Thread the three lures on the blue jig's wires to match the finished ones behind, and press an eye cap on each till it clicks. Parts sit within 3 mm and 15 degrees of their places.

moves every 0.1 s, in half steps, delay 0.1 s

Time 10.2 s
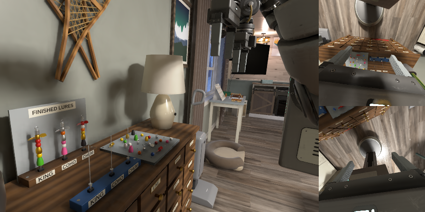C512 R574502426500600500556500583110e622427473 L542492379500600500444500417110e521424315

hold
B503500494
B509500480
B514500465
B516499461
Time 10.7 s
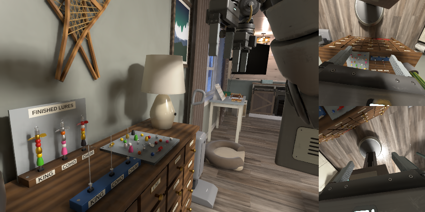C512 R575502428499600500559500581110e623427474 L542492382500600500441500420110e519424318

R499502508 B512500471
hold
R503498492
R504496485
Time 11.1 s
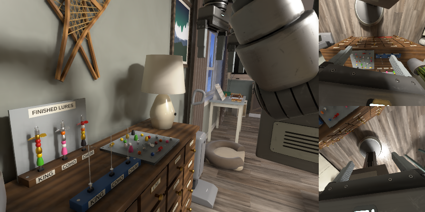C512 R576503436500600499564501576110e629427476 L539493392500600499435500424110e511424330

hold
hold
hold
hold
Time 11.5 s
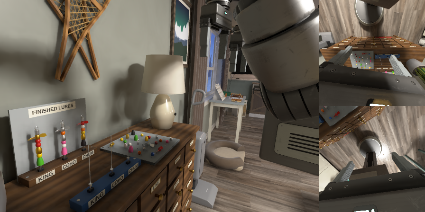C512 R576502434500600500564500577110e628427476 L539492390500600500435500424110e512424329

hold
hold
hold
hold
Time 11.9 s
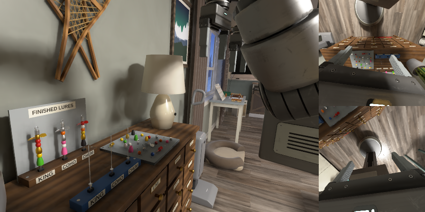C512 R576502434500600500564500577110e628427476 L540492390500600500435500424110e512424329

hold
L499502504500496500500
L497504505500490502500
L493508507502482502500
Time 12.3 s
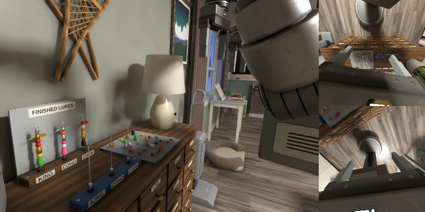C512 R576502434500600500564500577110e628427476 L539493391500600500437500422110e512424329

L489510510502476502500
L484514514503470504500e499500508
L483516519503462506500e502500512
L481518521505456505500e498502514
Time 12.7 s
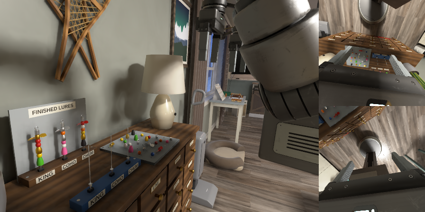C512 R576502434500600500564500577110e628427476 L536495393498600501453500412110e511425331

L479522521507452505500e494504515
L475524522507448505500e494504517
L471526524509442505500e495506521
L470528527511436505500e495506521
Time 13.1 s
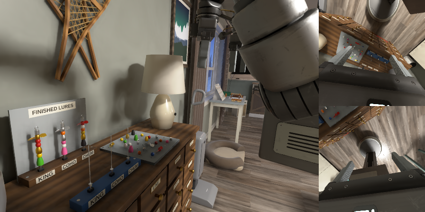C512 R576502434500600500564500577110e628427476 L532500398493600504489503401110e510425335

L470530527511434506500e495506523
L470532527513430506500e494508525
L468532527515428506500e494510525
L466534527517426506500e494510525
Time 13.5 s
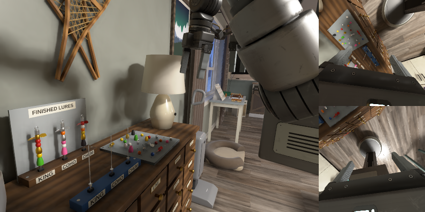C512 R576502434500600500564500577110e628427476 L525507404486599507538512408110e509427340

L463534526519424505500e494510525
L463534526521424505500e494508525
L463534524523424503500e494510525
L465534523525426502500e494510525
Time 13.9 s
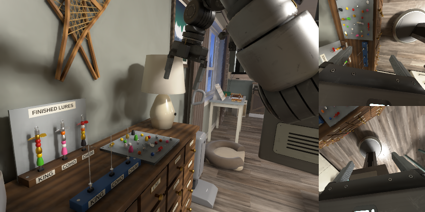C512 R576502434500600500564500577110e628427476 L517514409477597511580525445110e508429346

L465534521527426502500e494512525
L464534519527428502500e494512527
L466532519529430502500e496512525
L470530516529432502500e496512525
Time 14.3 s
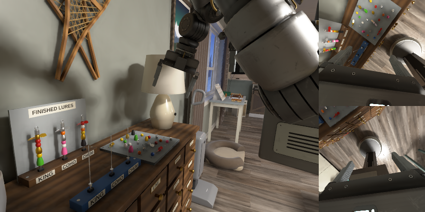C512 R576502434500600500564500577110e628427476 L509521414469594514595531499110e506432352

L472528514528436500500e495512523
L472526514528440500500e495512523
L474524514528444500500e497512521
L476522514528448500500e497512519
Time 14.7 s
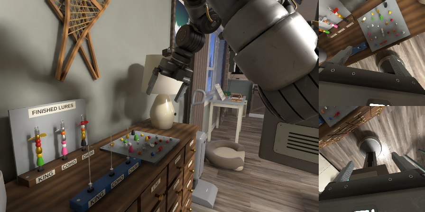C512 R576502434500600500564500577110e628427476 L503528417462591518584526548110e505434357

L479520511526454498500e496510517
L481518509524458499500e498508516
L483516507522462499500e498508514
L487514506520468499500e498508512
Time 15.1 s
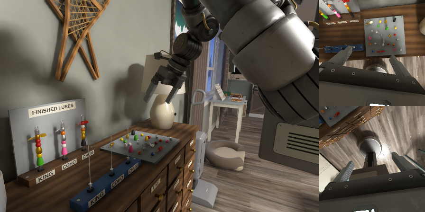C512 R576502434500600500564500577110e628427476 L499532420456587521563514577110e505437361

L489512506518474499500e497506510
L490510503514478498500e499506508
L492508503512484498500e499504506
L494504503508490499500
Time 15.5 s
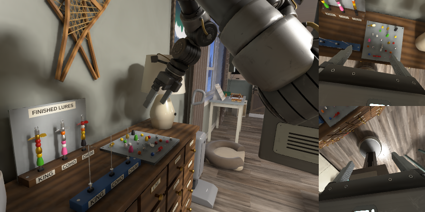C512 R576502434500600500564500577110e628427476 L496534421453585522547503588110e504438363

L498502500504494499500
hold
hold
hold
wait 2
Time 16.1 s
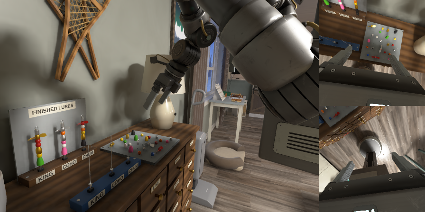C512 R576502434500600500564500577110e628427476 L496535421452585523544500590110e504439364

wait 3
L499496504
L495494509
L489500520
L482510531500500498460
L474526546497500496460
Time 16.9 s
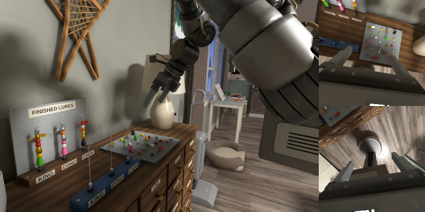C512 R576502434500600500564500577110e628427476 L495534423452585523544500590110e504439364

L468540557497500496460
L463556564497500494460
L461566568499500494460e483560553
L459572569499500494460
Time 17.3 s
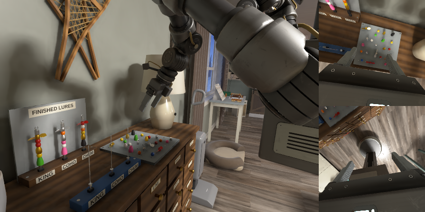C512 R576502434500600500564500577110e628427476 L488542434455587521544501590077e500448373

L461574568499500494462
L463578568497500494500
L465578566497500496500
L470574555499502496500e490586544
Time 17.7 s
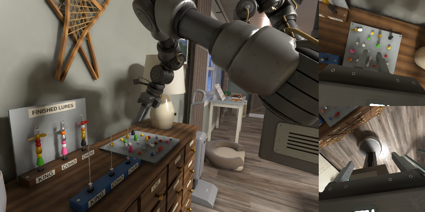C512 R576502434500600500564500577110e628427476 L480558449460589519543500590025e498463385

L476568544e488580532
L482556531500500498500
L489544520
L495528511e493538507
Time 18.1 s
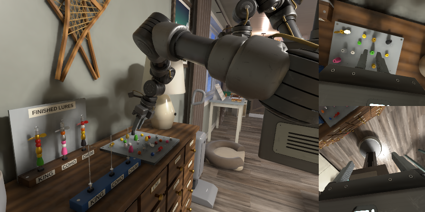C512 R576502434500600500564500577110e628427476 L474573459462591518544500590025e497479393

L499514506
L498506500
hold
hold
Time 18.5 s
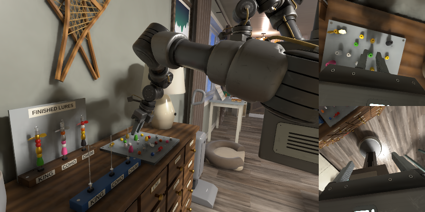C512 R576502434500600500564500577110e628427476 L473577460462591518544500590025e496485394

hold
L500512500e492518497
L500526500e488534498
L500530498
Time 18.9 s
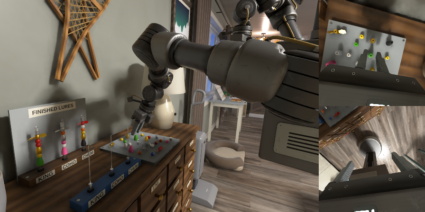C512 R576502434500600500564500577110e628427476 L473578460462591518544500590025e495486394

L500526498
L500516500
hold
L502500500
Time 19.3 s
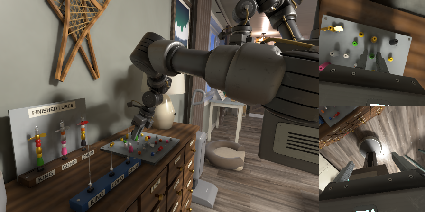C512 R576502434500600500564500577110e628427476 L473583460462591518544500590025e494491394

L502500500500500500489
hold
hold
hold
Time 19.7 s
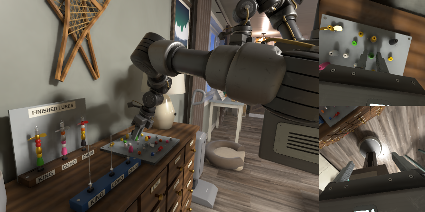C512 R576502434500600500564500577110e628427476 L473583460462591518544500590025e494491394

hold
hold
L500490498
L497476496
L496460488
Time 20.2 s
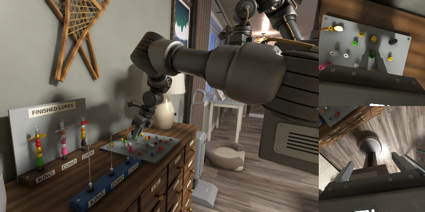C512 R576502434500600500564500577110e628427476 L473582460462591518544500590018e494491394

L497448476
L494440456
L489438439
L485440423
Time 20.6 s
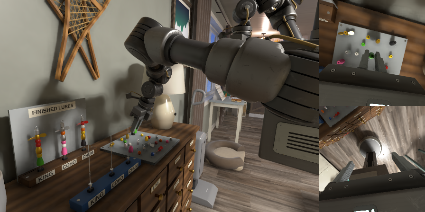C512 R576502434500600500564500577110e628427476 L472571454462590519544500590018e491482388

L483444410
L484454401
L483460395e466456404
L481464394e469460399
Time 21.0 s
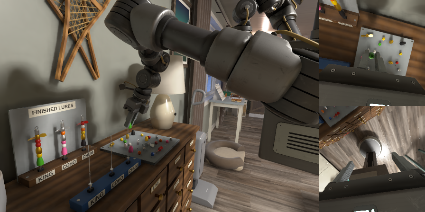C512 R576502434500600500564500577110e628427476 L469559434462590519544500590018e483472371

L481466394e473468397
L480468392e476476392
L480470392e482480389
L480472392e488486387
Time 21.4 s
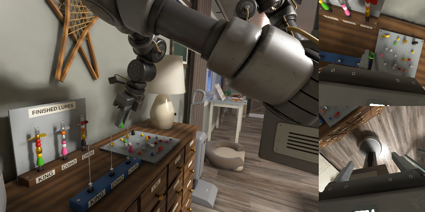C512 R576502434500600500564500577110e628427476 L465552412462590519544500590018e477465349

L480474392e494490386
L482474391
L482476391
L481482394
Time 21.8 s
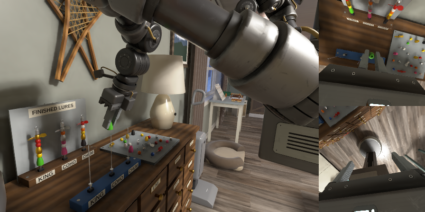C512 R576502434500600500564500577110e628427476 L461546389462590519544500590018e475463323

L481486396
L483494410
L487502423
L490508445e512522442
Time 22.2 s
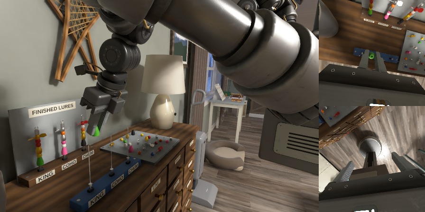C512 R576502434500600500564500577110e628427476 L457544368462591519544500590018e477468299

L493510465
L495508482
L499508492
hold
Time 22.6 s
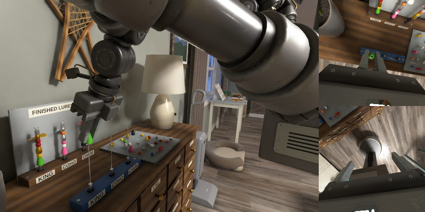C512 R576502434500600500564500577110e628427476 L456546361462591518544500590018e479472289

hold
hold
L500500500
L500504500
L500506498
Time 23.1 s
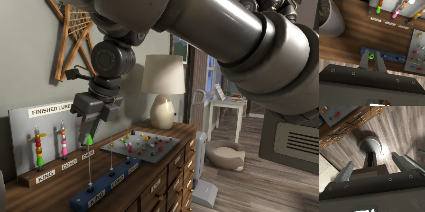C512 R576502434500600500564500577110e628427476 L456547360462591518544500590018e479473289

L500510498
L500510500
L500508500
L500506500
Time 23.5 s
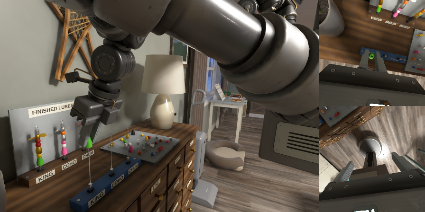C512 R576502434500600500564500577110e628427476 L456548360462591518544500590018e478474289

hold
hold
hold
L500512500
L500526500
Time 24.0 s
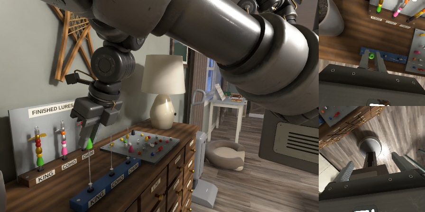C512 R576502434500600500564500577110e628427476 L456549360462591518544500590018e478474289

L500544500
L500556500
L500568500
L500572500
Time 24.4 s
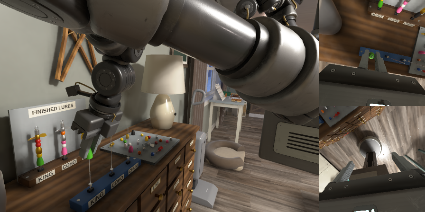C512 R576502434500600500564500577110e628427476 L456558360462591518544500590018e476479290

L500568500
L500552500e490538501
L500536500
L502522500500500500510
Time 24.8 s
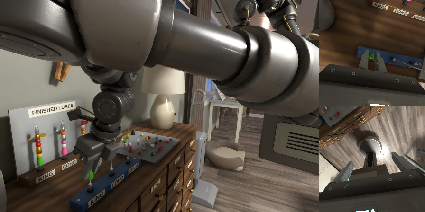C512 R576502434500600500564500577110e628427476 L455572360462591518544500590018e473487292

L502510500500500500507
hold
hold
hold
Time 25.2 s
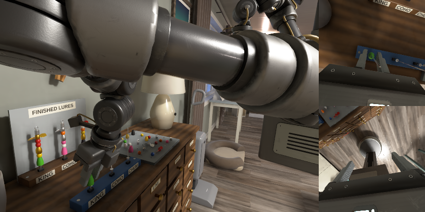C512 R576502434500600500564500577110e628427476 L456575360462591518544500590028e472489292

hold
hold
hold
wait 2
L508490497
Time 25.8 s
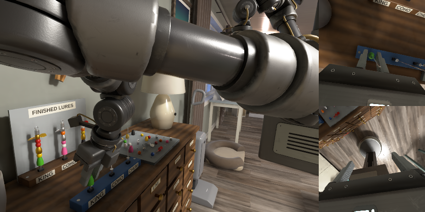C512 R576502434500600500564500577110e628427476 L456575360462591518544500590025e472489292

L515480494
L527464490
L537450491500500498496
L545436502499500496500
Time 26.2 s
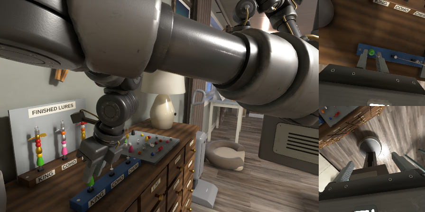C512 R576502434500600500564500577110e628427476 L459570359462591518544500590025e473487291

L547428515497498492500
L540426537494498489500e508420553
L529432558492498487500e504420572
L518438580492498487500e507420590
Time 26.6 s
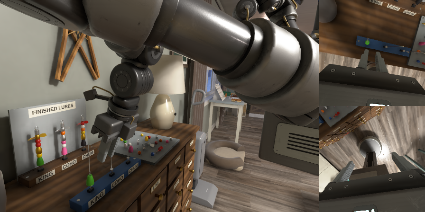C512 R576502434500600500564500577110e628427476 L468556362466593517543499590021e475475295

L509448592492498485500e512424597
L498456597494498487500e514440599
L493462602496498488500e511460602
L489472605497498490500
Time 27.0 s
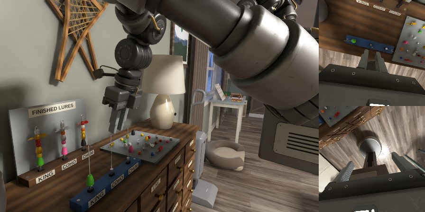C512 R576502434500600500564500577110e628427476 L470544380475596511542500591021e477459316

L486478609497498494500
L484488609499498496500
L484494611502498500500
L481506608503498504500
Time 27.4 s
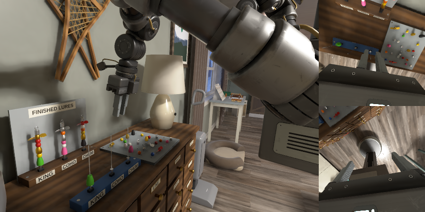C512 R576502434500600500564500577110e628427476 L467540403481598508540500592021e479456338

L481516606503498506500e523514604
L480530602503498508500e520528598
L480544598504498512500e515544593
L481558590506496513500
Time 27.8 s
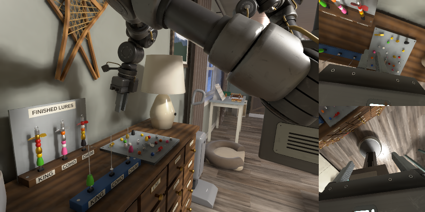C512 R576502434500600500564500577110e628427476 L463543426478597509539500592021e484460361

L480566586508496515500
L481574578506498515500
L482580571506498515500
L484580559506498513500
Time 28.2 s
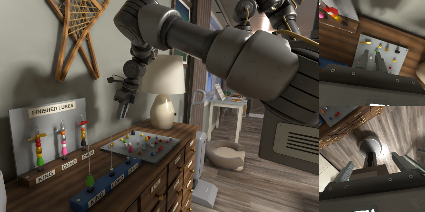C512 R576502434500600500564500577110e628427476 L459556445469594512537500593021e487472379

L489578548506500511500
L490564532503500508500
L493548519503500506500
L495530509
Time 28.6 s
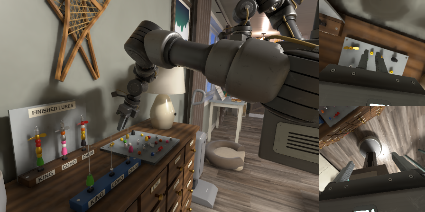C512 R576502434500600500564500577110e628427476 L457572456462591514536500593021e491486390

L498518502
hold
hold
hold
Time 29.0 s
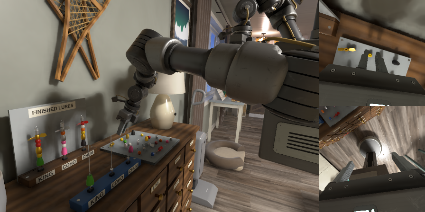C512 R576502434500600500564500577110e628427476 L457577457461591515536500593021e492489391

L499516496
L497530496
L499534496
L500526500
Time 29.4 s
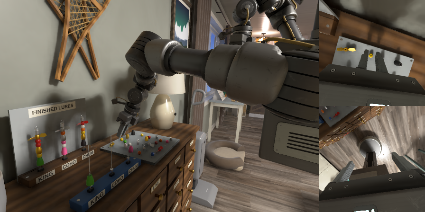C512 R576502434500600500564500577110e628427476 L457580457461591515536500593021e491491391

L500518500
hold
hold
L500500500500500500489
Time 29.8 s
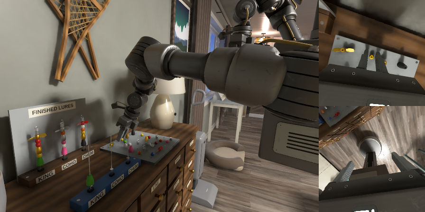C512 R576502434500600500564500577110e628427476 L456584457461591515536500593021e491494391

L500500500
hold
hold
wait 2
L500488498
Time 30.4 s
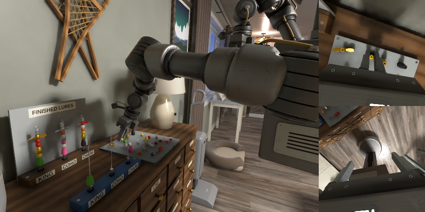C512 R576502434500600500564500577110e628427476 L456584457461591515536500593013e491494392

L500476498
L501460490e499462490
L501450480e491456479
L500440462e480446460
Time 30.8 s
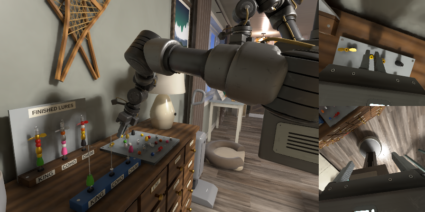C512 R576502434500600500564500577110e628427476 L456578456461591515536500593013e491490390

L498438444
L497440426500502500500
L498444413
L498452405498502498500
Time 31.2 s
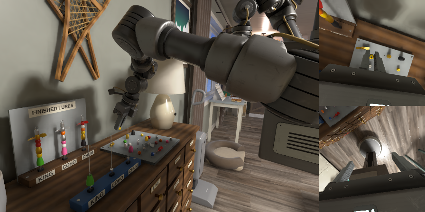C512 R576502434500600500564500577110e628427476 L456565443460590516537500593013e485478379

L498458399498502498500
L500464399500504498500e473458401
L499466395
L499468393498502500500
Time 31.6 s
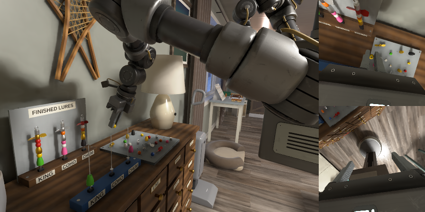C512 R576502434500600500564500577110e628427476 L456556422461591517539499592013e478468358

L499470393498502500500
L499472393
L499474395500504498500
L499476395e503492384
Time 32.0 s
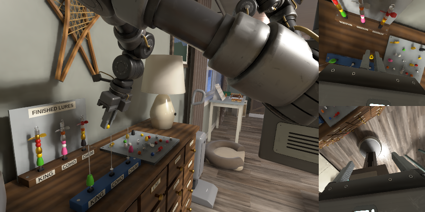C512 R576502434500600500564500577110e628427476 L456550399461590518541500591013e475463335

L498476391498502500500
L499480393498502500500
L498486399
L497496411498502500500
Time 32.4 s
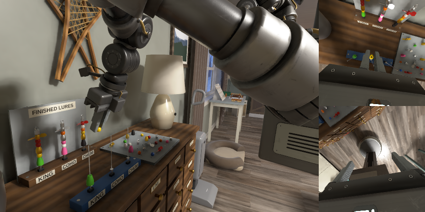C512 R576502434500600500564500577110e628427476 L456545377462591518543500590013e476463310

L498504428
L498508448
L499510466500500498500
L501508482
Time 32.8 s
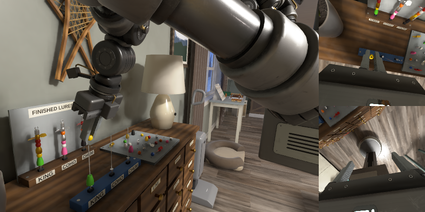C512 R576502434500600500564500577110e628427476 L455546362462591518544500590013e479469292

L501506492e503500492
L499504496
hold
hold
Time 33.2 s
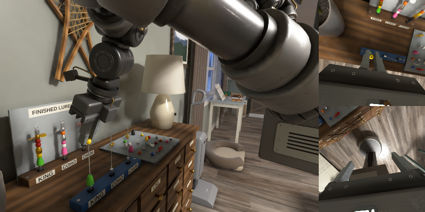C512 R576502434500600500564500577110e628427476 L455547360463591518544500590013e479471289

L500502502
L500504502
L500506502
L500510500
L500512500
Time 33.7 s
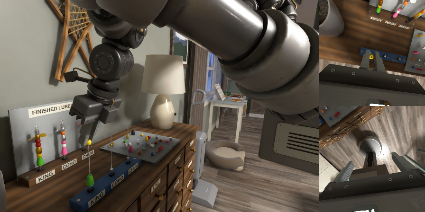C512 R576502434500600500564500577110e628427476 L455548361463591518544500590013e479471290

L500510500
hold
hold
hold
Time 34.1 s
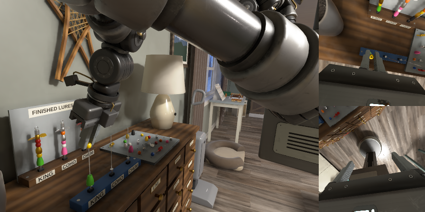C512 R576502434500600500564500577110e628427476 L455550361463591518544500590013e478472290

L500508500
L500520500
L500534500
L500542500
L500552500e484538504
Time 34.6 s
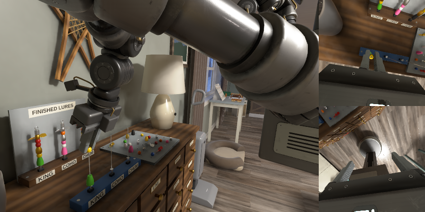C512 R576502434500600500564500577110e628427476 L455554361463591518544500590013e477474290

L500554500e484542504
L500550500
L500540500
L502526500e492530499
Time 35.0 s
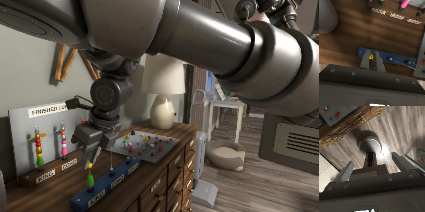C512 R576502434500600500564500577110e628427476 L455565361463591518544500590013e474481292

L502516500500500502510
L500508500500500502508
L500502500
hold
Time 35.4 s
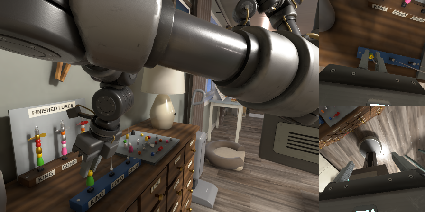C512 R576502434500600500564500577110e628427476 L455569361462591518544500590022e473486292

hold
hold
L508490497
L515480492
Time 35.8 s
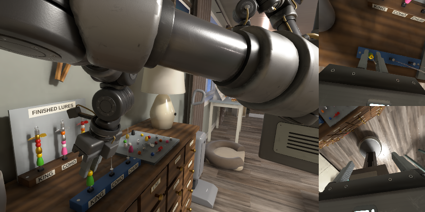C512 R576502434500600500564500577110e628427476 L455569361462591518544500590021e473486292

L527464490500500498500
L539450490500502498504
L546440499497504496500
L546434513495506493500
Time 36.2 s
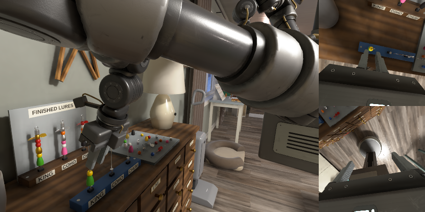C512 R576502434500600500564500577110e628427476 L462560359463591519545500590025e475482290

L538436537495510491500
L529444560494512489500e504436558
L514456581492514487500
L502468595490516485500
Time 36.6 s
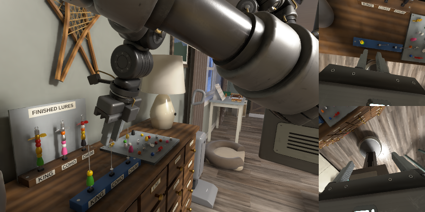C512 R576502434500600500564500577110e628427476 L469548368471594517551500586025e476471297

L493480604492518487500
L487490609494518489500
L483498608495516493500
L484502609497516494500e501492607
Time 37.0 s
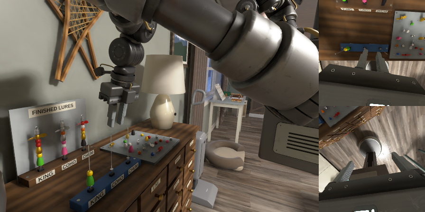C512 R576502434500600500564500577110e628427476 L467544390481597514561500579025e475464318

L484508609498518498500
L486514609500518500500
L487520609502518502500
L489526609505516505500
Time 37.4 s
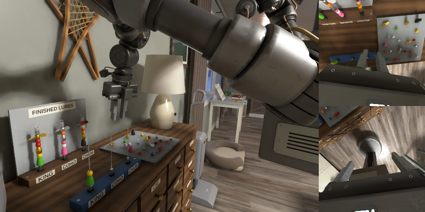C512 R576502434500600500564500577110e628427476 L464546413485598515571500570025e475464340

L491532606509516507500
L495538604511518508500
L497544604512518510500
L499548601512516510500e516538570
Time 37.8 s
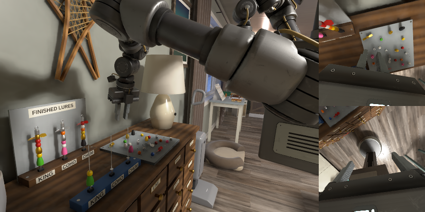C512 R576502434500600500564500577110e628427476 L463554436483596522579500561025e478470359

L500554599514514510500e515546564
L499558593516514510500e515550559
L499560577513512508500e511556551
L499558563509508507500e512554543
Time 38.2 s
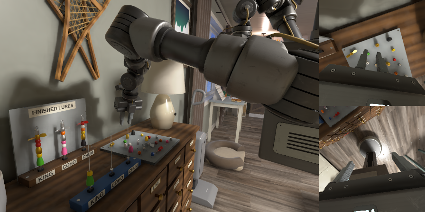C512 R576502434500600500564500577110e628427476 L463565457480593532586500552025e482479374

L500550542507504503500e509546531
L500540526505502503500e507530519
L500528512
L499516504
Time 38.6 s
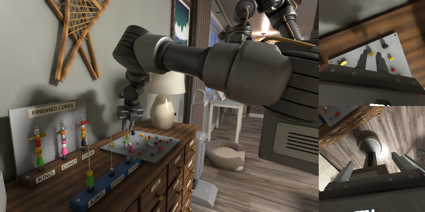C512 R576502434500600500564500577110e628427476 L463575465479591536587500549025e484489382

hold
L500502500
hold
hold
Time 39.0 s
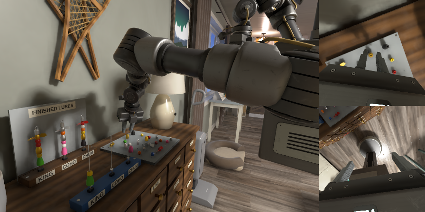C512 R576502434500600500564500577110e628427476 L463577465479591537587500549025e484490383

L500512498
L500526498
L500534498
L500528498
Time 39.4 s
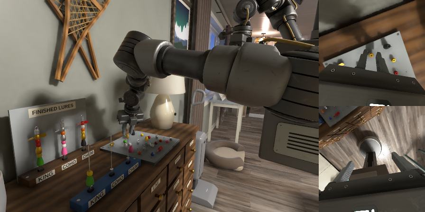C512 R576502434500600500564500577110e628427476 L463580465479591537587500549025e484492383

L500518500
hold
hold
L500500498500502500487
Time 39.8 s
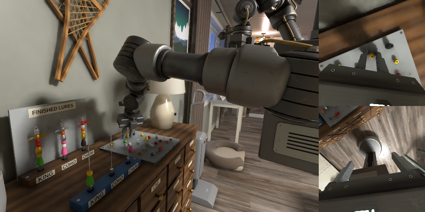C512 R576502434500600500564500577110e628427476 L463584465479591537587500549025e484495383

hold
hold
hold
hold
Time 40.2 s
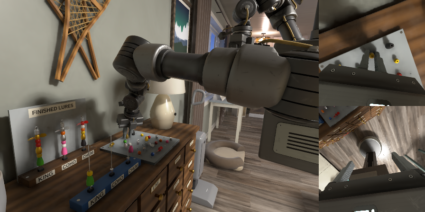C512 R576502434500600500564500577110e628427476 L463584465479591537588500548016e484495383

hold
L500488500
L500474498
L500458488500498500500
L499446476500496500500
L498436456500492500500
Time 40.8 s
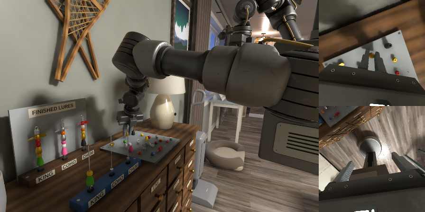C512 R576502434500600500564500577110e628427476 L463579464479591537587500549016e483492382

L495434438500490500500
L494440418500486498500
L492444406500482498500
L491452398500482500500e477452414
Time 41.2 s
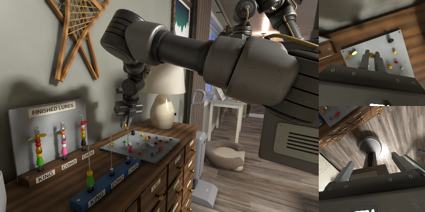C512 R576502434500600500564500577110e628427476 L462566452476590535583500555016e478481369

L492458392500480500500
L494464388498480498500
L492466388498480498500
L492468386498478500500
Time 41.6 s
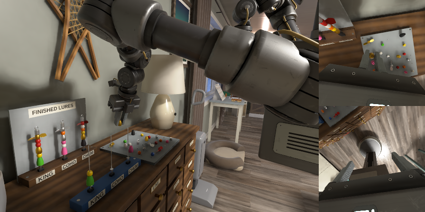C512 R576502434500600500564500577110e628427476 L461556429472590532575500566016e474472350

L491472384500478500500e496476406
L492474386500480500500e502476403
L492474386498480498500e504484404
L491474384498478498500e508492402
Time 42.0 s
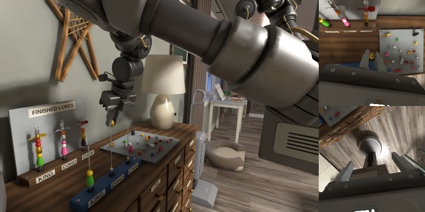C512 R576502434500600500564500577110e628427476 L459550406467590528564500577016e473467330

L491478384498478498500e510500400
L492482386498480500500e512508401
L492486388498482500500e516512401
L494496402500486500500e518518413
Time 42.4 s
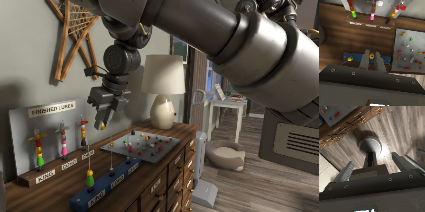C512 R576502434500600500564500577110e628427476 L457545381464590522552500585016e475467308

L496504418500488498500
L497510440498492498500
L496510460498496500500
L497510478
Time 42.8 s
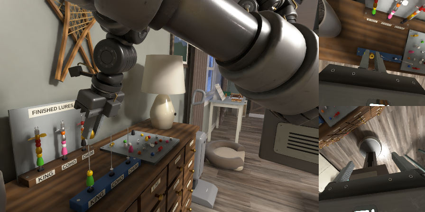C512 R576502434500600500564500577110e628427476 L456545364462591519544499590016e478472292

L499508490
hold
hold
hold
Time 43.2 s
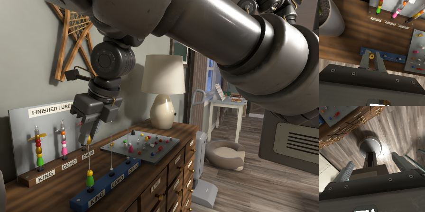C512 R576502434500600500564500577110e628427476 L456547360462591518544500590016e478474289

L502502500
L502504500
L500508500
L500510500
L500510500
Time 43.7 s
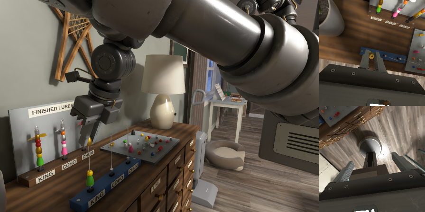C512 R576502434500600500564500577110e628427476 L456548360462591518544500590016e478475289

L500508502
hold
hold
hold
L502510498
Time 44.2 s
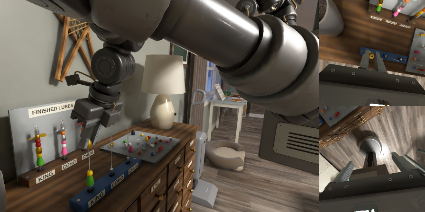C512 R576502434500600500564500577110e628427476 L456550360462591518544500590016e477476289

L502524498
L500542500
L500552500
L500552500e491520507
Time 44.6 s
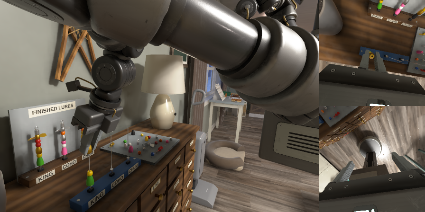C512 R576502434500600500564500577110e628427476 L456555360462591518544500590016e476478290

L500546500
L500534500
L502522500500500500510
L502510500500500500509
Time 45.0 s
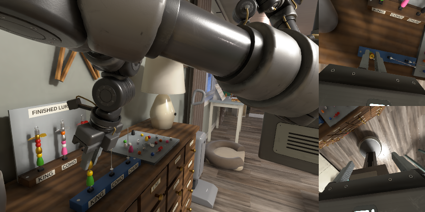C512 R576502434500600500564500577110e628427476 L456565360462591518544500590016e474482291

L500502500
hold
hold
hold
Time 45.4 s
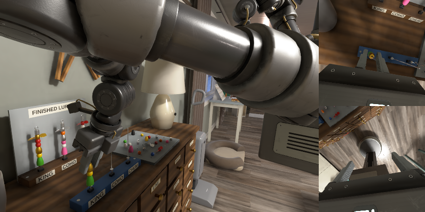C512 R576502434500600500564500577110e628427476 L456566360462591518544500590025e474483291

L508490497
L515480494
L527466492
L536456495500500498496
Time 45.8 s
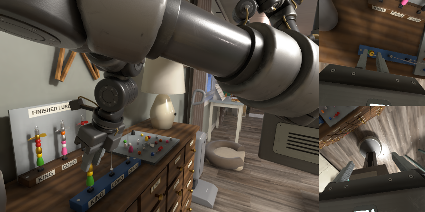C512 R576502434500600500564500577110e628427476 L458563359462591518544500590025e475482290

L540448510497500496500
L541446528497500494500e506440544
L536452553495500491500e502432568
L531458574494500487500e500434587
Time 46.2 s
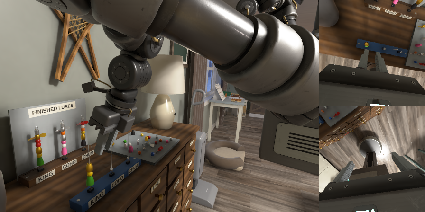C512 R576502434500600500564500577110e628427476 L466552363465592517544500590021e476474294

L523468590494500487500
L517476601494500487500
L513486605494500487500
L512492607494500489500
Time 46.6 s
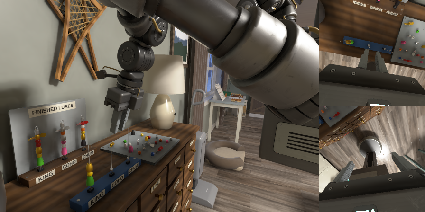C512 R576502434500600500564500577110e628427476 L471546383474596513544500590021e476462315

L512498607497500490500
L514504609497500492500e514494611
L517512607e518500609
L519516604e521508604
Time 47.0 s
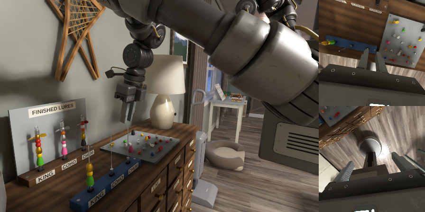C512 R576502434500600500564500577110e628427476 L473546406480598509544500590021e478459339

L521522604502500502500e523516602
L521526604503500504500e527520601
L523532604505500507500e530526597
L525538601506500511500e536530596
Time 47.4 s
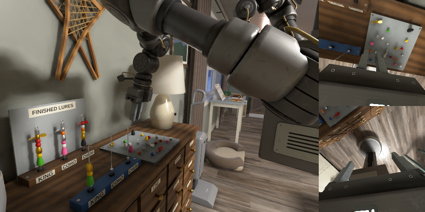C512 R576502434500600500564500577110e628427476 L478551428479597510543500590021e483462362

L527540599508500513500e542534593
L526542597508500515500e545536588
L524548594508500515500e549544586
L523552588508502515500e550548582
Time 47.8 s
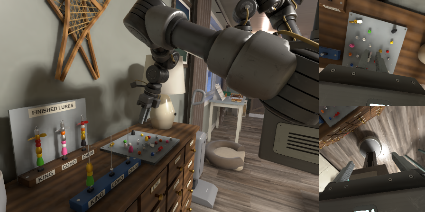C512 R576502434500600500564500577110e628427476 L484560449470594514543500590021e492469382

L521556578506500513500
L515554562505500509500
L510546541505500505500
L506536525
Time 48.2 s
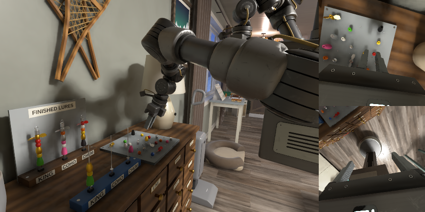C512 R576502434500600500564500577110e628427476 L488572465463591517544500590021e502480398

L502524512503500504500
L499516504
hold
L500502500
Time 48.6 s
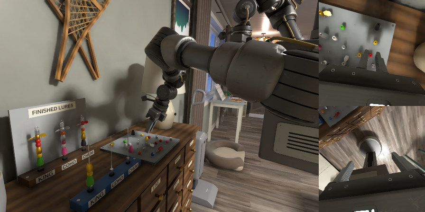C512 R576502434500600500564500577110e628427476 L488577467462591519544500590021e504486401

hold
hold
L500514498
L500528498e490532499
L500532498e490536501
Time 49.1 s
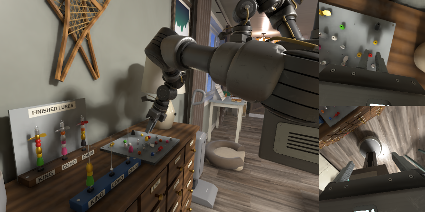C512 R576502434500600500564500577110e628427476 L489578467462590519544500590021e504486401

L500528498
L500516500
L502506500
hold
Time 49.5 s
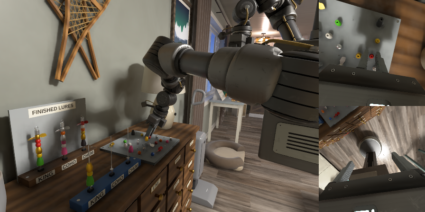C512 R576502434500600500564500577110e628427476 L488584467462591519544500590021e503492402

L500502500500500500489
hold
L500500500
hold
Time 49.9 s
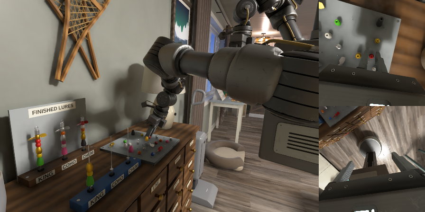C512 R576502434500600500564500577110e628427476 L488584467462590519544500590014e503492402

hold
hold
L500488500
L500476498
L496460488
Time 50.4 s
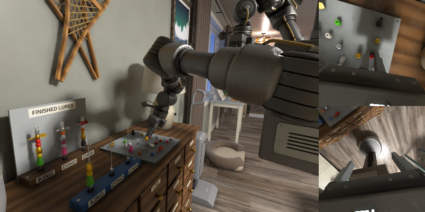C512 R576502434500600500564500577110e628427476 L489583467462590519544500590013e503492402

L493448479
L486440462
L484438444
L477440427
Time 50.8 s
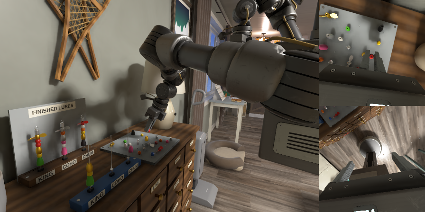C512 R576502434500600500564500577110e628427476 L487573463462590519544500590013e499484397

L474446415
L470454407
L468460402e455454412
L467464398
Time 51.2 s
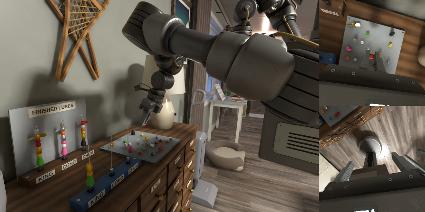C512 R576502434500600500564500577110e628427476 L482561446462590519544499590013e489473381

L467468396
L469470395
L466472394
L466474394
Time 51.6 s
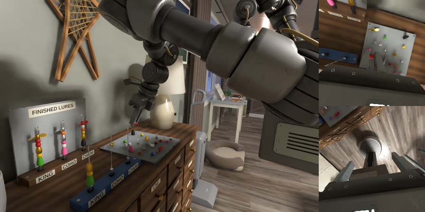C512 R576502434500600500564500577110e628427476 L475554424462590519544499590013e480466360

L467476396e480484392
L469476397
L469478397
L467480396
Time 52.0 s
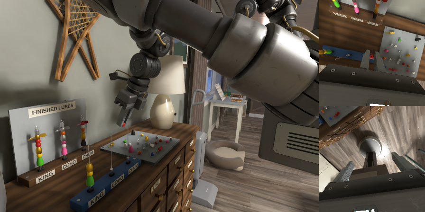C512 R576502434500600500564500577110e628427476 L468548402462590519544499590013e475463336

L466482394e503508378
L467486396e517500382
L469488399e520510386
L475496413e516526399
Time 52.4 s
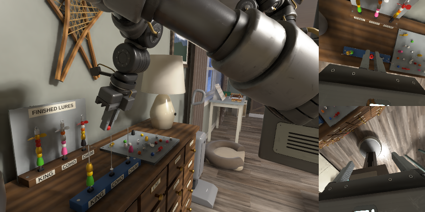C512 R576502434500600500564500577110e628427476 L461545379462590519544500590013e476464310

L479506428e511532422
L482512446
L487512466
L493512483
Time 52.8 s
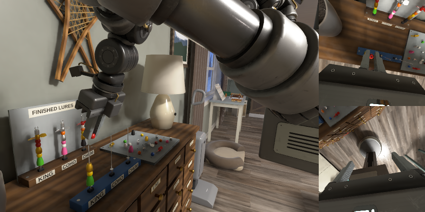C512 R576502434500600500564500577110e628427476 L456545363462591519544499590013e478470292

L497508492
hold
hold
hold
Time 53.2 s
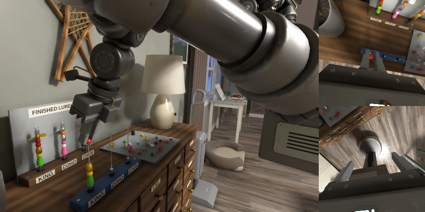C512 R576502434500600500564500577110e628427476 L455547360462590519544500590013e479473289

L500502500
L500504500
L500506500
L500510502
L500512502
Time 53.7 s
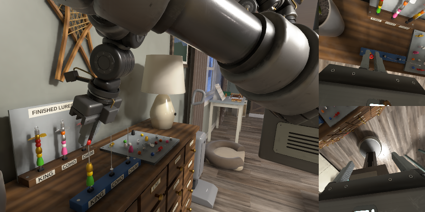C512 R576502434500600500564500577110e628427476 L455548360462591519544500590013e478473289

L500508500
hold
hold
hold
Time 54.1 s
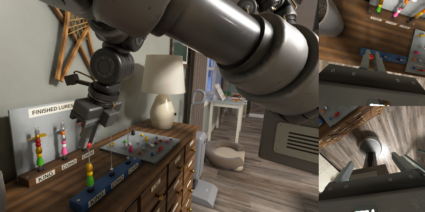C512 R576502434500600500564500577110e628427476 L455550361462590519544500590013e478474289

L500508500
L500518500
L500528500
L500534500
L500536500
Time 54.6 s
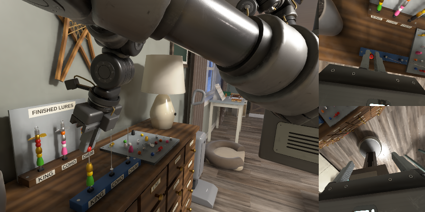C512 R576502434500600500564500577110e628427476 L455553361462591519544500590013e477476290

L500532500
L500522500
L500514500500500500510
L500506500500500500507
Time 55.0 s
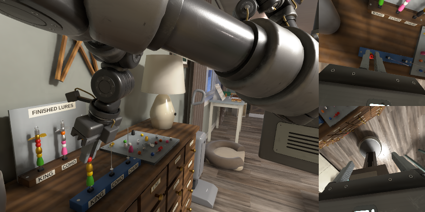C512 R576502434500600500564500577110e628427476 L455560361462591519544500590013e475479290

hold
hold
hold
hold
L508492497
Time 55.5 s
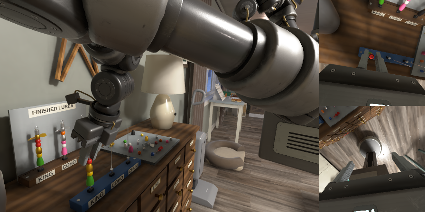C512 R576502434500600500564500577110e628427476 L455561360462591519544500590020e475480291

L515482494
L525468494e511476494
L536458497e512466502
L544452510e510456515
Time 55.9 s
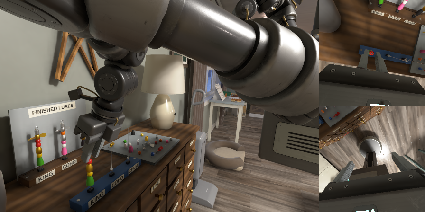C512 R576502434500600500564500577110e628427476 L458557360462591519544500590020e477478289

L546452528500502500500e507446535
L542458551
L537466571
L533476590500502500500
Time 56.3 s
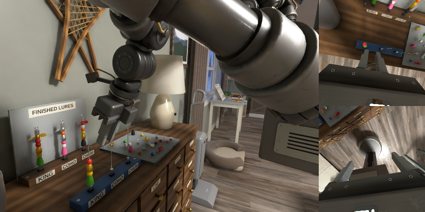C512 R576502434500600500564500577110e628427476 L467547365462590519544500590020e478467297

L528486599500504500500
L525494605e505464619
L525500605500502498500e511472618
L525506605500504498500e513484617
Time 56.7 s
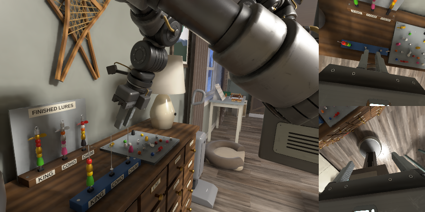C512 R576502434500600500564500577110e628427476 L473544385462590520546500589020e478457321

L527514603
L531522603
L532528598502502502500
L534532594502504502500
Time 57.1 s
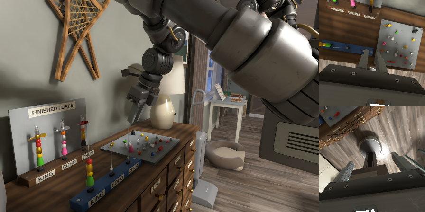C512 R576502434500600500564500577110e628427476 L479546408463591520547500588020e481455346

L536540592500504500500e527526601
L537544588500504500500e530530597
L539550587e532538594
L538554583502502500500e531544586
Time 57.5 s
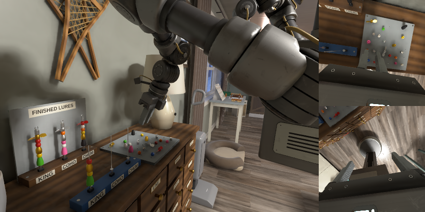C512 R576502434500600500564500577110e628427476 L487555428463591520549501587020e487461368

L536560578502504500500e532550580
L532562566
L526558551
L517548536
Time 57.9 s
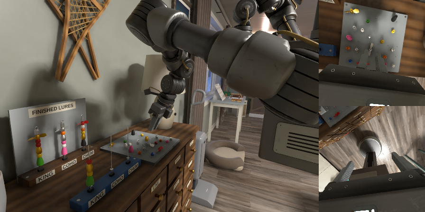C512 R576502434500600500564500577110e628427476 L495567444464591521551500586020e494471386

L510538525
L504526512
L503516504
hold
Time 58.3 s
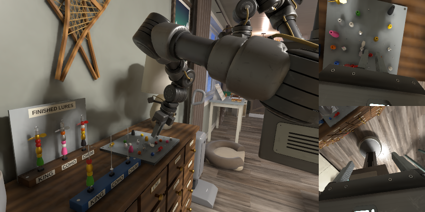C512 R576502434500600500564500577110e628427476 L497576450464591522551500586020e496479392

L500502500
hold
hold
L500514498
L499528496
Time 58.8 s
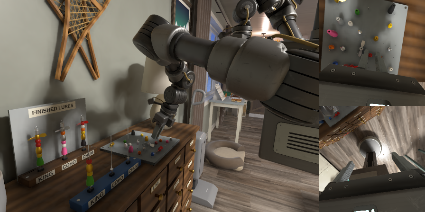C512 R576502434500600500564500577110e628427476 L497577450464591522551500586020e496480393

L500532498
L500526500
L502518500
hold
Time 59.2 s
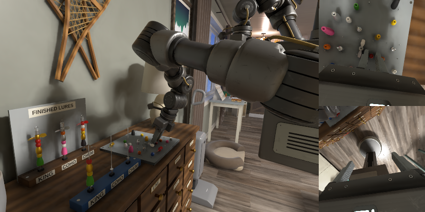C512 R576502434500600500564500577110e628427476 L497583450464591522551500586020e496484394

hold
L498500500500500500490
hold
L500500500
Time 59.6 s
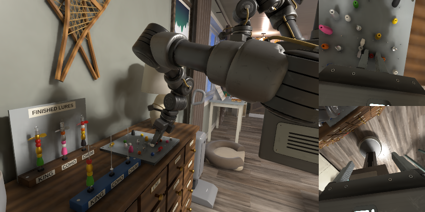C512 R576502434500600500564500577110e628427476 L497584450464591522551500586020e496485394

hold
hold
hold
L500488498
L500472498
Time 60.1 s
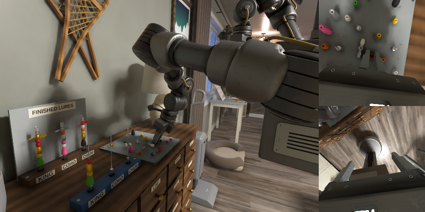C512 R576502434500600500564500577110e628427476 L497584450464591522551500586013e496485394

L497454490
L493440481e496448474
L485428468
L477420453498498500500
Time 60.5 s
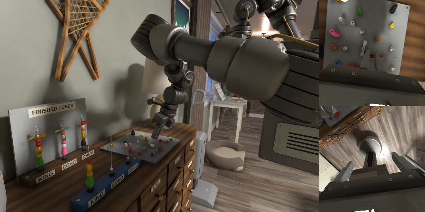C512 R576502434500600500564500577110e628427476 L497575448464590522551500586013e495478391

L471422438
L465430426500498500500
L460438417500496498500
L459444411e470454403
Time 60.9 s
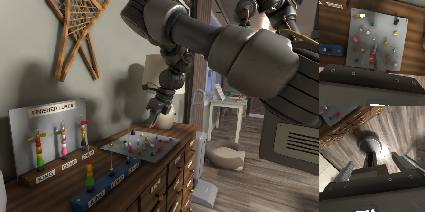C512 R576502434500600500564500577110e628427476 L491559436463590522550500586013e490465376

L456452407498498500500e471460399
L456458405498498500500e475470397
L456462403500496500500e476478390
L453466402500496500500
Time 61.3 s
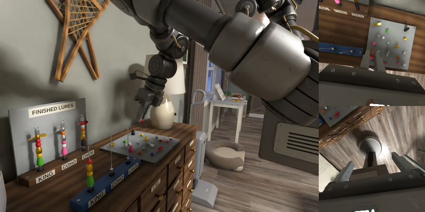C512 R576502434500600500564500577110e628427476 L482548416463591521549500587013e483457354

L451474400
L451480398498496500500
L453484398
L453488400500496500500e497518381
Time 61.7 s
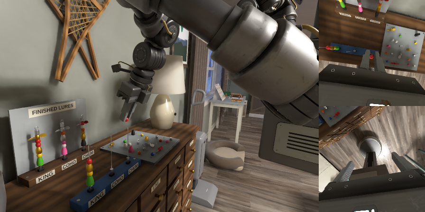C512 R576502434500600500564500577110e628427476 L471542395463591520547500589013e479456329

L453496400e503528380
L456504403498498500500
L459514413498498500500
L465520428
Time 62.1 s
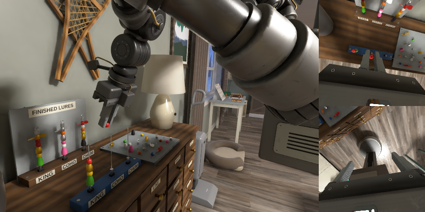C512 R576502434500600500564500577110e628427476 L462541374463591519545500589013e478462303

L474522447500498500500
L483520466
L491516483
L497512492
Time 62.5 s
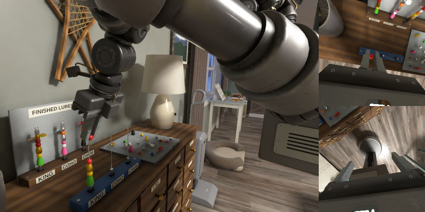C512 R576502434500600500564500577110e628427476 L456546361463591519544499590013e479472290

hold
hold
hold
L500502502
L500504502
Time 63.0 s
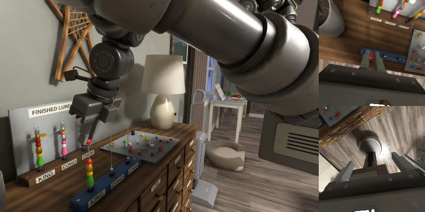C512 R576502434500600500564500577110e628427476 L455547360462591519544500590013e479473289

L500508502
L500510500
L500510500
L500508500
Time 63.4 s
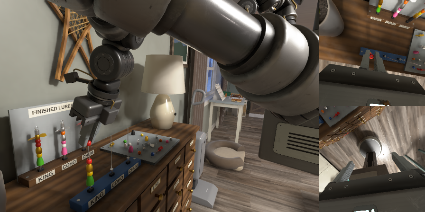C512 R576502434500600500564500577110e628427476 L455549361462591519544500590013e478474289

hold
hold
hold
L500512500
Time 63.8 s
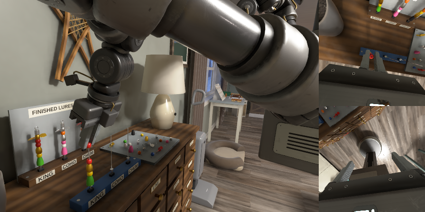C512 R576502434500600500564500577110e628427476 L455550361462591519544500590013e478474289

L500524500e497502507
L502530500e495506507
L500526500
L500524500
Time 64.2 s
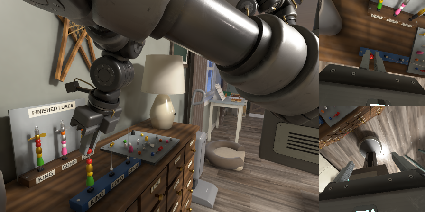C512 R576502434500600500564500577110e628427476 L455555361462591519544500590013e477475290

L500518500500500500510
L500508500500500500507
hold
L502500500
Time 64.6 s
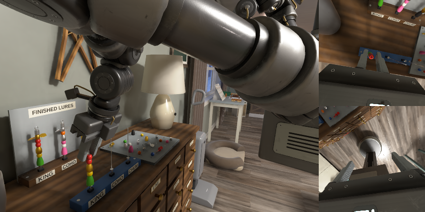C512 R576502434500600500564500577110e628427476 L455558361462591519544500590023e476477290

hold
L500500500
hold
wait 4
L508492497
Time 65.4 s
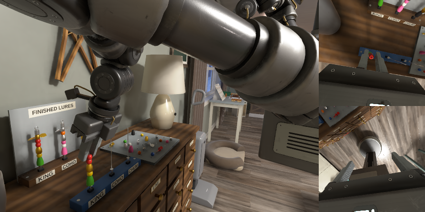C512 R576502434500600500564500577110e628427476 L455558361462591519544500590020e476477290

L515482494
L523470493
L532462497500500500504
L536458513500502500500
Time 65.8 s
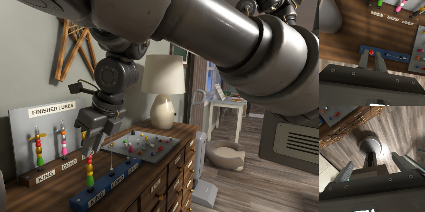C512 R576502434500600500564500577110e628427476 L459553359462591519544500590020e477476289

L537458533498504500500
L533464558498508500500e501444563
L528474579500510500500e499446579
L522482594500512500500
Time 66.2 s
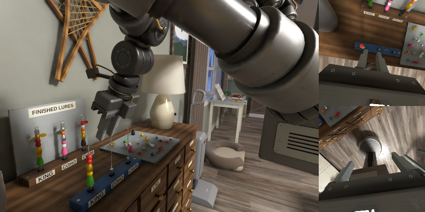C512 R576502434500600500564500577110e628427476 L466545368463591520548500588024e478466296

L517488605500512500500
L514498609502514500500
L512506609502514500500
L510516608500514500500e496498600
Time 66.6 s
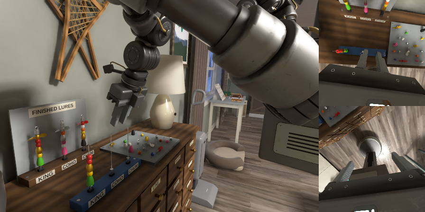C512 R576502434500600500564500577110e628427476 L470544390465591523556500583024e477459318

L509526606500514500500e500504601
L508542598502514500500
L507554588502514500500
L505568576502514500500
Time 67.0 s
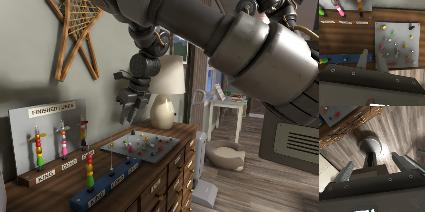C512 R576502434500600500564500577110e628427476 L472550412468591527564500577024e477461339

L504580566500514500500
L501582550500510502500
L502578540502508502500e492554544
L500566526502506500500e494544529
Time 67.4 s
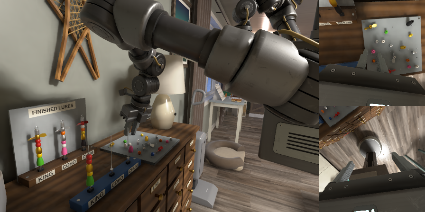C512 R576502434500600500564500577110e628427476 L473567426470591529570500571024e475473354

L500548514
L499532504500502500500
L498516502
L500508500
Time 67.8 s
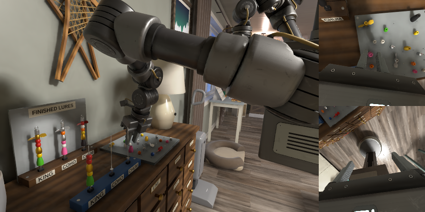C512 R576502434500600500564500577110e628427476 L473576429471591530572500570024e474480359

hold
hold
L500498500
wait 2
L500514498
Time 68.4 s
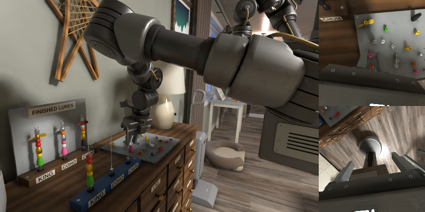C512 R576502434500600500564500577110e628427476 L473577429471591530572500570024e474481360

L500528498
L500532498
L500528500
L502518500
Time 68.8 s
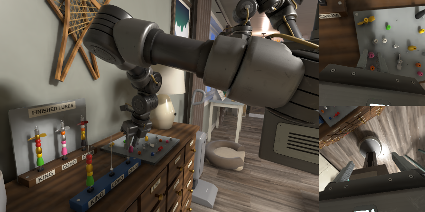C512 R576502434500600500564500577110e628427476 L473581429471591530572500570024e473484360

L502508500
hold
L500500500500500500490
hold
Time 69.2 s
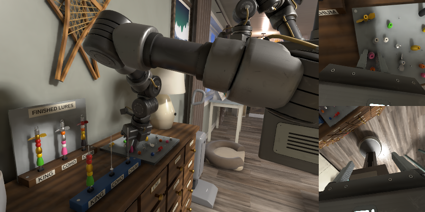C512 R576502434500600500564500577110e628427476 L473584429471591530572500569024e473486361

hold
hold
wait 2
L500490500
L500476498
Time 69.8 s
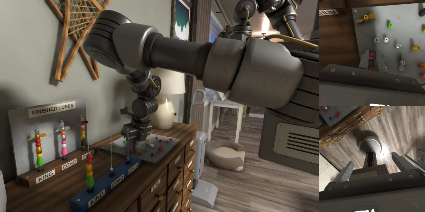C512 R576502434500600500564500577110e628427476 L473584429471591530572500569017e473486361

L499458494
L500446488
L497432476e503448465
L495424464500502500500e503442451
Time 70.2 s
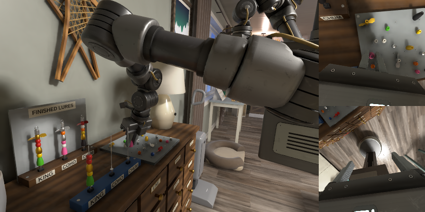C512 R576502434500600500564500577110e628427476 L472576427471591530572500570017e473481358

L493424449e501448435
L491430437500502500500e501454423
L487436427500502500500e501458411
L486442419
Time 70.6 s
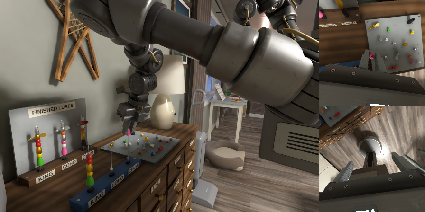C512 R576502434500600500564500577110e628427476 L471560417471591531573500569017e473470344

L488450415498502500500
L487454413
L485462413500502498500
L486470415500502498500
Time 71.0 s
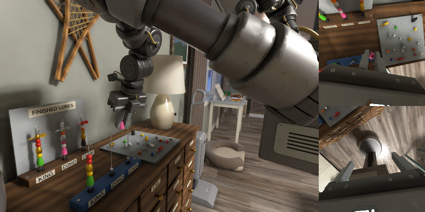C512 R576502434500600500564500577110e628427476 L468549399471591531574500568017e474464323

L489484427
L492498443498502500500e509510438
L494506458
L496510474
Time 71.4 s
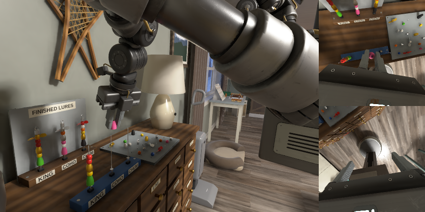C512 R576502434500600500564500577110e628427476 L466545383472591532575500566017e476467304

L498512486
L499508496
L500504500
hold
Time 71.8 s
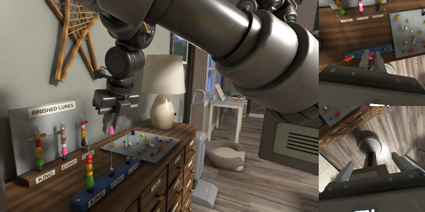C512 R576502434500600500564500577110e628427476 L465547380472591531575500566017e476469300

L500500500
hold
hold
L500502500
L500504500
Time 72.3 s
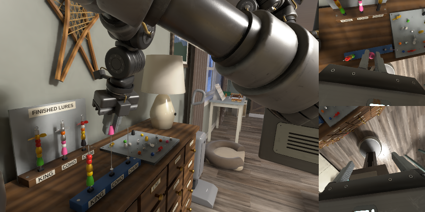C512 R576502434500600500564500577110e628427476 L465547380472591531575500566017e476469300

L500508500
L500510500
L500510500
L500508500
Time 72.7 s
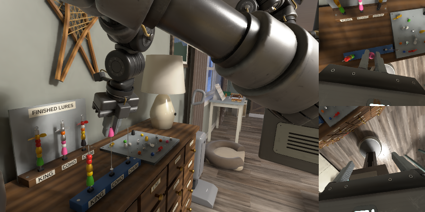C512 R576502434500600500564500577110e628427476 L465549380472591531575500566017e476470300

hold
hold
hold
L500512500
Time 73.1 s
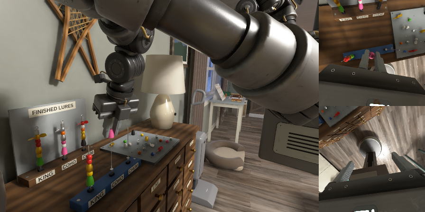C512 R576502434500600500564500577110e628427476 L465550380472591531575500566017e475470300

L500526500e488528502
L500544500
L498556500
L500568500
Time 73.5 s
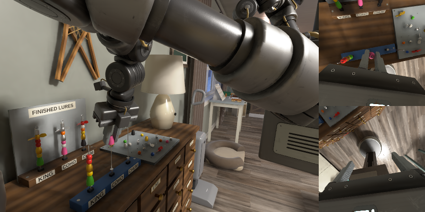C512 R576502434500600500564500577110e628427476 L465556380472591531575500566017e473475301

L500574500
L500568500
L500554498
L500536500
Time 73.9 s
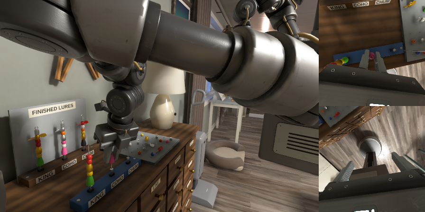C512 R576502434500600500564500577110e628427476 L465571380472591531575500566017e470484304

L500522500500500500508
L500510500
hold
hold
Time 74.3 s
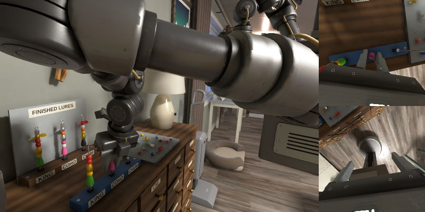C512 R576502434500600500564500577110e628427476 L465575380472591531575500566025e469487304

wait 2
L507490493
L512480486
L521464479
L529446476500502500496
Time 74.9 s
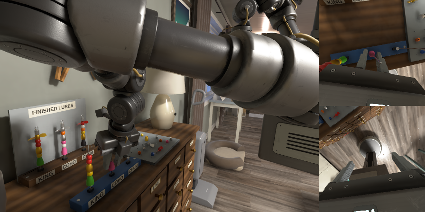C512 R576502434500600500564500577110e628427476 L466573379472591531575500566025e469486303

L534430481500504500500
L535420493500508500500
L531418518500510500500
L522422541500512500500
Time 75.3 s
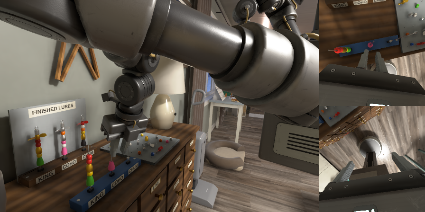C512 R576502434500600500564500577110e628427476 L473559375473591532577500564021e473479297

L510430567500514500500e507442549
L500440587500516500500e506446566
L492452600500516500500
L489466607500516500500
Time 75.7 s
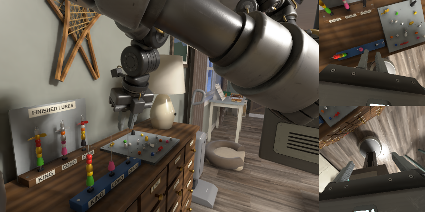C512 R576502434500600500564500577110e628427476 L476544387476591535583500556021e475467307

L487480609500516500500
L487496607500516500500
L487514605502516500500
L488534601502516500500e497518587
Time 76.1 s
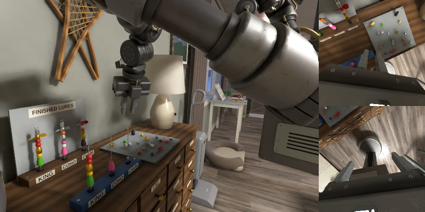C512 R576502434500600500564500577110e628427476 L473540410481591537589500546021e474464326

L489554591500516502500
L490570582500516502500
L492582572502516500500
L495590561502514500500
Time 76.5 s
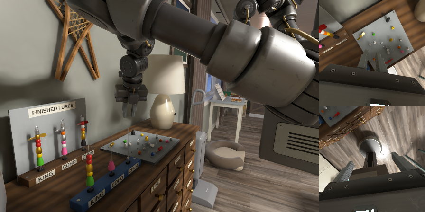C512 R576502434500600500564500577110e628427476 L471550430485591539594500535021e473470345

L495592549502512502500
L495586537502510502500
L498572527
L498552516500502500500
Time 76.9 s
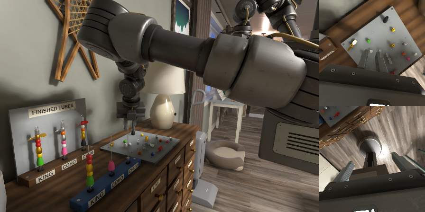C512 R576502434500600500564500577110e628427476 L470568442489591541597500526021e472483356

L499532508
L500520502e501506506
hold
hold
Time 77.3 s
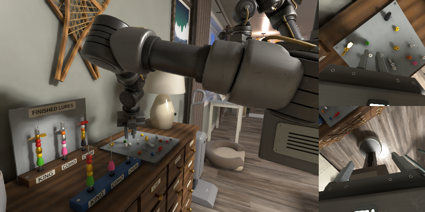C512 R576502434500600500564500577110e628427476 L470577444490591541597500525021e472488360

hold
L498514498
L498528498
L498534498
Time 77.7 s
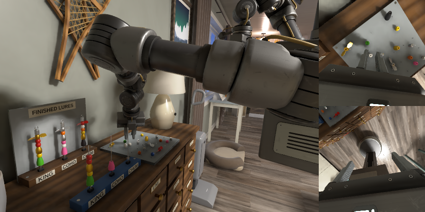C512 R576502434500600500564500577110e628427476 L470578444490591541597500525021e472489360

L500528498
L500518500
hold
hold
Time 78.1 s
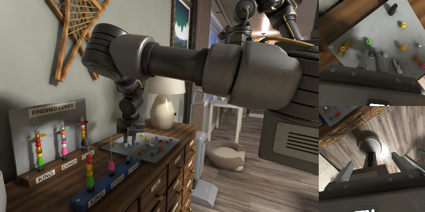C512 R576502434500600500564500577110e628427476 L469584444490591541597500525021e471493361

L502500500500502500489
hold
hold
hold
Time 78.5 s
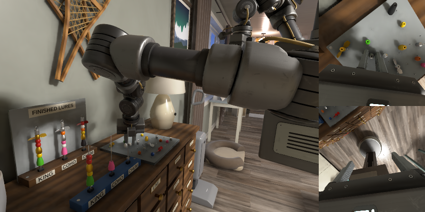C512 R576502434500600500564500577110e628427476 L470584444490591541597500524014e471493361

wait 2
L500490500
L500476498
L498458488500496500500
L499446476500494500500
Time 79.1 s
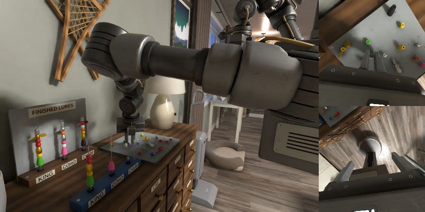C512 R576502434500600500564500577110e628427476 L470582444490591541597500524013e471492360

L496436460500490500500
L496432442500486500500
L495434424500482500500
L493440412500480500500e499448421
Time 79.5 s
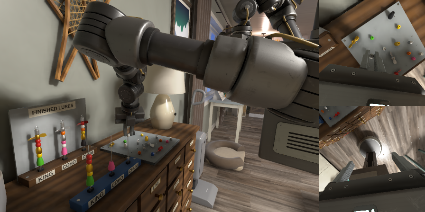C512 R576502434500600500564500577110e628427476 L469569436487591540595500531013e470483351

L492444404500478500500e502452417
L493448398498476498500
L493452398498476498500
L493456396498476500500
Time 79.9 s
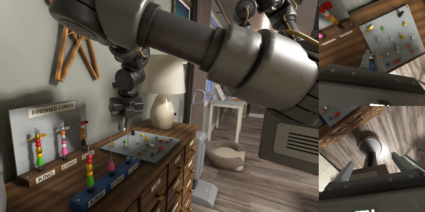C512 R576502434500600500564500577110e628427476 L467556416481590538589500546013e470474333

L493460394498476500500
L491466396498478500500
L493476408498482498500
L495488424500486498500
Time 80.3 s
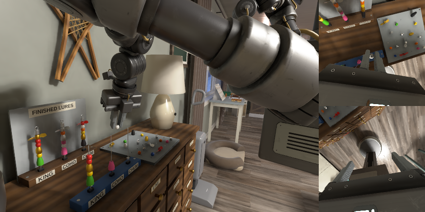C512 R576502434500600500564500577110e628427476 L466548394474590534580500560013e472470313

L496498446500490500500e511502450
L497504464498494500500
L499506482
L501506492
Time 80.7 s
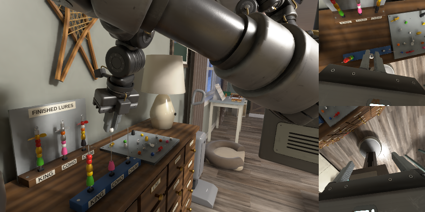C512 R576502434500600500564500577110e628427476 L465546381472591532575500566013e475471301

hold
hold
hold
L500500500
L500504500
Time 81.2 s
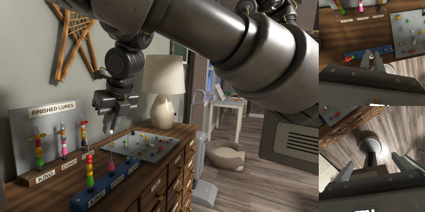C512 R576502434500600500564500577110e628427476 L465547380472591531575500566013e475472300

L502508500
L502510500
L500510500
L500508500
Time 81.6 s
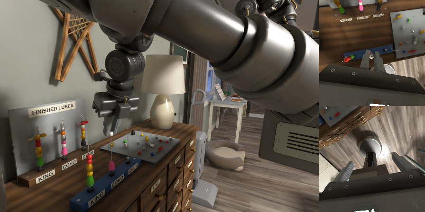C512 R576502434500600500564500577110e628427476 L465549380472591531575500566013e474472300

hold
L500502500
hold
hold
L500508500
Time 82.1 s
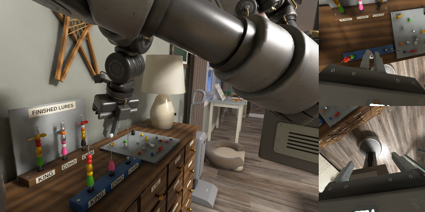C512 R576502434500600500564500577110e628427476 L465550380472591531575500566013e474473300

L500520500
L500532500
L500542500
L500552500
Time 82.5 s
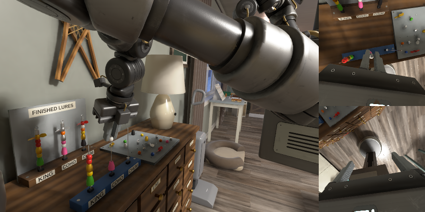C512 R576502434500600500564500577110e628427476 L465554380472591531575500566013e473475301

L500556500
L500550500
L500540500
L502528500e496510503
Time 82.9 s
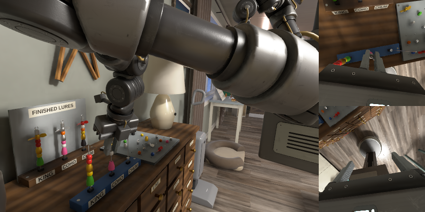C512 R576502434500600500564500577110e628427476 L465565380472591531575500566013e470482303

L502516500502500500510
L500506500500500500507
hold
hold
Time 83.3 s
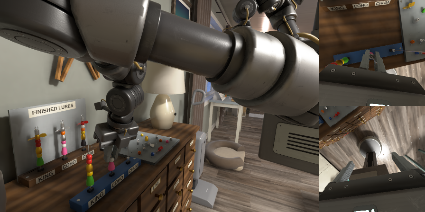C512 R576502434500600500564500577110e628427476 L465569380472591531575500566020e470484303

L502500500
hold
hold
hold
L505492495
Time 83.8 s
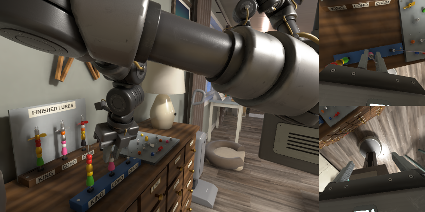C512 R576502434500600500564500577110e628427476 L465569380472591531575500566020e470484304

L511482490
L518472485
L524466484
L534464497500496500500
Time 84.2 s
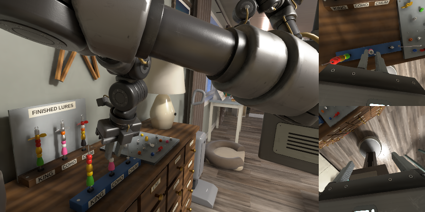C512 R576502434500600500564500577110e628427476 L468565378472591531575500566020e471482302

L540468514500494500500
L546476538500490500500
L549486560500488500500e502444615
L550496578498484500500
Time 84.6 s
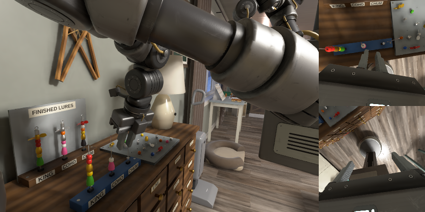C512 R576502434500600500564500577110e628427476 L477559382470591530571500571020e472474309

L549502588500482500500
L548508594500480500500
L546512594500478498500
L544514597500478498500e547490643
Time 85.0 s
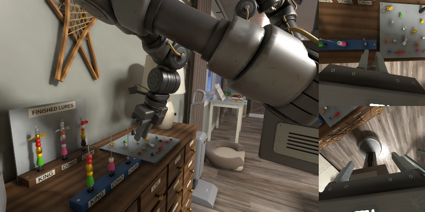C512 R576502434500600500564500577110e628427476 L487560401466591525561501579020e475465341

L542516595502480500500e553498630
L542516595502480502500
L542518595500480500500
L542520595500480500500
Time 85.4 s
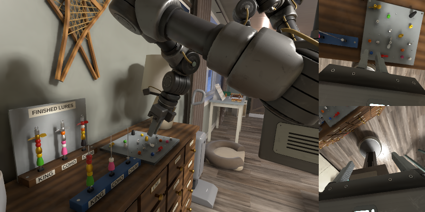C512 R576502434500600500564500577110e628427476 L496563422463591520547500588020e486465370

L540520593500480500500
L538524592502482500500
L537528588502484500500
L533530574502486502500e560536568
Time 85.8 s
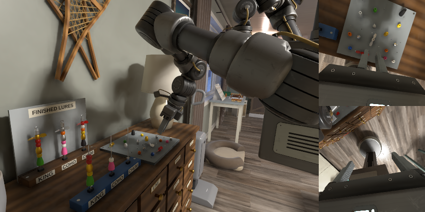C512 R576502434500600500564500577110e628427476 L504568442461591514534500594020e498471390

L527532559500490502500e552532553
L518530542500494500500e536530537
L510524527
L504518514
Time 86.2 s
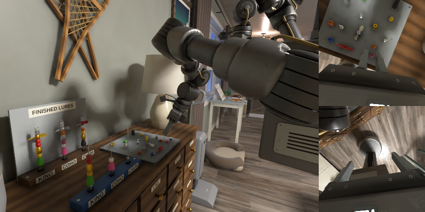C512 R576502434500600500564500577110e628427476 L510575454460591511527501596020e509479402

L501512504
hold
hold
hold
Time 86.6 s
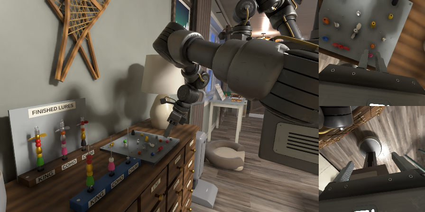C512 R576502434500600500564500577110e628427476 L510577455460591511528500596020e511481404

L500514498
L500528498
L502532498
L500526500
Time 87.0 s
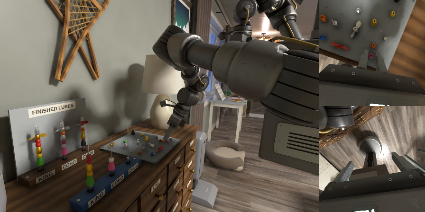C512 R576502434500600500564500577110e628427476 L510581454460591511528500596020e510483405

L500518500
L500508500
hold
hold
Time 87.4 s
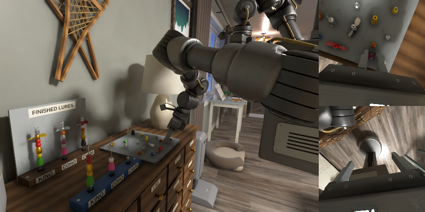C512 R576502434500600500564500577110e628427476 L510584454460591511528500596020e510486405

L500500500500500500490
hold
hold
hold
hold
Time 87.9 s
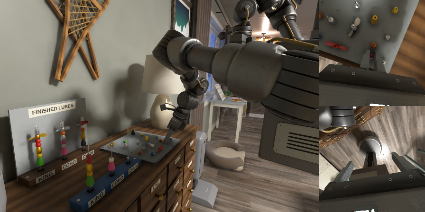C512 R576502434500600500564500577110e628427476 L510584454460591511528500596013e510486406

hold
L500488498
L500474498
L495458491
L487446480
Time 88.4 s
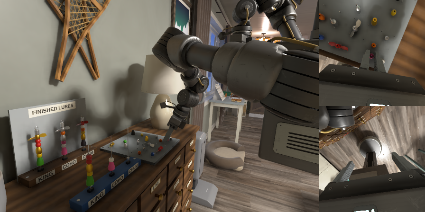C512 R576502434500600500564500577110e628427476 L510580454460591512528500596013e510485405

L479438465
L469432450e475426451
L460436435e475416439
L455440424500502500500e463428427
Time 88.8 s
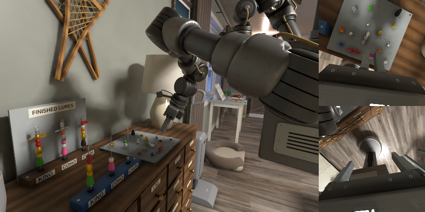C512 R576502434500600500564500577110e628427476 L504567446459591512528500596013e505473397

L451446416e451444416
L447450413e449454410
L444456409e450460404
L444458409498502500500e453466400
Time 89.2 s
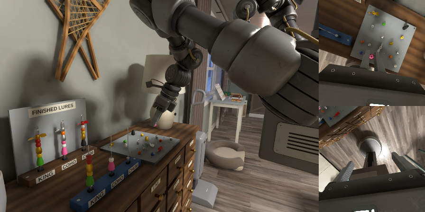C512 R576502434500600500564500577110e628427476 L494556428460591513529500596013e496460380

L446462409e457472395
L446462409e462476388
L444466409500502500500e467482384
L444468407e470488379
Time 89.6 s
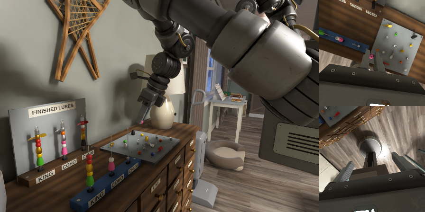C512 R576502434500600500564500577110e628427476 L482547408460591513530500595013e487453357

L444476405e472498379
L444484409e477510384
L452496422498500500500e482518402
L460508435e485524421
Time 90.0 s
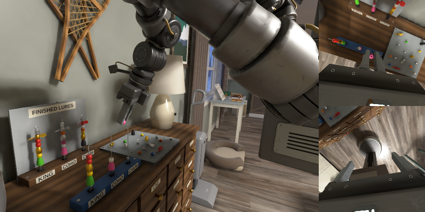C512 R576502434500600500564500577110e628427476 L470543389460591514531499595013e481453331

L473516455e486522445
L482516472500500500500e491518467
L490514485
L497512492
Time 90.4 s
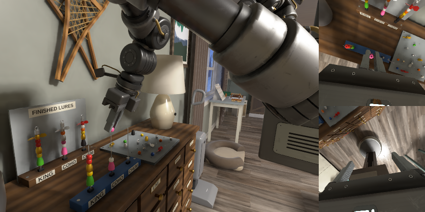C512 R576502434500600500564500577110e628427476 L465546380460591513531500595013e478458318

L500506498
hold
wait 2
L500502500
L500504500
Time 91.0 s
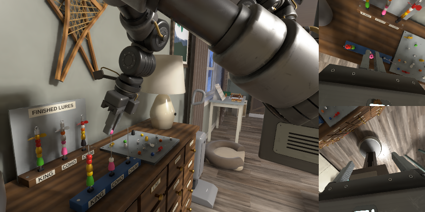C512 R576502434500600500564500577110e628427476 L465547379460591513531500595013e477459318

L500506502
L500510502
L500512500
L500508500
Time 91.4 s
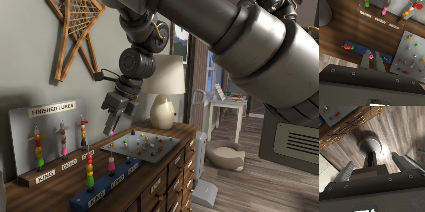C512 R576502434500600500564500577110e628427476 L465549380460591513531500595013e477460318

L500504500
hold
hold
L502512498
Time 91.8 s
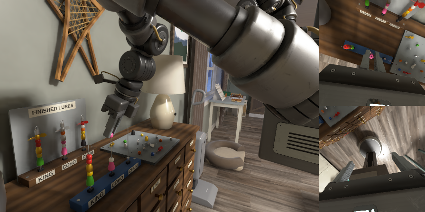C512 R576502434500600500564500577110e628427476 L465550380460591513531500595013e476461319

L500526498
L500542500
L500550500
L500554500
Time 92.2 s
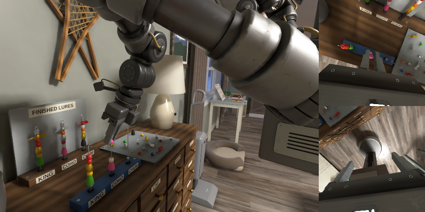C512 R576502434500600500564500577110e628427476 L465556379460591513531500595013e475464320

L500548500
L502534500
L502520500500502500508e497508508
L502510500
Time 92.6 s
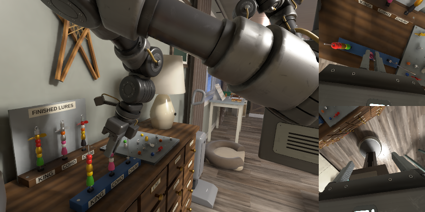C512 R576502434500600500564500577110e628427476 L465565379460591513531500595013e471470323

L500502500500500500500
hold
hold
hold
L508490497
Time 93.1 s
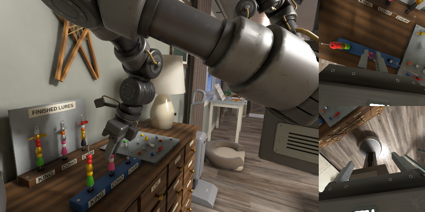C512 R576502434500600500564500577110e628427476 L465566379460591513532500595021e471470324

L516480496
L528466496
L534452499500500500504
L538442511
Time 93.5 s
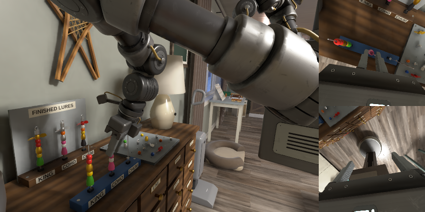C512 R576502434500600500564500577110e628427476 L468562379460591514532500595021e473467323

L536434527500502500500
L525434549498504500500
L512438567498504500500e530450542
L500448583500504500500e528462553
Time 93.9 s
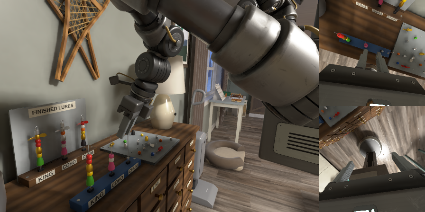C512 R576502434500600500564500577110e628427476 L475549384460591514533500594025e479456328

L491458592500504500500e520476558
L484474597500506500500e516492566
L480490600500506500500e511504573
L480514596502506500500e505520576
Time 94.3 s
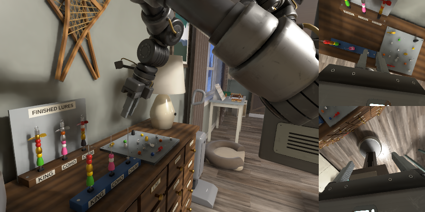C512 R576502434500600500564500577110e628427476 L473540403461591515536501593025e484451341

L479534592502506500500
L480556582
L482572569500504502500
L484586557500506502500
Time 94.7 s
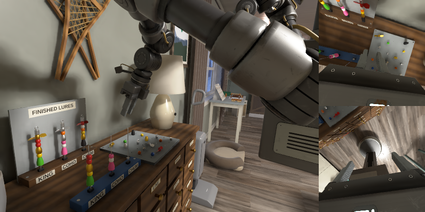C512 R576502434500600500564500577110e628427476 L469546422462591516539500592025e484457357

L487594548502506502500
L489592538e492564546
L492586527502502500500e489568536
L495568519500502500500e485566520
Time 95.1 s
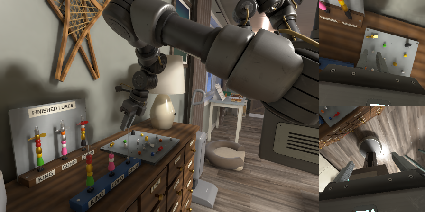C512 R576502434500600500564500577110e628427476 L466564433462591518543500591025e482471370

L496550513
L497532507
L500518502
hold
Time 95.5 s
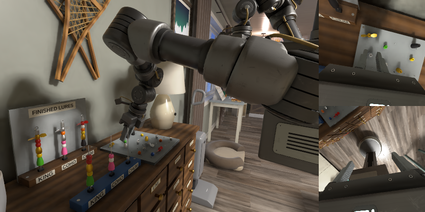C512 R576502434500600500564500577110e628427476 L465576437462591518543500590025e481481373

hold
hold
hold
L500514498
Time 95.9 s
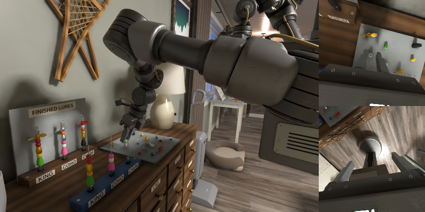C512 R576502434500600500564500577110e628427476 L465577437462591518543500590025e480482374

L501528496
L502534498
L500528498
L500518500
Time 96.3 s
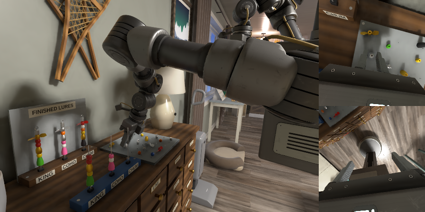C512 R576502434500600500564500577110e628427476 L466582436462591518543500590025e480485374

L502508500
hold
hold
L500498500500502500487
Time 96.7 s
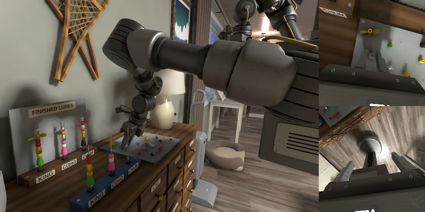C512 R576502434500600500564500577110e628427476 L466584436462591518543500590025e480487375

hold
L500500500
hold
hold
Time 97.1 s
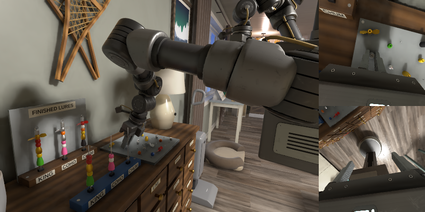C512 R576502434500600500564500577110e628427476 L466584436462591518544500590015e480487374

hold
L500490500
L500478498
L501462492
L499450480
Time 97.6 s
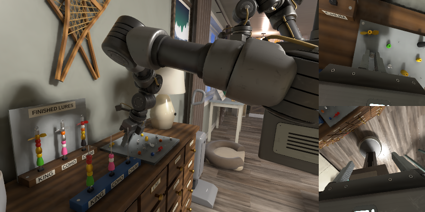C512 R576502434500600500564500577110e628427476 L466581436462591518544500590015e480485374

L499438464
L499432450
L498434434
L499440421e491444424
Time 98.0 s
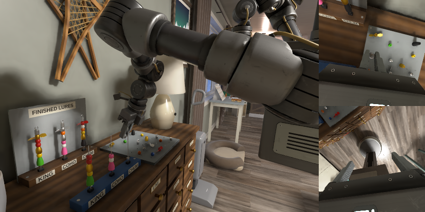C512 R576502434500600500564500577110e628427476 L466568428462591519544500590015e478476365

L500442413e492448414
L499446409e491458408
L498450405e494466402
L498454403e498470399
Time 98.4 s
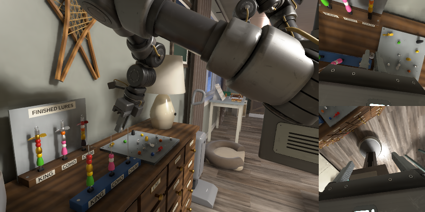C512 R576502434500600500564500577110e628427476 L465556409462591519544500590015e476466347

L498460403
L499464409
L499476421
L498486434
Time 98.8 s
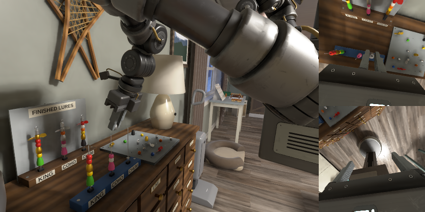C512 R576502434500600500564500577110e628427476 L465547389462591519544500590015e476461325

L499496452
L500502470
L500504486
L499504494
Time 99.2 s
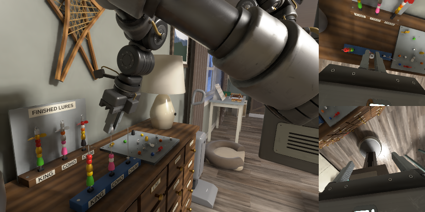C512 R576502434500600500564500577110e628427476 L465547380462591519544500590015e476462313

hold
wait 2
L502502500
L502504498
L502508498
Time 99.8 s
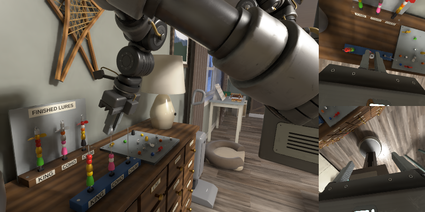C512 R576502434500600500564500577110e628427476 L465547380462591518544500590015e476463313

L502510500
L500510500
L500508500
hold
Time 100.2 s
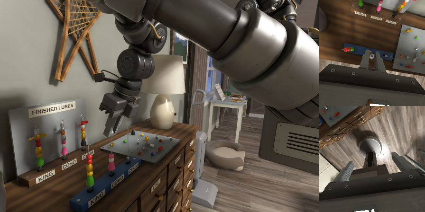C512 R576502434500600500564500577110e628427476 L465549379462591518544500590015e475464313

hold
hold
L500510500
L500520500e497506508
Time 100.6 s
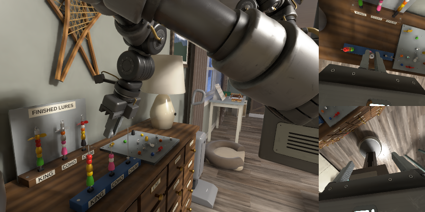C512 R576502434500600500564500577110e628427476 L465550379462591518544500590015e475465313

L500532500e494512511
L500540500
L500544500
L500540500
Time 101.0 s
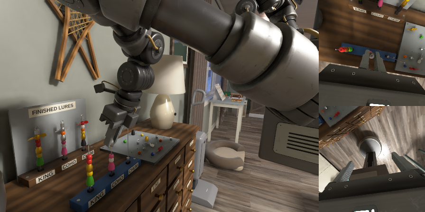C512 R576502434500600500564500577110e628427476 L465557379462591518544500590015e473467315

L500528500
L500516500500500500510
hold
L502502500
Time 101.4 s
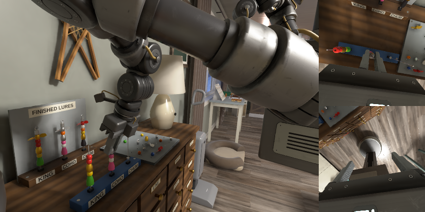C512 R576502434500600500564500577110e628427476 L465563379462591518544500590020e471472317

hold
hold
hold
L508496497
L517490493
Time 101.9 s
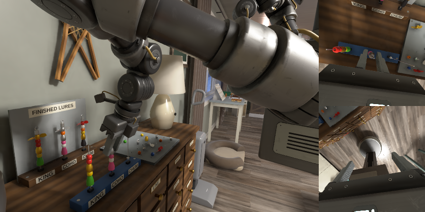C512 R576502434500600500564500577110e628427476 L465563379462591518544500590025e471472317

L527480494
L535472501500500500496
L537462517
L535454533e525446545
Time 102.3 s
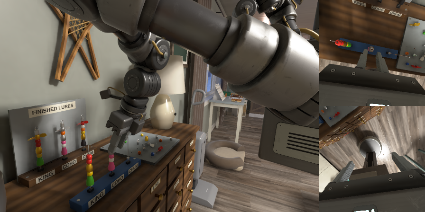C512 R576502434500600500564500577110e628427476 L470559379462591519544500590025e473468318

L530446554
L522442572
L517448587
L512456593
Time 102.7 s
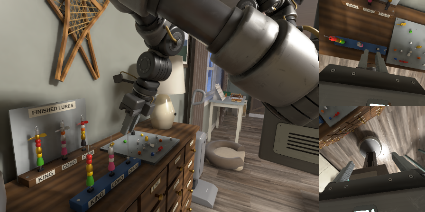C512 R576502434500600500564500577110e628427476 L477548389462591518544500590021e478457329

L510478594
L509502588e520496584
L509532577
L507556566
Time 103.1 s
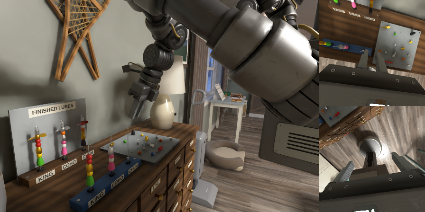C512 R576502434500600500564500577110e628427476 L479543409462591518544501590021e483453347

L505580550
L505592536
L503596524
L503588518502500502500e492560544
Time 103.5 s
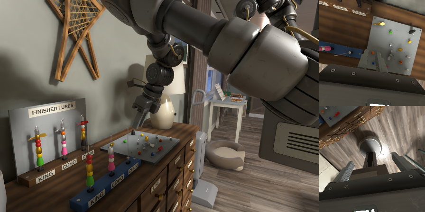C512 R576502434500600500564500577110e628427476 L481559420462591518544501590021e482464363

L504572512
L503552508
L503532504
L500518500
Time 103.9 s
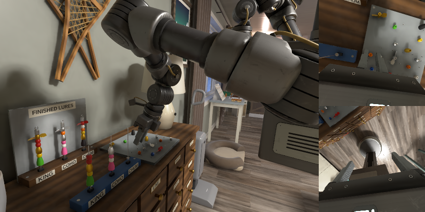C512 R576502434500600500564500577110e628427476 L481574423462591518544500590021e481475370

hold
hold
hold
hold
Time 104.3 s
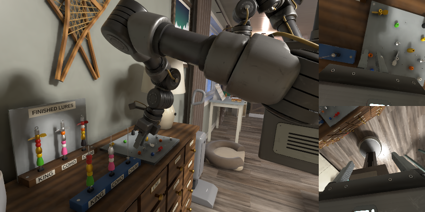C512 R576502434500600500564500577110e628427476 L481577423462591519544500590021e481477371

L500514500
L500528498
L500532498
L500528498
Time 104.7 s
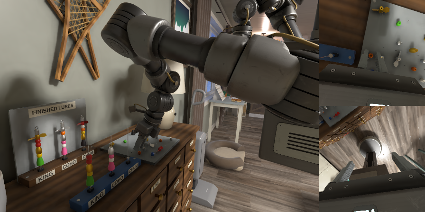C512 R576502434500600500564500577110e628427476 L481581423462591519544500590021e480479371

L500518500
L502508500
hold
hold
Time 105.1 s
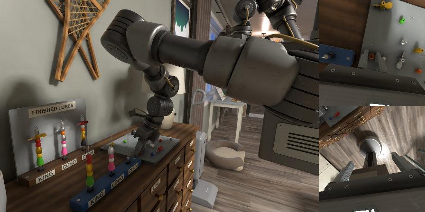C512 R576502434500600500564500577110e628427476 L481584423462591519544500590021e480482372

L500500500500500500489
hold
hold
hold
hold
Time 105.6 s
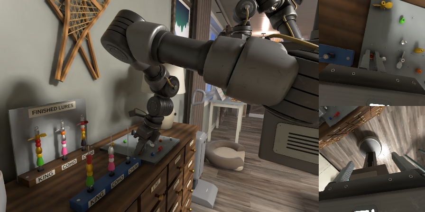C512 R576502434500600500564500577110e628427476 L481584423462591519544500590013e480482372

hold
L500490500
L500476498
L499458494
L499442490e505450477
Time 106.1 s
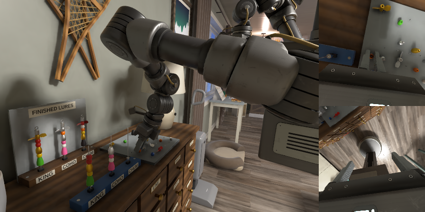C512 R576502434500600500564500577110e628427476 L481581423462591519544500590013e480481372

L494424485e507438467
L492416475e506436455
L489412465e504436441
L485414456e502438431
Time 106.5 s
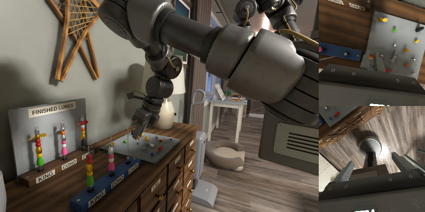C512 R576502434500600500564500577110e628427476 L480564419462590519544500590013e481469364

L480418446
L477428437
L473442427
L470456421
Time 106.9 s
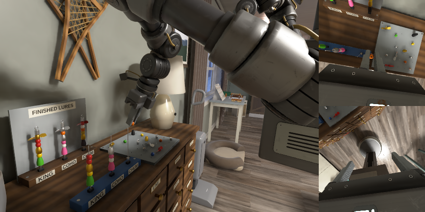C512 R576502434500600500564500577110e628427476 L475548407462590519544500590013e480457347

L466472416
L465486414e494504400
L469502424
L474514435
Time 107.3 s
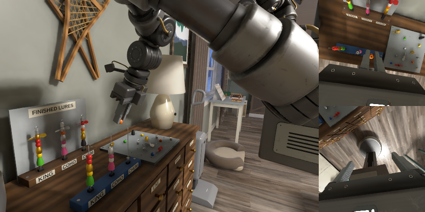C512 R576502434500600500564500577110e628427476 L468543389462590519544500590013e479456325

L482518456
L488518471
L494514485
L497510494
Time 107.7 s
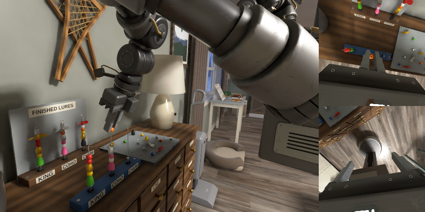C512 R576502434500600500564500577110e628427476 L465546380462591519544500590013e477461313

L500504498
hold
hold
L500502500
L500504500
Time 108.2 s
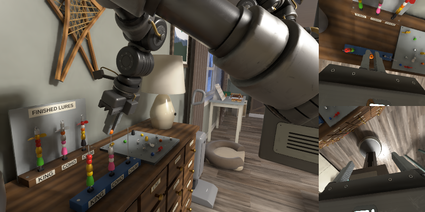C512 R576502434500600500564500577110e628427476 L464547380462591519544500590013e476462313

L500506500
L500510500
L500512500
L502510500
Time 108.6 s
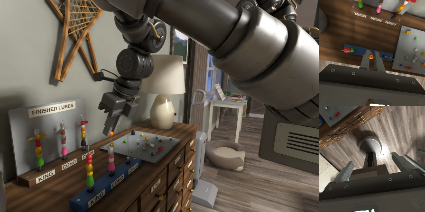C512 R576502434500600500564500577110e628427476 L464549380462591519544500590013e476463313

hold
hold
hold
L500510500
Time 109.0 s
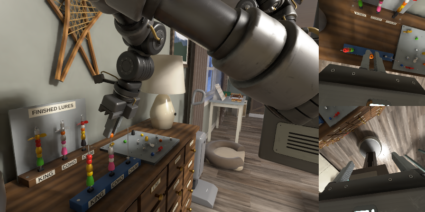C512 R576502434500600500564500577110e628427476 L465550380462591519544500590013e475464314

L500522500
L498528500
L500528500
L500522500
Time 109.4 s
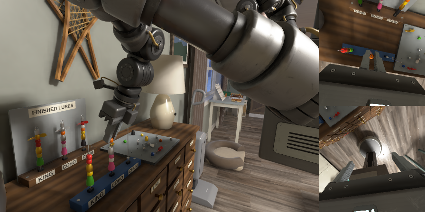C512 R576502434500600500564500577110e628427476 L464554380462591519544500590013e474466315

L500518500500500500508e497506507
Le501500506
hold
hold
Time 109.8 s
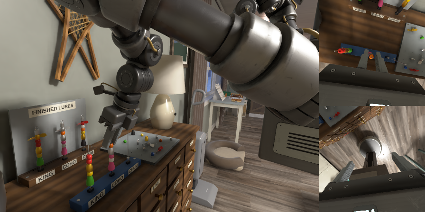C512 R576502434500600500564500577110e628427476 L464557380462591518544500590021e473468316

hold
hold
L500490500
L500476502
L501458506
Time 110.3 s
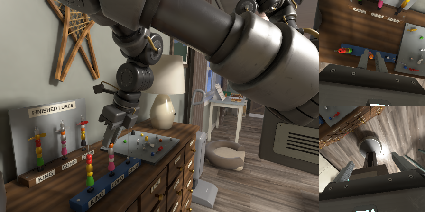C512 R576502434500600500564500577110e628427476 L464556380462591519544500590021e473467316

L499446510500500500504
L498440527
L494444545
L491458566e514466557
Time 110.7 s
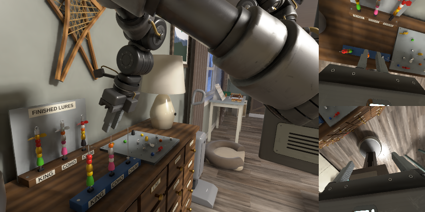C512 R576502434500600500564500577110e628427476 L464545384462591519544500590025e476461315

L489474580e511474573
L489492594e507488590
L493508602e506500598
L495520604
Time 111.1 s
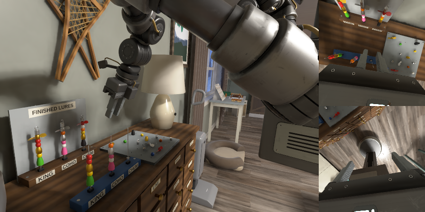C512 R576502434500600500564500577110e628427476 L462540402462591518544500590025e479456330

L497526602
L500530601
L505534602
L507536602
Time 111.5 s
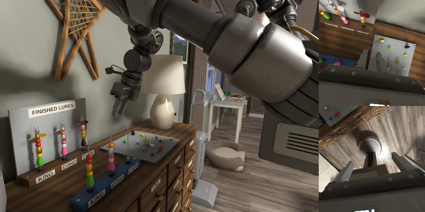C512 R576502434500600500564500577110e628427476 L461546423462591518544500590025e481460352

L509538602
L510540600
L512542597e540540595
L512544597
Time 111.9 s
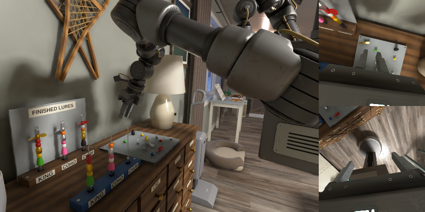C512 R576502434500600500564500577110e628427476 L463554445462591518544500590025e486468373

L512546597
L512548593
L511552589
L509554576
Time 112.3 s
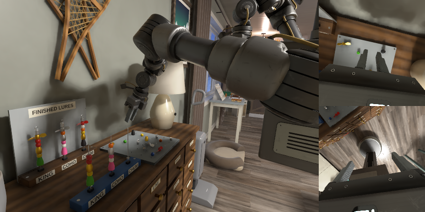C512 R576502434500600500564500577110e628427476 L466564465462591518544500590025e497479393

L507552562
L504544542e543572544
L502534526e533562530
L497524510e516540514
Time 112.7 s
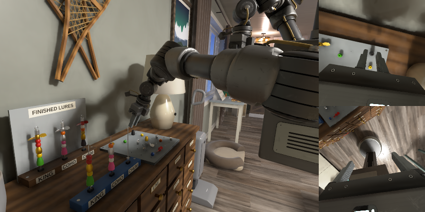C512 R576502434500600500564500577110e628427476 L468574477462591518544500590025e509495406

L499516504e507518505
hold
hold
L500498500
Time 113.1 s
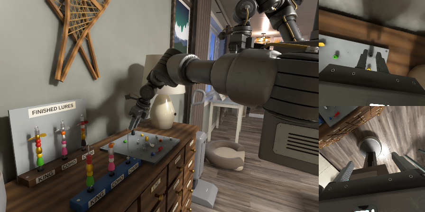C512 R576502434500600500564500577110e628427476 L468577478462591519544500590025e511500408

hold
L500504500
L500516498
L502526498
L500530498
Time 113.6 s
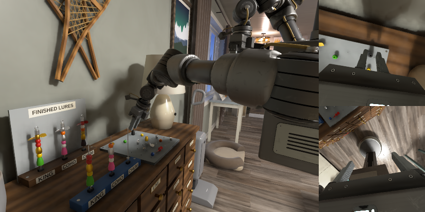C512 R576502434500600500564500577110e628427476 L468578478462591519544500590025e511501408

L500528498
L500518500
L500508500
hold
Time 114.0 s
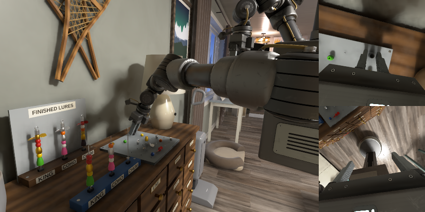C512 R576502434500600500564500577110e628427476 L468584478462591519544500590025e511505408

hold
L500500500500500500489
hold
hold
hold
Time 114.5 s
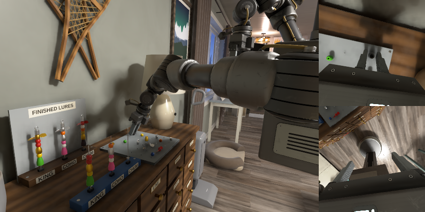C512 R576502434500600500564500577110e628427476 L468584478462591519544500590024e511505408

hold
hold
L500488500
L500476498
L501462490
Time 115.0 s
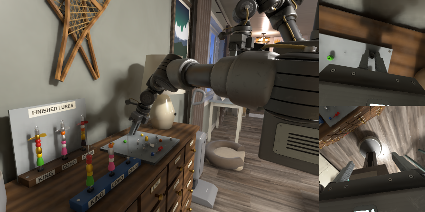C512 R576502434500600500564500577110e628427476 L468583478462590519544500590018e511504408

L501452482
L503440465
L505436449
L504438431
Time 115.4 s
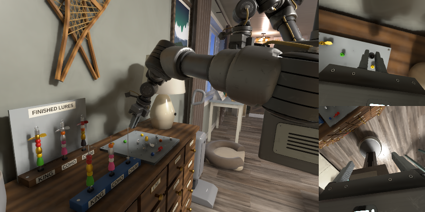C512 R576502434500600500564500577110e628427476 L468572473461590519544500590018e505494403

L506444418
L507450410
L506456404
L508460400e456448417
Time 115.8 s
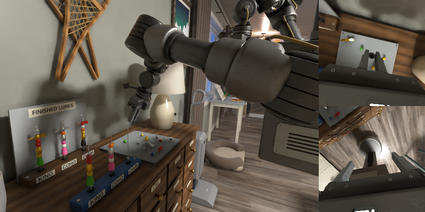C512 R576502434500600500564500577110e628427476 L470560456461590519544500590018e491481388

L508462400e470438419
L508466400e476442421
L509468398e476454417
L507470398e481454414
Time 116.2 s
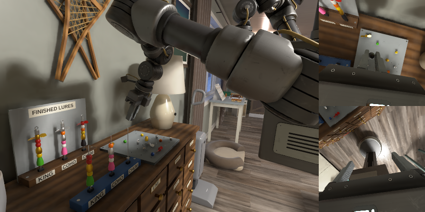C512 R576502434500600500564500577110e628427476 L471552435461590519544500590018e484469370

L507472398e492450416
L508476400e494458416
L508480402
L506488414
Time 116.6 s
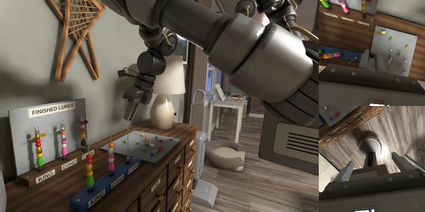C512 R576502434500600500564500577110e628427476 L473546414461590519544500590018e481459351

L506498428
L503506451
L501510467
L502510484
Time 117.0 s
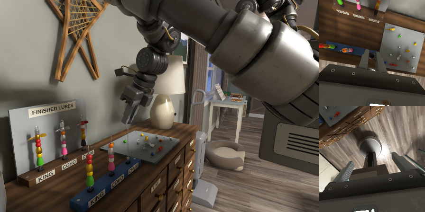C512 R576502434500600500564500577110e628427476 L474546400462590519544500590018e478458338

L501508492
hold
hold
hold
hold
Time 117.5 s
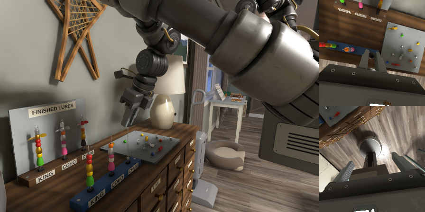C512 R576502434500600500564500577110e628427476 L474547398462591519544500590018e478459336

L502504500
L502508500
L500510500
L500510500
L500510500
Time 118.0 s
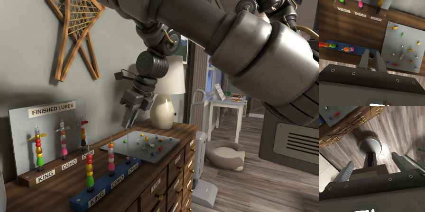C512 R576502434500600500564500577110e628427476 L474549399462591519544500590018e477460337

hold
hold
hold
L500512500
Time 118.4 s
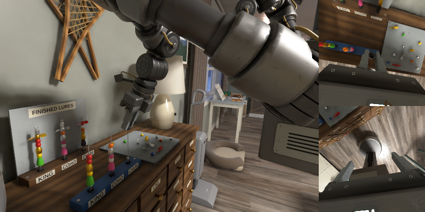C512 R576502434500600500564500577110e628427476 L474550399462591519544500590018e477460337

L500526500
L500544500
L500556500e487532524
L500568500e486540526
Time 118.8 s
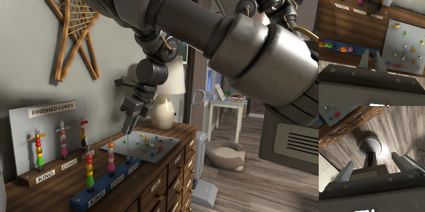C512 R576502434500600500564500577110e628427476 L474555399462591519544500590018e475464339

L500572500
L500568500
L500552500
L502536500
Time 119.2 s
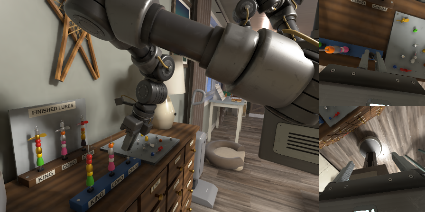C512 R576502434500600500564500577110e628427476 L474570399462591518544500590018e472474344

L502522500500500500510
L500510500500500500507
L500502500
hold
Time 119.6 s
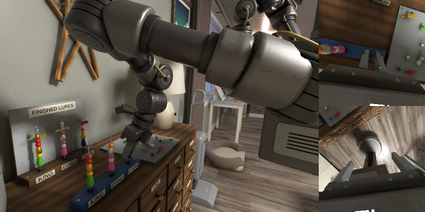C512 R576502434500600500564500577110e628427476 L474575399462591519544500590018e471478346

hold
hold
L508492497
L515482494
L523472495
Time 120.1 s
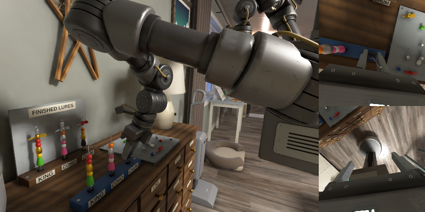C512 R576502434500600500564500577110e628427476 L475575398462591519544500590025e471478346

L528466498
L531464516
L532466538e529462546
L527476563e531472562
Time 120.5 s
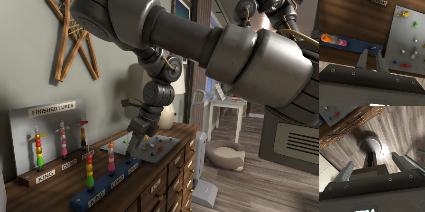C512 R576502434500600500564500577110e628427476 L480568399462590519544500590025e474472349

L520484584e533486572
L513494601
L508502610
L506508612
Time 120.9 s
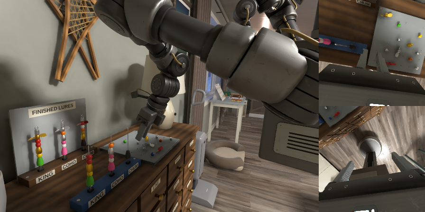C512 R576502434500600500564500577110e628427476 L485564416462591518544500590025e480468363

L504510615
L504514613
L504522609e545530576
L501530593
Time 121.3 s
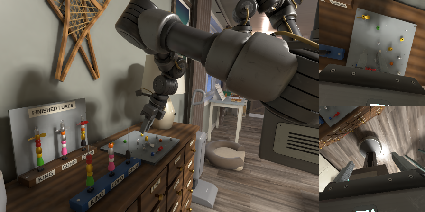C512 R576502434500600500564500577110e628427476 L486567440462591518544500590025e488474381

L500534573
L499534551
L499528533
L498522516
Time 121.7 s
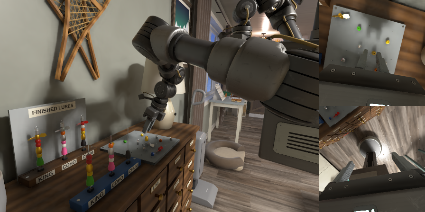C512 R576502434500600500564500577110e628427476 L486574456462591518544500590025e496481393

L499514506
hold
hold
hold
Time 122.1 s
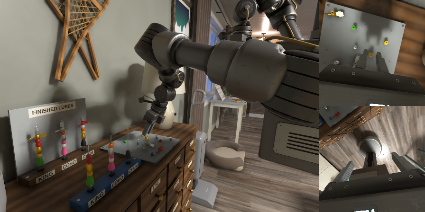C512 R576502434500600500564500577110e628427476 L486577459462591518544500590025e497484395

L498514500
L498528500
L500532500
L500528500
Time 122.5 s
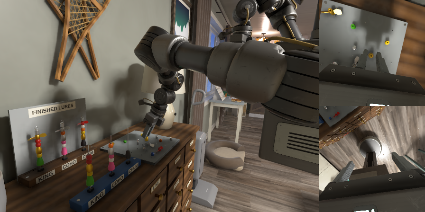C512 R576502434500600500564500577110e628427476 L486581459462591519544500590025e497486396

L500518500
hold
hold
L500500500500500500487
hold
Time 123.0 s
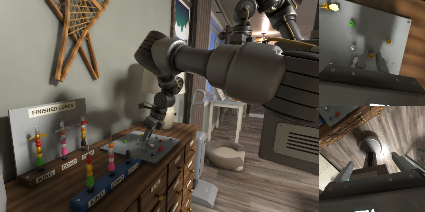C512 R576502434500600500564500577110e628427476 L486584459462591519544500590025e497489396

hold
hold
hold
hold
L500490498
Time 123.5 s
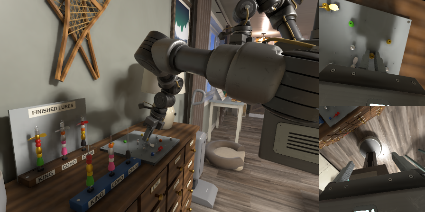C512 R576502434500600500564500577110e628427476 L486584459462591519544500590015e497489396

L500476498
L499460490
L497446478
L492438461
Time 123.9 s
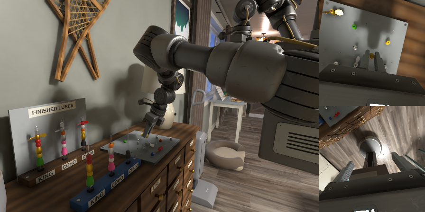C512 R576502434500600500564500577110e628427476 L486578457462591519544500590015e496486395

L488434445e477440451
L486434429e470436436
L484438417e467442426
L483442408e464448416
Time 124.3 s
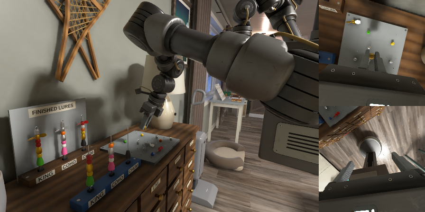C512 R576502434500600500564500577110e628427476 L483564445462590519544500590015e491474384

L480448404e467452412
L480450402
L479456400
L481458400
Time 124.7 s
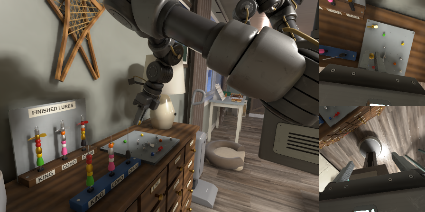C512 R576502434500600500564500577110e628427476 L479553425462590519544500590015e484464365

L482464402
L483474413
L486488429e490490429
L489498449
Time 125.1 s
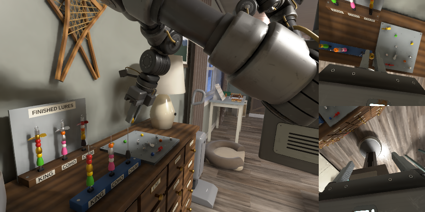C512 R576502434500600500564500577110e628427476 L476546405462590519544500590015e479459345

L493502467
L497504482
L499504492
L499504496
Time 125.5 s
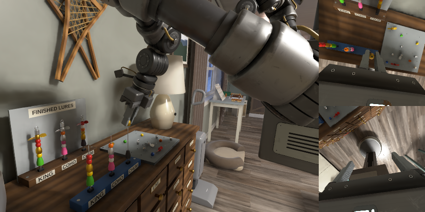C512 R576502434500600500564500577110e628427476 L474547399462591519544500590015e478459336

hold
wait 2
L500500502
L498502502
L498506502
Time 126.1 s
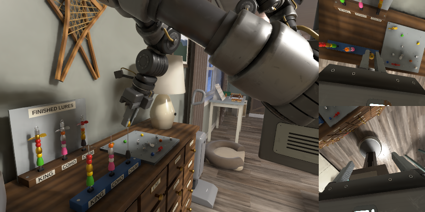C512 R576502434500600500564500577110e628427476 L474547398462591519544500590015e477459336

L500510500
L500512500
L500510500
hold
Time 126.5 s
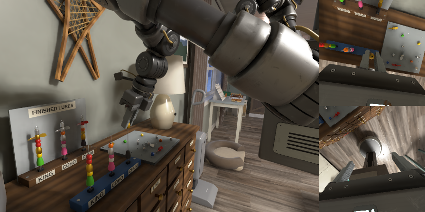C512 R576502434500600500564500577110e628427476 L474549399462591519544500590015e477460337

hold
hold
L500508500
L500520500
L500532500
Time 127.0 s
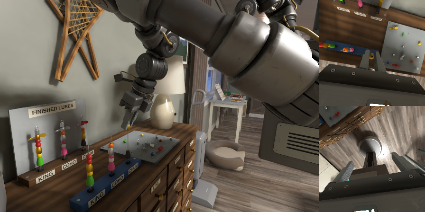C512 R576502434500600500564500577110e628427476 L474550399462591518544500590015e476461337

L500542500
L500552500
L500556500
L502550500e491530520
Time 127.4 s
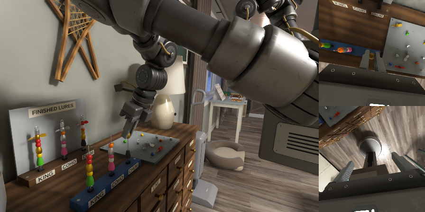C512 R576502434500600500564500577110e628427476 L474559399462591518544500590015e474467341

L502540498e494522515
L502526500
L500516500500500500510
L500508500
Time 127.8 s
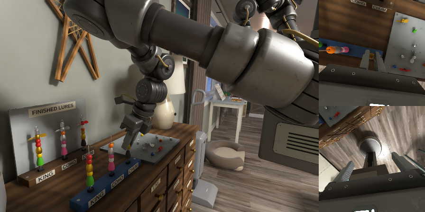C512 R576502434500600500564500577110e628427476 L474568399462591518544500590015e472473344

hold
hold
hold
hold
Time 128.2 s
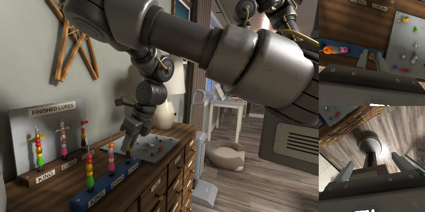C512 R576502434500600500564500577110e628427476 L474569399462591518544500590025e472473344

L509494495
L519490491
L533484491
L542478496500498500496
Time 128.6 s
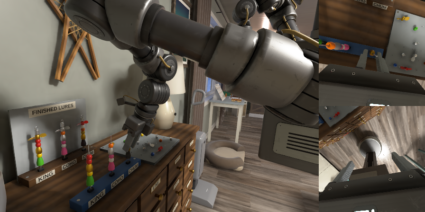C512 R576502434500600500564500577110e628427476 L477568397462591519544500590025e472472344

L546478512500498498500
L545482530497498496500
L536486555497496494500
L523492575497494492500e528490565
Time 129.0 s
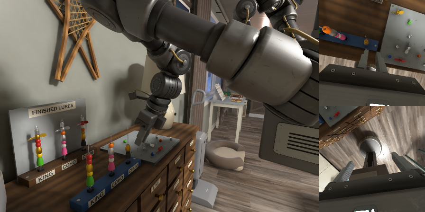C512 R576502434500600500564500577110e628427476 L486563401463591517543500591021e476467352

L511500591497494492500e526502567
L500506599497494492500e526512567
L495508604497494490500
L491510602497494490500
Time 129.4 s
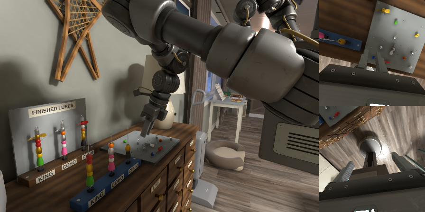C512 R576502434500600500564500577110e628427476 L488564421468594513538500592021e482467366

L487512605497494492500
L485514605499494492500
L483514604499494492500
L483516604499496492500
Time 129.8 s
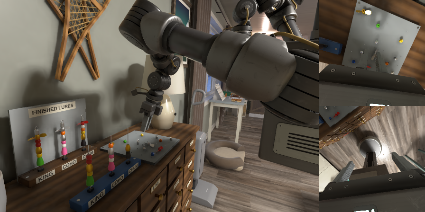C512 R576502434500600500564500577110e628427476 L485566443474596509534500594021e489473381

L484520599499496494500
L484526595499494494500
L485528581499496496500
L487530566500498498500
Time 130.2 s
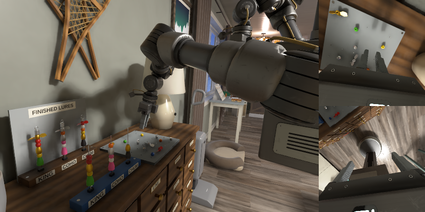C512 R576502434500600500564500577110e628427476 L482571464479598507530500595021e501484398

L490528546500498498500
L494522529
L494516515
L497510507
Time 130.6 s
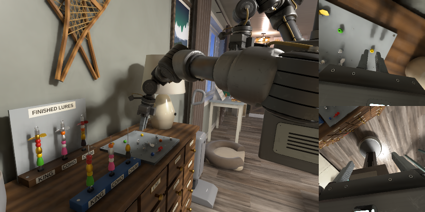C512 R576502434500600500564500577110e628427476 L481576473481598506529500596021e515496410

hold
hold
hold
L496514499
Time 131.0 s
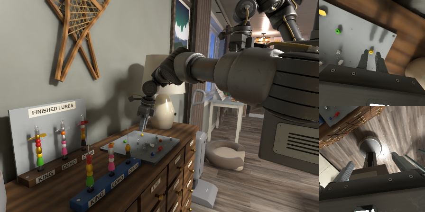C512 R576502434500600500564500577110e628427476 L481577473480598506529500596021e517499411

L494530499
L496534501
L498530500
L500518500
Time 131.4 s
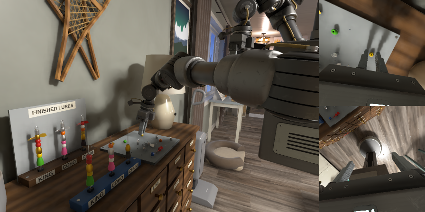C512 R576502434500600500564500577110e628427476 L480583473480598506529500596021e517502412

hold
L500500500
L500500500500500500489
hold
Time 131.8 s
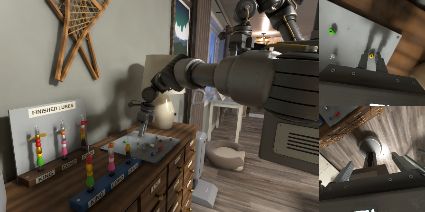C512 R576502434500600500564500577110e628427476 L480584473480598506529500596021e517504412

hold
hold
hold
hold
L500488498
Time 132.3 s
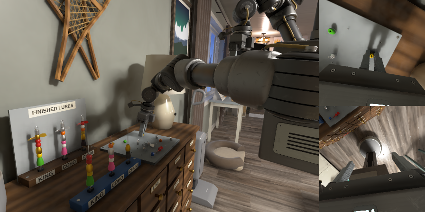C512 R576502434500600500564500577110e628427476 L480584473480598506529500596013e518504412

L500476498
L500456498
L502440498
L499420492500502500500
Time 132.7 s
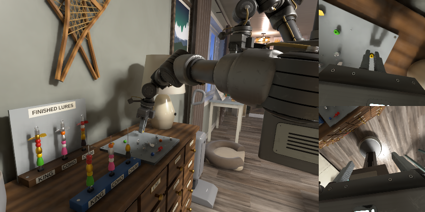C512 R576502434500600500564500577110e628427476 L480578473480598506529500596013e517500411

L500410486500504500500
L499404478500504500500
L499404468500504500500
L497412454500504500500e462412447
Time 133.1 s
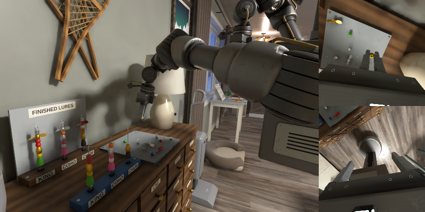C512 R576502434500600500564500577110e628427476 L480559470480598507532500595013e513485407

L496420442500504498500e456414436
L496432428500506498500
L496446416e449428414
L492462406498504500500e450436406
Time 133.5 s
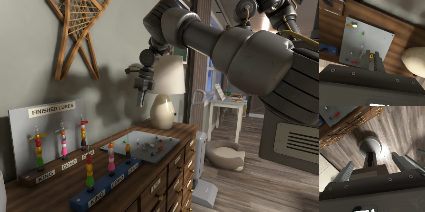C512 R576502434500600500564500577110e628427476 L479542457480598508535500594013e504468393

L494478402498506498500e450452404
L493490398500506498500
L493500396500504498500
L493508396498504498500
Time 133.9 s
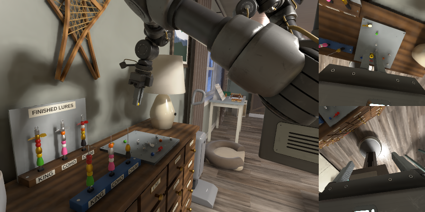C512 R576502434500600500564500577110e628427476 L478538436481598509539499592013e492457372

L493512394498506498500
L493514398
L494518402500504500500e471502411
L496524414
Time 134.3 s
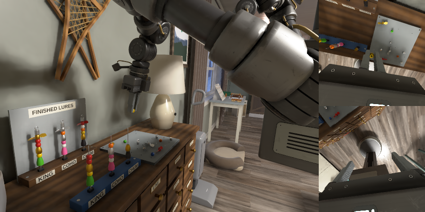C512 R576502434500600500564500577110e628427476 L476541414481598509542500591013e483456351

L498526430498502500500
L497526450498502498500
L497522468
L500516484
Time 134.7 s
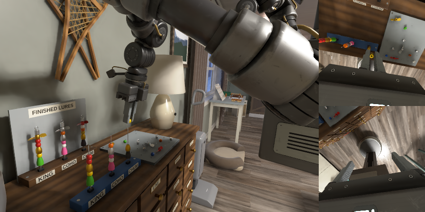C512 R576502434500600500564500577110e628427476 L475546400482598509544500590013e478458337

L501508492
hold
L500500500
hold
hold
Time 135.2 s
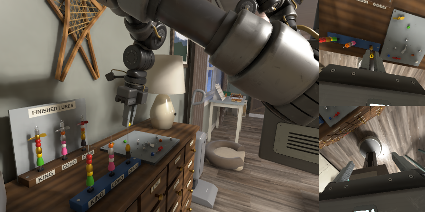C512 R576502434500600500564500577110e628427476 L475548398482598509544500590013e477459335

L500502500
L498506502
L496508503
L498510502
L500512500
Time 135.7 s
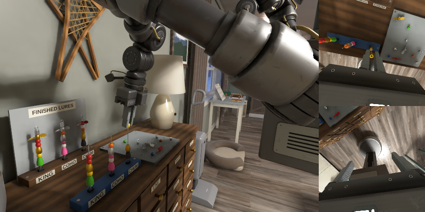C512 R576502434500600500564500577110e628427476 L475549398482598509543500590013e477460336

L500510500
hold
hold
hold
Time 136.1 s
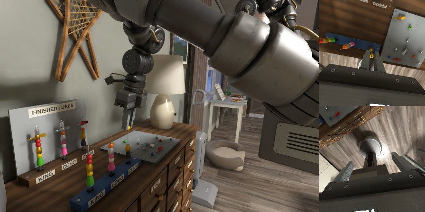C512 R576502434500600500564500577110e628427476 L474551399482598509543500590013e476461336

L502510500
L502522500
L500534498
L500542498
L500544500
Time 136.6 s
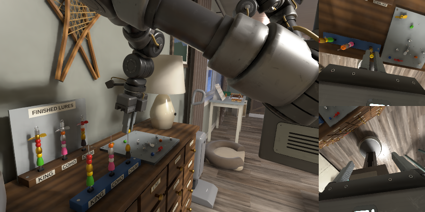C512 R576502434500600500564500577110e628427476 L475555398482598509544500590013e475464337

L500540500e494520511
L500530500
L500516500500500502508
L502508500
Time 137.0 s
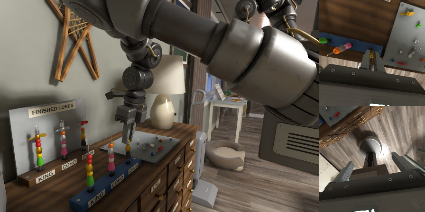C512 R576502434500600500564500577110e628427476 L475563398482598509543500590013e473469339

hold
L500500500
hold
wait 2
L500488500
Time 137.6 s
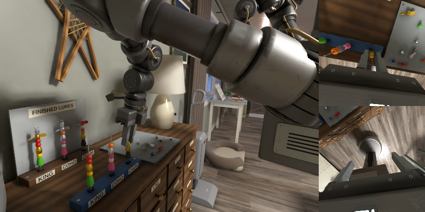C512 R576502434500600500564500577110e628427476 L475564398481598509543500590021e473469340

L500474500
L500454500
L502438500500502500500
L503424504500504500500
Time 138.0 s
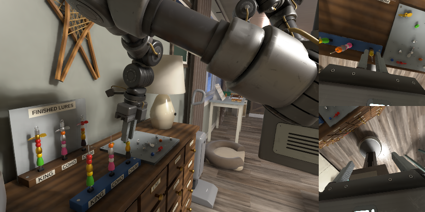C512 R576502434500600500564500577110e628427476 L474559398481598509543500590021e474466338

L505420507502508500500e526450486
L508434515502512502500e523456493
L512452525501516504500
L518480538501522506500
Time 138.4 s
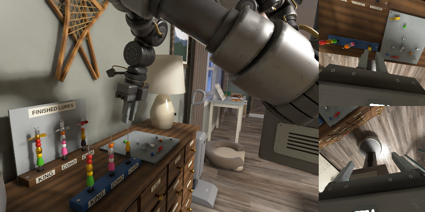C512 R576502434500600500564500577110e628427476 L476543400481598511548499587021e479457335

L522506551503526506500
L527526563505530505500
L533536572507532505500
L537542577507534505500
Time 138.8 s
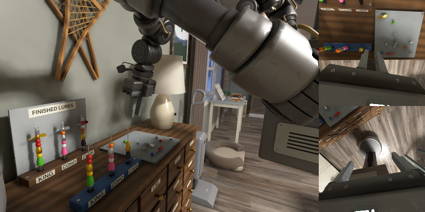C512 R576502434500600500564500577110e628427476 L480543410480597516564500577021e480456343

L542542581507536505500e506526566
L542540583507536505500e509526565
L540540583509536505500e509530563
L540542583509536505500
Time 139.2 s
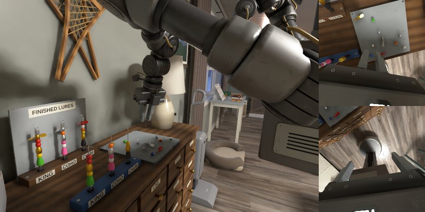C512 R576502434500600500564500577110e628427476 L488552427481595526582500558021e481462357

L540544579509536505500
L540548579508536503500
L537552575508534503500
L534556566508528501500
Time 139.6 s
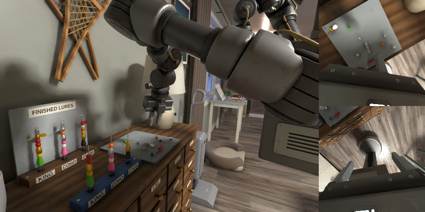C512 R576502434500600500564500577110e628427476 L497561445487593535594500534021e483470370

L528556553506522501500
L517548536504516501500
L511538523504510499500e503528518
L506526511
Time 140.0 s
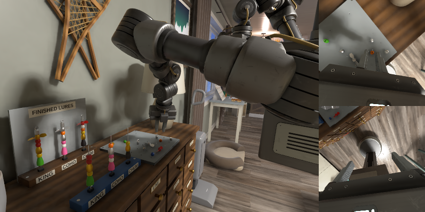C512 R576502434500600500564500577110e628427476 L503573457492591540598501518021e484481379

L503514504
L500506500
hold
hold
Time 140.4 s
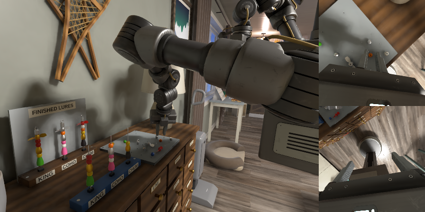C512 R576502434500600500564500577110e628427476 L504577458494591542599500516021e485483381

L500516498
L500530498
L500534498
L500528498
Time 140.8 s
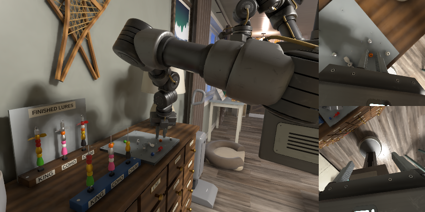C512 R576502434500600500564500577110e628427476 L504580458494591542599500516021e484486381

L500518500
hold
hold
L502500498500500500489
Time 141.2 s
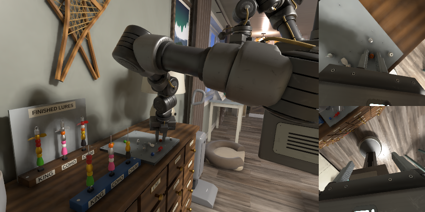C512 R576502434500600500564500577110e628427476 L504584458494591542599500516021e484489382

hold
L500500500
hold
hold
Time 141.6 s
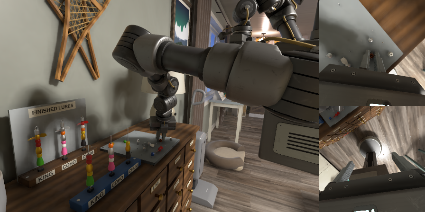C512 R576502434500600500564500577110e628427476 L504584458494591542599500516013e484489382

L500500500
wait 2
L500488500
L500474498
L497454492500496500500
L492440485500490500500
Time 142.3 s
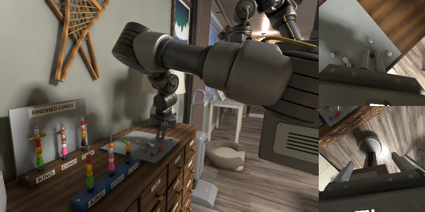C512 R576502434500600500564500577110e628427476 L504580458494591542599500516013e484487381

L484430474500482500500
L480426462500474500500e504434469
L472428447498468500500e502434461
L469436438498466500500e498444456
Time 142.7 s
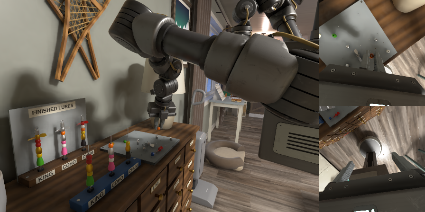C512 R576502434500600500564500577110e628427476 L500565451487590541595500531013e484476375

L463446429500462500500e493452449
L461454423500460500500
L458462419498460500500
L458466417498460500500
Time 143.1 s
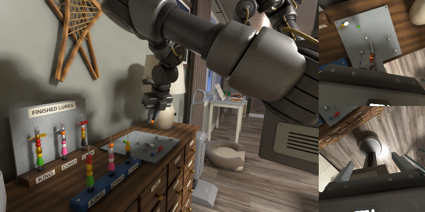C512 R576502434500600500564500577110e628427476 L492554436477591535583499556013e482465365

L457470415498460500500
L457472413498462500500e497470440
L457474411498462500500e497472438
L457480415500464500500e495480440
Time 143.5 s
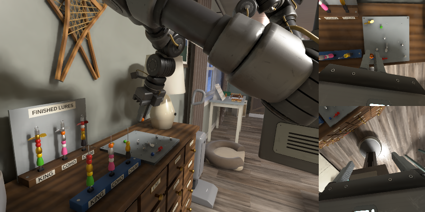C512 R576502434500600500564500577110e628427476 L483548418468591527564500577013e481459352

L463488423500470500500
L468498434498476500500
L477504451498484500500
L485508468498490500500
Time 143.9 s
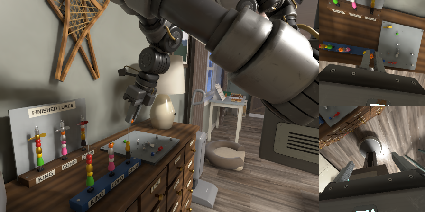C512 R576502434500600500564500577110e628427476 L476546402463591520546500589013e479456340

L491508483
L497506492
hold
hold
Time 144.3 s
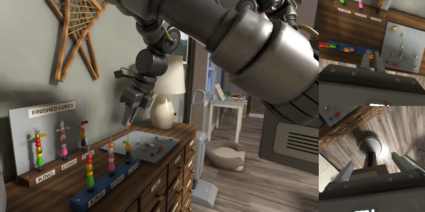C512 R576502434500600500564500577110e628427476 L474547399462591518544500590013e478458337

L500500500
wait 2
L500504500
L500506500
L500508500
L500510500
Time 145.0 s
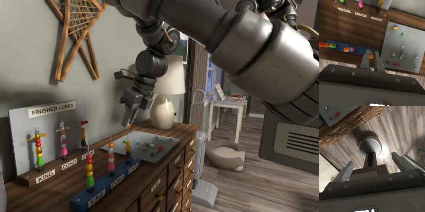C512 R576502434500600500564500577110e628427476 L474548399462591518544500590013e478458337

L500512500
hold
hold
hold
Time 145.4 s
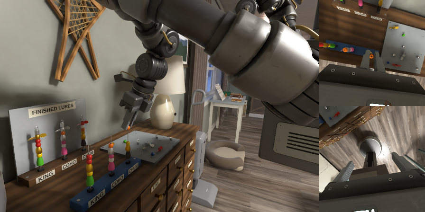C512 R576502434500600500564500577110e628427476 L474550399462591518544500590013e477459338

L500508500
L500516500
L500528500
L500534500
L500536500
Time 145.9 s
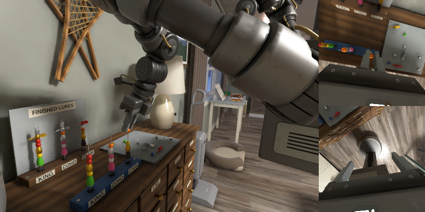C512 R576502434500600500564500577110e628427476 L474553399462591518544500590013e476462339

L500530500e495516511
L502522500e497510508
L502514500500500500510e497506505
L500506500500500500508
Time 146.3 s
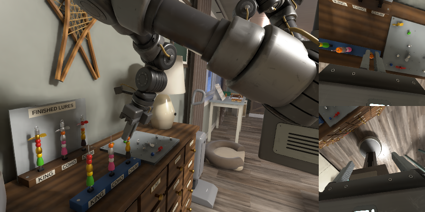C512 R576502434500600500564500577110e628427476 L474560399462591518544500590013e475466341

hold
hold
hold
hold
L510494497
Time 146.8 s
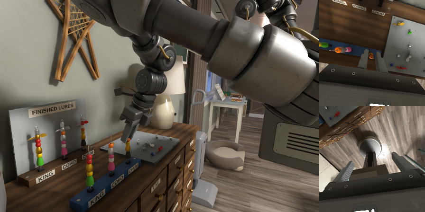C512 R576502434500600500564500577110e628427476 L474561399462591518544500590021e475466342

L519490491
L533486493
L545486502
L553490519500498500500
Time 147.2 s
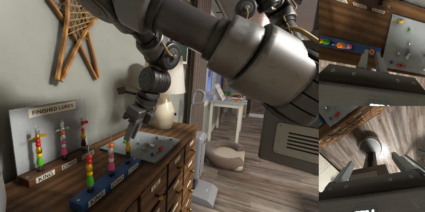C512 R576502434500600500564500577110e628427476 L478559397462591518544500590021e476464342

L558494538500496500500
L559500560500494500500e544482597
L556506577500492500500e549492604
L553514589500492500500e552504608
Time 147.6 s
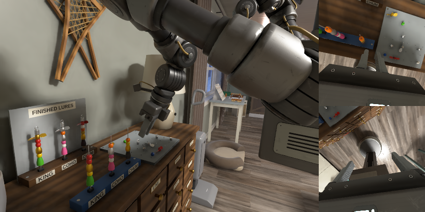C512 R576502434500600500564500577110e628427476 L489558405462591517541500591021e483460357

L550518596500494500500e553516603
L545520601500494500500e555522597
L541520601502492500500
L541522601502492500500
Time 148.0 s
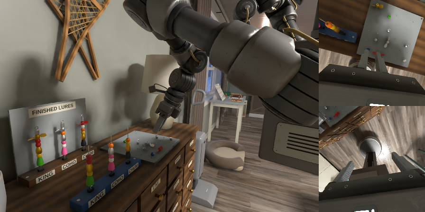C512 R576502434500600500564500577110e628427476 L500561425461591515536501593021e494462380

L541526599500492500500
L539528599500494500500
L536530596502494500500
L530534581502496500500
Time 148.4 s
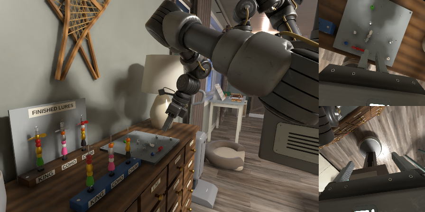C512 R576502434500600500564500577110e628427476 L509566446460591512531501595021e507470397

L524536565502496502500e556540549
L517534546
L510526529
L504518516500500500500
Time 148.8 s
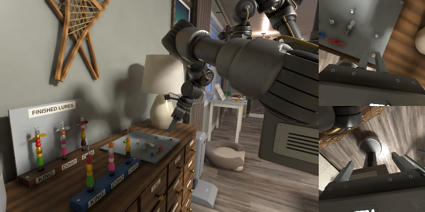C512 R576502434500600500564500577110e628427476 L514574461459591511528500596021e518479408

L501512506
hold
hold
L500500500
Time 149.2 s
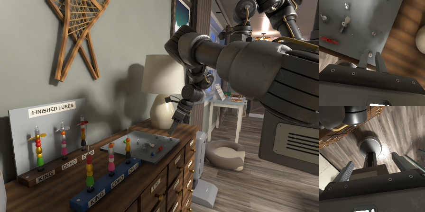C512 R576502434500600500564500577110e628427476 L515577463459591511527501596021e520482409

hold
L500502500
L500514498
L497528496
L500532498
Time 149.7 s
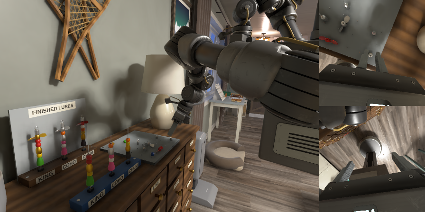C512 R576502434500600500564500577110e628427476 L515579463459591511528500596021e520483410

L500528498
L500518500
L500508500
hold
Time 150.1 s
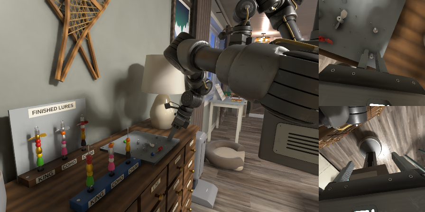C512 R576502434500600500564500577110e628427476 L515584463459591511528500596021e520487411

L500500498500500500489
hold
hold
hold
hold
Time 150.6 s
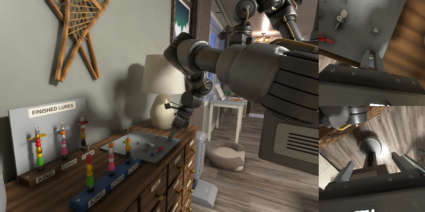C512 R576502434500600500564500577110e628427476 L515584463459591511528500596013e519487411

hold
L500488500
L498474498
L493460491
L489448481
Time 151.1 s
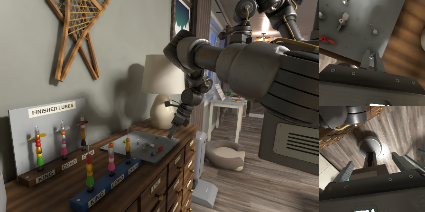C512 R576502434500600500564500577110e628427476 L515580462459591511528500596013e519485410

L479438467500502500500
L469436450500504500500e457436452
L458438435500506500500e447434439
L453442424500506498500e439440428
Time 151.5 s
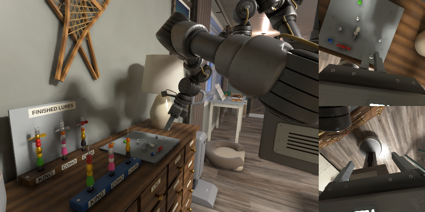C512 R576502434500600500564500577110e628427476 L509567454459590513530500595013e513474403

L448448417500506498500e436446418
L443454415498508500500
L443458411498508500500
L442460409498508500500
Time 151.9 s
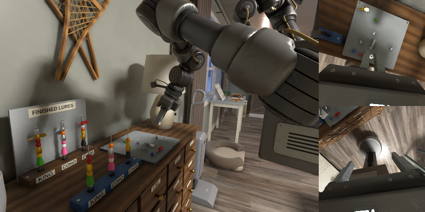C512 R576502434500600500564500577110e628427476 L498557437460591515535500594013e500463386

L443462411500506500500
L442464409500506500500e454472390
L442468409500506500500e459478387
L445474413498506500500e464488390
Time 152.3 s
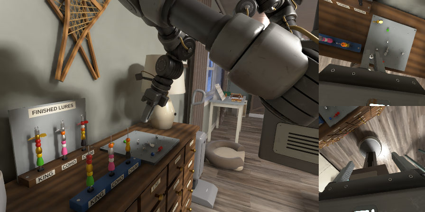C512 R576502434500600500564500577110e628427476 L486549418461590517540500592013e488456363

L450482422498506500500e467498400
L459494437e474506419
L469502456500502500500e481508442
L480506471
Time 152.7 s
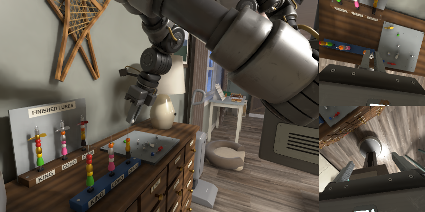C512 R576502434500600500564500577110e628427476 L476546402462591518543500590013e481455342

L490506483
L497506492
hold
hold
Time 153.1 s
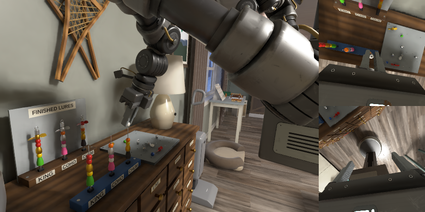C512 R576502434500600500564500577110e628427476 L474547399462591518543500590013e479457337

L500500500
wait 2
L500504500
L500506500
L500510500
L502510500
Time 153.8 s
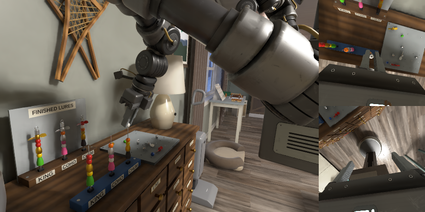C512 R576502434500600500564500577110e628427476 L474548399462591518543500590013e479457337

L502512498
hold
L500502500
hold
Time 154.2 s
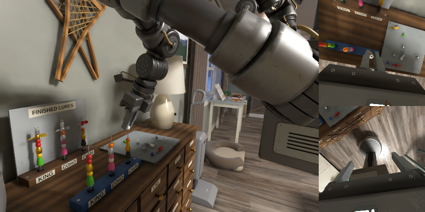C512 R576502434500600500564500577110e628427476 L474550399462591518543500590013e478459338

hold
L500510500
L500522500
L500528500
L500530500
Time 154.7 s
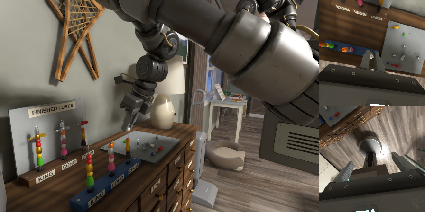C512 R576502434500600500564500577110e628427476 L474552399462591519543500590013e477460339

L500524500
L500518500500500500510
L500508500500500500508
hold
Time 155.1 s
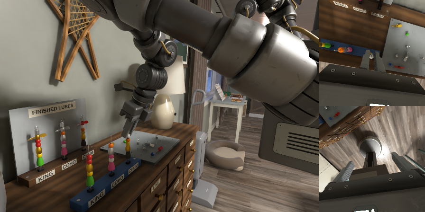C512 R576502434500600500564500577110e628427476 L474557399462591518543500590013e476464341

hold
hold
hold
L510496497
L519492493
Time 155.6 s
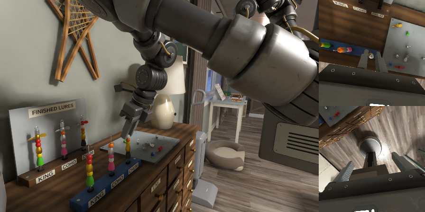C512 R576502434500600500564500577110e628427476 L474558399462591518543500590021e475464341

L529488494500502500500
L535488501
L537496521500502500500e518482540
L537504543500504500500e521490560
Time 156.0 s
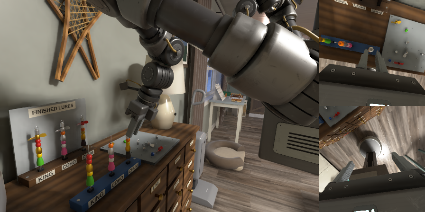C512 R576502434500600500564500577110e628427476 L479556398462591519544500590021e477461342

L532514566500506500500e519504574
L526524585500508500500e518518582
L520532596500510500500e518530584
L517538605500512500500e518538584
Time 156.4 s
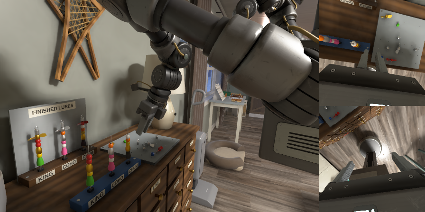C512 R576502434500600500564500577110e628427476 L486558411463591520548500588021e481461357

L513540603500510500500e520542582
L510542600502510500500e521544574
L509544588502510500500
L506544570
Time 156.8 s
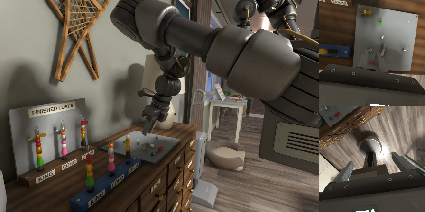C512 R576502434500600500564500577110e628427476 L489567432465591522554500584021e486470375

L503538548500504500500
L502530530
L500520516502502502500
L501512506
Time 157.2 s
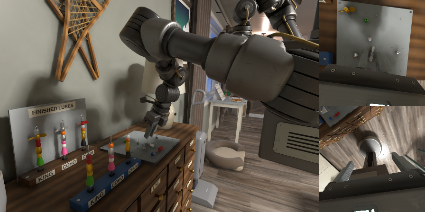C512 R576502434500600500564500577110e628427476 L490575444466591523557501582021e489478384

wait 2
L500500500
hold
L500502500
L500514498
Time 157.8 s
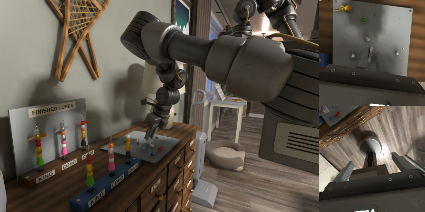C512 R576502434500600500564500577110e628427476 L490577445465590524557500582021e489480385

L500526498
L500532498
L498528500
L500518500
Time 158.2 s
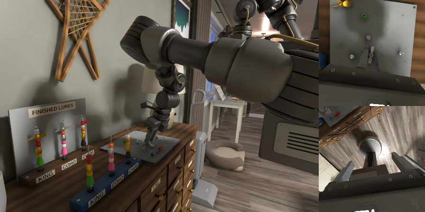C512 R576502434500600500564500577110e628427476 L490581445465590524557500582021e489483386

L500506500
hold
L500500500500500500487
hold
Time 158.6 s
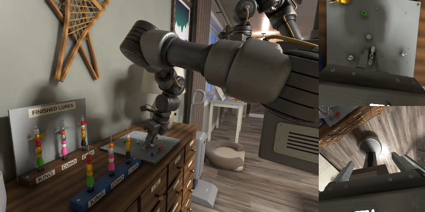C512 R576502434500600500564500577110e628427476 L490584445465590524557500582021e488485386

hold
hold
hold
hold
L502488500
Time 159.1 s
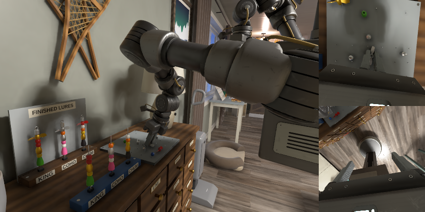C512 R576502434500600500564500577110e628427476 L490584445465590524557500582011e488485386

L500474498
L497456494500504500500
L496442488500510500500e494454471
L493432481500518500500e487442453
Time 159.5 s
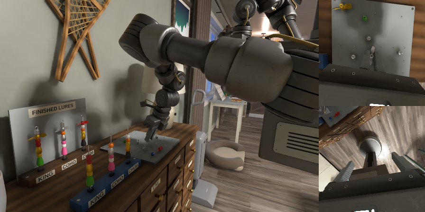C512 R576502434500600500564500577110e628427476 L490577444466590525559500581011e488481384

L490430473500526498500e481444438
L487436464500532498500
L484444456500536500500
L481450452500538500500
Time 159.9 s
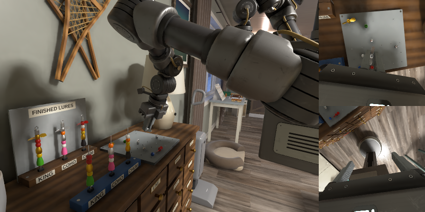C512 R576502434500600500564500577110e628427476 L488563438472591532574500567011e484470372

L480458448500538500500
L480464444500538500500
L480466442500540498500
L479470440500540500500
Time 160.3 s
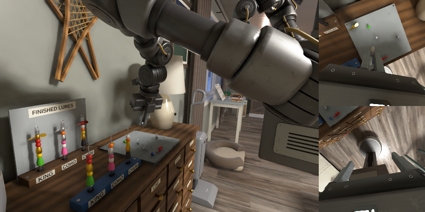C512 R576502434500600500564500577110e628427476 L483554426481590538590500544011e477465351

L479472440500540500500e486498401
L477476441500538500500
L479476438498538500500
L479478436498538500500
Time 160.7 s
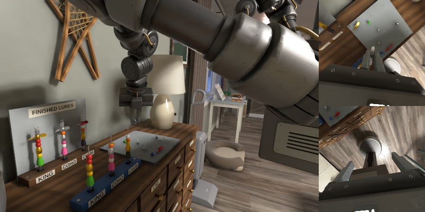C512 R576502434500600500564500577110e628427476 L479548413493590542599500516011e473466329

L479478436500538500500
L477480437500538500500
L476484435500540500500
L476488433500538500500
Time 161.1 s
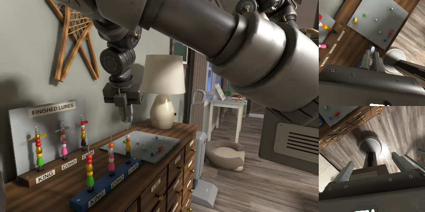C512 R576502434500600500564500577110e628427476 L474544400505590543599500487011e473468311

L476492433498536500500
L479500438498532500500e504522457
L482512446500526500500e503524465
L486518460500518500500e502520475
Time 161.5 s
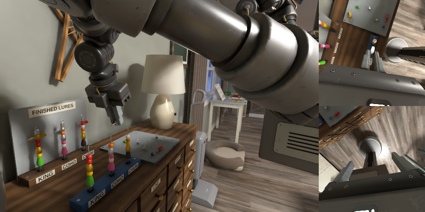C512 R576502434500600500564500577110e628427476 L469543386516590540593500463011e475472299

L488518471498510500500e498518486
L494514485498506500500e495520493
L497510494e495516497
L500506498
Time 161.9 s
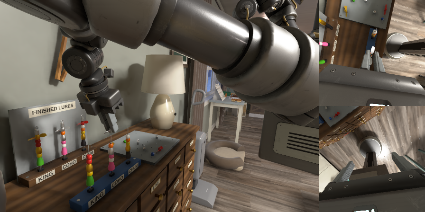C512 R576502434500600500564500577110e628427476 L467546381519590538590500456011e475477295

hold
hold
hold
L500502500
L500504502
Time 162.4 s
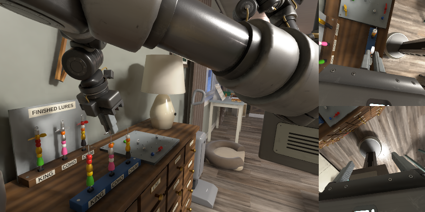C512 R576502434500600500564500577110e628427476 L467547380518591538590500456011e474478294

L500508502
L500510500
L500512498
hold
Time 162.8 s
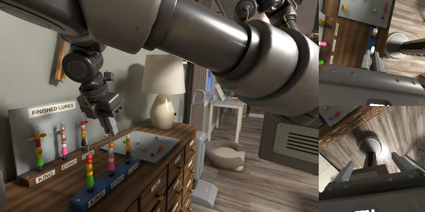C512 R576502434500600500564500577110e628427476 L467549380518591538590500456011e474479295

hold
hold
L500506502
L500514502
L500518500
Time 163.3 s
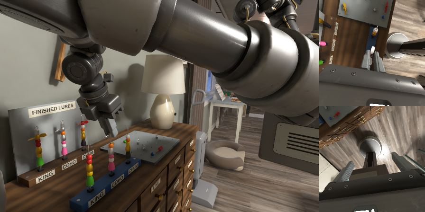C512 R576502434500600500564500577110e628427476 L467550380518591538590500456011e474479295

L500518500
L502514500
L502510500500500500510
hold
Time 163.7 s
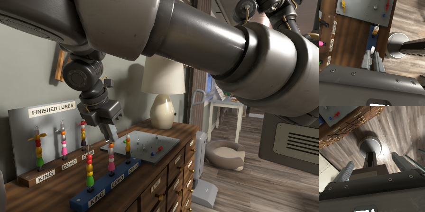C512 R576502434500600500564500577110e628427476 L467554380519591538590500456011e473481295

L500502500
hold
hold
hold
L500488500
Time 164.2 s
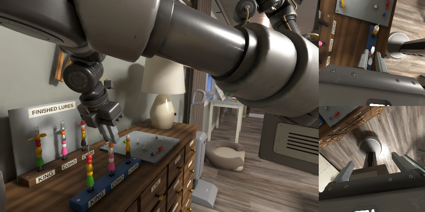C512 R576502434500600500564500577110e628427476 L467554380518591538590500456021e473482295

L502476502
L505464507
L510456513
L518458526
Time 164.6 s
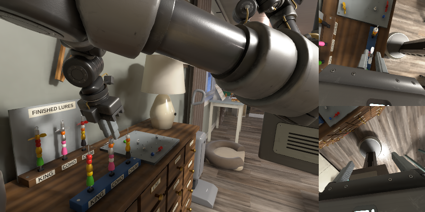C512 R576502434500600500564500577110e628427476 L467550381518591538590500456021e474480295

L528466542
L541484559e494474545
L548502568500498500500
L551518575
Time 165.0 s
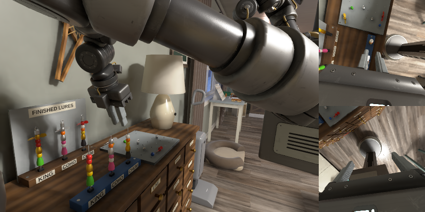C512 R576502434500600500564500577110e628427476 L473543389518591538590500456021e473475301

L554530577
L556542579
L554546577500498500500e488508587
L551550575e493510590
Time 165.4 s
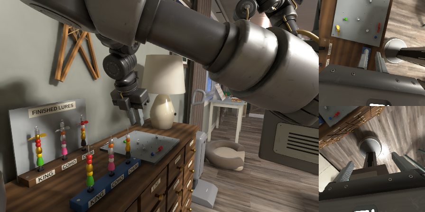C512 R576502434500600500564500577110e628427476 L484549406518591538590500457021e470474318

L553552575502498500500
L551556571
L546560568
L539562557500498500500
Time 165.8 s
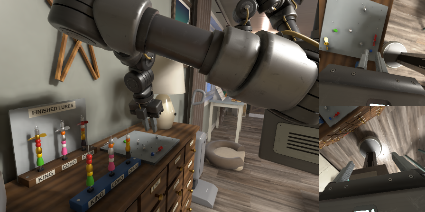C512 R576502434500600500564500577110e628427476 L496560422518591538591500458021e469478337

L531560544
L521550531
L513538518
L507526509
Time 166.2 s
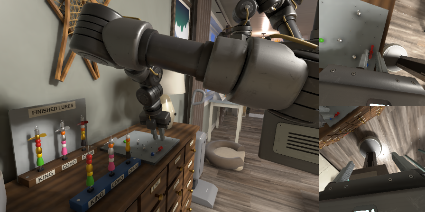C512 R576502434500600500564500577110e628427476 L502573432518591538591499459021e470486351

L502516502e501508508
Le500498500
L500500500
hold
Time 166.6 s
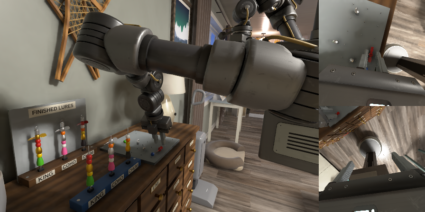C512 R576502434500600500564500577110e628427476 L503577433517591538591500459021e470489354

hold
L500514500
L500528498
L500534498
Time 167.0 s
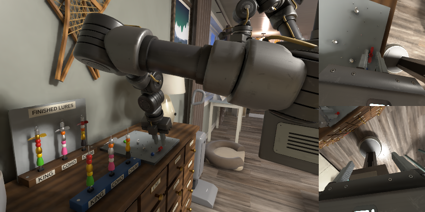C512 R576502434500600500564500577110e628427476 L503579433517591538591500459021e470489354

L500528500
L500516500
L502508500
hold
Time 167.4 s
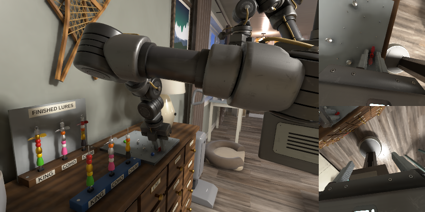C512 R576502434500600500564500577110e628427476 L503584433517591538591500459021e469494355

hold
L500498500500500500487
hold
hold
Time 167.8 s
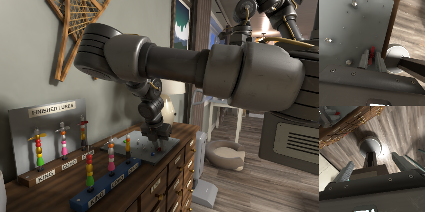C512 R576502434500600500564500577110e628427476 L503584433517591538591500459012e469494355

L500500498
hold
L500500500
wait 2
L500490500
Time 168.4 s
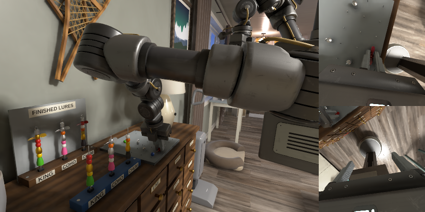C512 R576502434500600500564500577110e628427476 L503584433517591538591500459011e469494355

L500478498
L495462493
L490448485
L480436475500502500500
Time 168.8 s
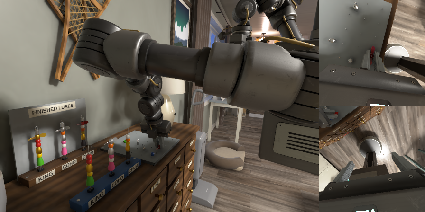C512 R576502434500600500564500577110e628427476 L503580432517591538591500459011e469491353

L471432464e498450446
L461430453e498452432
L454432444e501454423
L448434437500502500500
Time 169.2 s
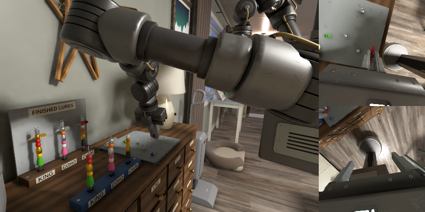C512 R576502434500600500564500577110e628427476 L497565425518591538591500458011e469481342

L448438433
L446446433498502500500
L446452435
L454464444500502500500
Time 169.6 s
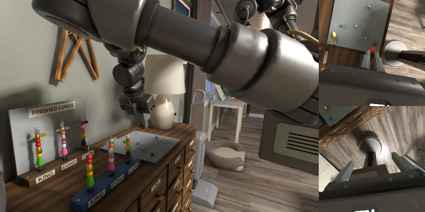C512 R576502434500600500564500577110e628427476 L486552411518591538590500457011e470475323

L463476455500502500500
L473490468
L483498480
L488502490
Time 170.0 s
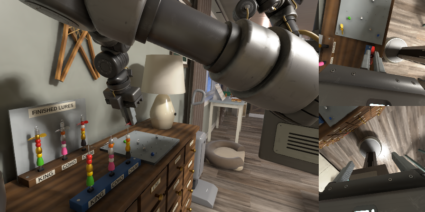C512 R576502434500600500564500577110e628427476 L478547401519591538590500456011e471474312

L495504495
hold
hold
hold
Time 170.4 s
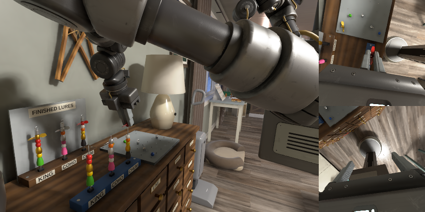C512 R576502434500600500564500577110e628427476 L476547399518591538590500456011e471475311

L500500502
L501504504
L502506502
L502510500
L500510500
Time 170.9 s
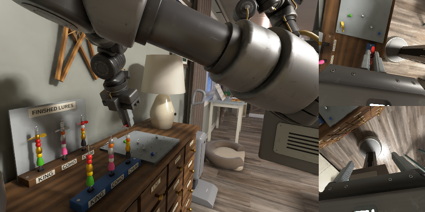C512 R576502434500600500564500577110e628427476 L476548400518591538590500456011e471475311

L500510500
hold
hold
hold
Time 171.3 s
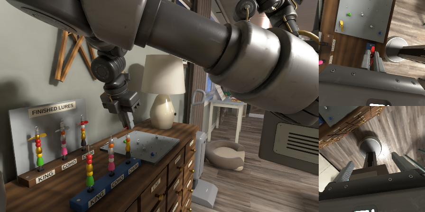C512 R576502434500600500564500577110e628427476 L476550400518591538590500456011e470476311

L500506500
L500512500
L500518500e498502502
L500516500
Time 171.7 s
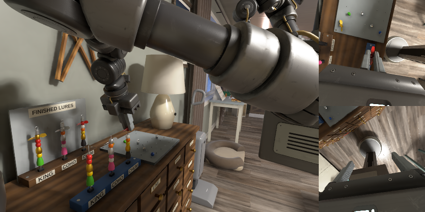C512 R576502434500600500564500577110e628427476 L476551400518591538590500456011e470477312

L500512500
L500510500500500500510
L500506500
hold
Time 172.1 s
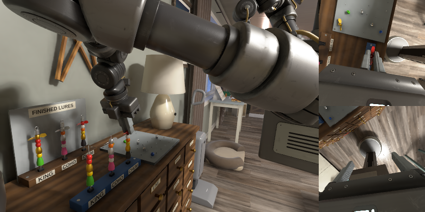C512 R576502434500600500564500577110e628427476 L476554400518591538590500456011e470477312

hold
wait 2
L500490500
L500480500
L497472505498502500500
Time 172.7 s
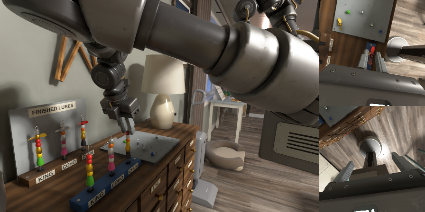C512 R576502434500600500564500577110e628427476 L476554400519591538590500456021e470477312

L494470511494506503500
L491474520491512505500
L488482526489518508500
L484492531485522510500
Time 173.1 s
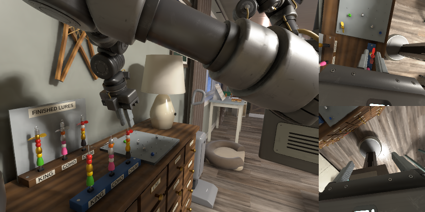C512 R576502434500600500564500577110e628427476 L475548401518592534588500452021e471473317

L480502531481524511540
L480510529482528513540
L480512529482530515540
L480514527483530519540
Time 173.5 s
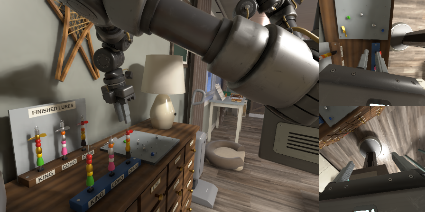C512 R576502434500600500564500577110e628427476 L471548408516597519578500437025e473467334

L478516529483530519526
L478518529485530520500
L478518529485528520500e523504575
L478516529487528520500
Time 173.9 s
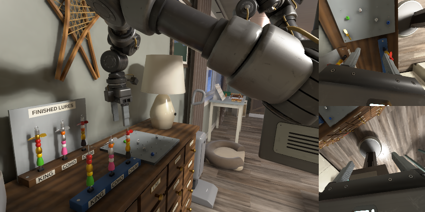C512 R576502434500600500564500577110e628427476 L466551414505600504561500421065e478464353

L478518531487530520500
L476518530489530522500
L478518529491530523500
L478518531491530523500
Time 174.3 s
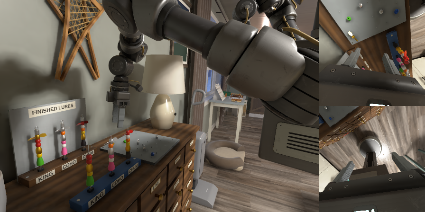C512 R576502434500600500564500577110e628427476 L461555421490599495543500410065e484465367

L478520531491530523500
L478520531493528523500e513520534
L478522531496528525500e506526525
L478524529498530525500
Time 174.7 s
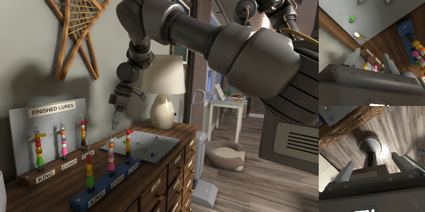C512 R576502434500600500564500577110e628427476 L457559427472596493522499402065e489468377

L480524529498530525500
L482526527499530524500
L484532529501530524500
L485536524503526522500e493530509
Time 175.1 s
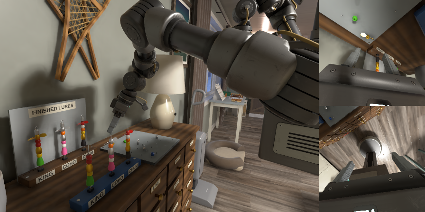C512 R576502434500600500564500577110e628427476 L452565434455589500500500400065e490472382

L489542520503522518500e487540506
L490540514502516514500e486538504
L493534509501510510500e488534502
L497524505e488530498
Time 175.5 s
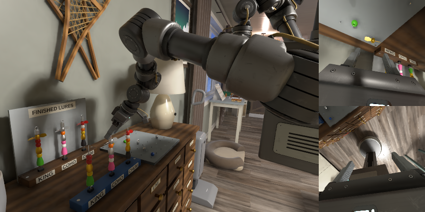C512 R576502434500600500564500577110e628427476 L449573438444582509484500401065e488479383

L498514502500502502500e489522495
hold
L500502500
hold
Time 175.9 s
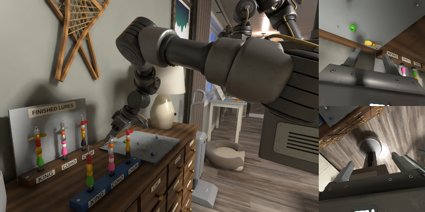C512 R576502434500600500564500577110e628427476 L449577439442581511482500402065e486484383

hold
L504514499500510500500
L504528499500518500500
L502532498
L500526498500504500500
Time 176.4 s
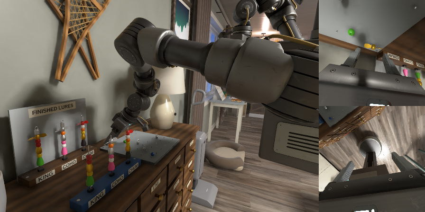C512 R576502434500600500564500577110e628427476 L450580439443581514475500403065e485485382

L500516502
hold
L502502500
L500500498500500500484
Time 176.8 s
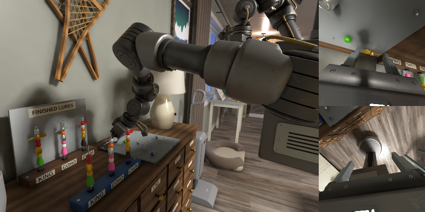C512 R576502434500600500564500577110e628427476 L449583439443581515473500404065e485487382

L500500498
hold
hold
hold
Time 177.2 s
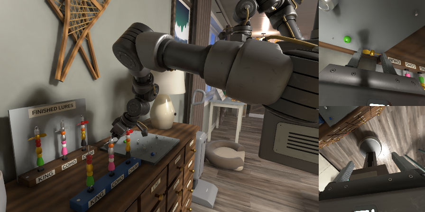C512 R576502434500600500564500577110e628427476 L449583439443581515473500404053e484487382

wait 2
L500490500
L502478498
L507466495
L515464492500498500500
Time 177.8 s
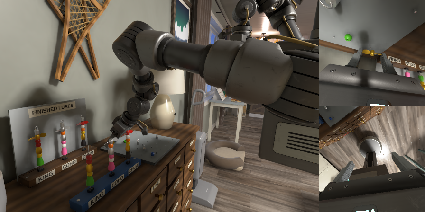C512 R576502434500600500564500577110e628427476 L450581439443581515473500404053e485486382

L530474486500494500500
L542488480500492500500
L549508477500492500500
L547524477500492500500
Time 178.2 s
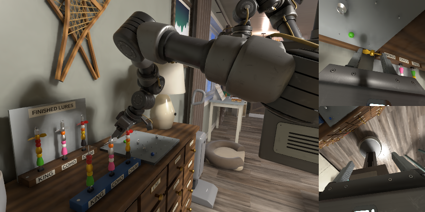C512 R576502434500600500564500577110e628427476 L455576436443581514477500403053e486481381

L540532480500494500500
L528530486500496498500
L517522490
L507514495
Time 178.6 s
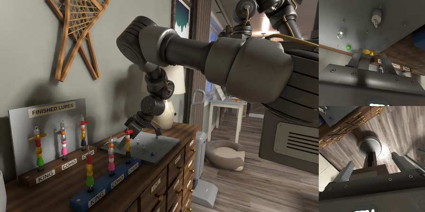C512 R576502434500600500564500577110e628427476 L464582432442581511481500402053e487483384

hold
L502502500
hold
hold
L500500500500500500513
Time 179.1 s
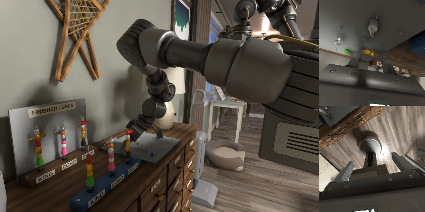C512 R576502434500600500564500577110e628427476 L465583431443581511481500402053e487485384

hold
hold
hold
L500498500
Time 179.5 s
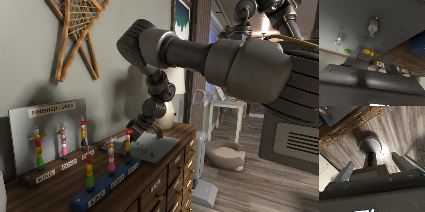C512 R576502434500600500564500577110e628427476 L465584431443581511481500402066e487485384

L500490500
L500482500500498500460
L500478498500494498460
L502476498499488496460
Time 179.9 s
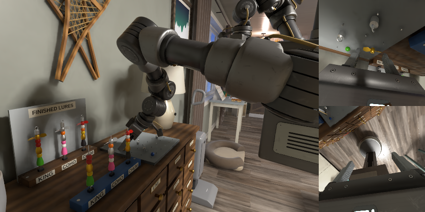C512 R576502434500600500564500577110e628427476 L465581431443581511482500402055e487483384

L502476498499480492473
L502480498499476490500
L501490496499476490500
L502496498499478492500
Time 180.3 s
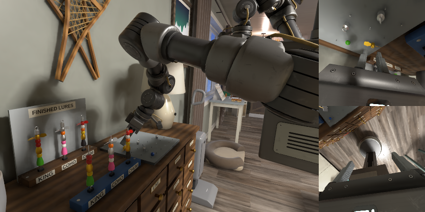C512 R576502434500600500564500577110e628427476 L465577431447584502497500400021e488481384

L501498496501480494500
L501498496501480492500
L501498496501474490500
L502498498502468488500
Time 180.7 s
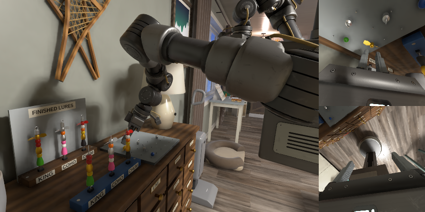C512 R576502434500600500564500577110e628427476 L465576430452588494513500401021e489481385

L504498497504464485500e512494510
L504496497504464485500
L504494499504464487500
L504498497506464487500
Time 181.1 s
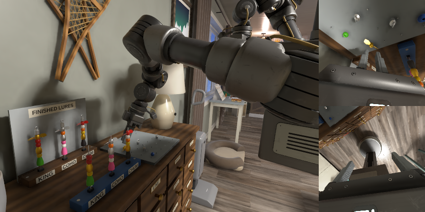C512 R576502434500600500564500577110e628427476 L466576429464592485538500407021e490481387

L502500498506464487500
L500498498508464489500
L502498500508466489500e493502493
L502498500508466489500e497494494
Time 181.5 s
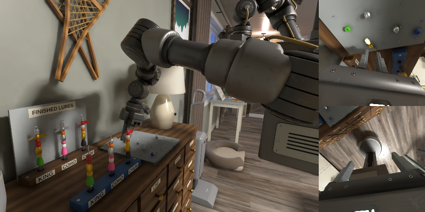C512 R576502434500600500564500577110e628427476 L466575429477596483561500421021e489484386

L502496502511464490500
L502496502511464490500
L500498502511466490500
L498500500511466492500
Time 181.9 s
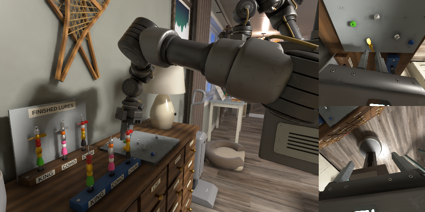C512 R576502434500600500564500577110e628427476 L467575429489598485579500439021e487484384

L500500502509470495500
L500498502510476497500
L500498502508480497500
L498500500508480497500
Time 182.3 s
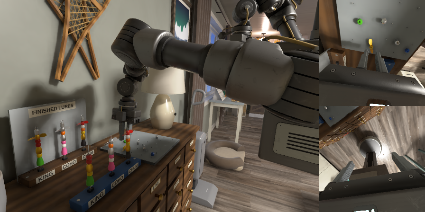C512 R576502434500600500564500577110e628427476 L467574430495599491590500457021e484485380

L498506502510476497500
L498510502512472496500
L498512502510474497500
L498510502508480497500
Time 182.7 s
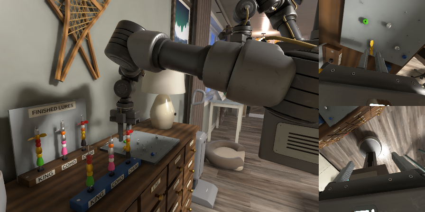C512 R576502434500600500564500577110e628427476 L466576430499600497597500474021e480487376

L500510502
L500508500502496500500
hold
hold
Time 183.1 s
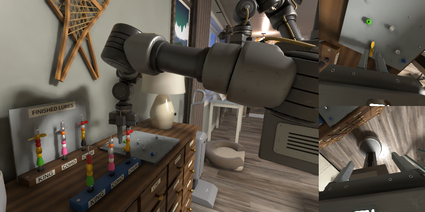C512 R576502434500600500564500577110e628427476 L466578430500600500598500481021e478490374

hold
L500514500500492500500
L500528502500486500500
L500532502500488500500
L500528500
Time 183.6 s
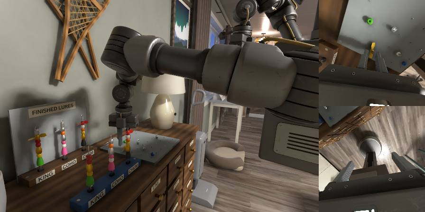C512 R576502434500600500564500577110e628427476 L466581431500600500599500487021e478492374

L500518498
hold
L500502500
L500500500500500500488
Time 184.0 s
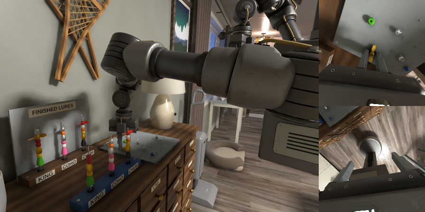C512 R576502434500600500564500577110e628427476 L466585431500600500599500489021e478495374

hold
hold
hold
hold
hold
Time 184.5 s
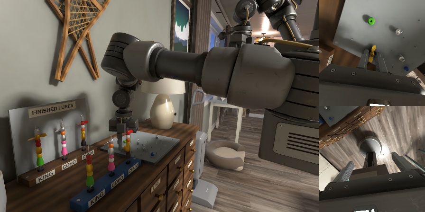C512 R576502434500600500564500577110e628427476 L466585431500600500599500489016e478495374

hold
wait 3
L500490500
L500476498
L499460490500502500500
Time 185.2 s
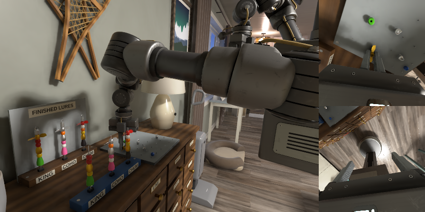C512 R576502434500600500564500577110e628427476 L466583431500600500599500489011e478494374

L499446480500504500500
L497436462500506500500e492438459
L494432444500508500500e490428443
L492434428500510500500
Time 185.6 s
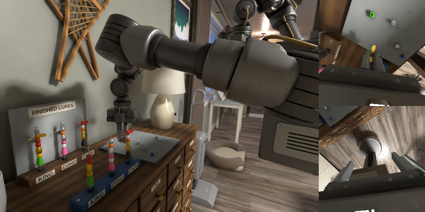C512 R576502434500600500564500577110e628427476 L465572425500600500599500485011e477486369

L490438417500512500500
L487444409500514498500
L486446405500514498500e495448408
L486452401498514500500e503446407
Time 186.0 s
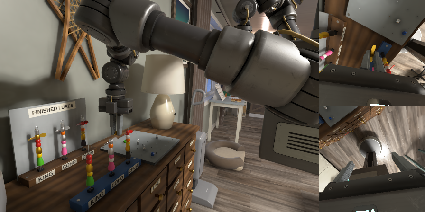C512 R576502434500600500564500577110e628427476 L463559407500600501597500476011e473474351

L488454401498514500500
L489456398500514498500
L487460399500514498500
L485468399498514500500
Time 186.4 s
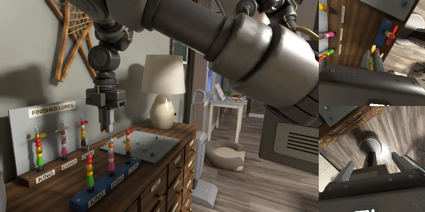C512 R576502434500600500564500577110e628427476 L460549385500600501594500466011e473466329

L486476401498512500500
L490488415498510500500
L492500428498508500500e509506438
L493508451e506506459
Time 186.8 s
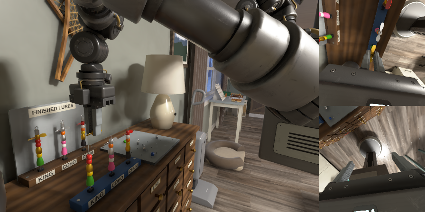C512 R576502434500600500564500577110e628427476 L458545366500600500591500458011e475465310

L495512468500502500500
L498514484500502500500
L499510492
L500506498
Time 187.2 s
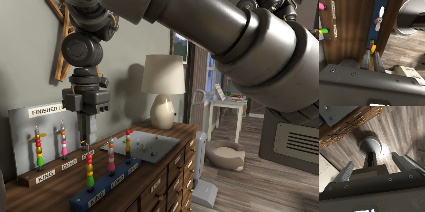C512 R576502434500600500564500577110e628427476 L457548359500600500590500456011e476467303

hold
hold
L500498500
hold
hold
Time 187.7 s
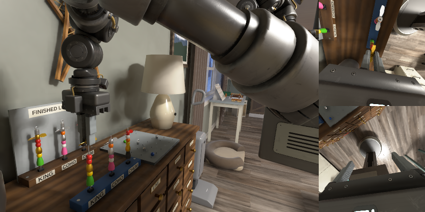C512 R576502434500600500564500577110e628427476 L457548359500600500590500456011e476468302

L500502500
L500504502
L500506502
L500510502
L500512500
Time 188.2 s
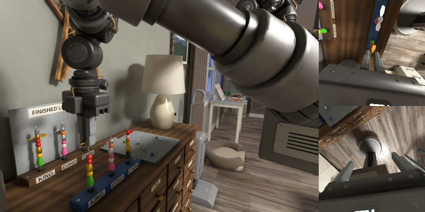C512 R576502434500600500564500577110e628427476 L457549360500600500590500456011e476468303

L500508500
L502504500
hold
L500500500
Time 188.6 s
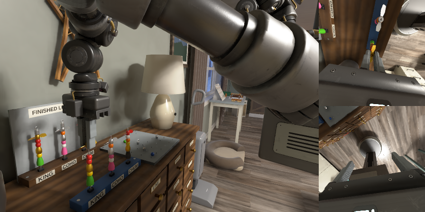C512 R576502434500600500564500577110e628427476 L457551360500600500590500456011e475469303

hold
L500502498
L500510498
L500516500
L500518500
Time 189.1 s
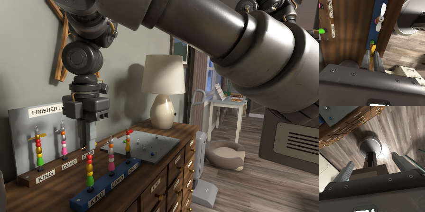C512 R576502434500600500564500577110e628427476 L457552359500600500590500456011e475469303

L500516500
L500512500
L500508500500500500509
hold
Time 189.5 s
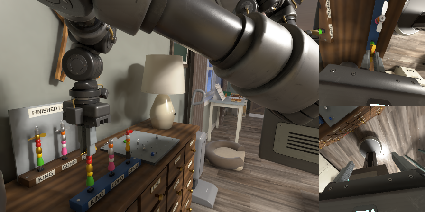C512 R576502434500600500564500577110e628427476 L457555359500600500590500457011e474471303

hold
hold
hold
hold
L502490500
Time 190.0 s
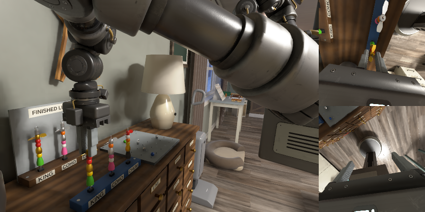C512 R576502434500600500564500577110e628427476 L457555359500600500590500457020e474472303

L502478502
L503468508
L505464518500502500494
L507464535500504500500
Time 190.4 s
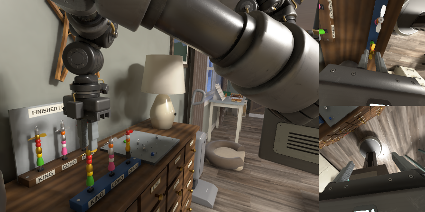C512 R576502434500600500564500577110e628427476 L457551360500600500590500456020e475470303

L512470553500508500500
L519482572500510500500e502472566
L520496584500512500500
L524508594500514500500
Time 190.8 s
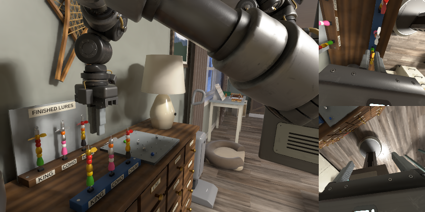C512 R576502434500600500564500577110e628427476 L460545373500600500587500451014e475464312

L524516598500516500500
L525522600500518500500
L525524600500518500500
L524526598502518500500
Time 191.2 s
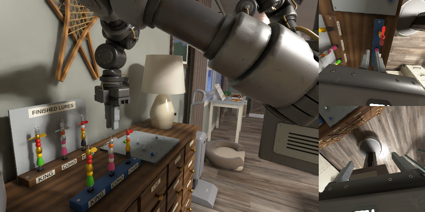C512 R576502434500600500564500577110e628427476 L465549394500600499580500441014e475463333

L524528598502518500500
L524532596502516500500e518514596
L524534596500516500500
L522536596500518500500
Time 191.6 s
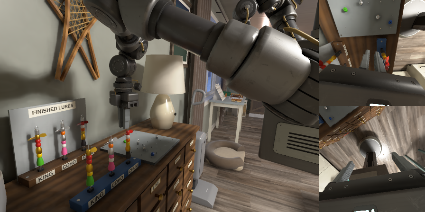C512 R576502434500600500564500577110e628427476 L470555415500600500572500431014e477466354

L522538594502518500500
L521544590502516500500
L521550586502514502500
L519552572500512502500
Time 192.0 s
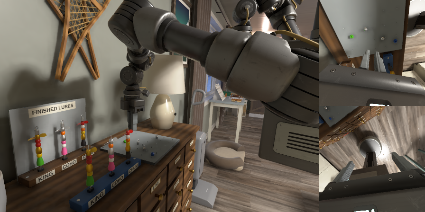C512 R576502434500600500564500577110e628427476 L475565435501600500563499422014e484473374

L515554559500510500500
L510546539
L505538523502502502500
L501524510502502502500
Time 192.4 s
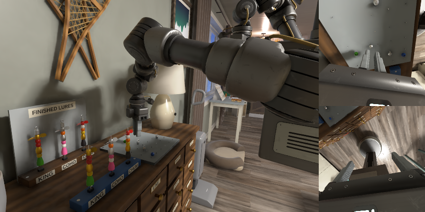C512 R576502434500600500564500577110e628427476 L478575446500600499559499419014e491483388

L500514502
L500506500
hold
hold
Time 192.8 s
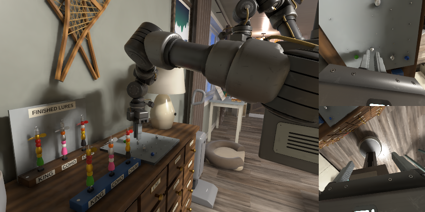C512 R576502434500600500564500577110e628427476 L478578447500600500558500418014e491485389

hold
L498506500500502500500
L498512502
L500514502500502500500
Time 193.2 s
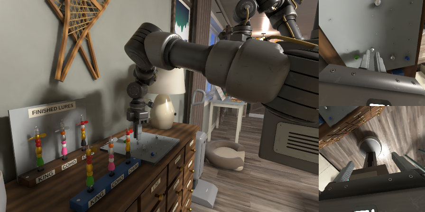C512 R576502434500600500564500577110e628427476 L478579447500600500557500418014e491486389

L500512500
L500508498
L500504498
hold
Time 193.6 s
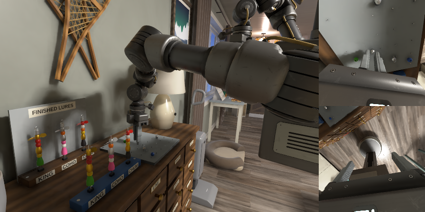C512 R576502434500600500564500577110e628427476 L478581447500600500557500418014e491487390

hold
L500500500500500500485
hold
hold
hold
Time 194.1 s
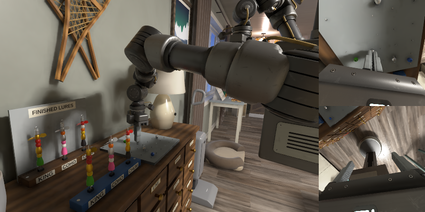C512 R576502434500600500564500577110e628427476 L478581447500600500557500418001e491488390

hold
hold
L500490498
L499476494
L495462482500496500500
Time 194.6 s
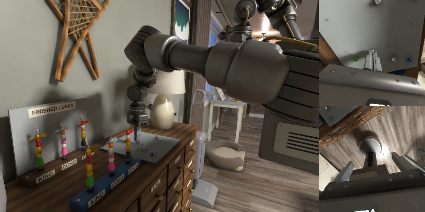C512 R576502434500600500564500577110e628427476 L478581447500600500557500418001e491487390

L493452467500494500500
L488444447500492500500
L484440432500488500500
L480442418500486498500
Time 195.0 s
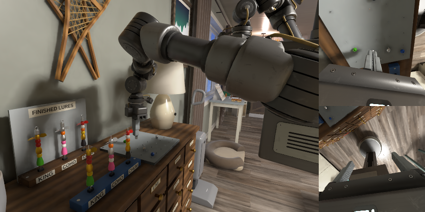C512 R576502434500600500564500577110e628427476 L476571440500600500560500420001e487479382

L476446406500484498500
L478452404500482500500
L475454400498480500500
L475460399498480498500
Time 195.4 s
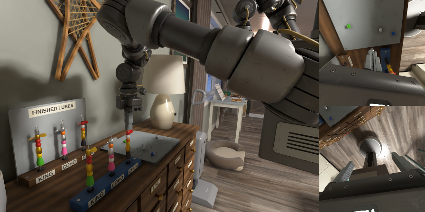C512 R576502434500600500564500577110e628427476 L472559421500600501569501428001e479470362

L475462399500482498500
L475464399500482500500
L475464397498482500500e496478402
L477468396498482500500e502482403
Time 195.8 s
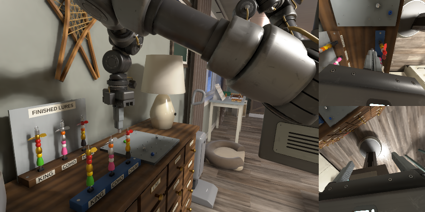C512 R576502434500600500564500577110e628427476 L466551400500600501578501438001e475465340

L477470396498482500500e504488402
L475472397498482498500e508492404
L475476400498484498500e516484413
L479488412500488500500e517490425
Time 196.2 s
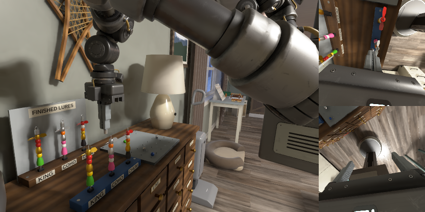C512 R576502434500600500564500577110e628427476 L461544377500600500586500449001e475462319

L483496428500490500500
L486504447
L491506465498496500500
L495508482
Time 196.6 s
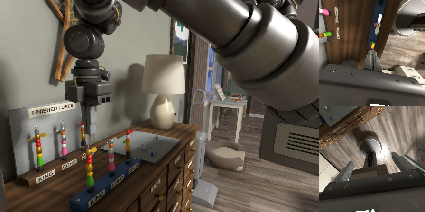C512 R576502434500600500564500577110e628427476 L457543361500600501590500456001e478462304

L499506494
L500504498
hold
hold
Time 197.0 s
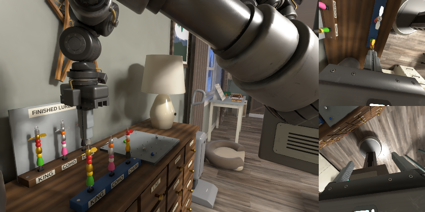C512 R576502434500600500564500577110e628427476 L456544359500600500590500456001e478463303

hold
L500502502
L502506502
L502510502
L500510502
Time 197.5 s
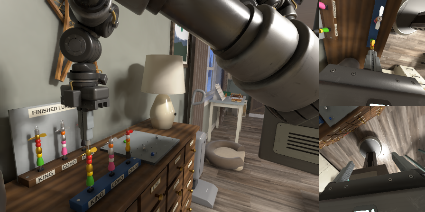C512 R576502434500600500564500577110e628427476 L457545359500600500590500456001e478464303

L500508500
L500504500
hold
hold
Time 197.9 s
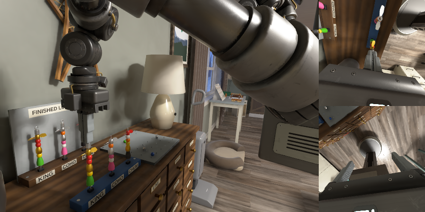C512 R576502434500600500564500577110e628427476 L457547359500600500590500456001e477465303

L500506500
L500514500
L500518500
L500522500
L500526498
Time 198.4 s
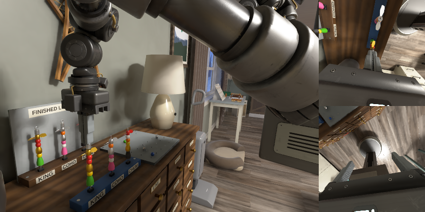C512 R577502434500600500564500577110e628427476 L457548359500600500590500456001e477465303

L500528500
hold
hold
hold
L500516498
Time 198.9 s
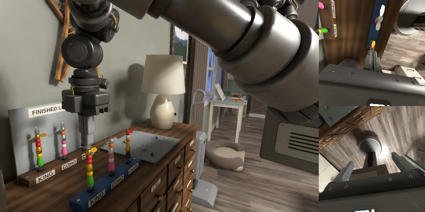C512 R577502434499600500564500577110e628427476 L457548359499600500590501456001e477466303

L500504498
L500500498
L500498500
L500496500
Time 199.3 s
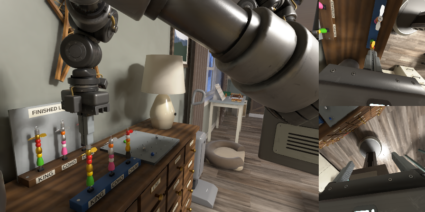C512 R576502434500600500564500577110e628427476 L457548359500600500590500456001e477466303

hold
hold
L500500500
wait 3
L500500500500500500514
hold
hold
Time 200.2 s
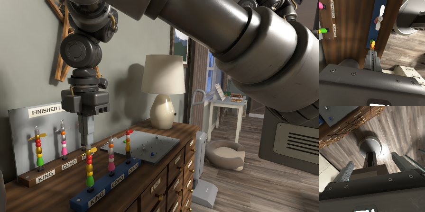C512 R576502434500600500564500577110e628427476 L457548359500600500590500456001e477466303

hold
L500496500
L502486500
L503474506
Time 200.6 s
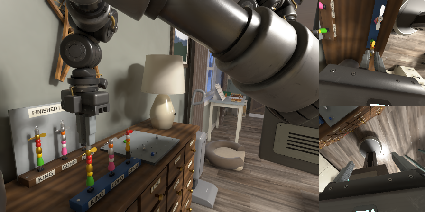C512 R576502434500600500564500577110e628427476 L457548359500600500590500456014e477466303

L509466517500504500500
L515464534500508500500
L522468551500512500500
L528476569500516500500
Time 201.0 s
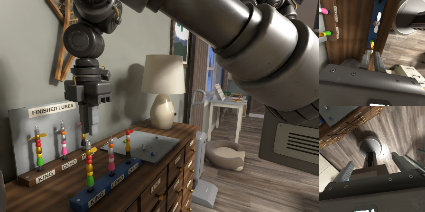C512 R576502434500600500564500577110e628427476 L458541363500600500589500454014e478462305

L536488582500520500500
L540498591500524500500e504478582
L540508595500524500500
L540516595500526500500
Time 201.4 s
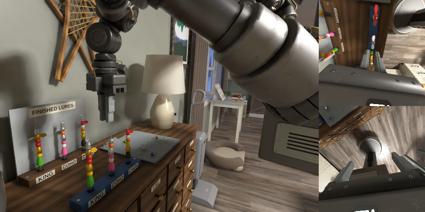C512 R576502434500600500564500577110e628427476 L465538379500600500581500441014e478457320

L540526595500526500500
L540534593502526500500
L537540590502526500500
L534548584502526500500
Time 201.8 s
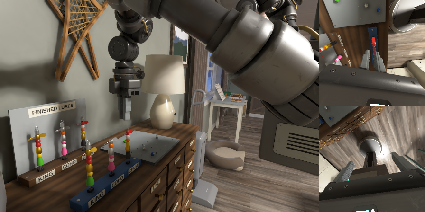C512 R576502434500600500564500577110e628427476 L474543400500600499569500427014e479457340

L532556578500526500500
L531566576500526500500e512532585
L526574571502526500500
L523576561502522500500
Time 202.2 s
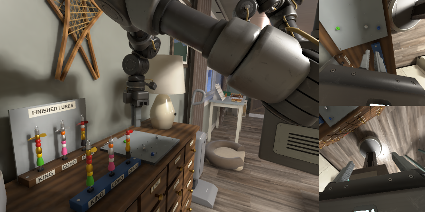C512 R576502434500600500564500577110e628427476 L481555417500600499553499415014e481463359

L519574548502518500500
L513568534500512500500
L507556523500508500500
L504540514
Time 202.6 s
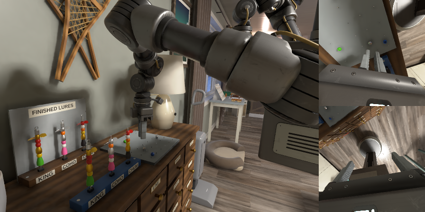C512 R576502434500600500564500577110e628427476 L485571428500600499541499409014e483474372

L503524508502502502500
L503512504
hold
hold
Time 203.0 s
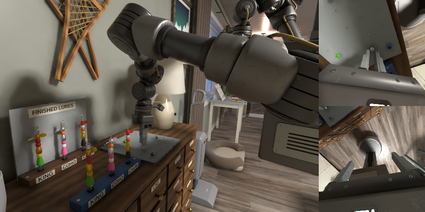C512 R576502434500600500564500577110e628427476 L486577430500600500539500408014e483478375

hold
L500508500500496500500
L502516500500492500500
L502518500
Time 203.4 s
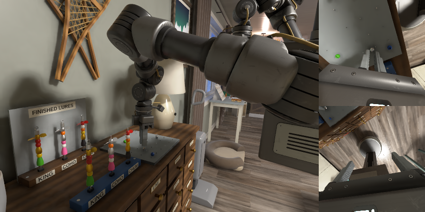C512 R576502434500600500564500577110e628427476 L486579430500600500541500409014e483479375

L500514500
L500510500
hold
hold
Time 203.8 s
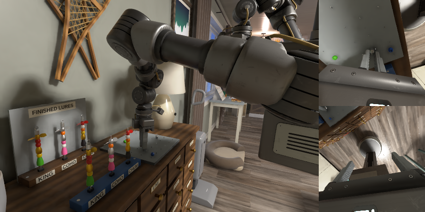C512 R576502434500600500564500577110e628427476 L486581430500600500542500409014e482481376

L500500500500500500485
hold
hold
hold
hold
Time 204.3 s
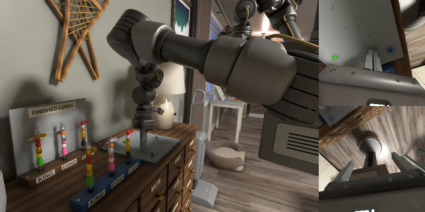C512 R576502434500600500564500577110e628427476 L486581430500600500542500409001e482481376

hold
L500488498500498500500
L499474496
L496456488500494500500
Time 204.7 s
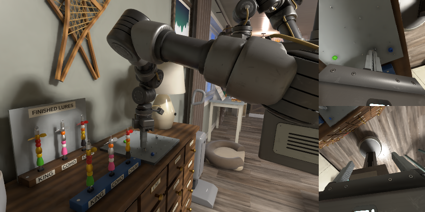C512 R576502434500600500564500577110e628427476 L486581430500600500543500410001e482481376

L493440479500490500500
L487426467500482500500
L484418456500478500500
L480414444500474500500
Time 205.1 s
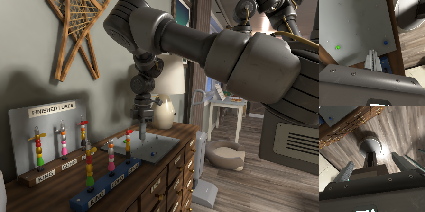C512 R576502434500600500564500577110e628427476 L485569426500600500549500413001e482473370

L476416435500470498500
L473424427500468498500e494452420
L470432421498468500500
L468440416498468500500
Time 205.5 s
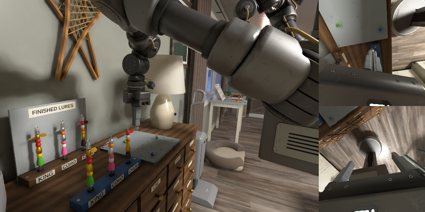C512 R576502434500600500564500577110e628427476 L480551413500600501567500425001e480462353

L465452412500470500500
L464466408500472500500
L465480410498472500500
L468496422498476500500
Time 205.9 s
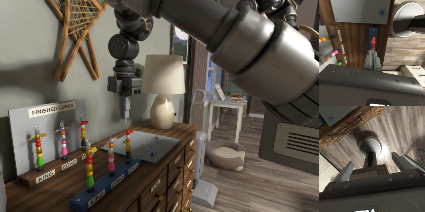C512 R576502434500600500564500577110e628427476 L472541394500600501582501442001e478457333

L474510435498482500500
L482518456498488500500e497510462
L488522471500492500500
L494518485500496500500
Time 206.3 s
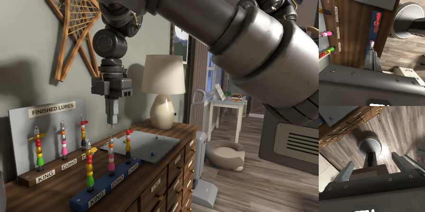C512 R576502434500600500564500577110e628427476 L467542380500600500589500455001e477459320

L499512494
L500506498
hold
hold
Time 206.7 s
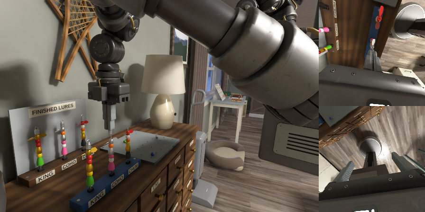C512 R576502434500600500564500577110e628427476 L466545378500600500590500456001e476461319

hold
L502502502
L503504504
L501508504
L500510502
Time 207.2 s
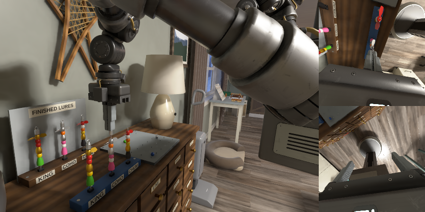C512 R576502434500600500564500577110e628427476 L466545378500600500590500456001e476461319

L500510500
L500506500
hold
hold
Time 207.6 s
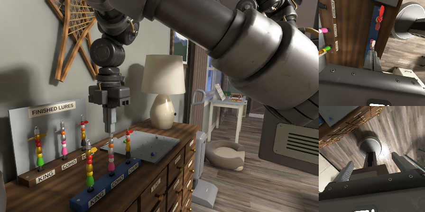C512 R576502434500600500564500577110e628427476 L466547378500600500590500456001e475462319

L502508500
L500516500
L500518500
L500524500
L500528500
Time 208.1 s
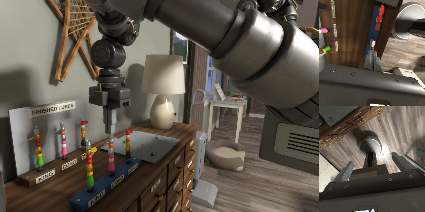C512 R577502434499600500564500577110e628427476 L466548378499600500590501456001e475463319

L500530500
hold
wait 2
L500516500
L500506500
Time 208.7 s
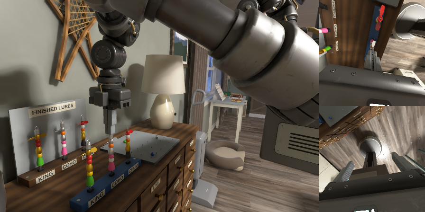C512 R577502434499600500564500577110e628427476 L466548378498600501590502456001e475463319

L500500500
L500498500
hold
hold
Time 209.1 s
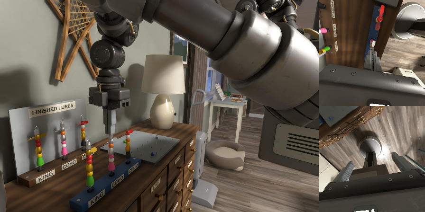C512 R576502434500600500564500577110e629427476 L466548378500600500590500456001e475463319

hold
L500498500500500500514
hold
hold
L502498500498500500500
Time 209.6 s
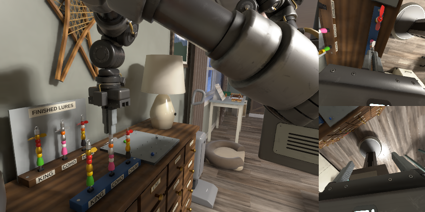C512 R576502434500600500564500577110e629427476 L466548378500600500590500456013e475463319

L500498500
L500492502
L503484504
L506476513500502500500
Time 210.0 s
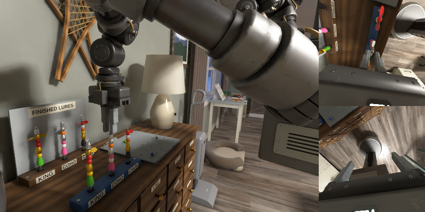C512 R576502434500600500564500577110e628427476 L466547378500600500590500456014e475463320

L510474527500504500500
L517478546500506500500
L523486563500510500500e510480557
L530500579500514500500e511486573
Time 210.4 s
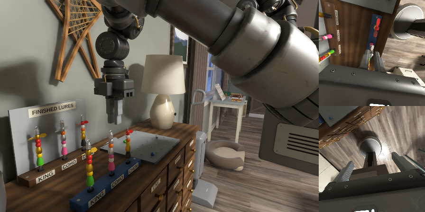C512 R576502434500600500564500577110e628427476 L469542385500600500588500453014e477460324

L533510588500516500500e510496585
L536522592500516500500e509506592
L536528596502518500500
L534532594502520500500
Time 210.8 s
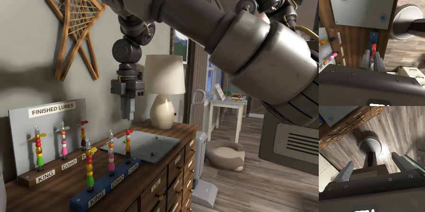C512 R576502434500600500564500577110e628427476 L476545404500600499582500443014e479458342

L534534594500520500500
L536538594500518500500
L536538594502518500500
L534538592502520502500
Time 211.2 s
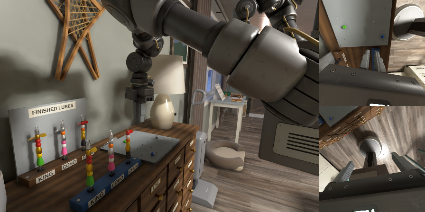C512 R576502434500600500564500577110e628427476 L483552425500600499573499432014e483463363

L533538590500520502500
L533540588500518500500
L533544588502518500500
L533546588502518500500
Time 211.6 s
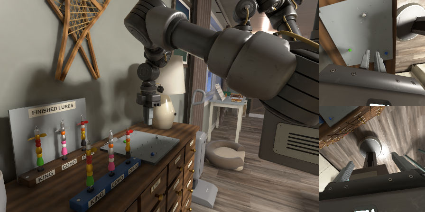C512 R576502434500600500564500577110e628427476 L490561444500600499563499422014e492470383

L532548584502516500500
L526548571502512502500
L520546558500510502500
L514540538500506500500
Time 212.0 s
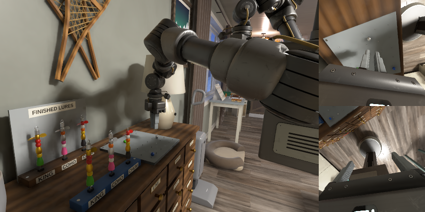C512 R576502434500600500564500577110e628427476 L497571461500600500554500416014e504480399

L508532525502504500500
L504522512e506528511
L501514504
hold
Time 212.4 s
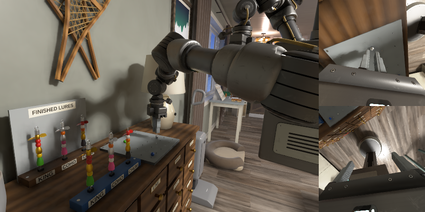C512 R576502434500600500564500577110e628427476 L499577466500600500552500414014e510488405

hold
hold
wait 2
L500508500500494500500
L500514500500490500500
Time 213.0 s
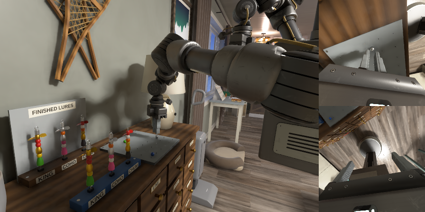C512 R576502434500600500564500577110e628427476 L498578466500600500552500415014e509489405

L502516500500492500500
L502514500
L500510500
hold
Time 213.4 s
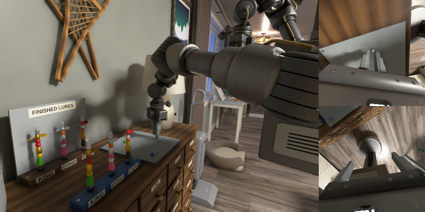C512 R576502434500600500564500577110e628427476 L499581466500600500556500417014e509491406

L500502500
L500500500500500500485
L500500500
hold
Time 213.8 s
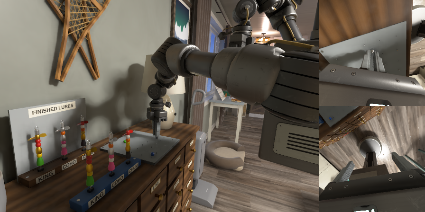C512 R576502434500600500564500577110e628427476 L499581466500600500556500417004e509492406

hold
hold
hold
L500490498
L499478494500498500500
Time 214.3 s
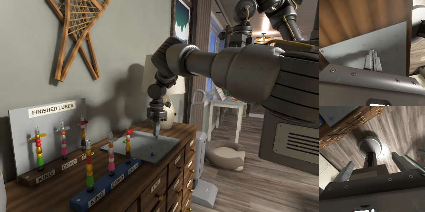C512 R576502434500600500564500577110e628427476 L499581466500600500556500417001e509492406

L495464482500496500500
L489452469500494500500
L483444454500490500500
L479438440500486500500
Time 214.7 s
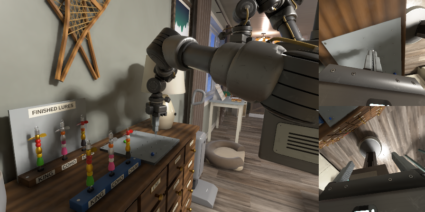C512 R576502434500600500564500577110e628427476 L497573461500600500559500419001e506486402

L475440427500482500500
L472444417500480498500
L471450411498478498500
L471452411498478498500
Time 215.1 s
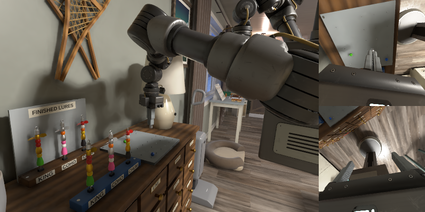C512 R576502434500600500564500577110e628427476 L491560445500600501569501428001e493475387

L468454408498478500500e461454411
L468456408500478500500e468450408
L470460405500478498500e472460407
L470462405500480498500
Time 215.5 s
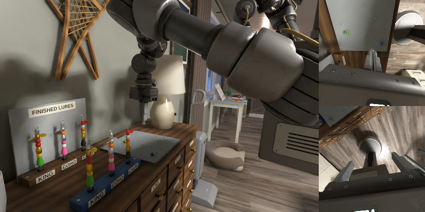C512 R576502434500600500564500577110e628427476 L485551426500600501580501440001e484465368

L468466406498480500500
L469470412498482500500
L472480421498486498500e493476424
L479490436500488498500e499476437
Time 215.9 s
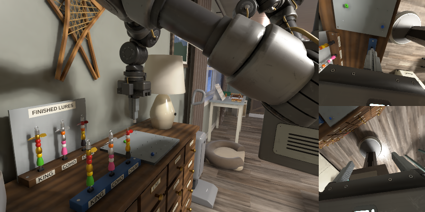C512 R576502434500600500564500577110e629427476 L478544406500600501588501452001e479460348

L485498454500492500500
L491504469
L494506485498498500500
L497506494
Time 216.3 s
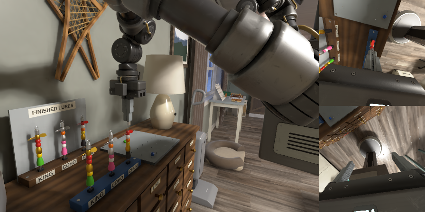C512 R576502434500600500564500577110e628427476 L476544397500600501590500456001e478458337

L500504498
hold
L500500500
hold
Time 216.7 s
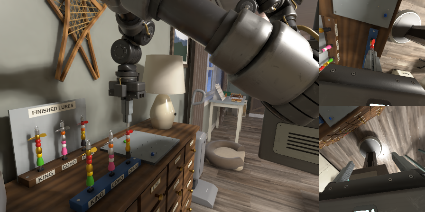C512 R576502434500600500564500577110e628427476 L475545397500600500590500457001e478458337

hold
L500502502
L500504502
L500508502
L500510500
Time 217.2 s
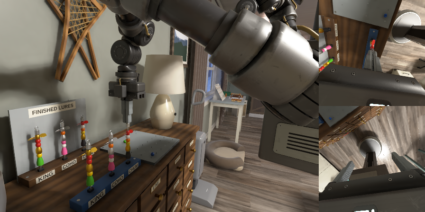C512 R576502434500600500564500577110e628427476 L475545397500600500590500457001e478458337

L500510500
hold
hold
hold
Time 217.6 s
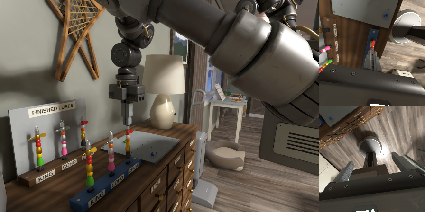C512 R576502434500600500564500577110e628427476 L475547397500600500590500457001e477460338

L500506500
L500514500
L500518500
L500524500
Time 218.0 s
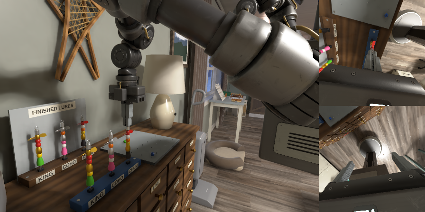C512 R576502434500600500564500577110e628427476 L475548397500600500590500457001e477460338

L498526500
L498528500
hold
hold
L498516500
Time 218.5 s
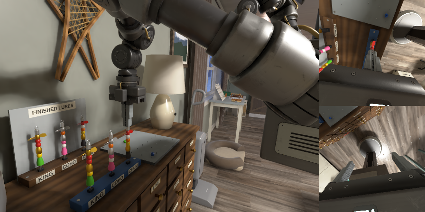C512 R577502434499600500564500577110e628427476 L475548397499600501590501457001e477461338

L498504500
L500500500
L500498500
L500496500
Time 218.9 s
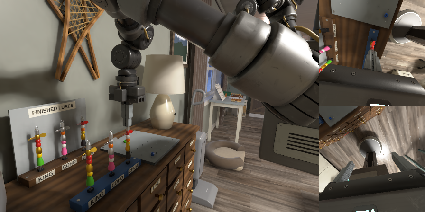C512 R576502434500600500564500577110e628427476 L475548397500600500590500457001e477460338

hold
hold
L500500500
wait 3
L500500500500500500514
hold
hold
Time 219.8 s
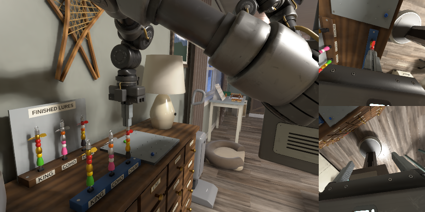C512 R576502434500600500564500577110e628427476 L475548397500600501590500457001e477460337

hold
hold
hold
L502494500
L502482500
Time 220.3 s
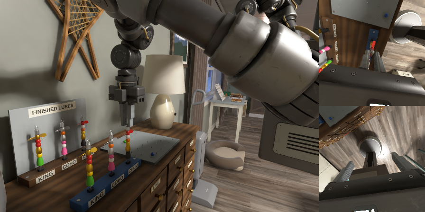C512 R576502434500600500564500577110e628427476 L475548397500600500590500457014e477460338

L504466497
L509446495
L515430492500500500525
L521424491e536446485
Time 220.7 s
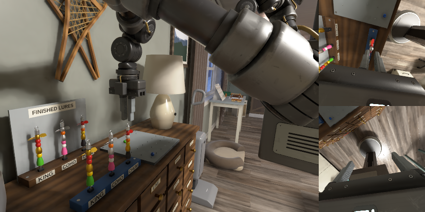C512 R576502434500600500564500577110e628427476 L476541397500600501590500457014e479457336

L523426491e544440485
L521438491e536452487
L517454491
L509472495
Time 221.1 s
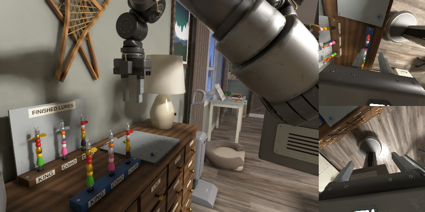C512 R576502434500600500564500577110e628427476 L480526395500600501590500457039e486446332

L504486497
hold
hold
hold
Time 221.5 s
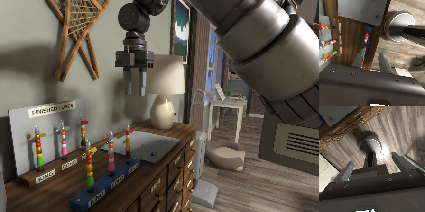C512 R576502434500600500564500577110e628427476 L482522394500600501590500457039e488444331

hold
hold
hold
hold
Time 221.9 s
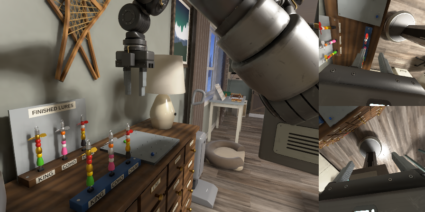C512 R576502434500600500564500577110e628427476 L482522394500600500590500457039e488444331

hold
hold
hold
hold
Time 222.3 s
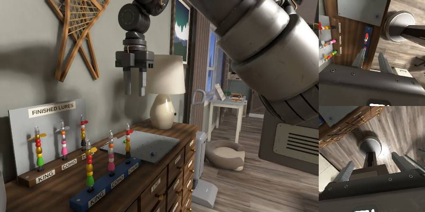C512 R576502434500600500564500577110e628427476 L482522394500600500590500457039e488444331

done
